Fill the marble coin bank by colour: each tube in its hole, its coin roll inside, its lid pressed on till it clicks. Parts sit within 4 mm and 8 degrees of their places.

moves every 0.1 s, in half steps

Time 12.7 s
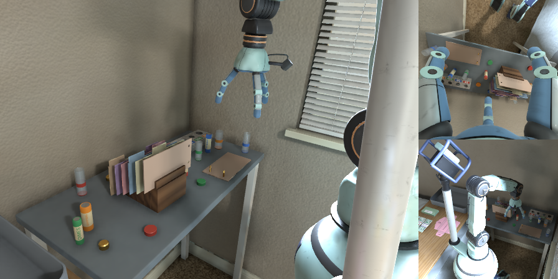C523 R533549439500600500425500433142t500418647i571541647m429541647e575445376

hold
B505498502
B517493508
B531487515
B540483519
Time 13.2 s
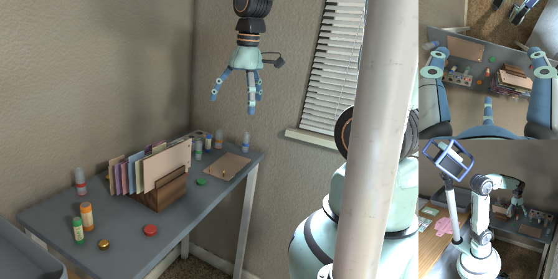C523 R529549443500600500427500432142t500418647i571541647m429541647e573445382

B542482520
B536485517
B521491510
hold
hold
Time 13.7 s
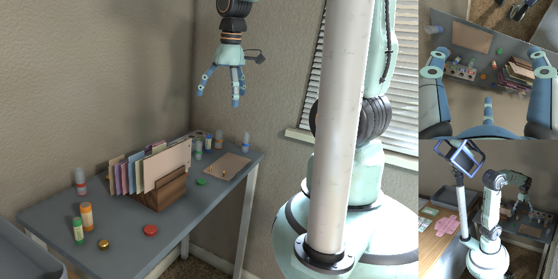C523 R519549457500600499430500428142t500418647i571541647m429541647e566445397

hold
hold
hold
hold
hold
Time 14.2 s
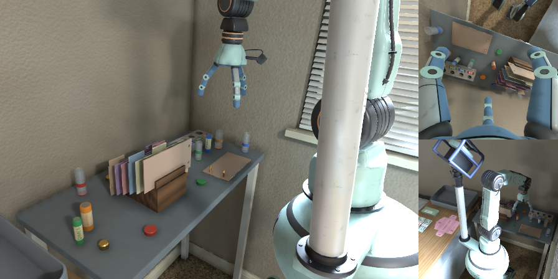C523 R520549457500600499430500428142t500418647i571541647m429541647e566445397

R476508491t500504500i496498500m504498500
R447516482t500512500i490494500m510494500
R422524476500498500500i490494500m510494500
R407528471t500509499i491495499m509495499
R402530466501496502500t500506500i491495500m509495500
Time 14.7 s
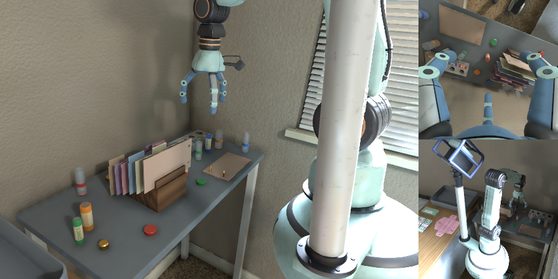C523 R502554451501600500431500427119t500432647i558533647m442533647e560447402

R402530466499492503500t500506500i490495500m510495500
R402530466499492503500t500506500i490494500m510494500
R400532467500492500500t500507500i490494500m510494500
R400532467500492500500t500507500i490494500m510494500
R402532468499492503500t500508500i490494500m510494500
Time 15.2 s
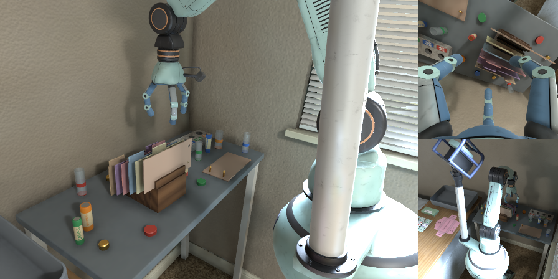C523 R475563441501600500437501422089t500442647i543525647m457525647e543453408

R400532467499490503500t500508500i490494500m510494500
R402532466501490502500t500509500i490494500m510494500
R402534466501490502500t500509500i489494500m511494500
R402534468499490503500t500511500i489494500m511494500
R402536468499490503500t500512500i495497500m505497500
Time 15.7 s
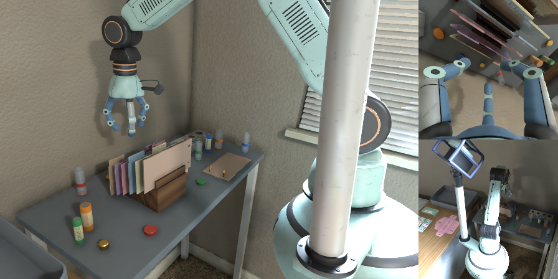C523 R449572432501600500444500417055t500457647i528516647m472516647e523465410

R404538468501490502500t500512500i496497500m504497500
R405540470501490502500t500512500
R407542469501488502500t500507498i488493496m512493496
R409546470501484502500t500504500i499500500m501500500
R416552472501484502500
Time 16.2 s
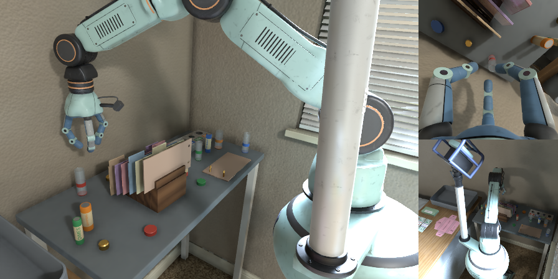C523 R426582424501600500453501412035t500470646i520511645m480511645e503485408

R438554481501488502500t500501501
R464550489499492503500
R484532497499496503500
R496514501
R501504502
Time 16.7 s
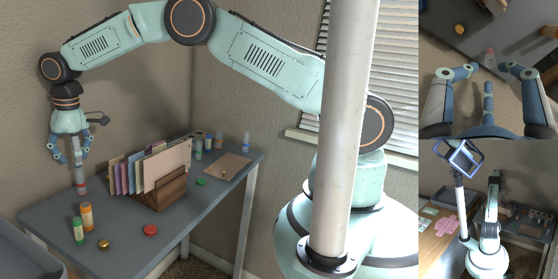C523 R417592421500600500459500409041t500471647i524514647m476514647e496497407

hold
hold
R506518498
R511536494
R511548494
R504548499
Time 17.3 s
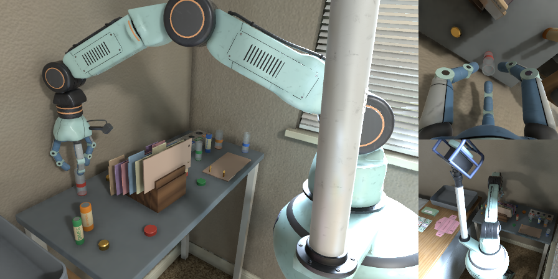C523 R418598420500600500459500409041t500471647i524514647m476514647e495498407

R501546502
R500536500
R500520500
hold
R500500500
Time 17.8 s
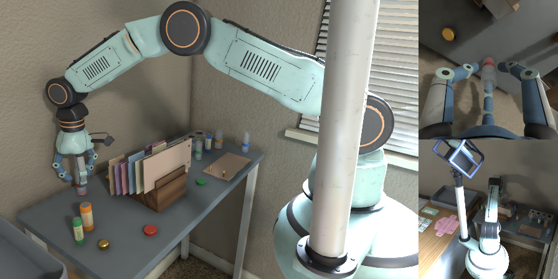C523 R418606421500600500459500409041t500471647i524514647m476514647e494503407

hold
Rt500505500i495497500m505497500
hold
Rt500506500i495497500m505497500
Rt500505500i495497500m505497500
Rt500505500i495497500m505497500
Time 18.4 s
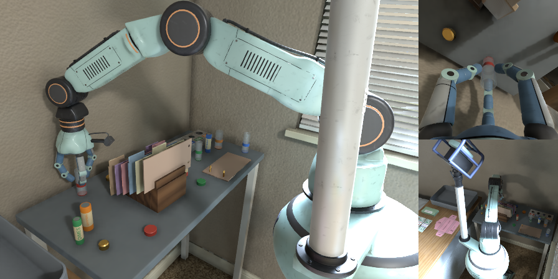C523 R418606421500600500459500409026t500479647i518511647m482511647e494502407

Rt500505500i495497500m505497500
Rt500501500i499499500m505497500
Rt500503499i496497498m504498498
Rt500507497i490494495m508495495
Rt500509496i488493494m510494494
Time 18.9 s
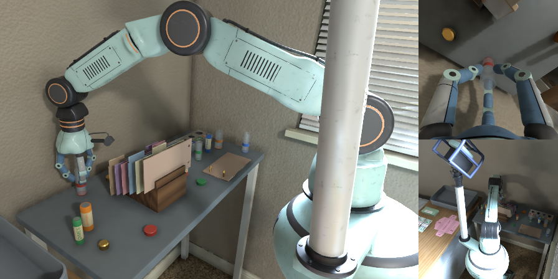C523 R418606421500600500459500409021t500481647i516509647m485509647e494502407

R501496502
R507476508
R515458518500504500500
R532452544500514500500
R551458567500524500500
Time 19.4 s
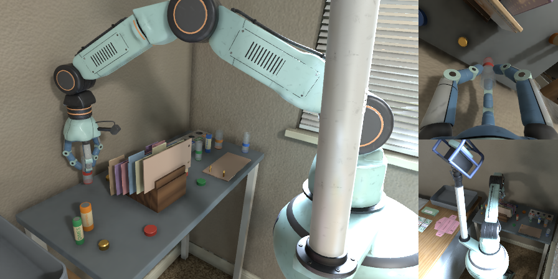C523 R423598427500600500453500412021t500481647i516509647m485508646e497496409

R562466580500526500500
R563472584500524500500
R563476584500520500500
R566480585501518497500
R566482585501518497500
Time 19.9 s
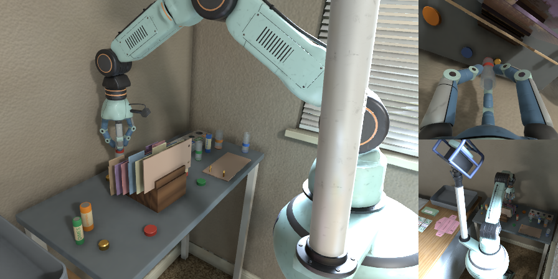C523 R441591450500600500436500423021t500481647i516509647m485508646e508485420

R563482584500518500500
R563484584500518500500
R564488586499518498500
R564490588501518497500
R564490586502518499500
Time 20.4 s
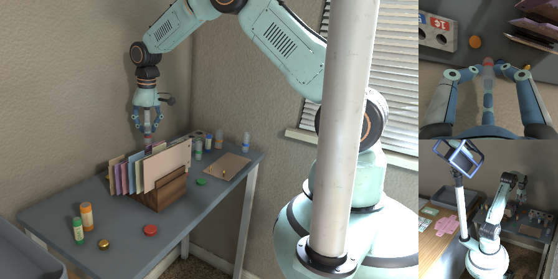C523 R457587474500600500424500435021t500481647i516509647m485508646e518481430

R566492585500520500500
R568496586500522500500
R565504583502524499500
R559512579502526499500
R541526558500520500500
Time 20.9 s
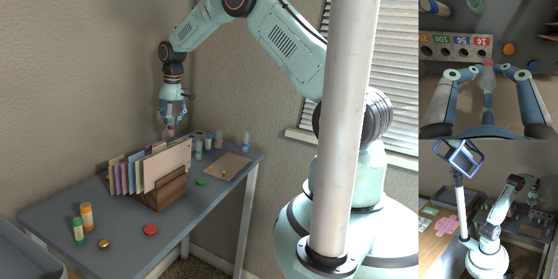C523 R473588494500600500413500451021t500481647i516509647m485508646e525482440

R524536534500512500500
R511530513i490493495m509496496
R503518503
R500510500
R500510500
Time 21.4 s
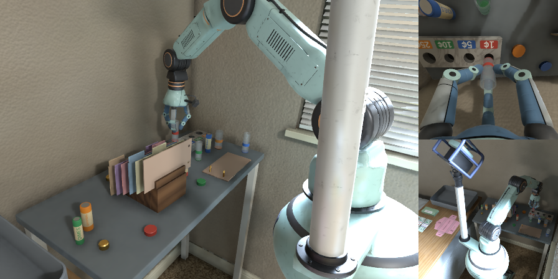C523 R476594499500600500410500456021t500481647i516509647m485509647e526486444

R500508500
R499506498
hold
hold
hold
R497506499499500496500
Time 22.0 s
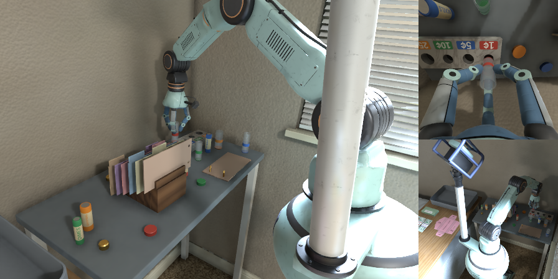C523 R476596499500600500410500456021t500481647i516509647m485509647e525486444

R497512499498500494500
R499516498
R499518498
R499520498
R500522500
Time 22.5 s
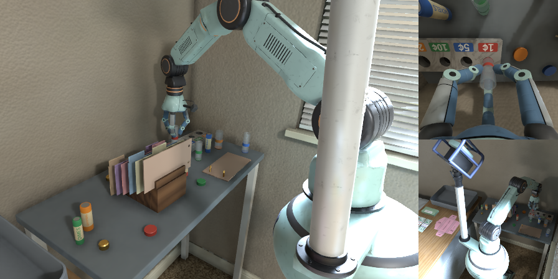C523 R476600498502600499410502456021t500481647i516509647m485509647e524490445

R500522500
R500518500
R500510500
hold
hold
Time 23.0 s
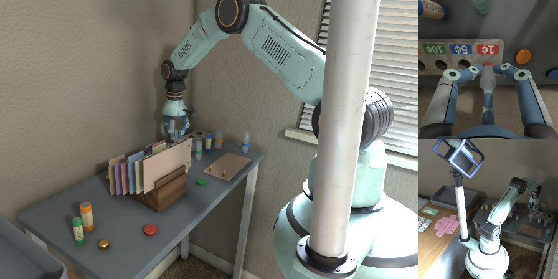C523 R476603498502600499410502456021t500481647i516509647m485509647e523492446

R500500500t500504498i495496497m504497498
R500498500t500499500i499500500m501500500
Rt500498500i502501500m498501500
R500494500t500496500i504502500m497502500
R500476500t500490500i509505500m491506500
R503454501i508505500m491505500
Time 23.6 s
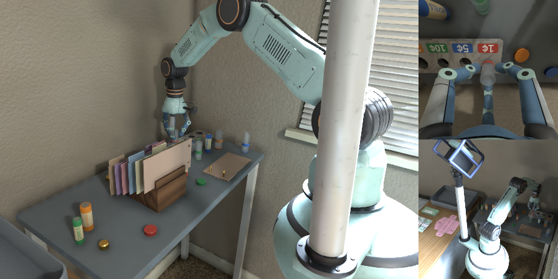C523 R476600498502600499410502456035t500473647i522513647m479512647e523490445

R520436504500502500500t500495500
R542428506500504500500
R569438510502506499500
R586454510502506499500
R594470514500506500500
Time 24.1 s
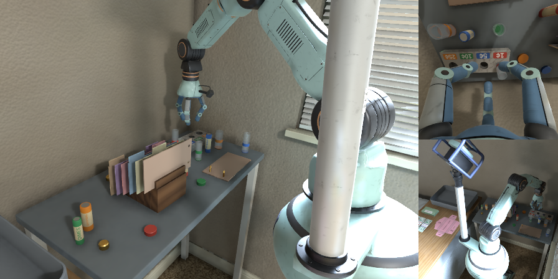C523 R492584501502600501408502460044t500470647i526515647m474515647e533477441

R598478515499506498500
R598486515501506497500
R601490516502506499500
R603496515502506499500
R600500514502506499500
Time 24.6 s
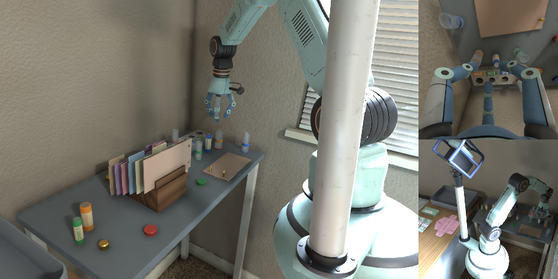C523 R519582505502600502406502465044t500470647i526515647m474515647e546468440

R598506515501506497500
R598510515501508497500
R596518513502508499500
R589524513502508499500
R565532511
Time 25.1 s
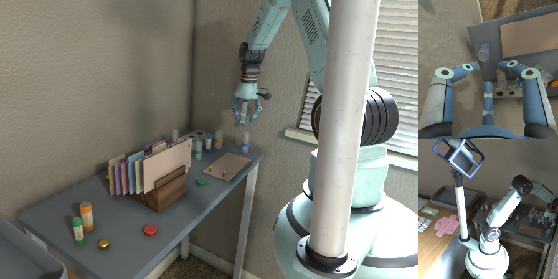C523 R544586509502600503404503472044t500470647i526515647m474515647e556466442

R538536506500504500500
R515526501
R504514501
hold
hold
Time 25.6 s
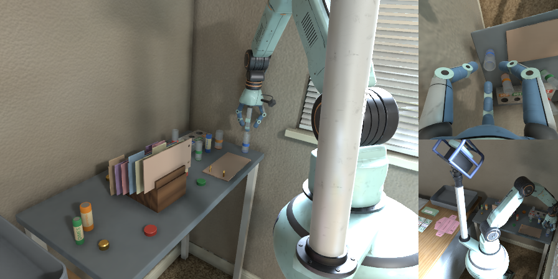C523 R547591509502600503404502473044t500470647i526515647m474515647e558469446

hold
R496520499
R493540498
R496550499
R500550500
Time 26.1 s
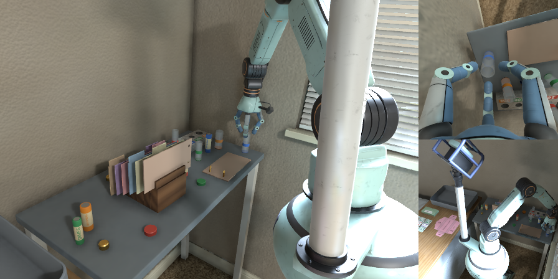C523 R546599509502600503404503473044t500470647i526515647m474515647e556472449

R500544500
R500536500
R500522500
hold
hold
hold
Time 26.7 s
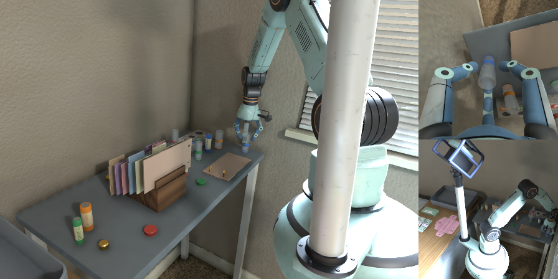C523 R546606509502600503404503473044t500470647i526515647m474515647e555476453

Rt500506500i494497500m505497500
hold
Rt500506500i494497500m505497500
Rt500506500i494497500m505497500
Rt500506500i494497500m505497500
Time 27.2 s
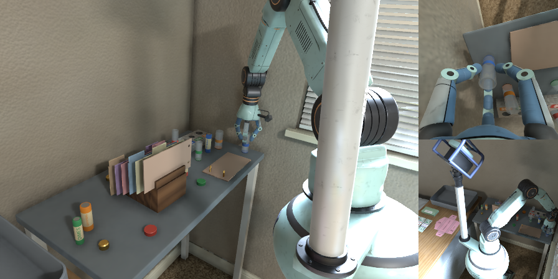C523 R546605509502600503404503473028t500478647i519512647m481511647e555476453

Rt500506500i494496500m505497500
Rt500500499i499499499m505497500
Rt500503499i496496498m502499499
Rt500508496i491493495m507496496
Rt500513495i486491493m511494494
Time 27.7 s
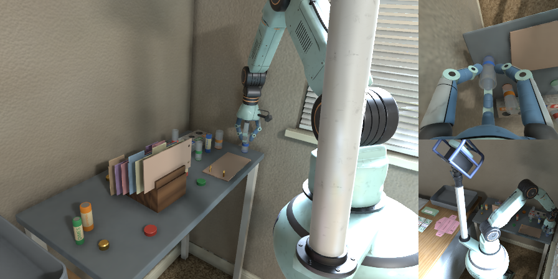C523 R546605509502600503404503473024t500480647i518511648m484509647e555476453

R500486500t500511496i487492494m510495495
R497458499t500510496i488492494
R487432500500498500500
R470414500500494500500
R447414499500492500500
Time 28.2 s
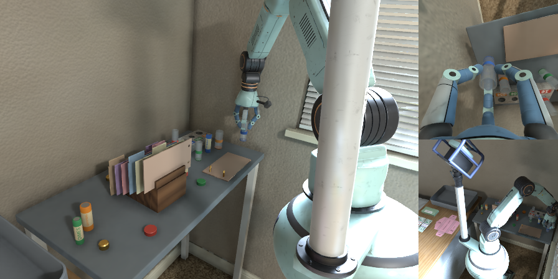C523 R542590509502600503404502471023t500481647i517511647m484509647e556470446

R424426501500490500500
R410448502499488498500t500510495i487490493m511494494
R399466501500488500500t500509496i488491494m509495495
R392482501500490500500
R392494501498490501500t500510496m510494495
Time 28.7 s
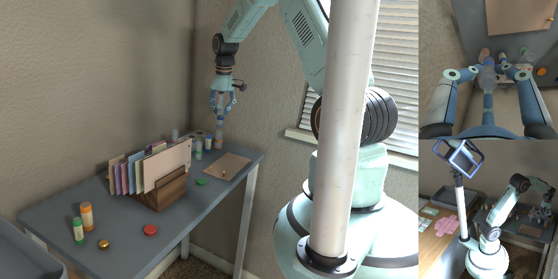C523 R516579509502600504408504461023t500481647i517511647m484509646e547469441

R392504501498490501500t500509497m510495496
R391512502501490502500
R394522501501488502500
R399534501501486502500
R420544502501488502500t500511495i487490493m512494494
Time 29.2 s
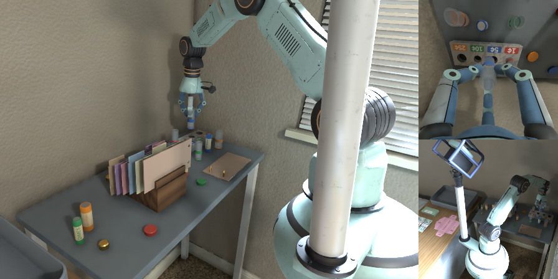C523 R488585509502600503413503451023t500481647i517511647m484509646e533480445

R450552503501492502500t500510496i488490494m510494495
R479544501t500511495i487490493m512494494
R494526500t500510496i488490494m510494495
R500512500t500509496i489491494m510495495
R502510499
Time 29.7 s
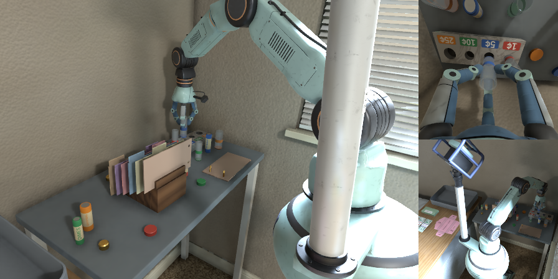C523 R483593509501600503414503449023t500481647i517511647m484509646e529488447

R500510500
R500508500
R500506500
hold
hold
hold
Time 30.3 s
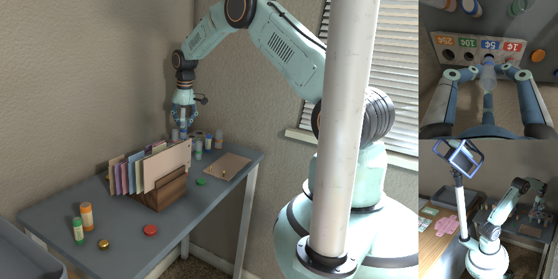C523 R483595509501600504414503449023t500481647i517511647m484509646e528488448

R501504502497500497500
R503510501494500496500
R501516502497500497500
R500518500
R500520500
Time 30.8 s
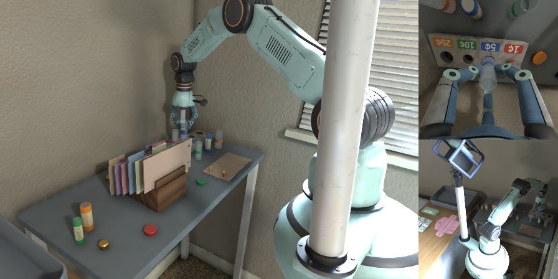C523 R484598510503600501414503449023t500481647i517511647m484509646e527492449

R500522500
R500522500
R500518500
R500510500
hold
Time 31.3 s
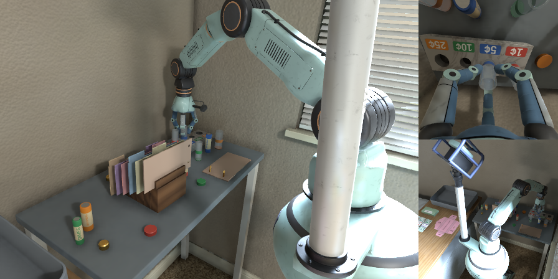C523 R484603510503600501414503449023t500481647i517511647m484509646e526494450

hold
Rt500505498i494495497m505497498
R500498500t500501500i499500500m501500500
R500496500t500498500i502501500m498501500
R500492500t500496500i503502500m497502500
R500476500t500491499i508504499m492504499
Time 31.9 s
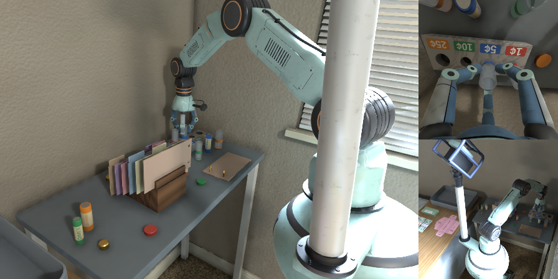C523 R484602510503600501414503449028t500478647i519512648m482510647e527494450

R501456497t500493499i506503499m493504500
R511440483500502500500t500496499i504501499m495503500
R522436467498504501500
R538452445499506503500t500501500
R549478428499506503500
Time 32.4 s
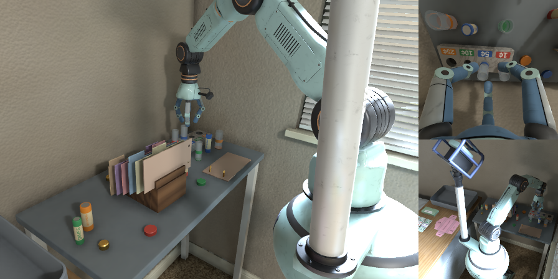C523 R490588501502600501412502452041t500472646i525514646m475514646e532480443

R553496420499508503500
R550510423499508503500
R537524443498506501500
R524532464498504501500
R510526486
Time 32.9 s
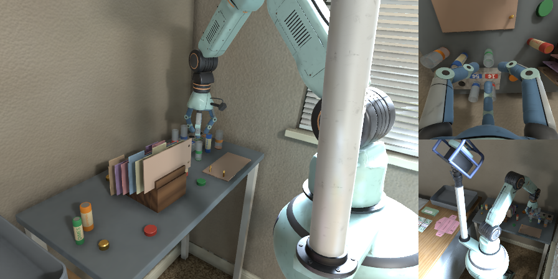C523 R500592486500600501410500457040t500472646i525514646m475514646e537469435

R503514497
hold
hold
hold
R498520501
R498540501
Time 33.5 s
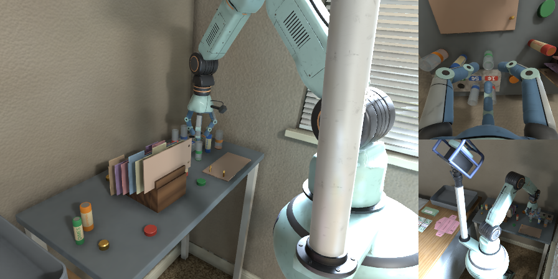C523 R500595486500600500410500457040t500472646i525514646m475514646e537471437

R498548501
R500550500
R500544500
R500536500
R500520500
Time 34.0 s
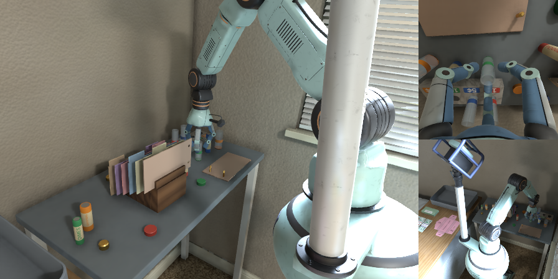C523 R500607486500600500410500457040t500472646i525514646m475514646e533477441

R500506500
hold
hold
Rt500504500i496498500m504498500
hold
Rt500505500i496498500m504498500
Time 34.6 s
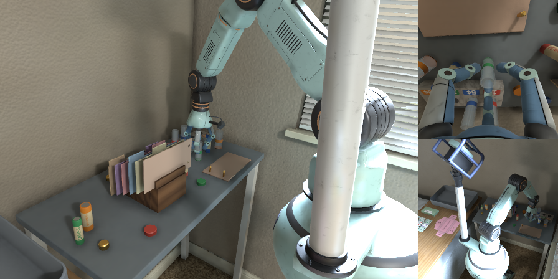C523 R500608486500600500410500457034t500476646i522513647m478512646e533478442

Rt500504500i496497500m504498500
Rt500504500i496497500m504498500
Rt500504500i496497500m504498500
Rt500504500i496498500m504498500
Rt500502500i498499500m504498500
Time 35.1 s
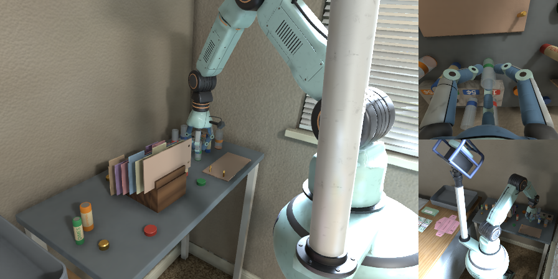C523 R500608486500600500410500457023t500481647i517510647m483510646e533478442

Rt500499500i500500499m504498500
Rm504497500
Rt500503499i496497499m502498499
Rt500508497i490494496m507496496
R500498500t500510496i488494495m509495494
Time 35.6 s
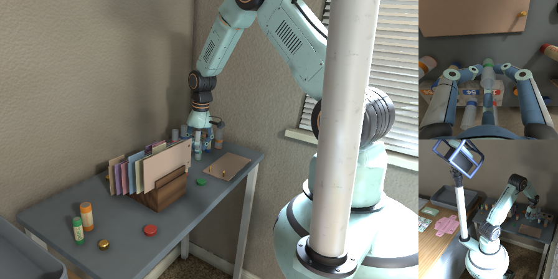C523 R500608486500600500410500457020t500481646i516509647m486508646e533478442

R501476502
R499452504t500508497
R495430517500496500500m509495496
R492420532500494500500i490493495
R487418549500492500500
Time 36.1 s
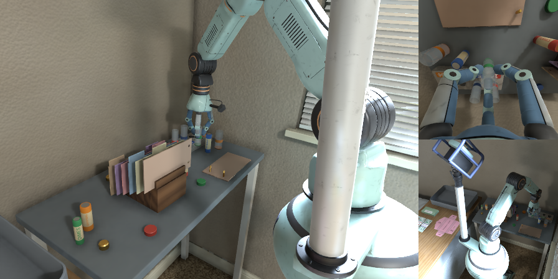C523 R499594489500600501411500455019t500482646i516510647m486508646e536472438

R486426562499492498500
R483440574499490498500t500509496i488493494m510494495
R481452581500490500500t500507497i489494495m509495496
R479476586500490500500t500508496m509495495
R480500589500488500500t500507497
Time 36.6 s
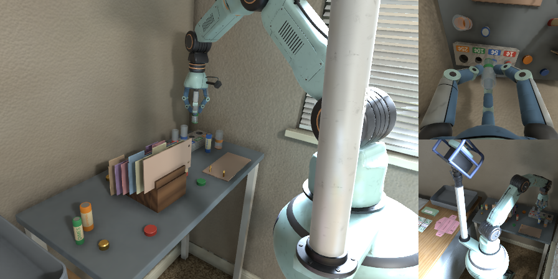C523 R494579509500600500415500447019t500482646i516510647m486508646e536478444

R483538574500490500500t500508497i488493494m510495495
R487564549503492501500t500510496i487492493m511494494
R492568526t500511495i486491492m513493493
R497556510
R501538502t500509496i488493494m511495495
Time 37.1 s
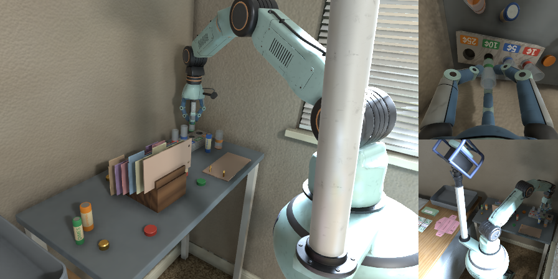C523 R491593521500600500419500442019t500482646i516510646m486508646e532493454

R500520500500500500500t500507497i490494495m509496496
R499510498
R499510498
R500508500
R500506500
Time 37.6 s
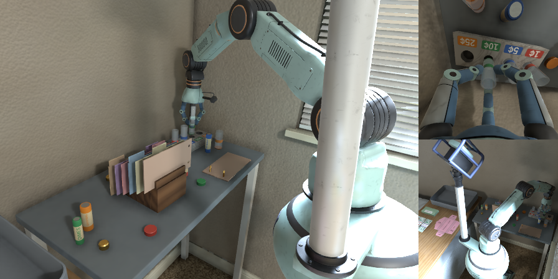C523 R491597521500600500419500442019t500482646i516510646m486508646e532495455

R500504500
hold
hold
hold
R502504499
R502510499
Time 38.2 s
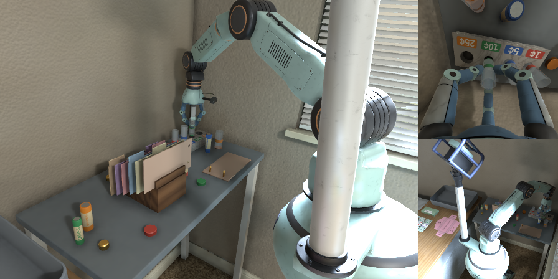C523 R491598521500600500419500442019t500482646i516510646m486508646e532496455

R503514501
R501516502
R500520500
R499524498
R500522500
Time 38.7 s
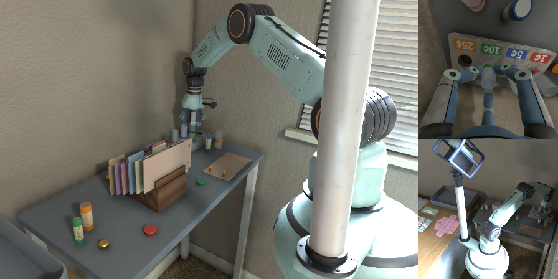C523 R491603521500600500419500442019t500482646i516510646m486508646e531498456

R500516500
R500510500
hold
hold
R500498500t499505498i492495496m506497497
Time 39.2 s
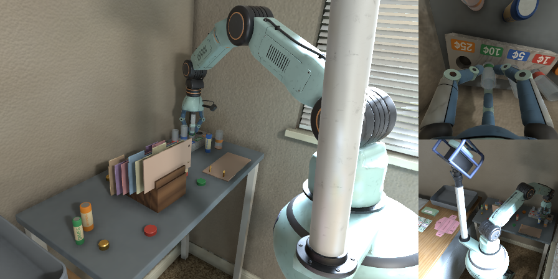C523 R491605521500600500419500442019t500482646i516510646m486508646e531499457

Rt500502499i497498499m502499499
R500496500t500499500i501501500m499501500
R500494500t500497500i503502500m497502500
R500478500t500495500i504502500m496502500
R504458501t500488500i511506500m488507500
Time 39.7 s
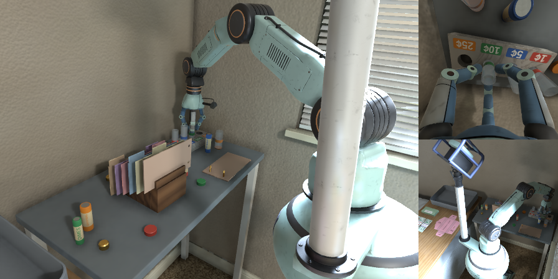C523 R491601521500600500419500442028t500477647i520512647m482510646e531498456

R521444495500504500500t500490500i508504500m490506500
R543440489500508500500m493504500
R567450485500512500500
R583468482500514500500i501500500
R588486480500514500500
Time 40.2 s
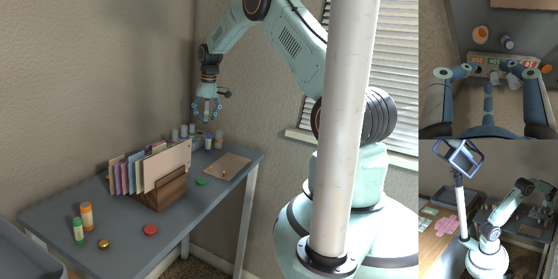C523 R505590518500600501414500449046t500469647i526516647m474515646e539483451

R585498481497514499500
R565510486497512499500
R541520490499508498500
R518518496
R506512498
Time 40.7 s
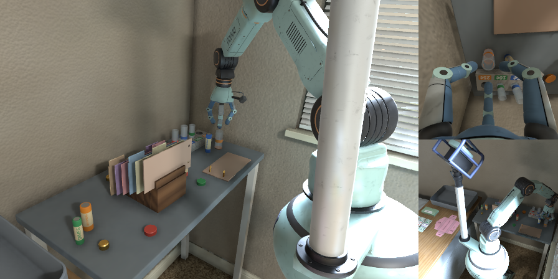C523 R519592515500600500410500457046t500469647i527515647m473516646e546478450

R500506500500500500500
hold
hold
R498518501
R496540501
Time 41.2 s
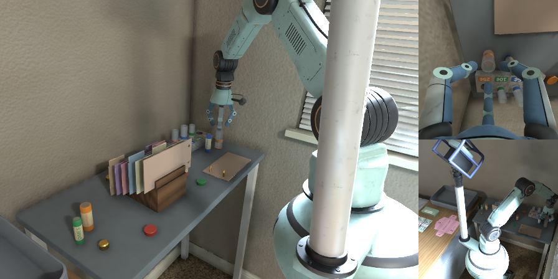C523 R519596515500600500410500457046t500469647i527515647m473516646e545479451

R496550501
R498550501
R499544498
R500536500
R500520500
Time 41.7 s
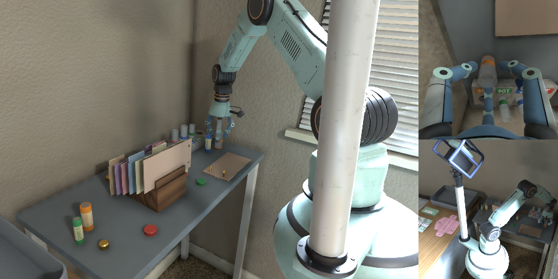C523 R519607515500600500410500457046t500469647i527515647m473516646e543486455

R500506500
hold
hold
Rt500505500i496497500m504497500
hold
Rt500505500i495498500m504498500
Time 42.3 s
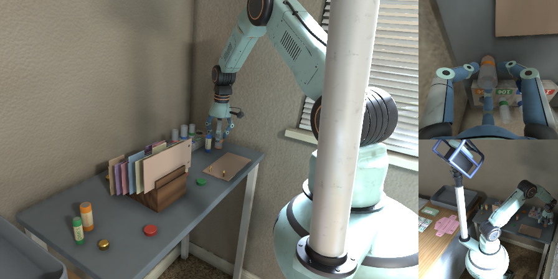C523 R519607515500600500410500457038t500473647i524513647m477513647e543486455

Rt500505500i495498500m504498500
Rt500505500i495498500m504498500
Rt500505500i496497500m504498500
Rt500500499i500499500m504498500
Rt500499500m504498500
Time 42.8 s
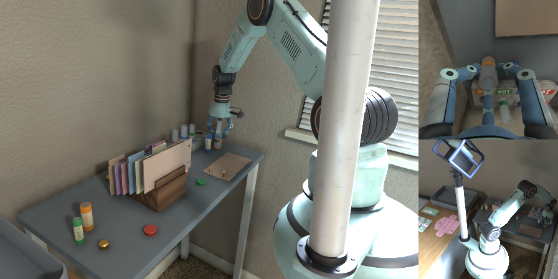C523 R519607515500600500410500457029t500477647i520512647m482511647e543486455

Rm504497500
Rm504497500
Rt500503499i495497498m503498499
Rt500507497i490495496m506497496
R500496500t500509496i488494495m509495495
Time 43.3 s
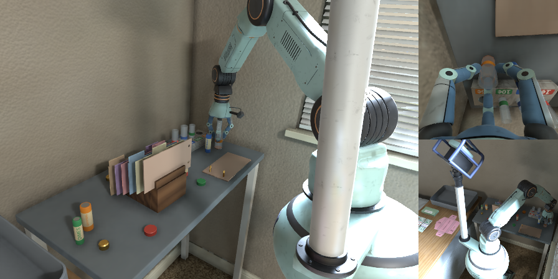C523 R519607515500600500410500457026t500477646i519511647m484509646e543486455

R495474504i490494496
R487448511500498500500
R464436531500496500500
R441438550500494500500t500507498
R427452564500492500500
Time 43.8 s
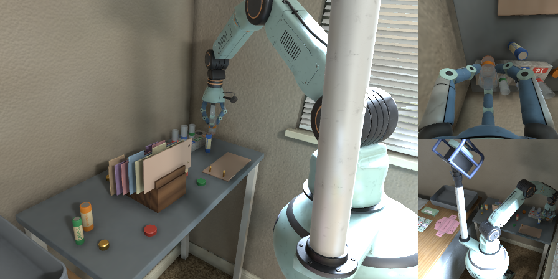C523 R509593523500600500412500453026t500477646i519511647m484509646e542485454

R425470564500492500500t500508497i490493495
R441496550500492500500t500509497i488492495m510495495
R464518531t500510496i487491494m512494494
R482524515501498502500i487491493
R493516505t500507497i491493495m508496496
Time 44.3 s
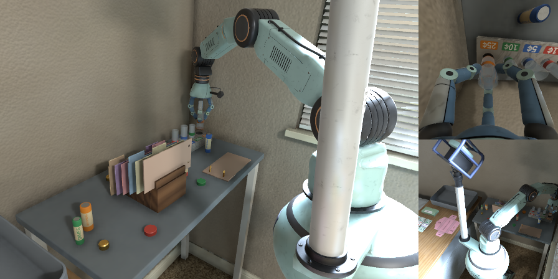C523 R498595532500600500414500449025t500478646i519511647m485509646e536501460

R500510500
R500508500
R500508500i491494496
R500508500
hold
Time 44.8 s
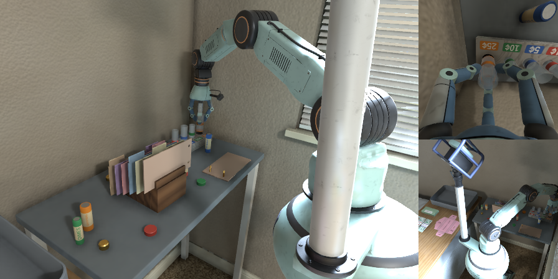C523 R498597532500600500414500449026t500477646i519511646m485509646e536502461

hold
hold
R499506503499500498500
R497512503498500494500
R497516503
R498518501
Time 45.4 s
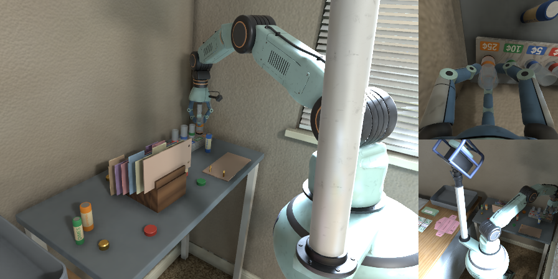C523 R498599533503600499414502449026t500477646i519511646m485509646e535505462

R500520500
R500522500
R500522500
R500518500
R500510500
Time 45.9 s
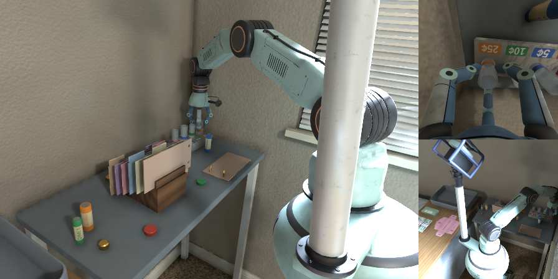C523 R498604533503600499414502449026t500477646i519511646m485509646e534508463

hold
hold
Rt500506498i493495497m505497498
R500498500t500502499i498498499m502499499
Rt500499500i501501500m499501500
R500494500t500497500i503502500m497502500
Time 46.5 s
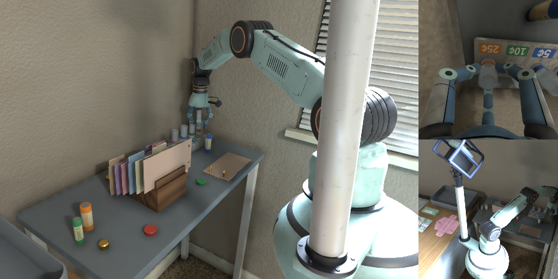C523 R498604533502600499414502449029t500476647i521512647m484510646e534508463

R500474500t500495500i504502500m496502500
R501452496t500494500i504502500m492504500
R498436477500496500500t500498500
R495430455500492500500i501501500
R492444427500488500500t500501500
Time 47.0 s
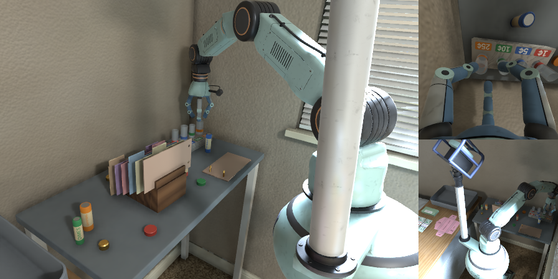C523 R497590526502600500416502446041t500472646i525514647m476514646e535496458

R489466407500486500500
R488480398500486500500
R489484396498486501500
R489488396498488501500
R487492396498490501500
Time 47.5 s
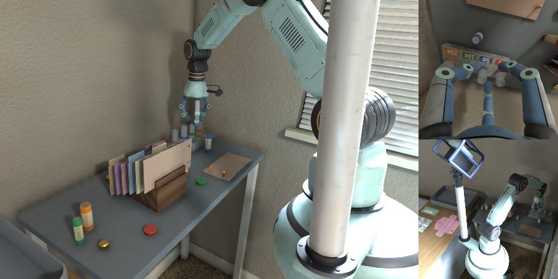C523 R495585501501600500423501437041t500472646i525514647m475514646e536475441

R487496396498490501500
R487498396498488501500
R487502396498488501500
R487506396498488501500
R487512396498486501500
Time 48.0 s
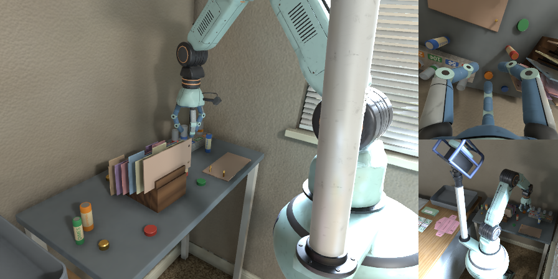C523 R491586470501600500431501428041t500472646i525514647m475514646e536464427

R490518404500486500500
R492528429500488500500
R496534457498492501500
R497526480
R498514494
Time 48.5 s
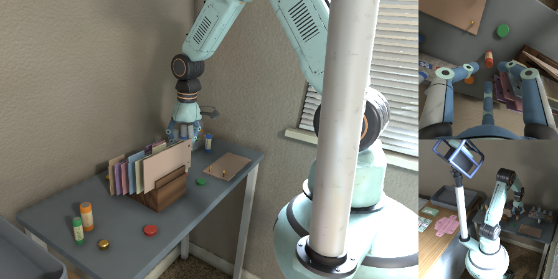C523 R490592456500600500437500423041t500472646i525514647m475514646e534463422

hold
hold
hold
R500518500
R502536499
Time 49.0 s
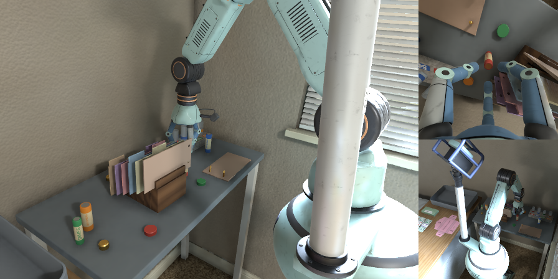C523 R490595456500600500437500423041t500472646i525514647m475514646e533464423

R502540499
R500534500
R500520500
hold
hold
hold
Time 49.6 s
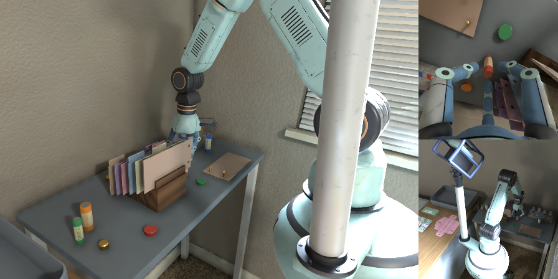C523 R490601456500600500437500423041t500472646i525514647m475514646e530467425

Rt500505500i495497500m504498500
hold
Rt500505500i495497500
Rt500505500i495497500m504498500
Rt500505500i495497500
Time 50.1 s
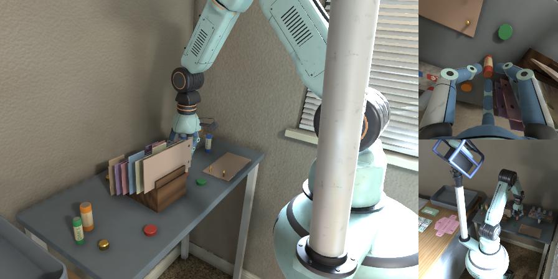C523 R490601456500600500436500423027t500479647i518511647m480511646e530467425

Rt500505500i495497499m504498500
Rt500505500i495497499m504498500
Rt500505500i495497500m504498500
Rt500499500i500499500m504498500
Rt500499500i501500500m504498501
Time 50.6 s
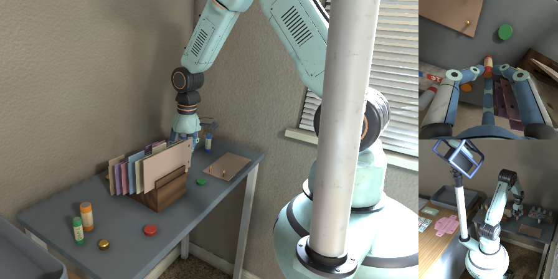C523 R490601456500600500437500423018t500482647i515509647m485508646e530467425

Rm504498500
Rm505497500
Rt500503499i496498498m504498498
Rt500508496i490494495m509495495
Rt500512494i485492492m512492492
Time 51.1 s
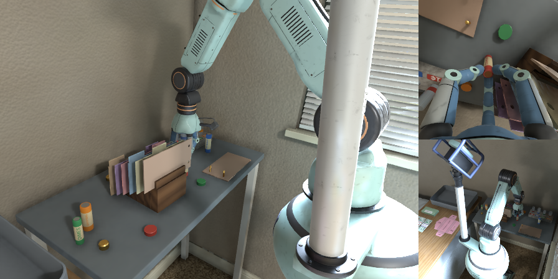C523 R490601456500600500436500423015t500483646i514508646m489507646e530467425

hold
R499484503i487492493
R496460508501502502500
R492440526501508502500
R484430552500518500500t500511495i486491492m512492492
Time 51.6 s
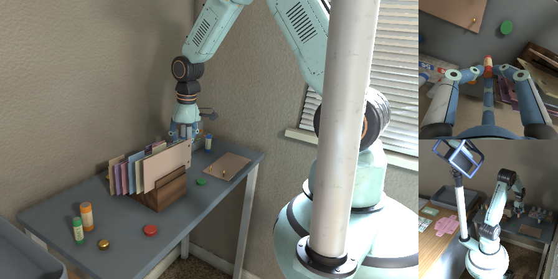C523 R489592460499600500433500426014t500484646i514508646m489507646e533464424

R478432571499524498500t500513494i484490491m514491491
R473436581500524500500t500514493i482489489m516490489
R473442586500522500500t500515493m516489489
R471444588500520500500
R469452589500522500500
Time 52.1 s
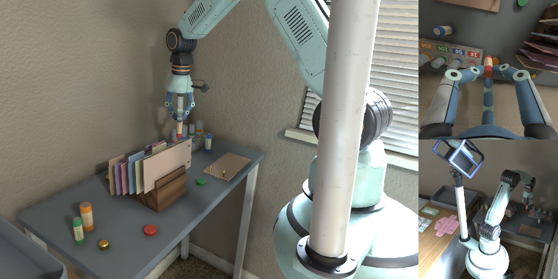C523 R481576482500600500419500441013t500484646i514508646m490506646e534467429

R470458591502524499500
R475472581502524499500
R479492562501520502500
R486508539501514502500
R495512517
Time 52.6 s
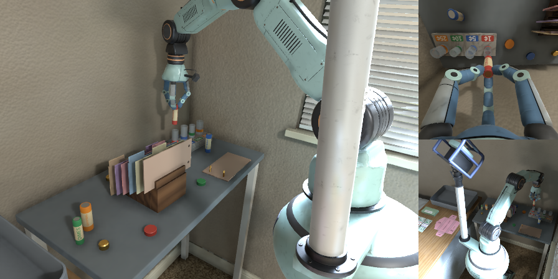C523 R475572499500600500410500457013t500484646i514508646m490506646e530477438

R499510503
R501510497
R500508500
R500506500
R500504500
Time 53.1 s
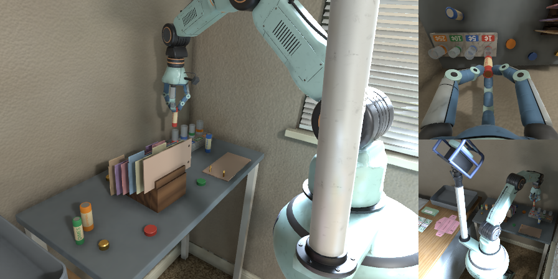C523 R475575499500600500410500457013t500484646i514508646m490506646e529478439

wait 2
R500500500
hold
R500504500499500498500
R502512499497500492500
R501518497495500493500
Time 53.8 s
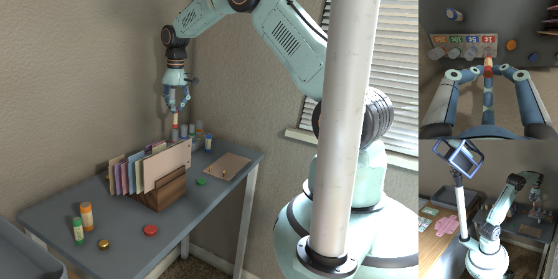C523 R476576499502600499410502456013t500484646i514508646m490506646e528480440

R499522498i482488489m515489490
R500524500
R500530500
R500538500
R500548500
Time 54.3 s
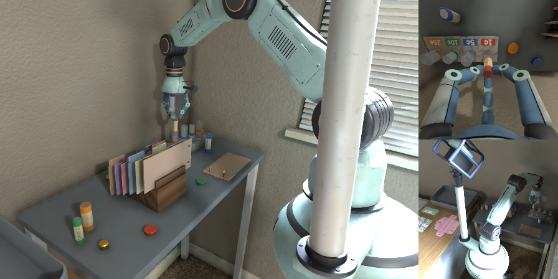C523 R476584498504600498410502456013t500484646i514507646m489506646e526484442

R500546500
R500542500
R500530500
R500512500
R500502500
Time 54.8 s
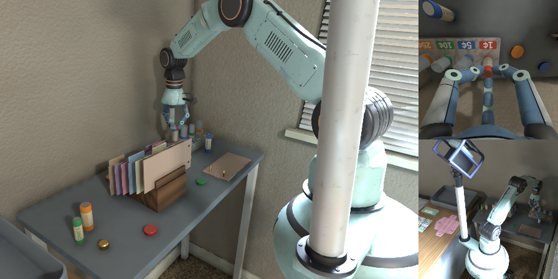C523 R476593498504600498410502456013t500484646i514507646m489506646e524488444

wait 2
R500498500t500508496i491494495m508494495
Rt500501500i499500500m501500500
R500496500t500498500i502501500m498501500
R502492499t500496500i503502500m497502500
R506480500t500490499i508504499m490506499
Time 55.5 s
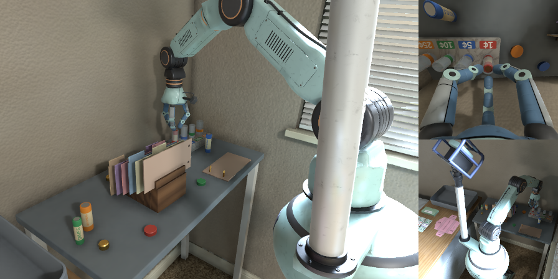C523 R476593498503600498410502456019t500481647i516509647m487508646e525487444

R516468503t500492500i508504500m489506500
R545466508i505503500m492504501
R573476510501500502500t500499500
R587486512503500503500
R591496513
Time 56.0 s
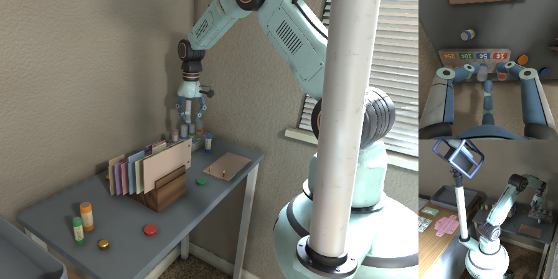C523 R492586501502600500410501457036t500473646i522513646m477513647e533478442

R589506513501500502500
R583514514501500502500
R560524509
R535530505
R515524501500500500500
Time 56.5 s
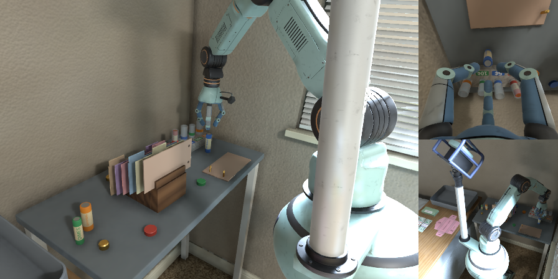C523 R508591504500600500410500457036t500473646i522513646m477513647e541474444

R504512501
R500504500
hold
hold
R499518498
R499536498
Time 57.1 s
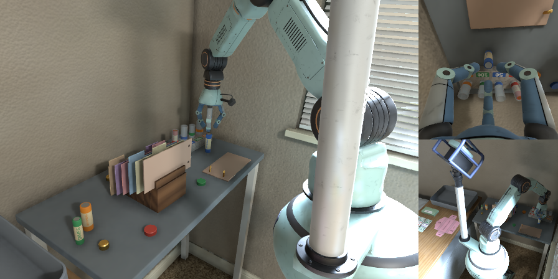C523 R508592504500600500410500457036t500473646i522513646m477513647e541475445

R498542501
R498534501
R500520500
hold
hold
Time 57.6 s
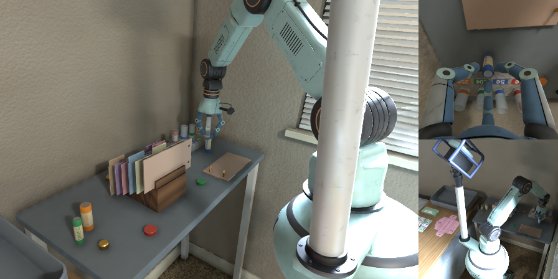C523 R508601504500600500410500457036t500473646i522513646m477513647e539479448

hold
Rt500504500i496498500m505497500
hold
Rt500504500i496498500m505497500
Rt500504500i496498500m505497500
Rt500504500i496498500m505497500
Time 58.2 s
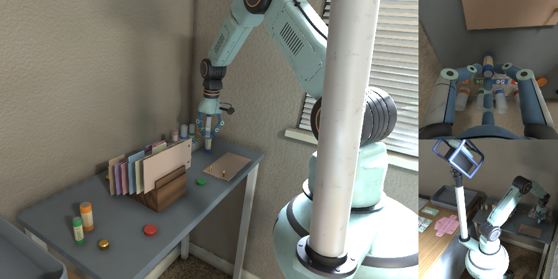C523 R508601504500600500410500457024t500479646i517510646m484509647e539479448

Rt500504500i496498500m505497500
Rt500504500i496498500m505497499
Rt500499500i500499500m505497500
Rt500503499i496497498m505497498
Rt500509496i488493494m511494493
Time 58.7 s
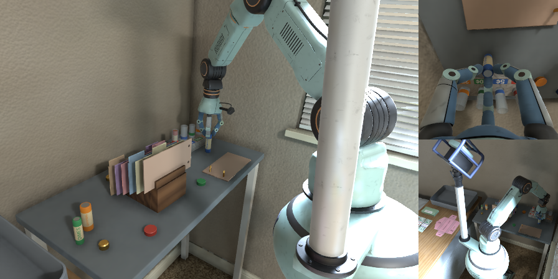C523 R508601504500600500410500457019t500480647i516509647m488507648e539479448

Rt500512495i485493492m513493492
hold
R500486500
R498460501i487492493
R490432501
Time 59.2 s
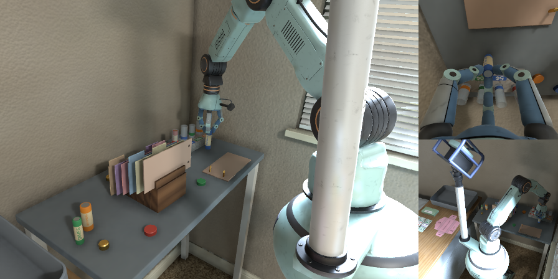C523 R508595504500600500410500457016t500482646i515508646m489507646e540477446

R476414504
R459410510t500511494i485492491m513492491
R444414515t500513494i483491490m515490490
R433424519t500514493i481489489m517489489
R422436521i482489489m517490489
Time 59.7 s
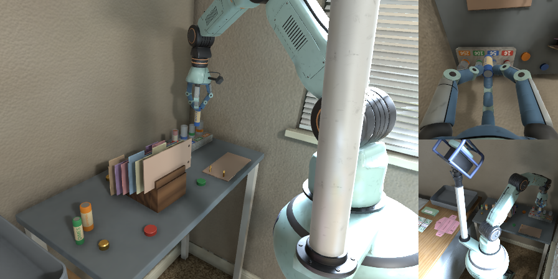C523 R496574507500600500410500457016t500482646i514508646m489506646e538473441

R427462517
R441490514
R465510510
R487514505
R498512501
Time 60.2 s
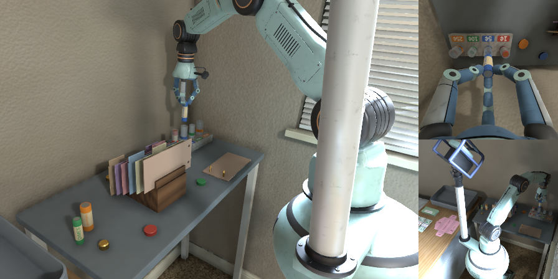C523 R483572510500600500410500457016t500482646i515508646m489506646e532480444

R502510499
R502508499
R500506500
R500504500
hold
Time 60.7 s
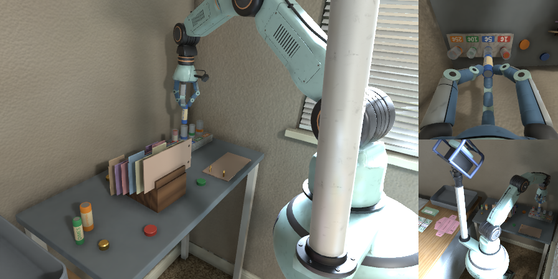C523 R483574510500600500410500457016t500482646i515508646m489506646e532481445

hold
hold
R498506501499500498500
R496514501499500496500
R498518501499500496500
R500520500
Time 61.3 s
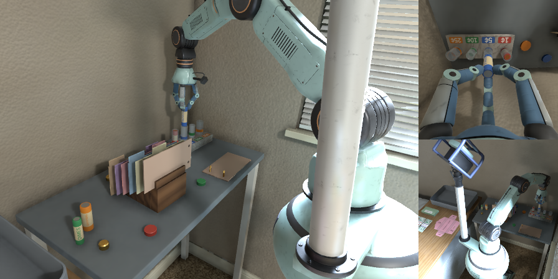C523 R483577510502600499410502457016t500482646i515508646m489506646e531483446

R500528500
R500536500
R500546500
R500550500
R500546500
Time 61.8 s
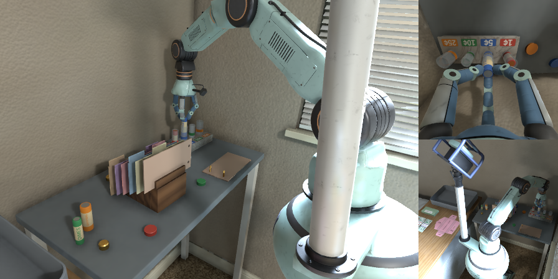C523 R483589510502600499410502457016t500482646i515508646m489506646e529488448

R500540500
R500522500m516489490
hold
hold
hold
R500500500
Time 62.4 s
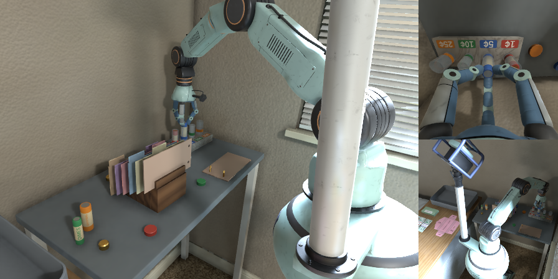C523 R483593510502600499410502457016t500482646i514508646m489506646e528490449

Rt500508496i491494495m508495495
R500498500t500501500i499500500m501500500
R500496500t500498500i502501500m498501500
R500496500t500496500i503502500m497502500
R499484496t500493499i505503499m491505499
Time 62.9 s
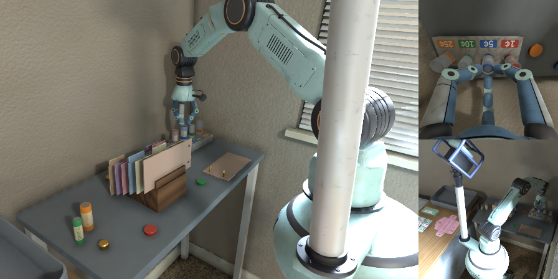C523 R483592510502600499410502457022t500479646i517510646m486508646e528490449

R497464491t500496500i505503500
R490450472m494504500
R480446443
R472452421500500500500
R469460409
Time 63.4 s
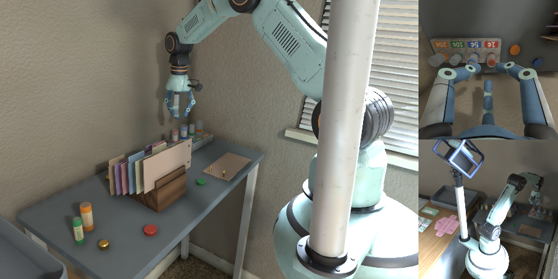C523 R479581499502600500410502457033t500476646i521512646m479512646e529479440

R467468404
R466474402
R464478402
R464482402
R465484400
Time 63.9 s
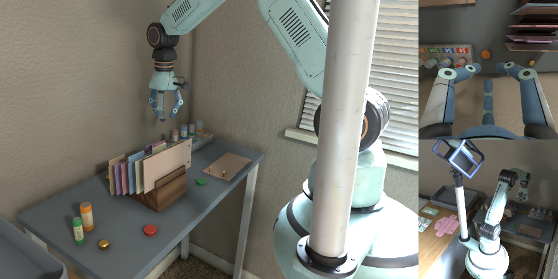C523 R469573470502600500410502457033t500476646i521512646m479512646e529469426

R465486400499500503500
R463488401
R463492401
R465494400
R465496400
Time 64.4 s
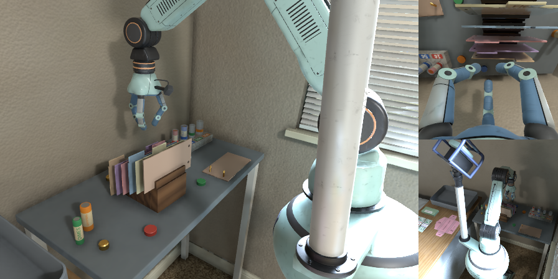C523 R460571442501600500410501457033t500476646i521512646m479512646e528463414

R466498402
R466500402
R463502401
R463506401
R465510400
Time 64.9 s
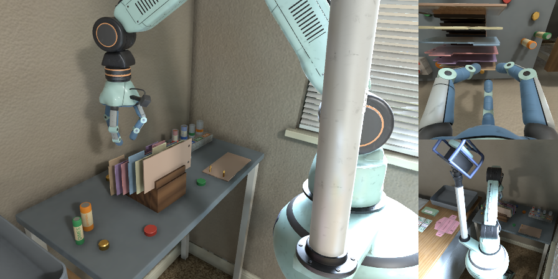C523 R452571418501600500410501457033t500476646i521512646m479512646e524463404

R465512400
R466514402499500503500
R466520402
R465526406
R467536406
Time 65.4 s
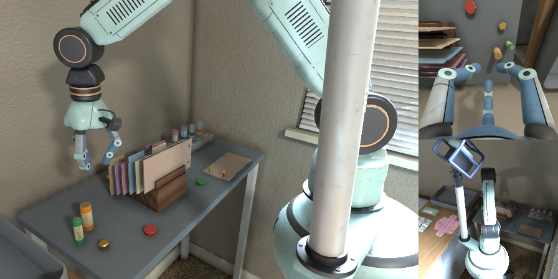C523 R443576392501600500410501457033t500476646i521512646m479512646e516467394

R469548411
R473560423
R481566445
R488562470
R496546489
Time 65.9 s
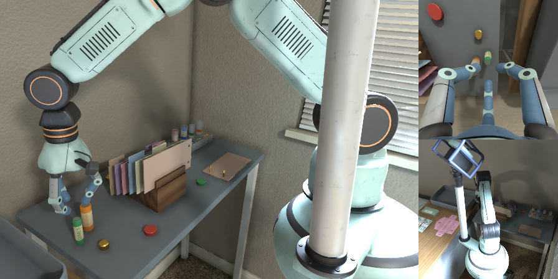C523 R437593374501600500410501457033t500476646i521512646m479512646e506477386

R499526498
R500510500501500502500
hold
hold
hold
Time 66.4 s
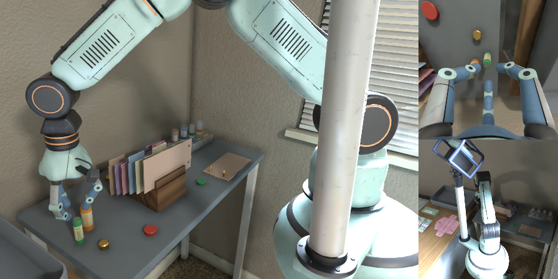C523 R437595374500600500410500457033t500476646i521512646m479512646e504479385

R501518504
R502536506
R501540504
R500532500
R500520500
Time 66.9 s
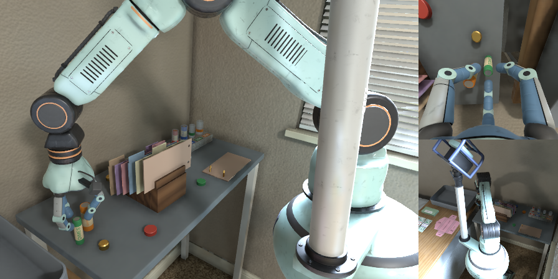C523 R437603374500600500410500457033t500476646i521512646m479512646e502483385

hold
hold
hold
Rt500504500i496498500m503498500
hold
Rt500504500i496498500m503498500
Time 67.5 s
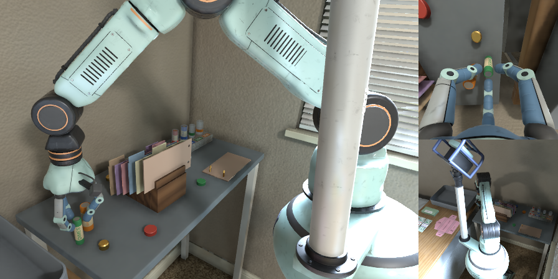C523 R437603374500600500410500457027t500479646i518511646m481511646e501483385

Rt500504500i496498500m503498500
Rt500504500i496498500m503498500
Rt500504500i496497500m503498500
Rt500504500i496497500m504498500
Rt500499500i500499500
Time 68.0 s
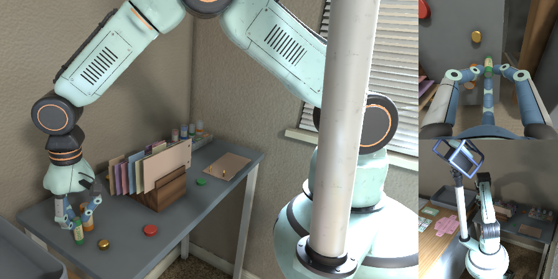C523 R437603374500600500410500457018t500484647i515509647m485509646e501483385

Ri501500500m504498501
Rm504498500
Rm504497500
Rm503498500
Rt500505498i493496497m505497497
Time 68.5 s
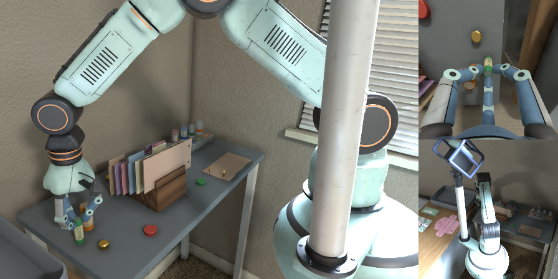C523 R437603374500600500410500457016t500482647i515509647m490506647e501483385

Rt500508497i489494495m508495495
R500486500m509495494
R500458500t500509496i489493494m510494494
R502428506t500510496i487492493m512493493
R505408513t500511495i486492492m512493492
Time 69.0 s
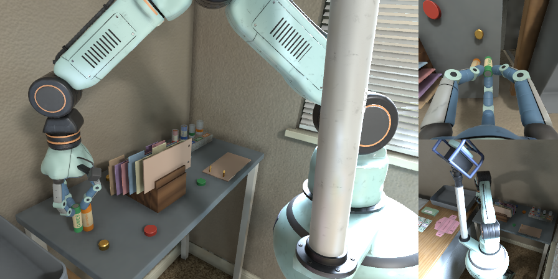C523 R437592375500600500410500457013t500483646i513508646m491506646e505478386

R512402528t500512494i485491491m514491491
R518404545t500513493i483489489m516490489
R523414560t500514493i482489489
R527426571
R531438582
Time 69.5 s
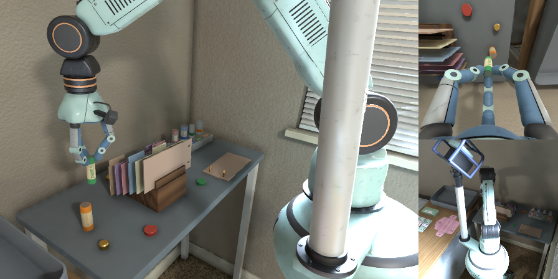C523 R443569390500600500410500457012t500484646i513508646m491505646e518465392

R533446588
R534454592
R535460596
R535468596
R538474597
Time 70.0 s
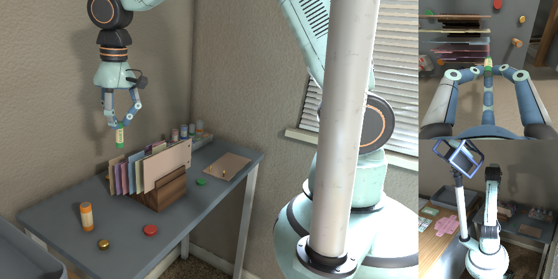C523 R452558416500600500410500457012t500484646i513508646m491505646e529459401

R539478599
R537480601
R537484601
R539488601
R539492601
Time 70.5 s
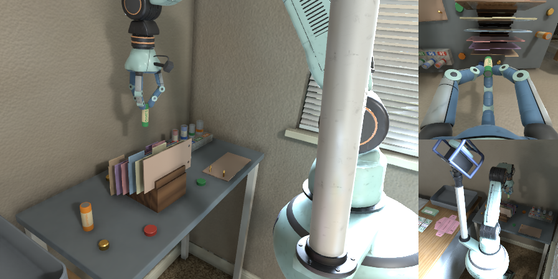C523 R462554443500600500410499457012t500484646i513508646m491505646e535457409

R537494601
R537498601
R539502601
R540504603i483488489
R540506603
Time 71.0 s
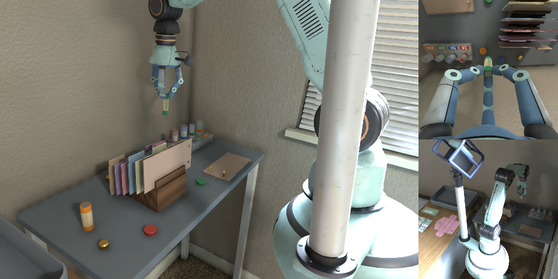C523 R472554471500600499410499457012t500484646i513508646m491505646e536460419

R539510599
R537512599
R537516601502500499500
R539520599
R539526599
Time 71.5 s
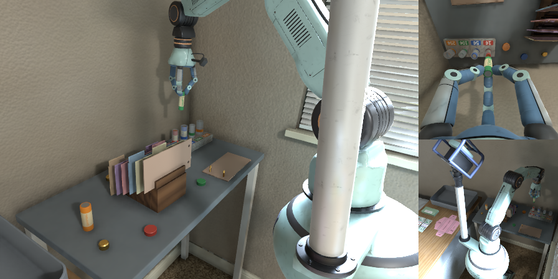C523 R481558495500600499410500457012t500484646i513508646m491505646e535469433

R535530596
R534540592
R531552584
R525558565
R516556541
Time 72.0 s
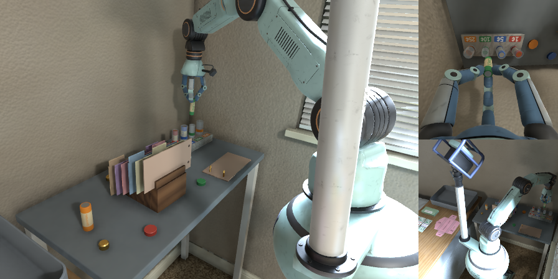C523 R490572520500600499410500457012t500484646i513508646m491505646e535483449

R508544518
R502526506
R500514500
R499510498
R499508498
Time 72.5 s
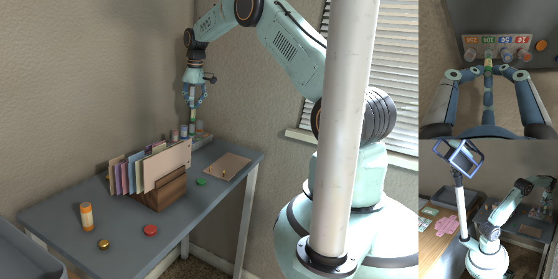C523 R491578521500600500410500457012t500484646i513508646m491505646e534487451

R500506500
R500506500
hold
hold
hold
R497506499498500494500
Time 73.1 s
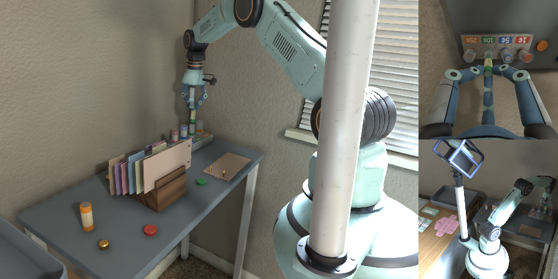C523 R491579521500600500410500457012t500484646i513508646m491505646e534487451

R496514499497500491500i483488489m515490490
R494518502
R498520501497500499500
R500526500
R500532500500500500500
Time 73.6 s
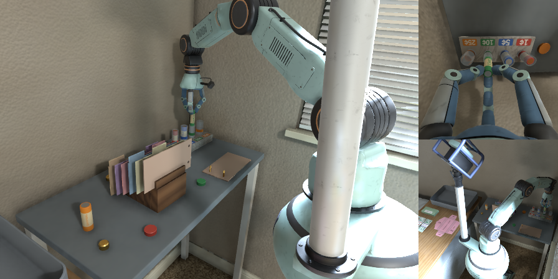C523 R490584521504600498410503457012t500484646i513508646m491505646e532493454

R500538500
R500540500
R500540500
R500534500
R500518500
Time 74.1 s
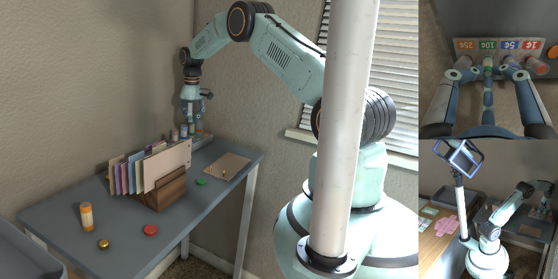C523 R490595521504600498410503457012t500484646i513508646m491505646e531497455

hold
Rt499515492m514490490
hold
R500500500t500511494i487490492m511493493
Rt500504499i496496498m504497498
R500498500t500499500i501501500m499501500
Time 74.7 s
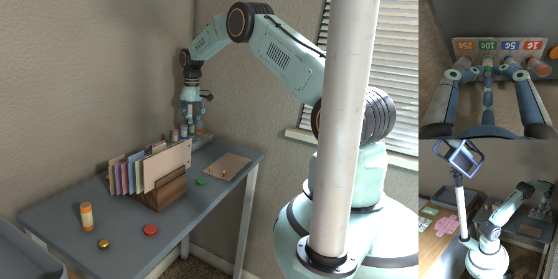C523 R490595521504600498410503457012t500483646i513508646m491505646e531497455

R500496500t500497500i503502500m497502500
R500492500t500495500i504502500m496502500
R497476492t500488500i510506500m486508500
R493458481t500492500i508505500m488507500
R482450453
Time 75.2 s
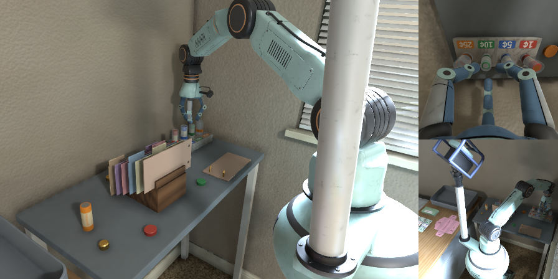C523 R489590519504600498410503457035t500472646i522513647m480512646e531494454

R470454426500500500500i502501500m496502501
R463462411
R462468407501500502500
R461472406
R461476406
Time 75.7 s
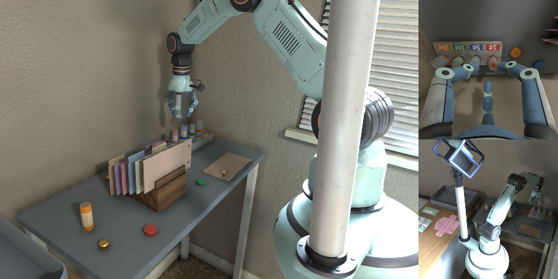C523 R480580496503600500410503457040t500472646i524514647m476514647e530477439

R461480406
R460482404498500501500
R460482404
R460484404
R460488402
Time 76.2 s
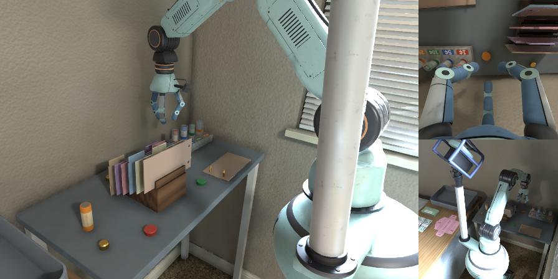C523 R470575470503600499410502457040t500472646i524514647m476514647e528469425

R460490402
R460490402499500503500
R460492404
R460494402
R460498402500500500500
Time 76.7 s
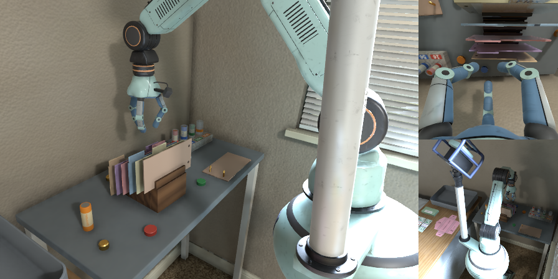C523 R459573444502600500410502457040t500472646i524514647m476514647e526465414

R460500402
R460502402
R460506404499500503500
R460508404
R460512404
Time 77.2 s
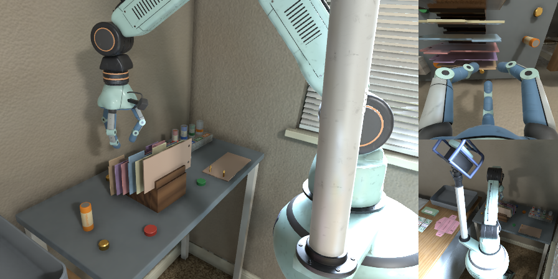C523 R449574417501600500410501457040t500472646i524514647m476514647e521465404

R460518402
R461526406
R464534409499500503500
R468550420
R473562433501500502500
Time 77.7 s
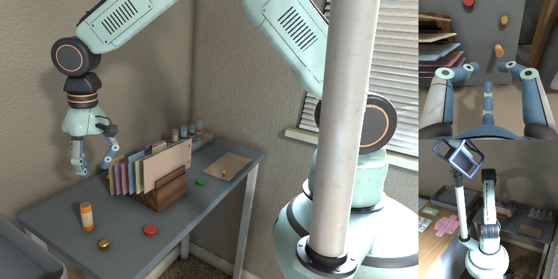C523 R439582392501600500410501457040t500472646i524514647m476514647e511472394

R480564456
R491554480
R498536494
R500516500
hold
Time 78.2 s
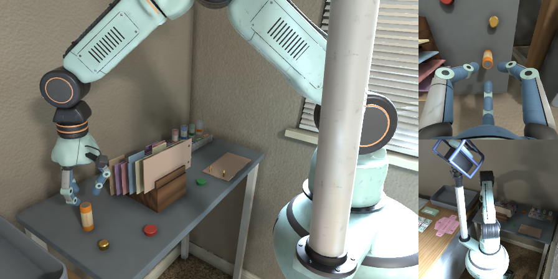C523 R437594386500600501410501457040t500472646i524514647m476514647e505478391

hold
hold
R503518501
R503536501
R501542502
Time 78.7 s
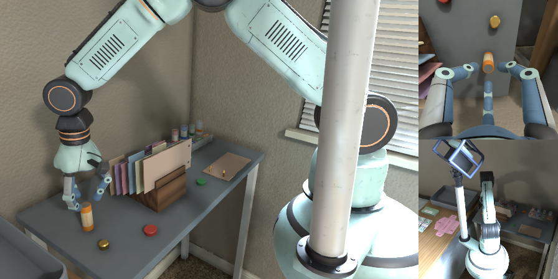C523 R437598386500600500410500457040t500472646i524514647m476514647e504480391

R500534500
R500520500
hold
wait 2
Rt500504500i496497500m505497500
hold
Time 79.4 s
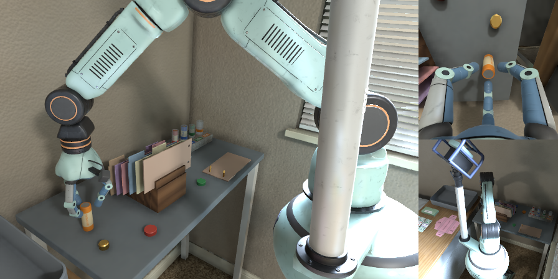C523 R437603386500600501410500457038t500473646i523513647m476513647e502483391

Rt500504501i496497500m505497500
Rt500504501i495498500m505497500
Rt500505500i495498500m505497500
Rt500506500i495498500m505497500
Rt500506500i499500500m505497500
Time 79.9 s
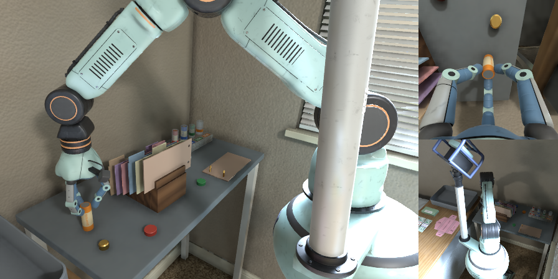C523 R437603386500600500410500457023t500480647i517510647m484509647e502483391

Rt500500499m506497499
Rt500505498i494495497m506497497
Rt500510495i486491493m511493493
Rt500513495i484490492m513492492
Ri485491492
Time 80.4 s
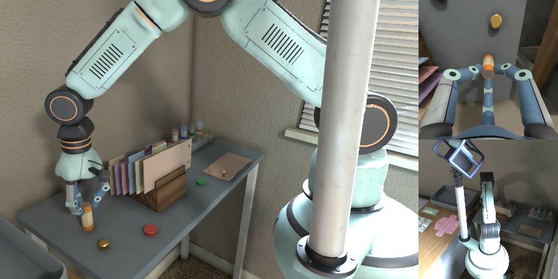C523 R437603386500600500410500457019t500481647i516510647m486507647e502483391

R500484500t500512495
R500456500
R500426500t500512494i485490492m514493492
R500402500
R505390509t500514493i483489490m516492490
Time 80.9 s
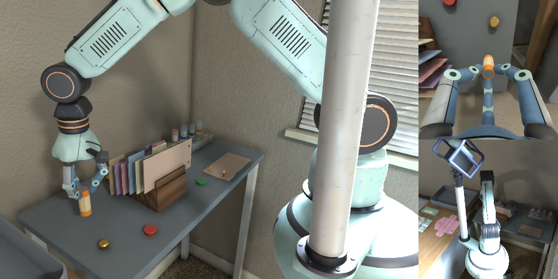C523 R437592386500600500410500457019t500482647i516510647m487508647e508475391

R511392526t500515493i481488489m517490490
R520402544t500516492i480487488m518490489
R525414561
R533428576i481487488
R536440587
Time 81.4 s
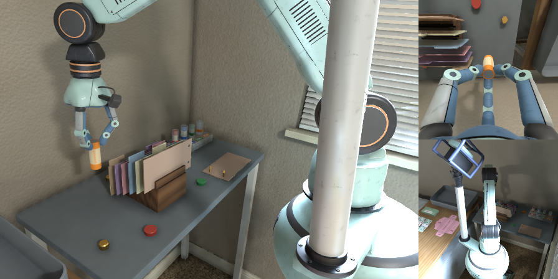C523 R442564399500600500410500457019t500482647i516510647m487507646e521464397

R541454594
R542464598
R543472599
R543478599
R544484601
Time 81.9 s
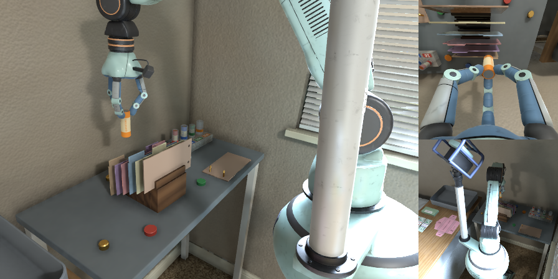C523 R454555426500600500410500457019t500482647i516510647m487507646e531458405

R544488601
R544494603
R544498603
R544500603
R544502601
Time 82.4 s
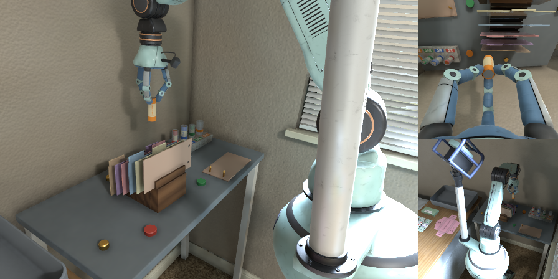C523 R465553454500600500410500457019t500482647i516510647m487507646e535459414

R544504601
R544506603i481486488m518491489
R545510601
R543512599
R544516601
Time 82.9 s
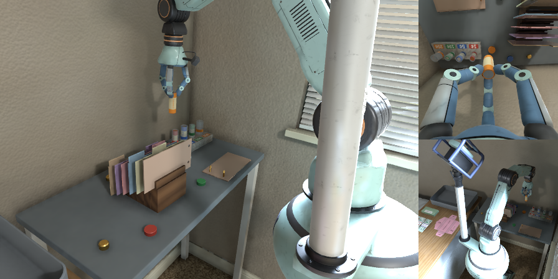C523 R477556481500600500410500457019t500482647i516510647m487508646e536463425

R543518599
R543520599
R543520599
R545524601
R545528599
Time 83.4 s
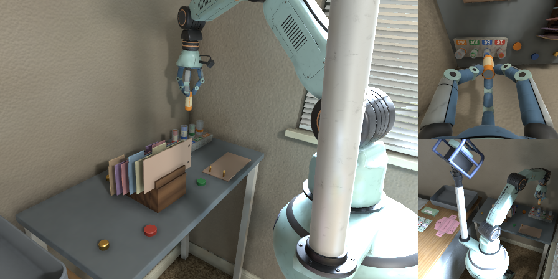C523 R488562509500600499410500457019t500482647i516510647m487508646e537474441

R542534596
R538540593
R533544577
R523546553
R514538529
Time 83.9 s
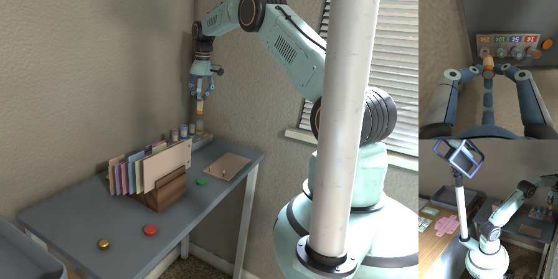C523 R498573531500600499410500457019t500482647i516510647m487508646e538491456

R504522511
R501512502i481485488
R499508498
R499506498
R500504500
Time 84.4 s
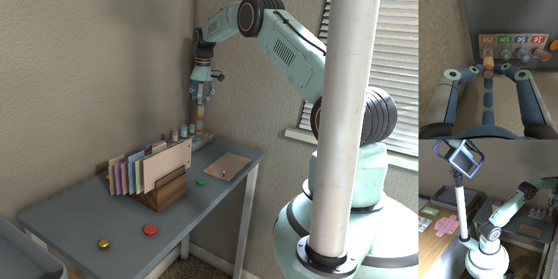C523 R498577532500600500410500457019t500482647i516510647m487508646e538493458

R500504500
hold
hold
hold
R498506501499500496500
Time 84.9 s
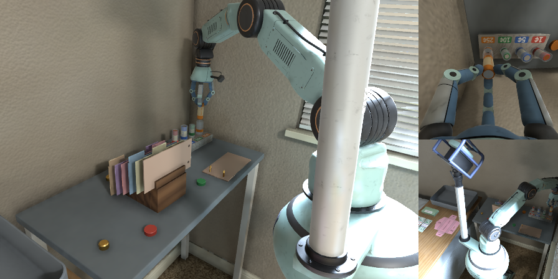C523 R498578532500600500410500457019t500482647i516510647m487508646e538494458

R499514503496500495500
R499520503
R501520502
R499526498
R499532498
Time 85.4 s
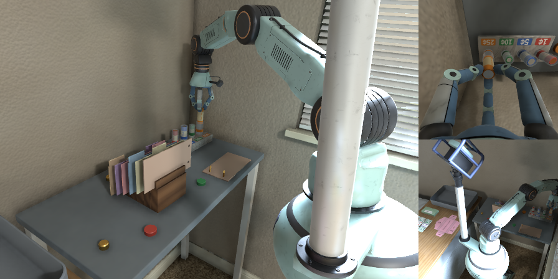C523 R498585532502600498410501457019t500482647i516510647m487508646e536498460

R500538500
R500540500
R500540500
R500532500
R500518500
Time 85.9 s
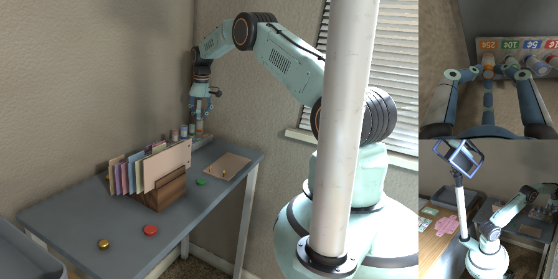C523 R498594533502600498410501457019t500482647i516510647m487508646e535503461

R500506500t501516492m517492490
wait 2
Rt501512494i486489491m513493493
Rt500504499i495496498m505498498
R500496500t500499500i501500500m499501500
R499490498t500497500i502501500m497502500
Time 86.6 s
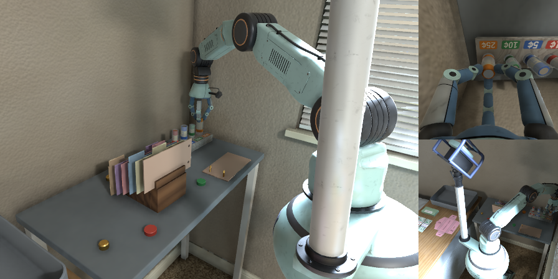C523 R498595533502600498410501457022t500480647i518511647m486509647e535503461

R499474490t500495499i504502499m496502499
R498458475500498500500t500488500i510506500m487507500
R492450448500496500500t500490500i509505500
R487452420500494500500t500494500m492505500
R483456402500492500500m497502500
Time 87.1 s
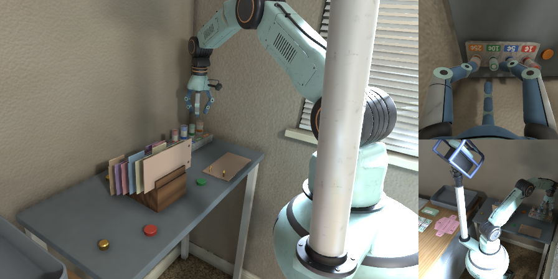C523 R496583519502600499411501454046t500469647i527516647m474515646e536488453

R481464396500492500500
R483470396
R483472396498496501500
R482474394498494501500
R482478394498494501500
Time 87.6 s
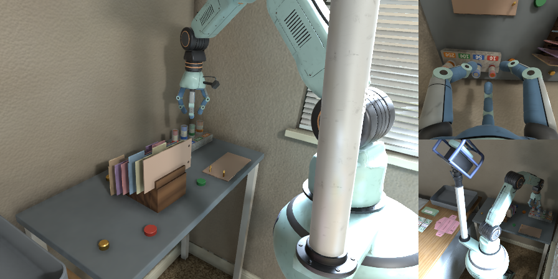C523 R492576494501600500414501450046t500469647i527516647m473516646e537469435

R482480394497496499500
R482480392497496499500
R480482393500496500500
R480482395500496500500
R482484394498494501500
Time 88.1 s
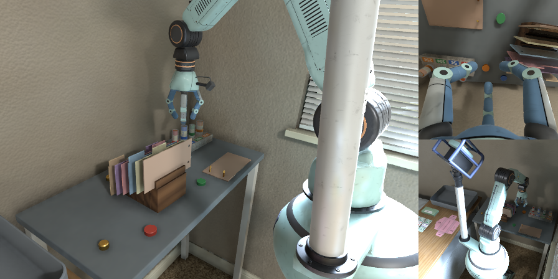C523 R487570461501600501416501446046t500469647i527516647m473516646e540458418

R482486394
R482488392498496501500
R479488391498496501500
R482490392498494501500
R482492392
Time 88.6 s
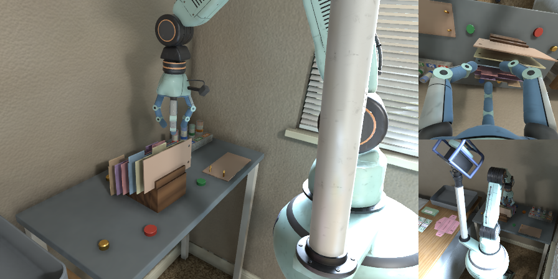C523 R483568435501600500418501442046t500469647i527516647m473516646e545452406

R481496390498496501500
R481498390498494501500
R479500391498494501500
R479502391498494501500
R480510393498494501500
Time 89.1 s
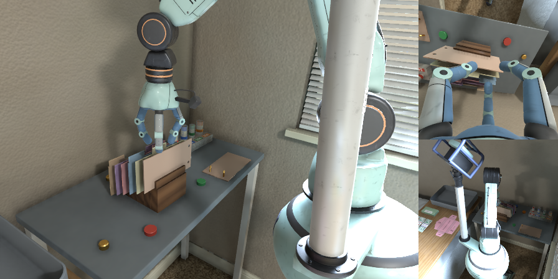C523 R478567403500600501422501438046t500469647i527516647m473516646e545450398

R481522396498492501500
R486546416
R489572438498496501500
R493594468
R497606491
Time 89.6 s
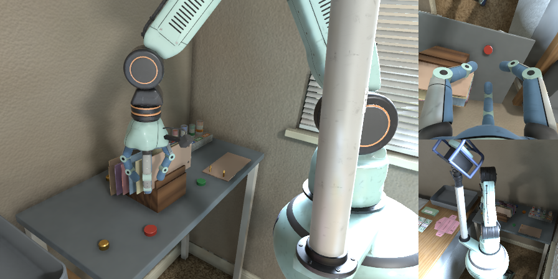C523 R475582386500600501424501435047t500469647i527516647m473516646e533455393

R498608501
R499604503
R501588502
R502568499
R500540500
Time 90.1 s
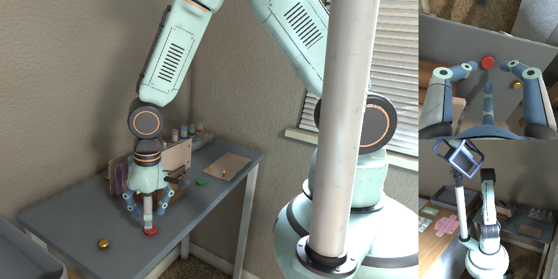C523 R475608386501600500424500435047t500469647i527516647m473516646e515468393

R500516500
R500504500
hold
hold
R503516501
R504534501
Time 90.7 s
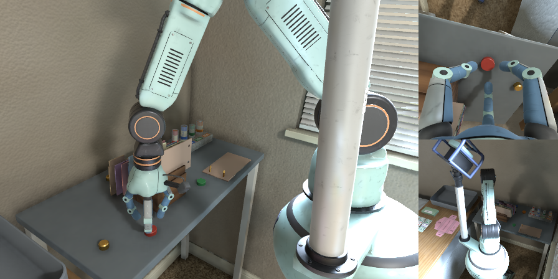C523 R475611386500600500424500435047t500469647i527516647m473516646e513470393

R503538501
R500530500
R500516500
R500506500
hold
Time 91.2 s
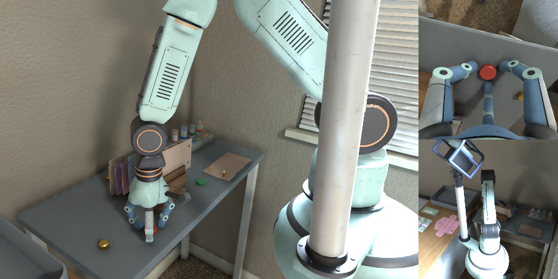C523 R476617386500600500424500435046t500469647i527516646m473515646e509474393

hold
R500502500t500505500i496498500m504498500
R500500500
Rt500505500m504498500
Rt500505500i496497500m504497500
Rt500505500i496498500m504497500
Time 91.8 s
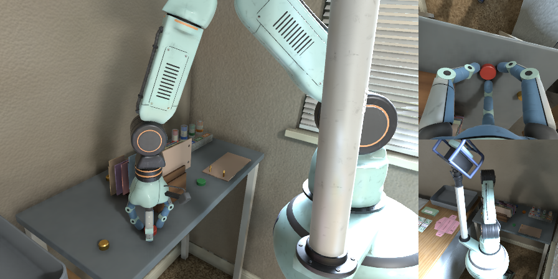C523 R476617386500600500424500435036t500475647i523514646m478513646e509474393

Rt500505500i496498500m504497500
Rt500505500i496498500m504498500
Rt500505500i496497500m504498500
Rt500502499i497498499m503498499
Rt500505497i493496496m507496496
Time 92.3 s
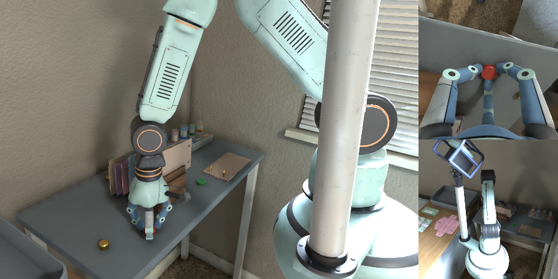C523 R476617386500600500424500435028t500479647i520512647m481511647e509474393

Rt500508496i489494494m511494494
R500496500
R500474500
R500448500
R501422502
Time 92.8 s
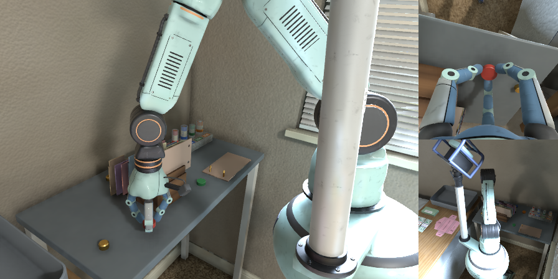C523 R475611386500600500424500435026t500480646i519511646m482510646e513470393

R500404500
R502396499
R500394500
R499394504
R500398513
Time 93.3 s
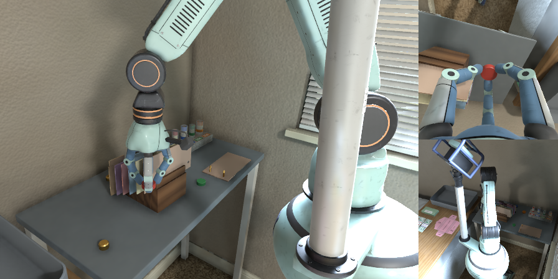C523 R476581387500600500424500435026t500480646i519511646m482510646e533455393

R500410538500504500500
R500426568500506500500
R501448589499508498500
R501466599501508497500
R500480604502508499500
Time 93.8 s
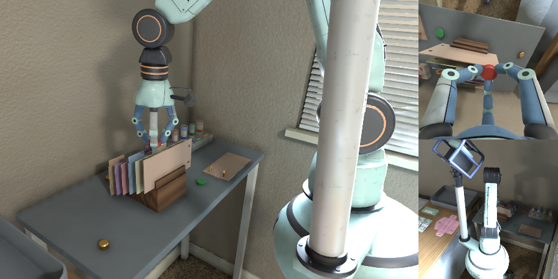C523 R476565407500600500420500440026t500480646i519511646m482510646e544450398

R501490606502506499500
R501498608502506499500
R501504608502506499500
R501508608502506499500
R501510606502506499500
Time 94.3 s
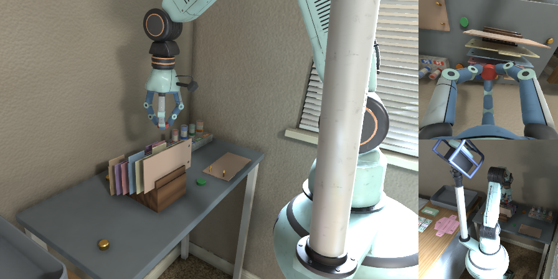C523 R476565436500600499417500444026t500480646i519511646m482510646e542453406

R500514604502506499500
R501516606502506499500
R500520604503506501500
R500522604503506501500
R502524603502506499500
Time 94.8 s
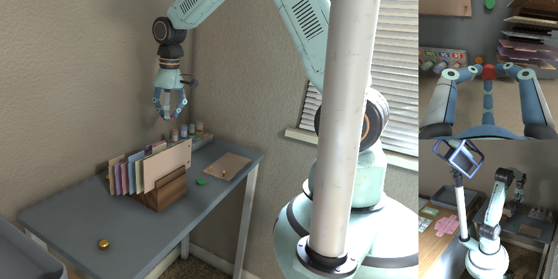C523 R475570465500600500414500449026t500480646i519511646m482510646e535461419

R502526603502506499500
R501530601503506501500
R501534599503508501500
R500538597500508500500
R501542589500508500500
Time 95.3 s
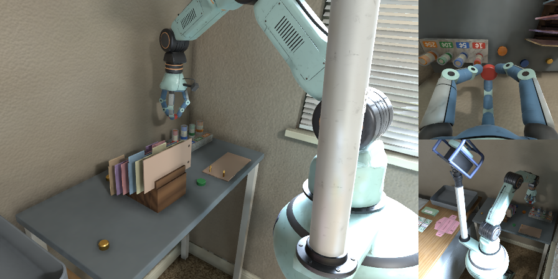C523 R475578489500600499411500454026t500480646i519511646m482510646e529475435

R500546561503506501500
R500546532
R499534511
R499520504
R500512500
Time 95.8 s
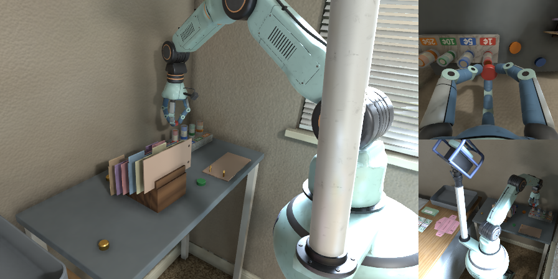C523 R475588499500600500410500457026t500480646i519511646m482510646e526483442

R500508500
R500506500
R500506500
hold
R499502498
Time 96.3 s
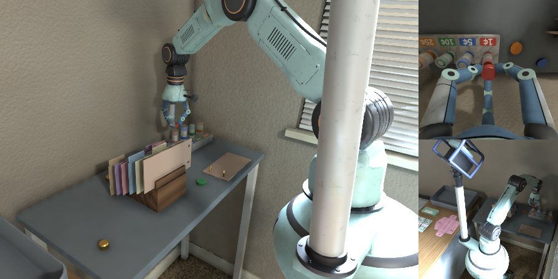C523 R475590499500600500410500457026t500480646i519511646m482510646e526484442

hold
R500500500
hold
R506500498
R509500497
hold
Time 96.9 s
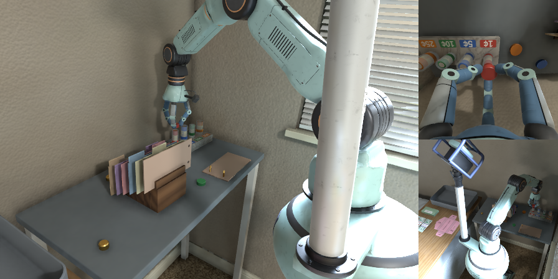C523 R476590498500600500410500457026t500480646i519511646m482510646e527483442

R503502501
R500512500
R500520500
R500518500
R500512500
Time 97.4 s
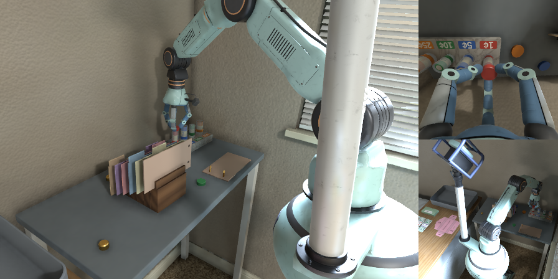C523 R477593498500600500410500457026t500480646i519511646m482510646e526485443

R500512500t500508496i490496496
R500512500
R500510500
R500506500
hold
hold
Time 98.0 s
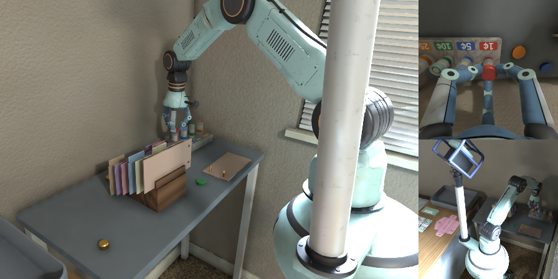C523 R477595498500600500410500457027t500480646i519512646m481510646e525486443

Rt500504499i495497498m506497498
R500500500t500499500i499500500m501500500
R500498500t500498500i502501500m498501500
R500496500t500496500i503502500m497502500
R500486500
R500476500m498501500
R500482500t500498500i501500500m498501500
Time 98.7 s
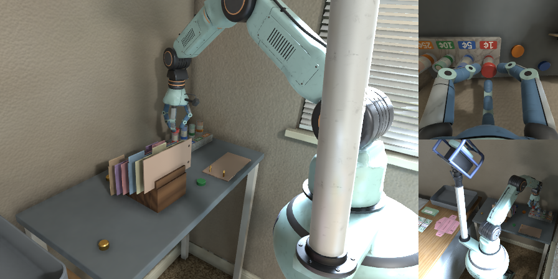C523 R477592498500600500410500457034t500476646i522514646m478512646e526484443

Rt500498500
Rt500498500m499501500
hold
Rt500504500i497498500m504498500
hold
Rm504498500
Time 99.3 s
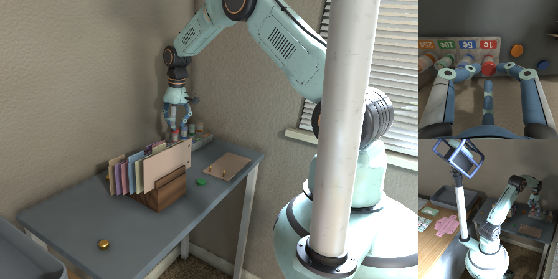C523 R477592498500600500410500457032t500477646i521513646m479512646e526484442

Rt500504500i497498500m504498500
Ri497498500m504498500
Rt500504500i497498500m504498500
Rt500504500i497498500m504498500
Ri497498500m504498500
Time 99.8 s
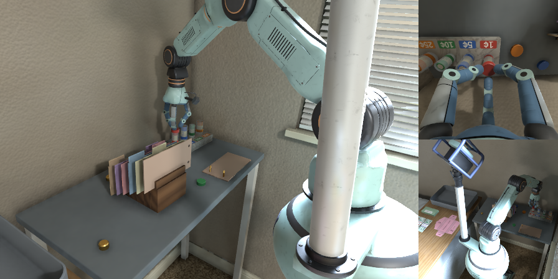C523 R477592498500600500410500457021t500482646i517510646m485509647e526484442

Rt500504500i497498500m504497500
Rt500504500i497498500m504497500
Rt500504501i497498501m504497500
Rt500504501i497498501m505498500
Rt500504500i496497500m505498500
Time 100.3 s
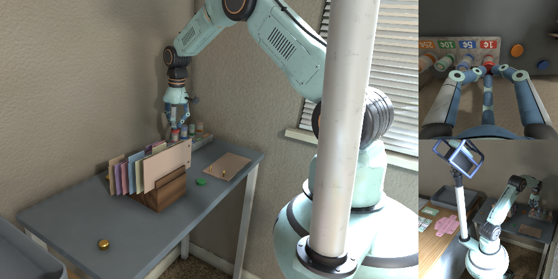C523 R477592498500600500410500457010t500488647i513508647m490506647e526484442

Rt500506500i495497500m505497500
Rt500506500i495497500m504497500
Ri495497500
Rt500502499i496498499m502498499
R497504499t500506497i494496496m507495496
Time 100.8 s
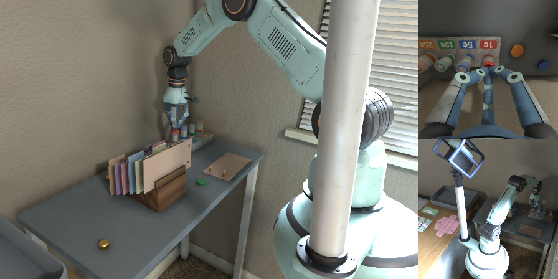C523 R477592498500600500410500457000t500493648i508504648m494504648e526484442

R496510499i494497496
R496518499
R497528499t500510495i489494494m512492493
R499536498t500515492i483491489m517489488
R499544498i482490488m518488487
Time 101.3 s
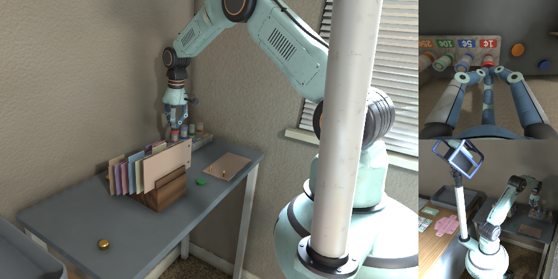C523 R476593498499600501410500456000t500494647i507504647m495504647e526485443

R499544498t500515492
hold
R499530496
R499516496
R497502499
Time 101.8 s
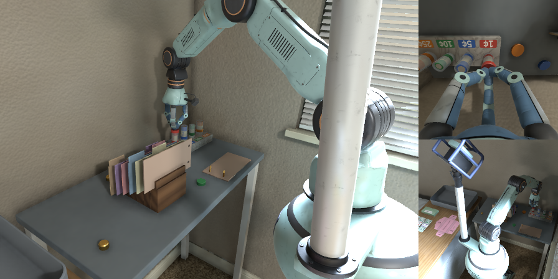C523 R476593498500600501410500456000t500495647i506504646m495504647e526485443

R499488498
R499486498
hold
hold
hold
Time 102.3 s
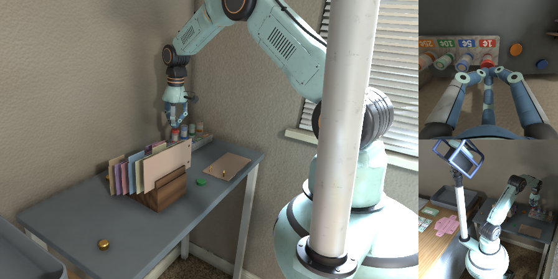C523 R476591498500600500410500457000t500495647i506504646m495504647e526484442

R494486494500506500500t500511494i487492491m515490490
R487476486500514500500t500496498i500500497m500499496
R476482474500524500500t500484499i516509500m483508499
R469498466500530500500t500479500i521513501m477513500
R460508459500532500500t500479501m480511502
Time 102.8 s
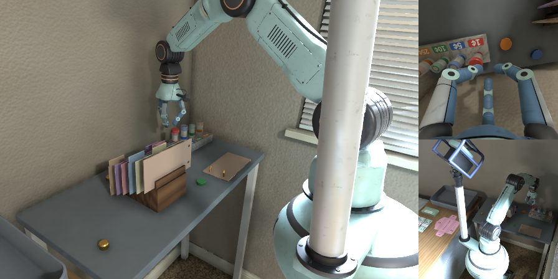C523 R470588492500600501403500475032t500477646i521513647m479512646e525482439

R454516452498534501500i510506501
R447524446498534501500t500494500i504502500
R445528445500534500500
R443532446500534500500
R441536444500534500500
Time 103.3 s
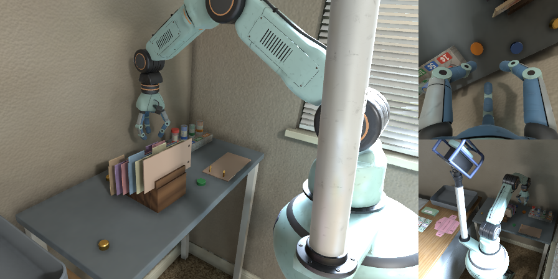C523 R456595477501600500400501507048t500468647i528516647m472516647e516486434

R444538448500534500500
R448536453499534503500
R455536461499534503500
R463536466501532502500
R472538474500524500500
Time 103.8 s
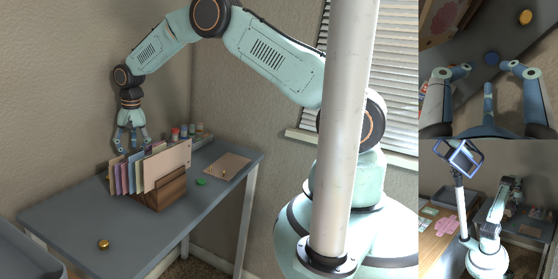C523 R443605466500600500407500537048t500468647i528516647m472516647e508494430

R482534485500516500500
R491526493
R497512499
R500504500
hold
hold
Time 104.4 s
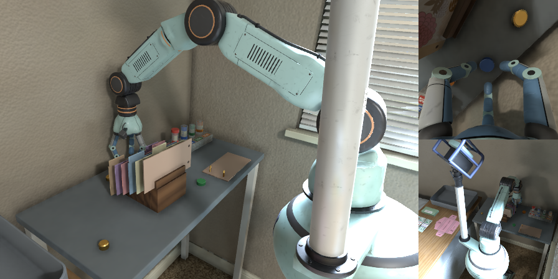C523 R442609464501600500409500541048t500468647i528516647m472516647e505499430

hold
R503518501
R503534503
R503538501
R500532500
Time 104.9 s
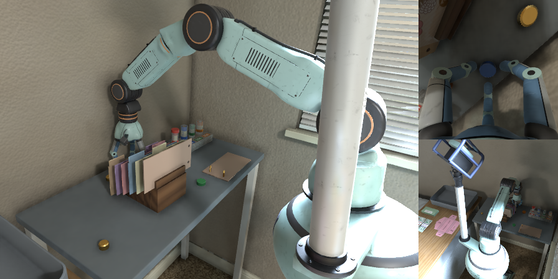C523 R442616465501600500409500541048t500468647i528516647m472516647e504502430

R500518500
hold
R502502499
hold
Rt500505500i496497500m505497500
hold
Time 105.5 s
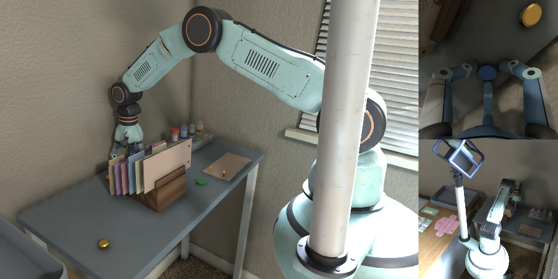C523 R442617465500600500409500541047t500469647i527516647m473515647e504503431

R500500500t500505500i496497500m505497500
Rt500505500i495497500m505497500
Rt500505500i495498500m505497500
Rt500505500i495498500m505497500
Rt500505500i495497500m505497500
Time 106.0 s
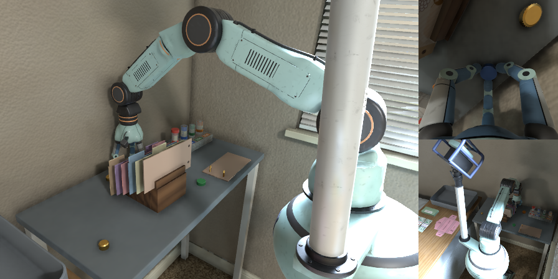C523 R442617465500600500409500541031t500477647i521512647m480511648e504503431

Rt500502499i497498498m504498498
Rt500505498i493496497m508496496
Rt500508496i489494494m512493494
hold
Ri489494495
R500496500
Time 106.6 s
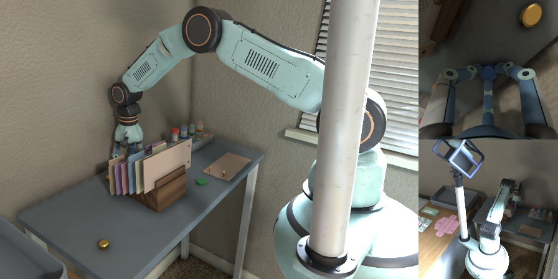C523 R442617465500600500409500541029t500478646i520511646m481510647e504503431

R503474501
R506452506500498500500
R517440518500488500500
R527438529500474500500
R537440540500468500500
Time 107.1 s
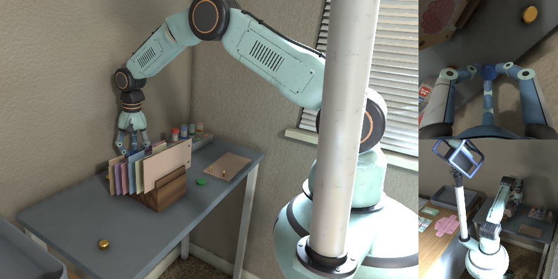C523 R445605468500600500405500532029t500478646i520511646m481510647e508495431

R547444549500466500500
R554448558499464498500
R560450564499464498500
R563456567500466500500
R567460570500466500500
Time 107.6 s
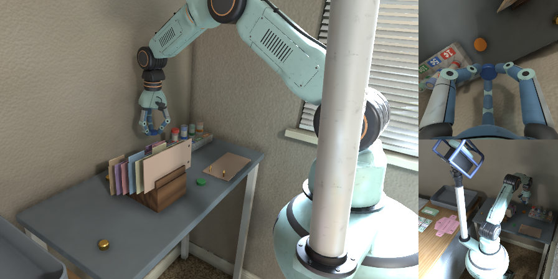C523 R460591484500600500400500499029t500478646i520511646m481510647e519485436

R565464571499464498500
R564470569501464497500
R560476564502464499500
R556482557500466500500
R549490551499464498500
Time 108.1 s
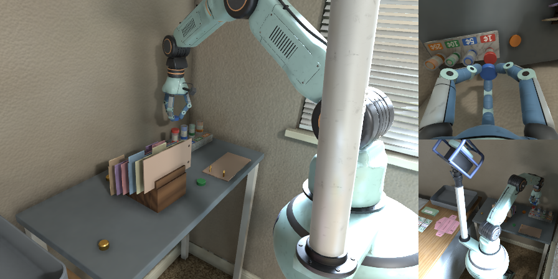C523 R477583502500600500406500467029t500478646i520511646m481510647e528483443

R538498542502466499500
R528514531502476499500
R517524519500486500500
R507524508
R501516502502498499500
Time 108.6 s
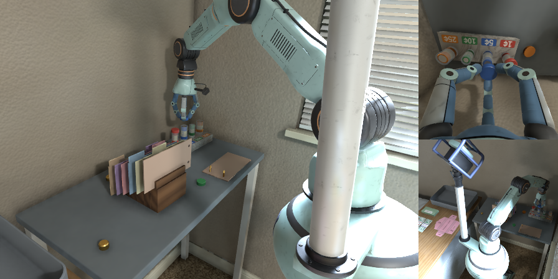C523 R483587509500600500414500449029t500478646i520511646m481510647e530486447

R500512500
R500510500
R500508500
R500506500
hold
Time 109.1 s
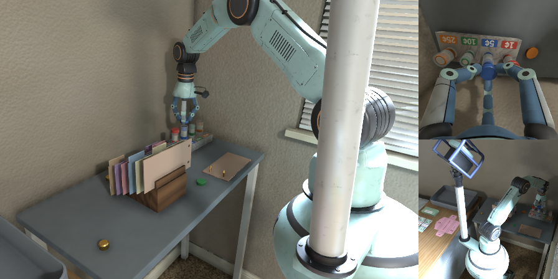C523 R483589510500600501414500449029t500478646i520511646m481510647e530486447

Rt500508497m512495495
hold
hold
R500510500
R503520501
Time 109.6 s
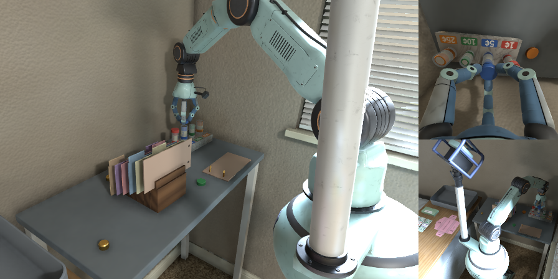C523 R483589510500600501414500449028t500478646i520511646m481511647e530487448

R503520501
R500514500
R500512500
R500512500
R500510500
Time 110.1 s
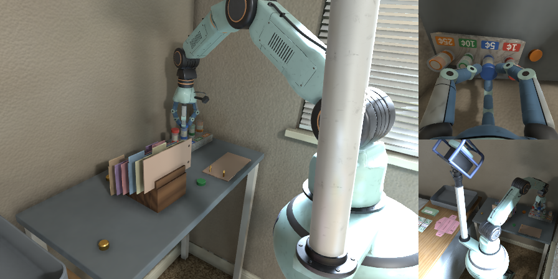C523 R484594510500600501414500449028t500478646i520511646m481511647e529489449

R500506500
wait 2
R500502500t500504498i495498498m506497497
R500500500t500501500i499500500m500499500
Rt500498500i502501500m498501500
R500496500t500496500i503502500m497502500
R500486500t500496500i503502500m497502500
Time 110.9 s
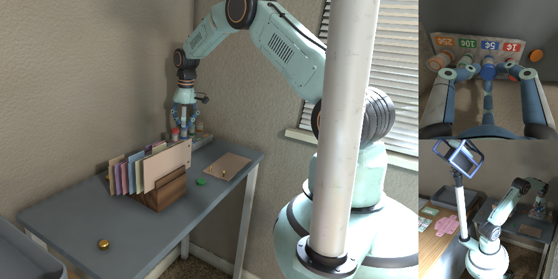C523 R484594510500600501414500449035t500475646i523513646m479512647e529489449

R500476500t500497500m496502500
R500482500t500498500
R500494500
Rt500499500
hold
Rt500505500i496498500m505498500
Rt500505500
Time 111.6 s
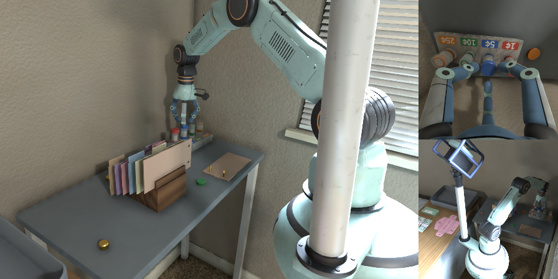C523 R484591510500600501414500449040t500472646i524514646m475514647e530487448

Rt500505500i496498500m505497500
Rt500505500i496498500m505497500
Rt500505500i496498500m505497500
Rt500505500i496497500m505497500
Rt500505500i496497500m505497500
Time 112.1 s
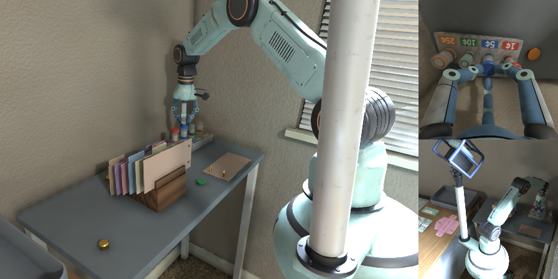C523 R484591510500600501414500449022t500482646i517510647m484509647e530487448

Rt500505500i496497500m505497500
Rt500505500i496498500m505497500
Rt500505500i495498500m505497500
Rt500505500i495498500m505497499
Rt500505500i495497500m505497499
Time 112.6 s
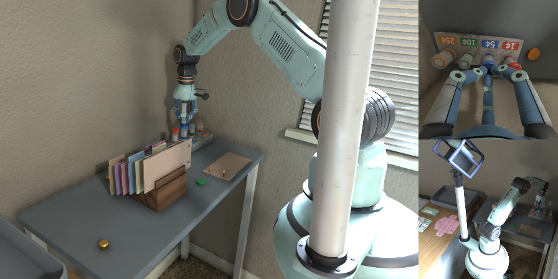C523 R484591510500600501414500449007t500490647i511507647m491505647e530487448

Rt500505500i495497500m505497500
Rt500505500i495497500
Ri495497500
R498504501t500505498i494497497m506496497
R496510501t500506497i494496496m507495496
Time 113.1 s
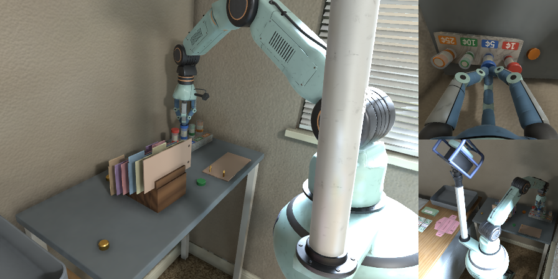C523 R484591510500600501414500449000t500493648i507504648m494504648e529487448

R498518501m507496496
R499528498t500508496i491495495m510494495
R499538498t500513493i485491491m515491490
R500544500497500499500t500516491i481489488m519488487
R499544498
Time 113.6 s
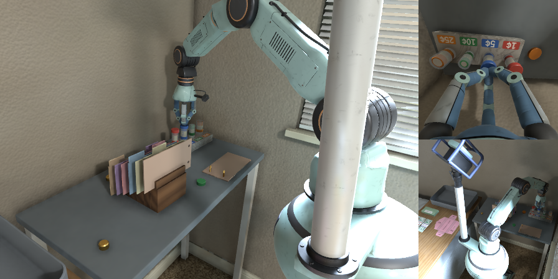C523 R483592510499600502414500449000t500495646i506503646m495504647e529488449

R499542498
R499530498
R499516498
R499502498
R499488498
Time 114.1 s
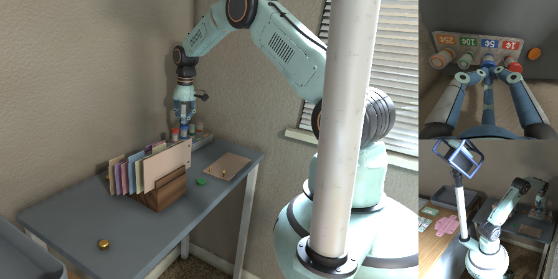C523 R483592510500600500414500449000t500494647i506503647m495504647e529488448

R500486500t500515492
hold
hold
hold
R494486489500506500500t500511493i486492490m515491489
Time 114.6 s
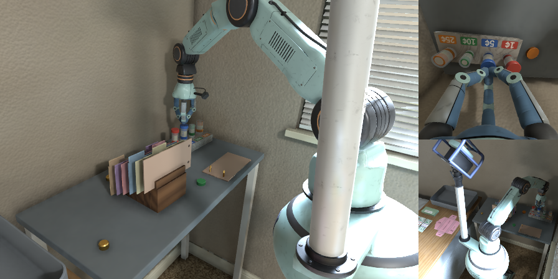C523 R483590510500600500414500450000t500494647i506503647m495504647e529487448

R486472473500514500500t500496498i500500496m500499496
R472476450500522500500t500481499i517510499m482509499
R461490429500528500500t500477500i523514500m476513500
R455506420500528500500t500478501
R455520420500526500500
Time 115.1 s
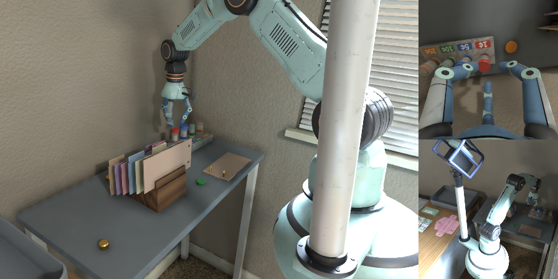C523 R474587493500600501405501470046t500469647i527516646m473515647e527481440

R457536426498526501500
R462550433498526501500
R471566447498524501500
R480574467500518500500
R490570484
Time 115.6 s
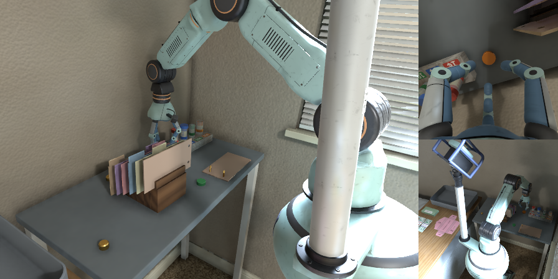C523 R467603479501600500401501490052t500466647i530517646m471517647e519485436

R496556495
R499534498
R500516500
hold
hold
hold
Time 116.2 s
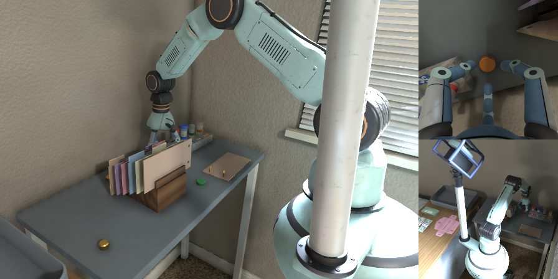C523 R466609479501600500401501490052t500466647i530517646m471517647e517489437

R502518499
R503536501
R501540502
R500532500
R500518500
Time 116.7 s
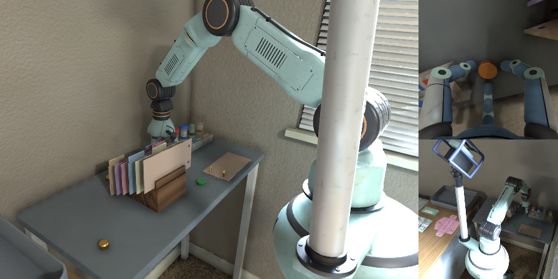C523 R467617479501600500401501490052t500466647i530517646m471517647e515494439

R500506500
hold
hold
R500502500t500505500i496498501m504498501
R500500500
Rt500506500i496498500m505498500
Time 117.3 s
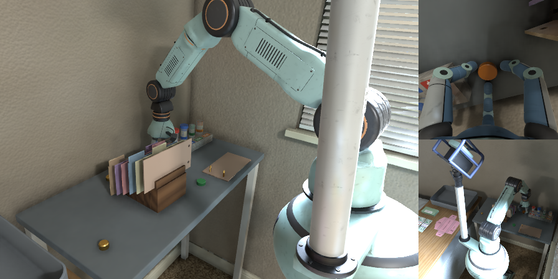C523 R466617479500600500401500490047t500470647i528516647m472516647e515494439

Rt500506500i495497500m506497500
Rt500505500i495497500m506497500
Rt500505500i495497500m505497500
Rt500505500i495497500m506497500
Rt500501500i499500500m506497500
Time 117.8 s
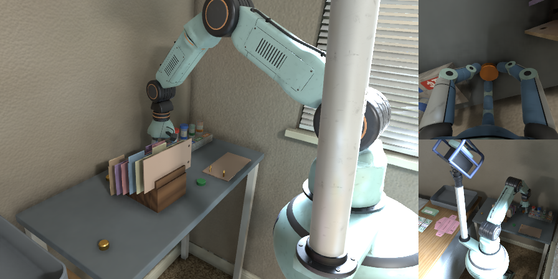C523 R466617479500600500401500490034t500476647i523514647m478512647e515494439

Rt500503499i496497498m505497498
Rt500506497i491495496m508495496
Rt500510495i487493494m511493493
R500496500m511493494
R500476500
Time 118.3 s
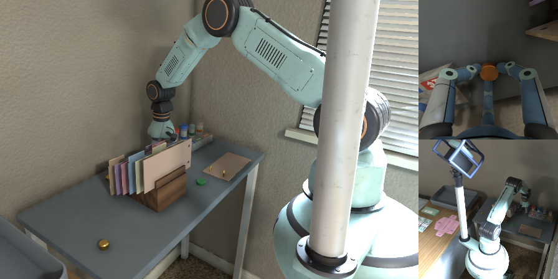C523 R467617479501600500401501490031t500478646i522513646m480511646e515494439

R500452500t500508497
R503426501
R505408509
R515404524500496500500
R525412540500490500500
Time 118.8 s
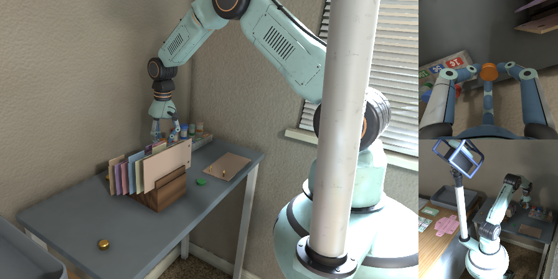C523 R468597481500600501401500488031t500478646i522513646m480511646e521482436

R534428556500486500500
R543440570500486500500
R548456578499486498500i489493496m512495495
R550468582499486498500
R553480585500486500500
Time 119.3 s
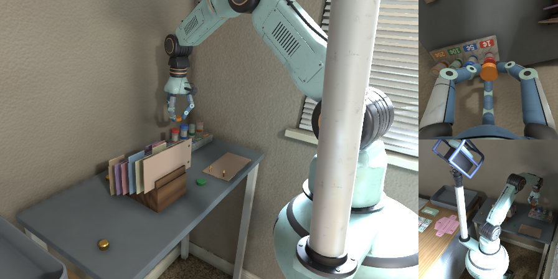C523 R479582500500600500403500476031t500478646i522513646m480512646e529480441

R554490587500486500500
R554498589500486500500
R554506587502486499500
R552514583502484499500
R548520578502484499500
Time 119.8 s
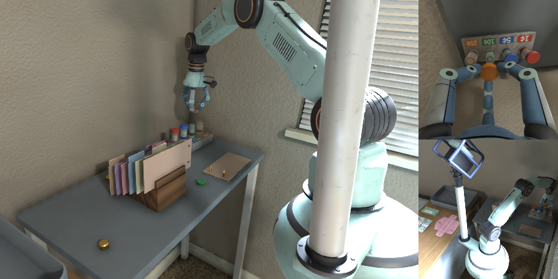C523 R492581522500600500407500464031t500478646i523513647m480512646e535490454

R534532556502488499500
R519538531500492500500
R506530513i488493495m511493495
R501518504502500499500
R498512501
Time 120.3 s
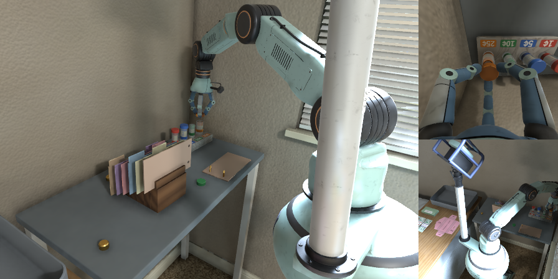C523 R498589532500600500410500457031t500478646i522513647m480511646e537498460

R499510498
R499508498
R500506500
hold
hold
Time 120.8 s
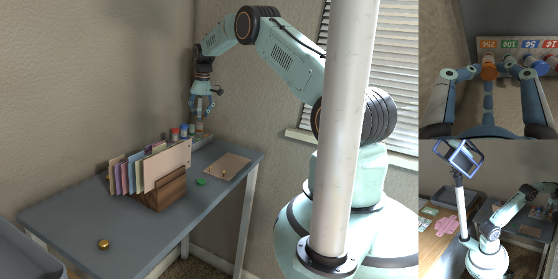C523 R498591532500600500410500457031t500478646i522513647m480511646e536499460

hold
R500510500
R501520502
R501520502
R501514502
R500512500
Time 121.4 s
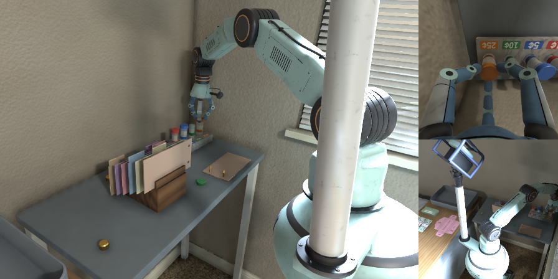C523 R498595533500600500410500457031t500478646i522513647m480511646e536501461

R500512500
R500508500
R500504500
R500502500
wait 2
Rt500504499i494496498m506497498
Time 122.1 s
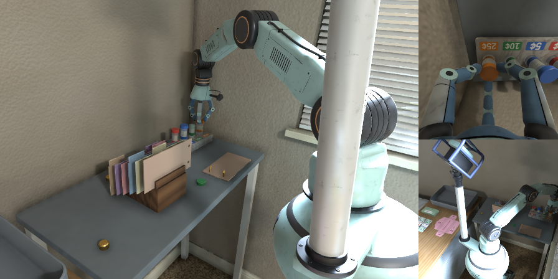C523 R499597532500600500410500457031t500478646i522513646m480511646e536502461

R500500500t500500501i499500500m501500500
R500498500t500498500i502501500m498501500
R500496500t500496499i504502500m496502500
R500486500t500496499i504502500m496502500
R500476500t500496500i502501500m496502500
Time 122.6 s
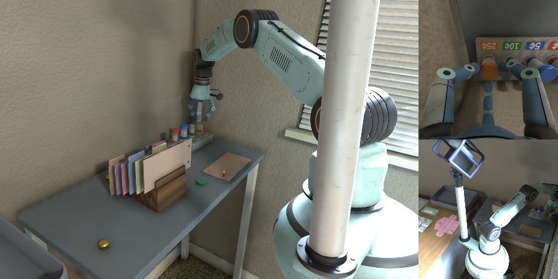C523 R498595532500600500410500457040t500473646i526514647m477513647e536501461

R500482500
R500494500t500498500i499500500
Rt500499500
hold
Rt500504500i495497500m505498500
hold
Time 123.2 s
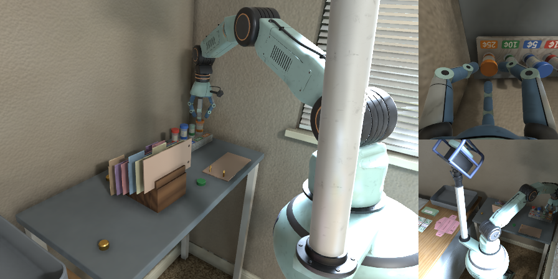C523 R498593533500600500410500457041t500471646i525514647m475514647e536500460

Rt500504500i495497500m505498500
Rt500504500i495497500m505497500
Rt500504500i495497500m504497500
Rt500504500i495497500m505497500
Rt500504501i495497500m505497500
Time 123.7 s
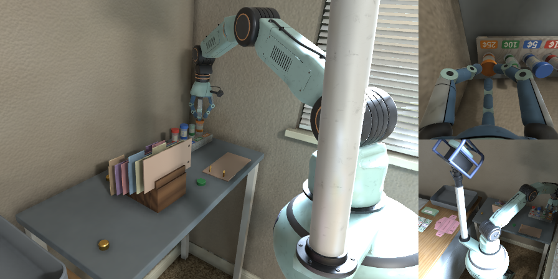C523 R498593533500600500410500457025t500478646i517510647m482510647e536500460

Rt500504501i495497500m505497500
Rt500505500i495497500m505497500
Rt500506500i495497500m505497500
Rt500506500i495497500m505497500
Rt500506500i495497500m505497500
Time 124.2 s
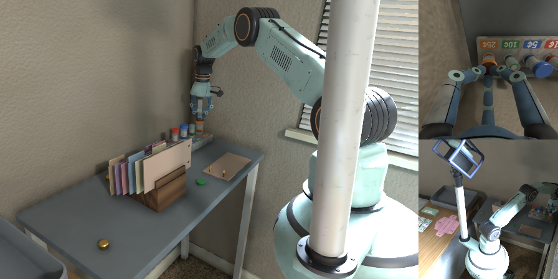C523 R498593533500600500410500457007t500487647i509505647m490506647e536500460

Rt500506499i494497499m505497499
Rt500506499i495497499m505497499
Rt500505500
R497506499t500502500i498499499m502499499
R497512499t500504498i493496497m506496497
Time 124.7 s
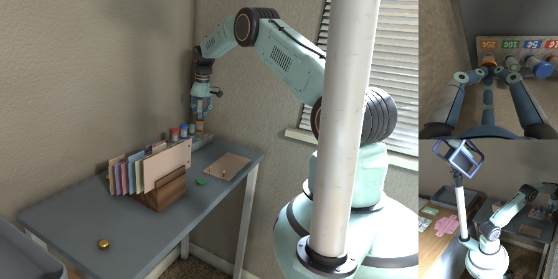C523 R498594532500600500410500457000t500492648i506504647m493504647e536500460

R497520499t500505497i492496496m507496496
R498528501t500507496i490495495m509495495
R500536500t500511494i485492491m515492491
R501544502t500514492i481490488m519490488
hold
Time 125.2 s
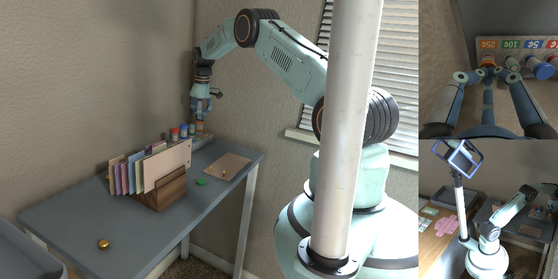C523 R498594532500600501410500457000t500493646i505502646m494503646e536501461

hold
R500530500
R500516500
R500500500
R500488500
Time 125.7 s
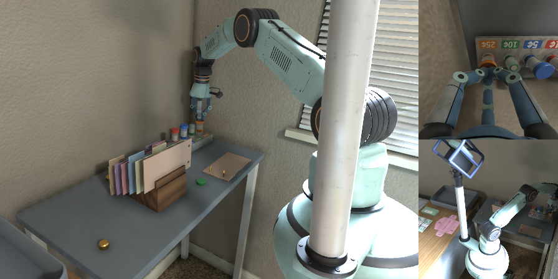C523 R498594532500600500410500457000t500493646i505503647m494503647e536500460

R500486500
R500490500
hold
hold
R500486483498500501500
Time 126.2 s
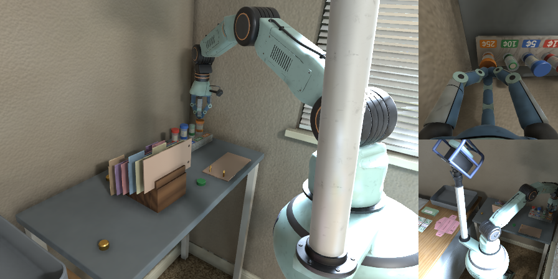C523 R498592532500600500410500457000t500493646i505503647m494503647e536500460

R503474459497500503500
R503476429495500504500t500508497i489494494m511495494
R505490405493500505500t500503498i495497497m505497497
R505502392493500505500t500503498m505497497
R505508392493500505500m505497497
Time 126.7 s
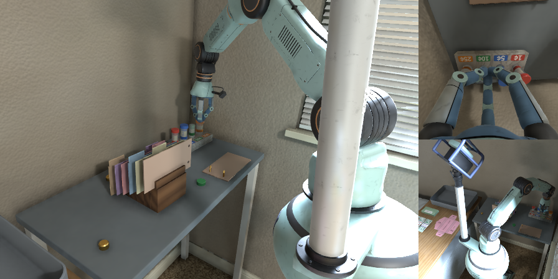C523 R499589509496600496410495457000t500491647i506503647m493503647e538482449

R505512392492500503500
R505514392492500503500
R503516393494500502500i495497497
R504518395494500502500
R506522394493500505500m505497497
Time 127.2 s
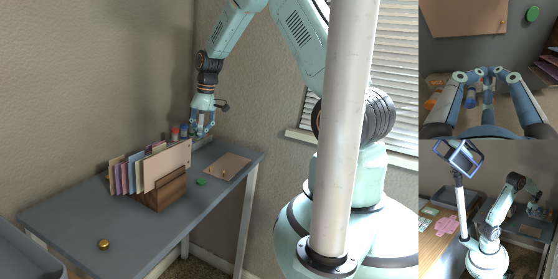C523 R501593480493599491410490457000t500491647i506502647m493503647e539469437

R504524397493500505500
R504524397492498503500t500504498
R504528397492500503500
R505534399493500505500
R504538408493500505500
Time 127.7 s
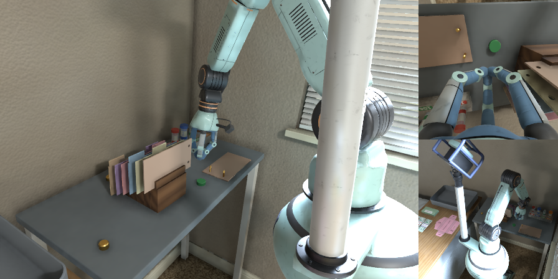C523 R502601452490598486411485458000t500491647i506502647m493502647e538464429

R504542431493500505500
R503542459
R502530482
R501516496m504498497
hold
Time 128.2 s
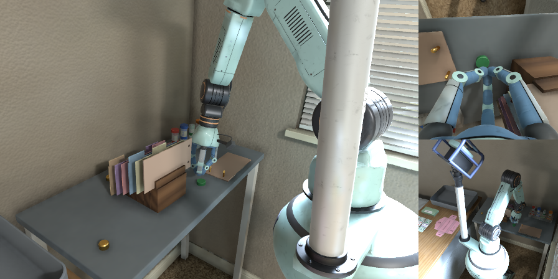C523 R503609444488598483411482458000t500491647i506502647m493503647e534467430

hold
hold
R499516498
R501530497
R500530500t500503498
R503522501
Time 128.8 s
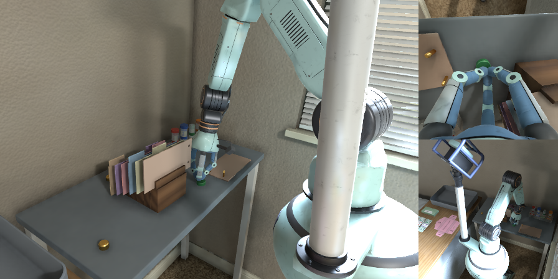C523 R503613444489598483411482458000t500491647i506503647m493503647e532471432

R511510501
R518506498t500504498i493495495m508495496
R523506498t500509496i486492491m514492492
R523504498t500512494i482489488m517490489
R516502499t500512494m517490489
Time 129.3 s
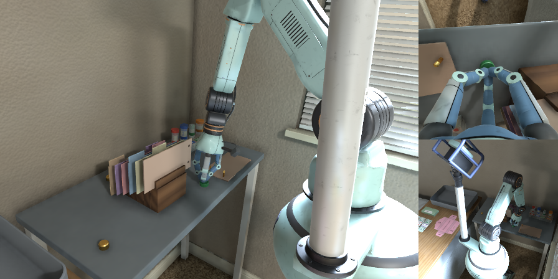C523 R507614444488598484411482458000t500494645i506503647m494503646e533470433

R508498499
R502478499
R498462501t500513493i482490487m518490488
R500470500
R500488500
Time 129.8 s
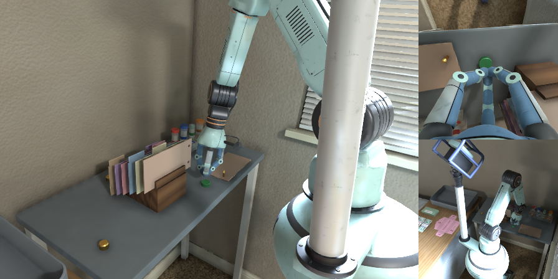C523 R508609444488598484411482458000t500493646i505503647m494503647e536466430

Rt500513493i482490488
hold
R500498500
R500486500505502496500t500504496i491495493m508496493
R502478499510506492500t500488500i509506499m491505499
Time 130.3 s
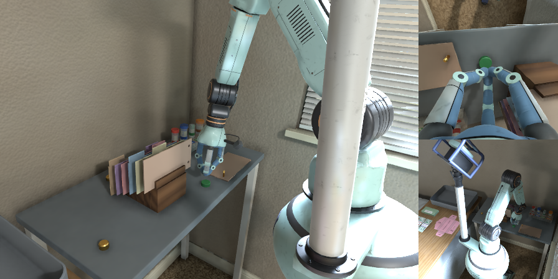C523 R508607444489598485410484459000t500493646i505503647m494503646e537465429

R504484499514508487500t500478500i521512500m480512500
R506496498518510485500t500478501i521513501m480512501
R502514499517508488500
R500524500514506491500i506504500
R501522502
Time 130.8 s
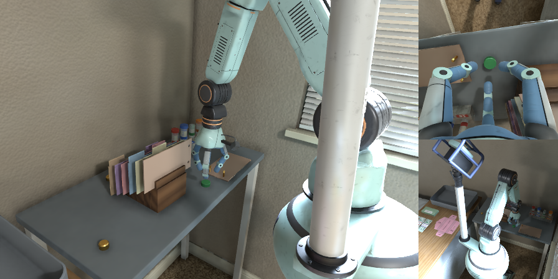C523 R509608444499600499407499464045t500469646i526515647m474515646e534464424

R500512500t500500501
hold
Rt500501500
hold
hold
R497518497
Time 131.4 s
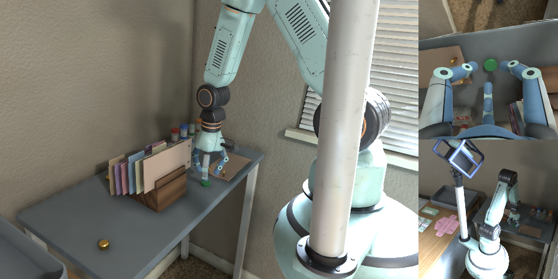C523 R509609444500600500407500464046t500470646i527516647m473515646e533465425

R491534493
R492538494m501500500
R497532499
R500518500
hold
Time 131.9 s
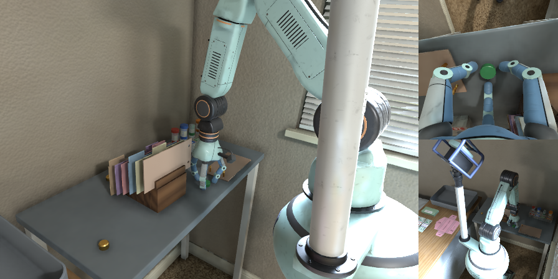C523 R508617443500600500407500464045t500470646i527516646m474515646e528471428

hold
Rt500505500i497498500m504498500
R500500500
Rm504498500
Rt500505500i496498500m504498500
Rm504498500
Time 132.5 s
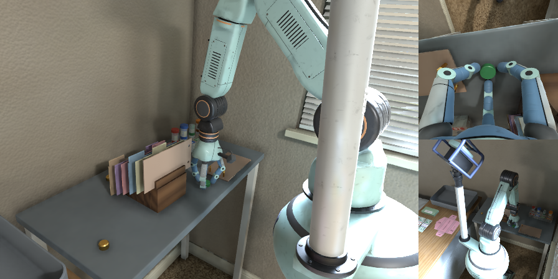C523 R508617443500600500407500464036t500475646i523514646m478513646e528471428

Rt500505500i497498500m504498500
Rt500505500i497498500m504498500
Rt500505500i497498500m504498500
Rt500499500i501500500m504497500
Rt500502498i496498498m503497498
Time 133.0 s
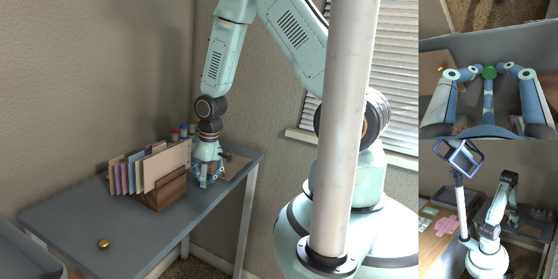C523 R508617443500600500407500464028t500479647i522512647m483510647e528471428

Rt500506497i492495496m507495496
R501498502t500509497i490494496m508495496
R500478506t500506498i493496497m506497497
R496456518
R490444546500496500500t500506498
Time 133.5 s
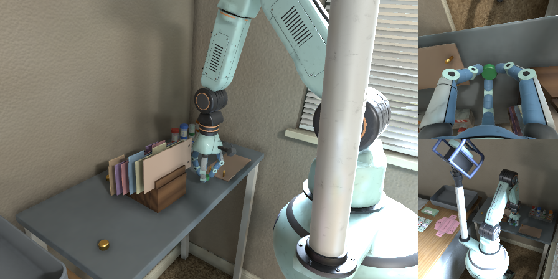C523 R507610446500600500407500464026t500481646i520512646m483510646e531468427

R485442573500494500500m507496497
R480448589500494500500
R480454594500494500500t500506497i492495497
R480456596502494499500t500507497i491494497m509495496
R481458598502494499500i491494496
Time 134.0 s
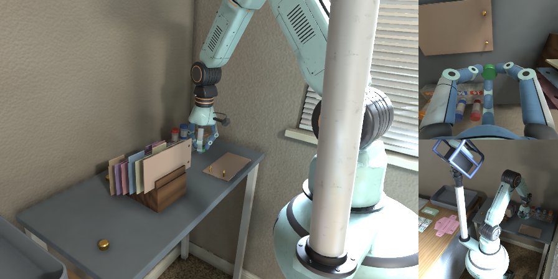C523 R502597470500600500409500458025t500481646i520512646m483510646e537465430

R479462598t500508497i490494496m510495496
R479464598500496500500
R478468596500494500500
R479470598502494499500m510495495
R478472601502494499500
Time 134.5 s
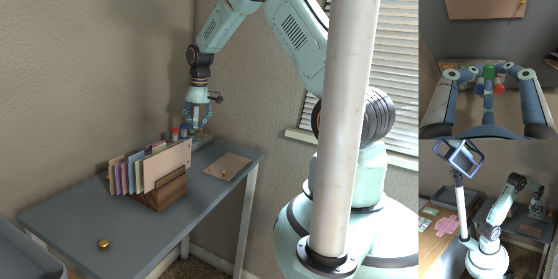C523 R496588497500600500411500454025t500481646i520512646m483510646e536473439

R478474601502494499500
R479482598500494500500
R480492596501494502500
R484512571503494501500
R490530539
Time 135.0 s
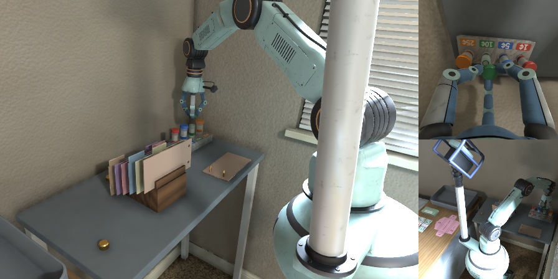C523 R491587520500600500414500449025t500481646i520512646m483510646e534489452

R495528517
R499516504
R500510500
R499510498
R500508500
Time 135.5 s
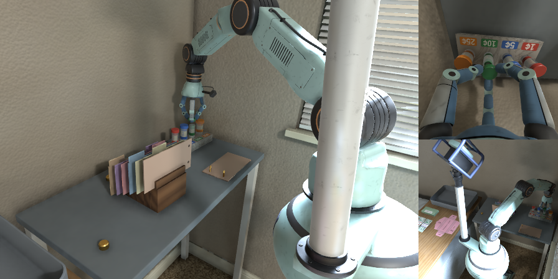C523 R490591521500600500414500449025t500481646i520512646m483510646e533492454

R500508500
hold
hold
hold
R503508501
R504518501
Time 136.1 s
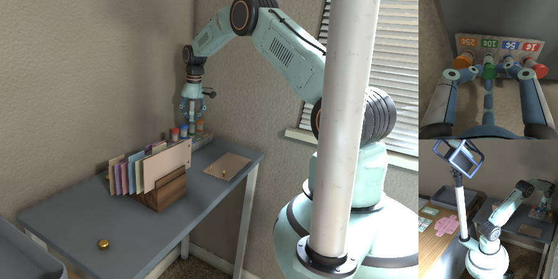C523 R491593521500600500414500449025t500481646i520512646m483510646e532493454

R504520501
R500514500
R500510500
R500510500
R500510500
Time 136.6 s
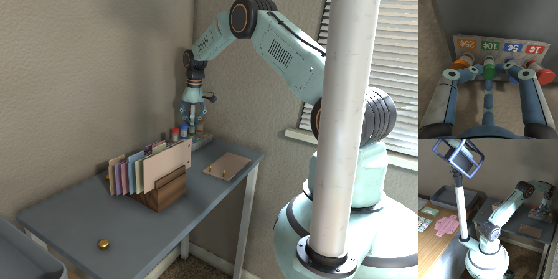C523 R491596521500600500414500449025t500481646i520512646m483510646e532495455

R500506500
R500502500
R500502500
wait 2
R500500500t500506497i492495496m507496497
Rt500502499i497498499m502499499
R500498500t500499500i501501500m499501500
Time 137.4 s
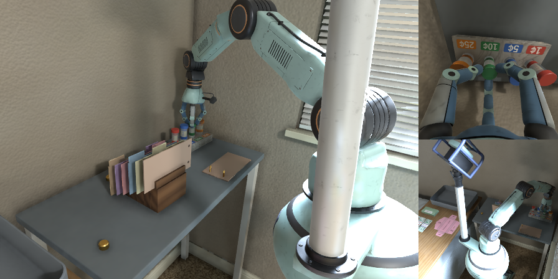C523 R491597521500600500414500449026t500480646i521512646m483511646e532495455

R500494500t500497500i503502500m497502500
R500484500t500495500i504502500m496502500
R500476500
R500482500t500496500i501500500
Ri499499500m498501500
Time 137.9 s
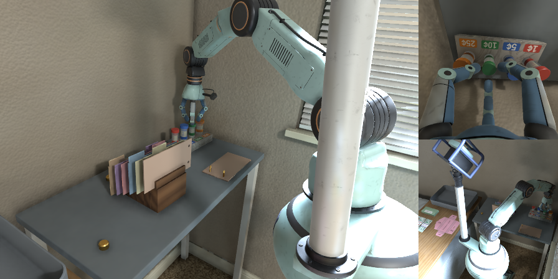C523 R491593521500600500414500449036t500475646i524514646m479513646e533493454

hold
Ri499500500
Rt500504500i496498500m503498500
hold
Rt500504500i496498500
Rt500504500i496498500m503498500
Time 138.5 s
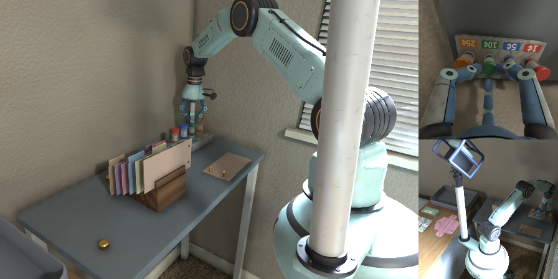C523 R491593521500600500414500449029t500478646i520511646m481512646e533493454

Rt500504500i496498500m503498500
Rt500504500i496498500m503498500
Rt500504500i496498500m503498500
Rt500504500i496498500m503498500
Rt500504500i496498500m504498500
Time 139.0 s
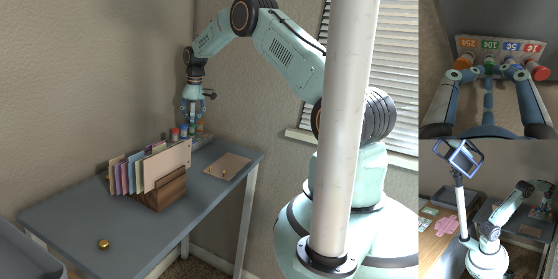C523 R491593521500600500414500449017t500485646i514508646m485509646e533493454

Rt500504500i496498500m504498500
Rt500504500i496498500m504498500
Rt500504500i496497500m504498500
Rt500504500i496497500m504497500
Rt500504500i496497500m504497500
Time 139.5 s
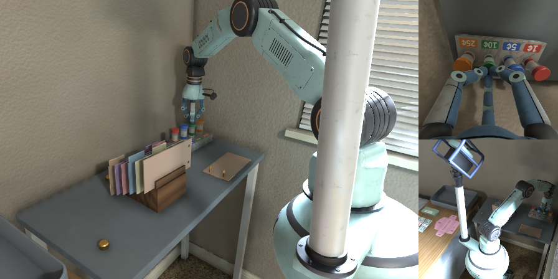C523 R491593521500600500414500449004t500491646i508505647m491506647e533493454

Rt500504500i495497500m504497500
Rt500505500m504498500
R500502500t500501500i498499499m501499500
R497506499t500505498i493496496m506497497
R495512498t500505497m506496496
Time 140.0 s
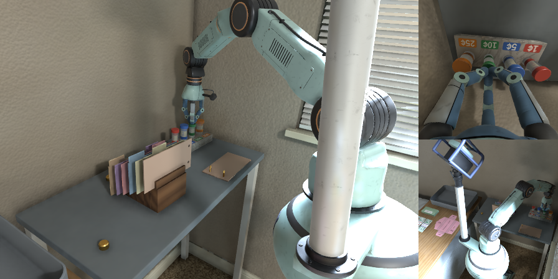C523 R491594521500600500414500449000t500493647i506504647m493504647e532494454

R497518497
R499528498t500507496i491495495m508495495
R500536500t500512494i485492491m514492491
R498542501t500515492i482489488m518490488
R498544501m517490489
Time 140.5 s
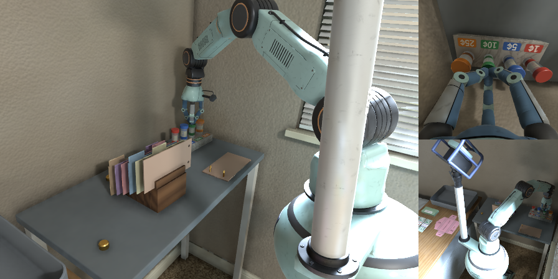C523 R491595521500600501414501449000t500494646i505503646m494504646e532494455

R497540499
R497530499
R498516501
R500500500
R500488500
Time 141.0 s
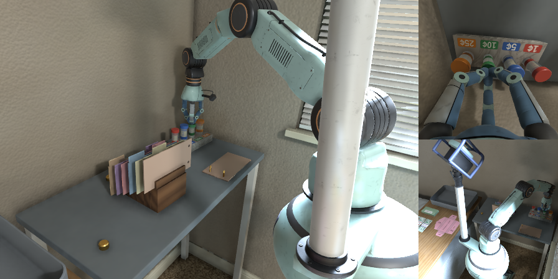C523 R490594521500600500414501449000t500494646i505503647m494503646e532494454

R500486500
R500490500
hold
hold
R500480500t500513492i483490488
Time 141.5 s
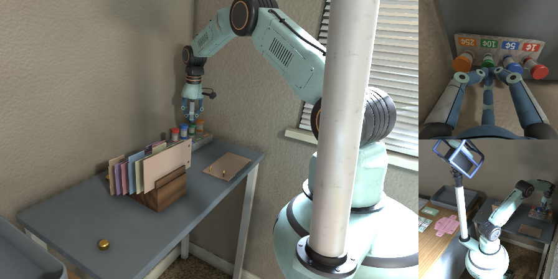C523 R490592521500600500414500449000t500494646i505503647m494503646e532493454

R501456497t500503496i493496494m507496494
R507436489t500483500i512507499m488507499
R514428478t500474500i526515500m474515500
R524434460t500472501i526516501m474515501
R535446443i518510501m483510501
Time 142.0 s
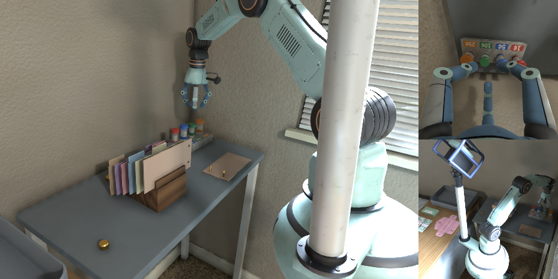C523 R494575514500600501414500449050t500466646i528516646m471516646e536481448

R541458435
R541466435
R535474443
R527480457
R515490476
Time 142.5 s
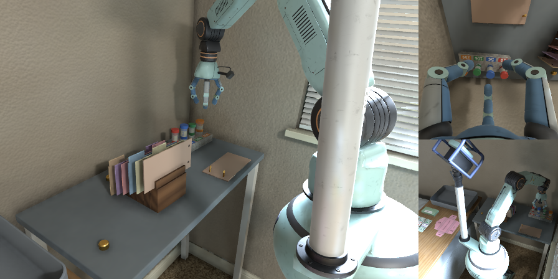C523 R504568500500600501414500449059t500462646i532518647m468518646e544465435

hold
hold
hold
hold
hold
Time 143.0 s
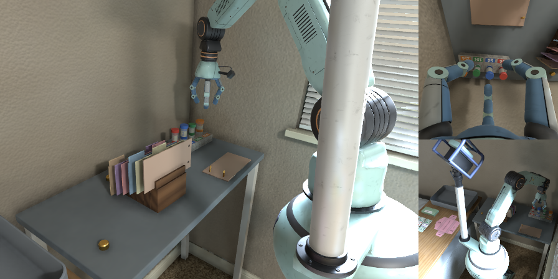C523 R504568500500600500414500449059t500462646i532518647m468518646e544464434

hold
hold
hold
hold
hold
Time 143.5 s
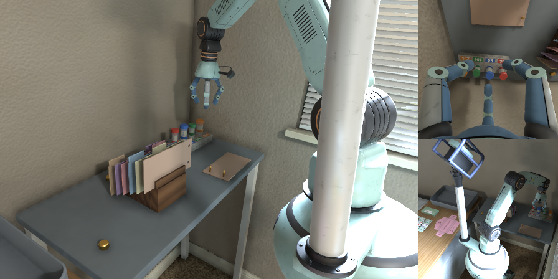C523 R504568500500600500414500449059t500462646i532518647m468518646e544465434

done
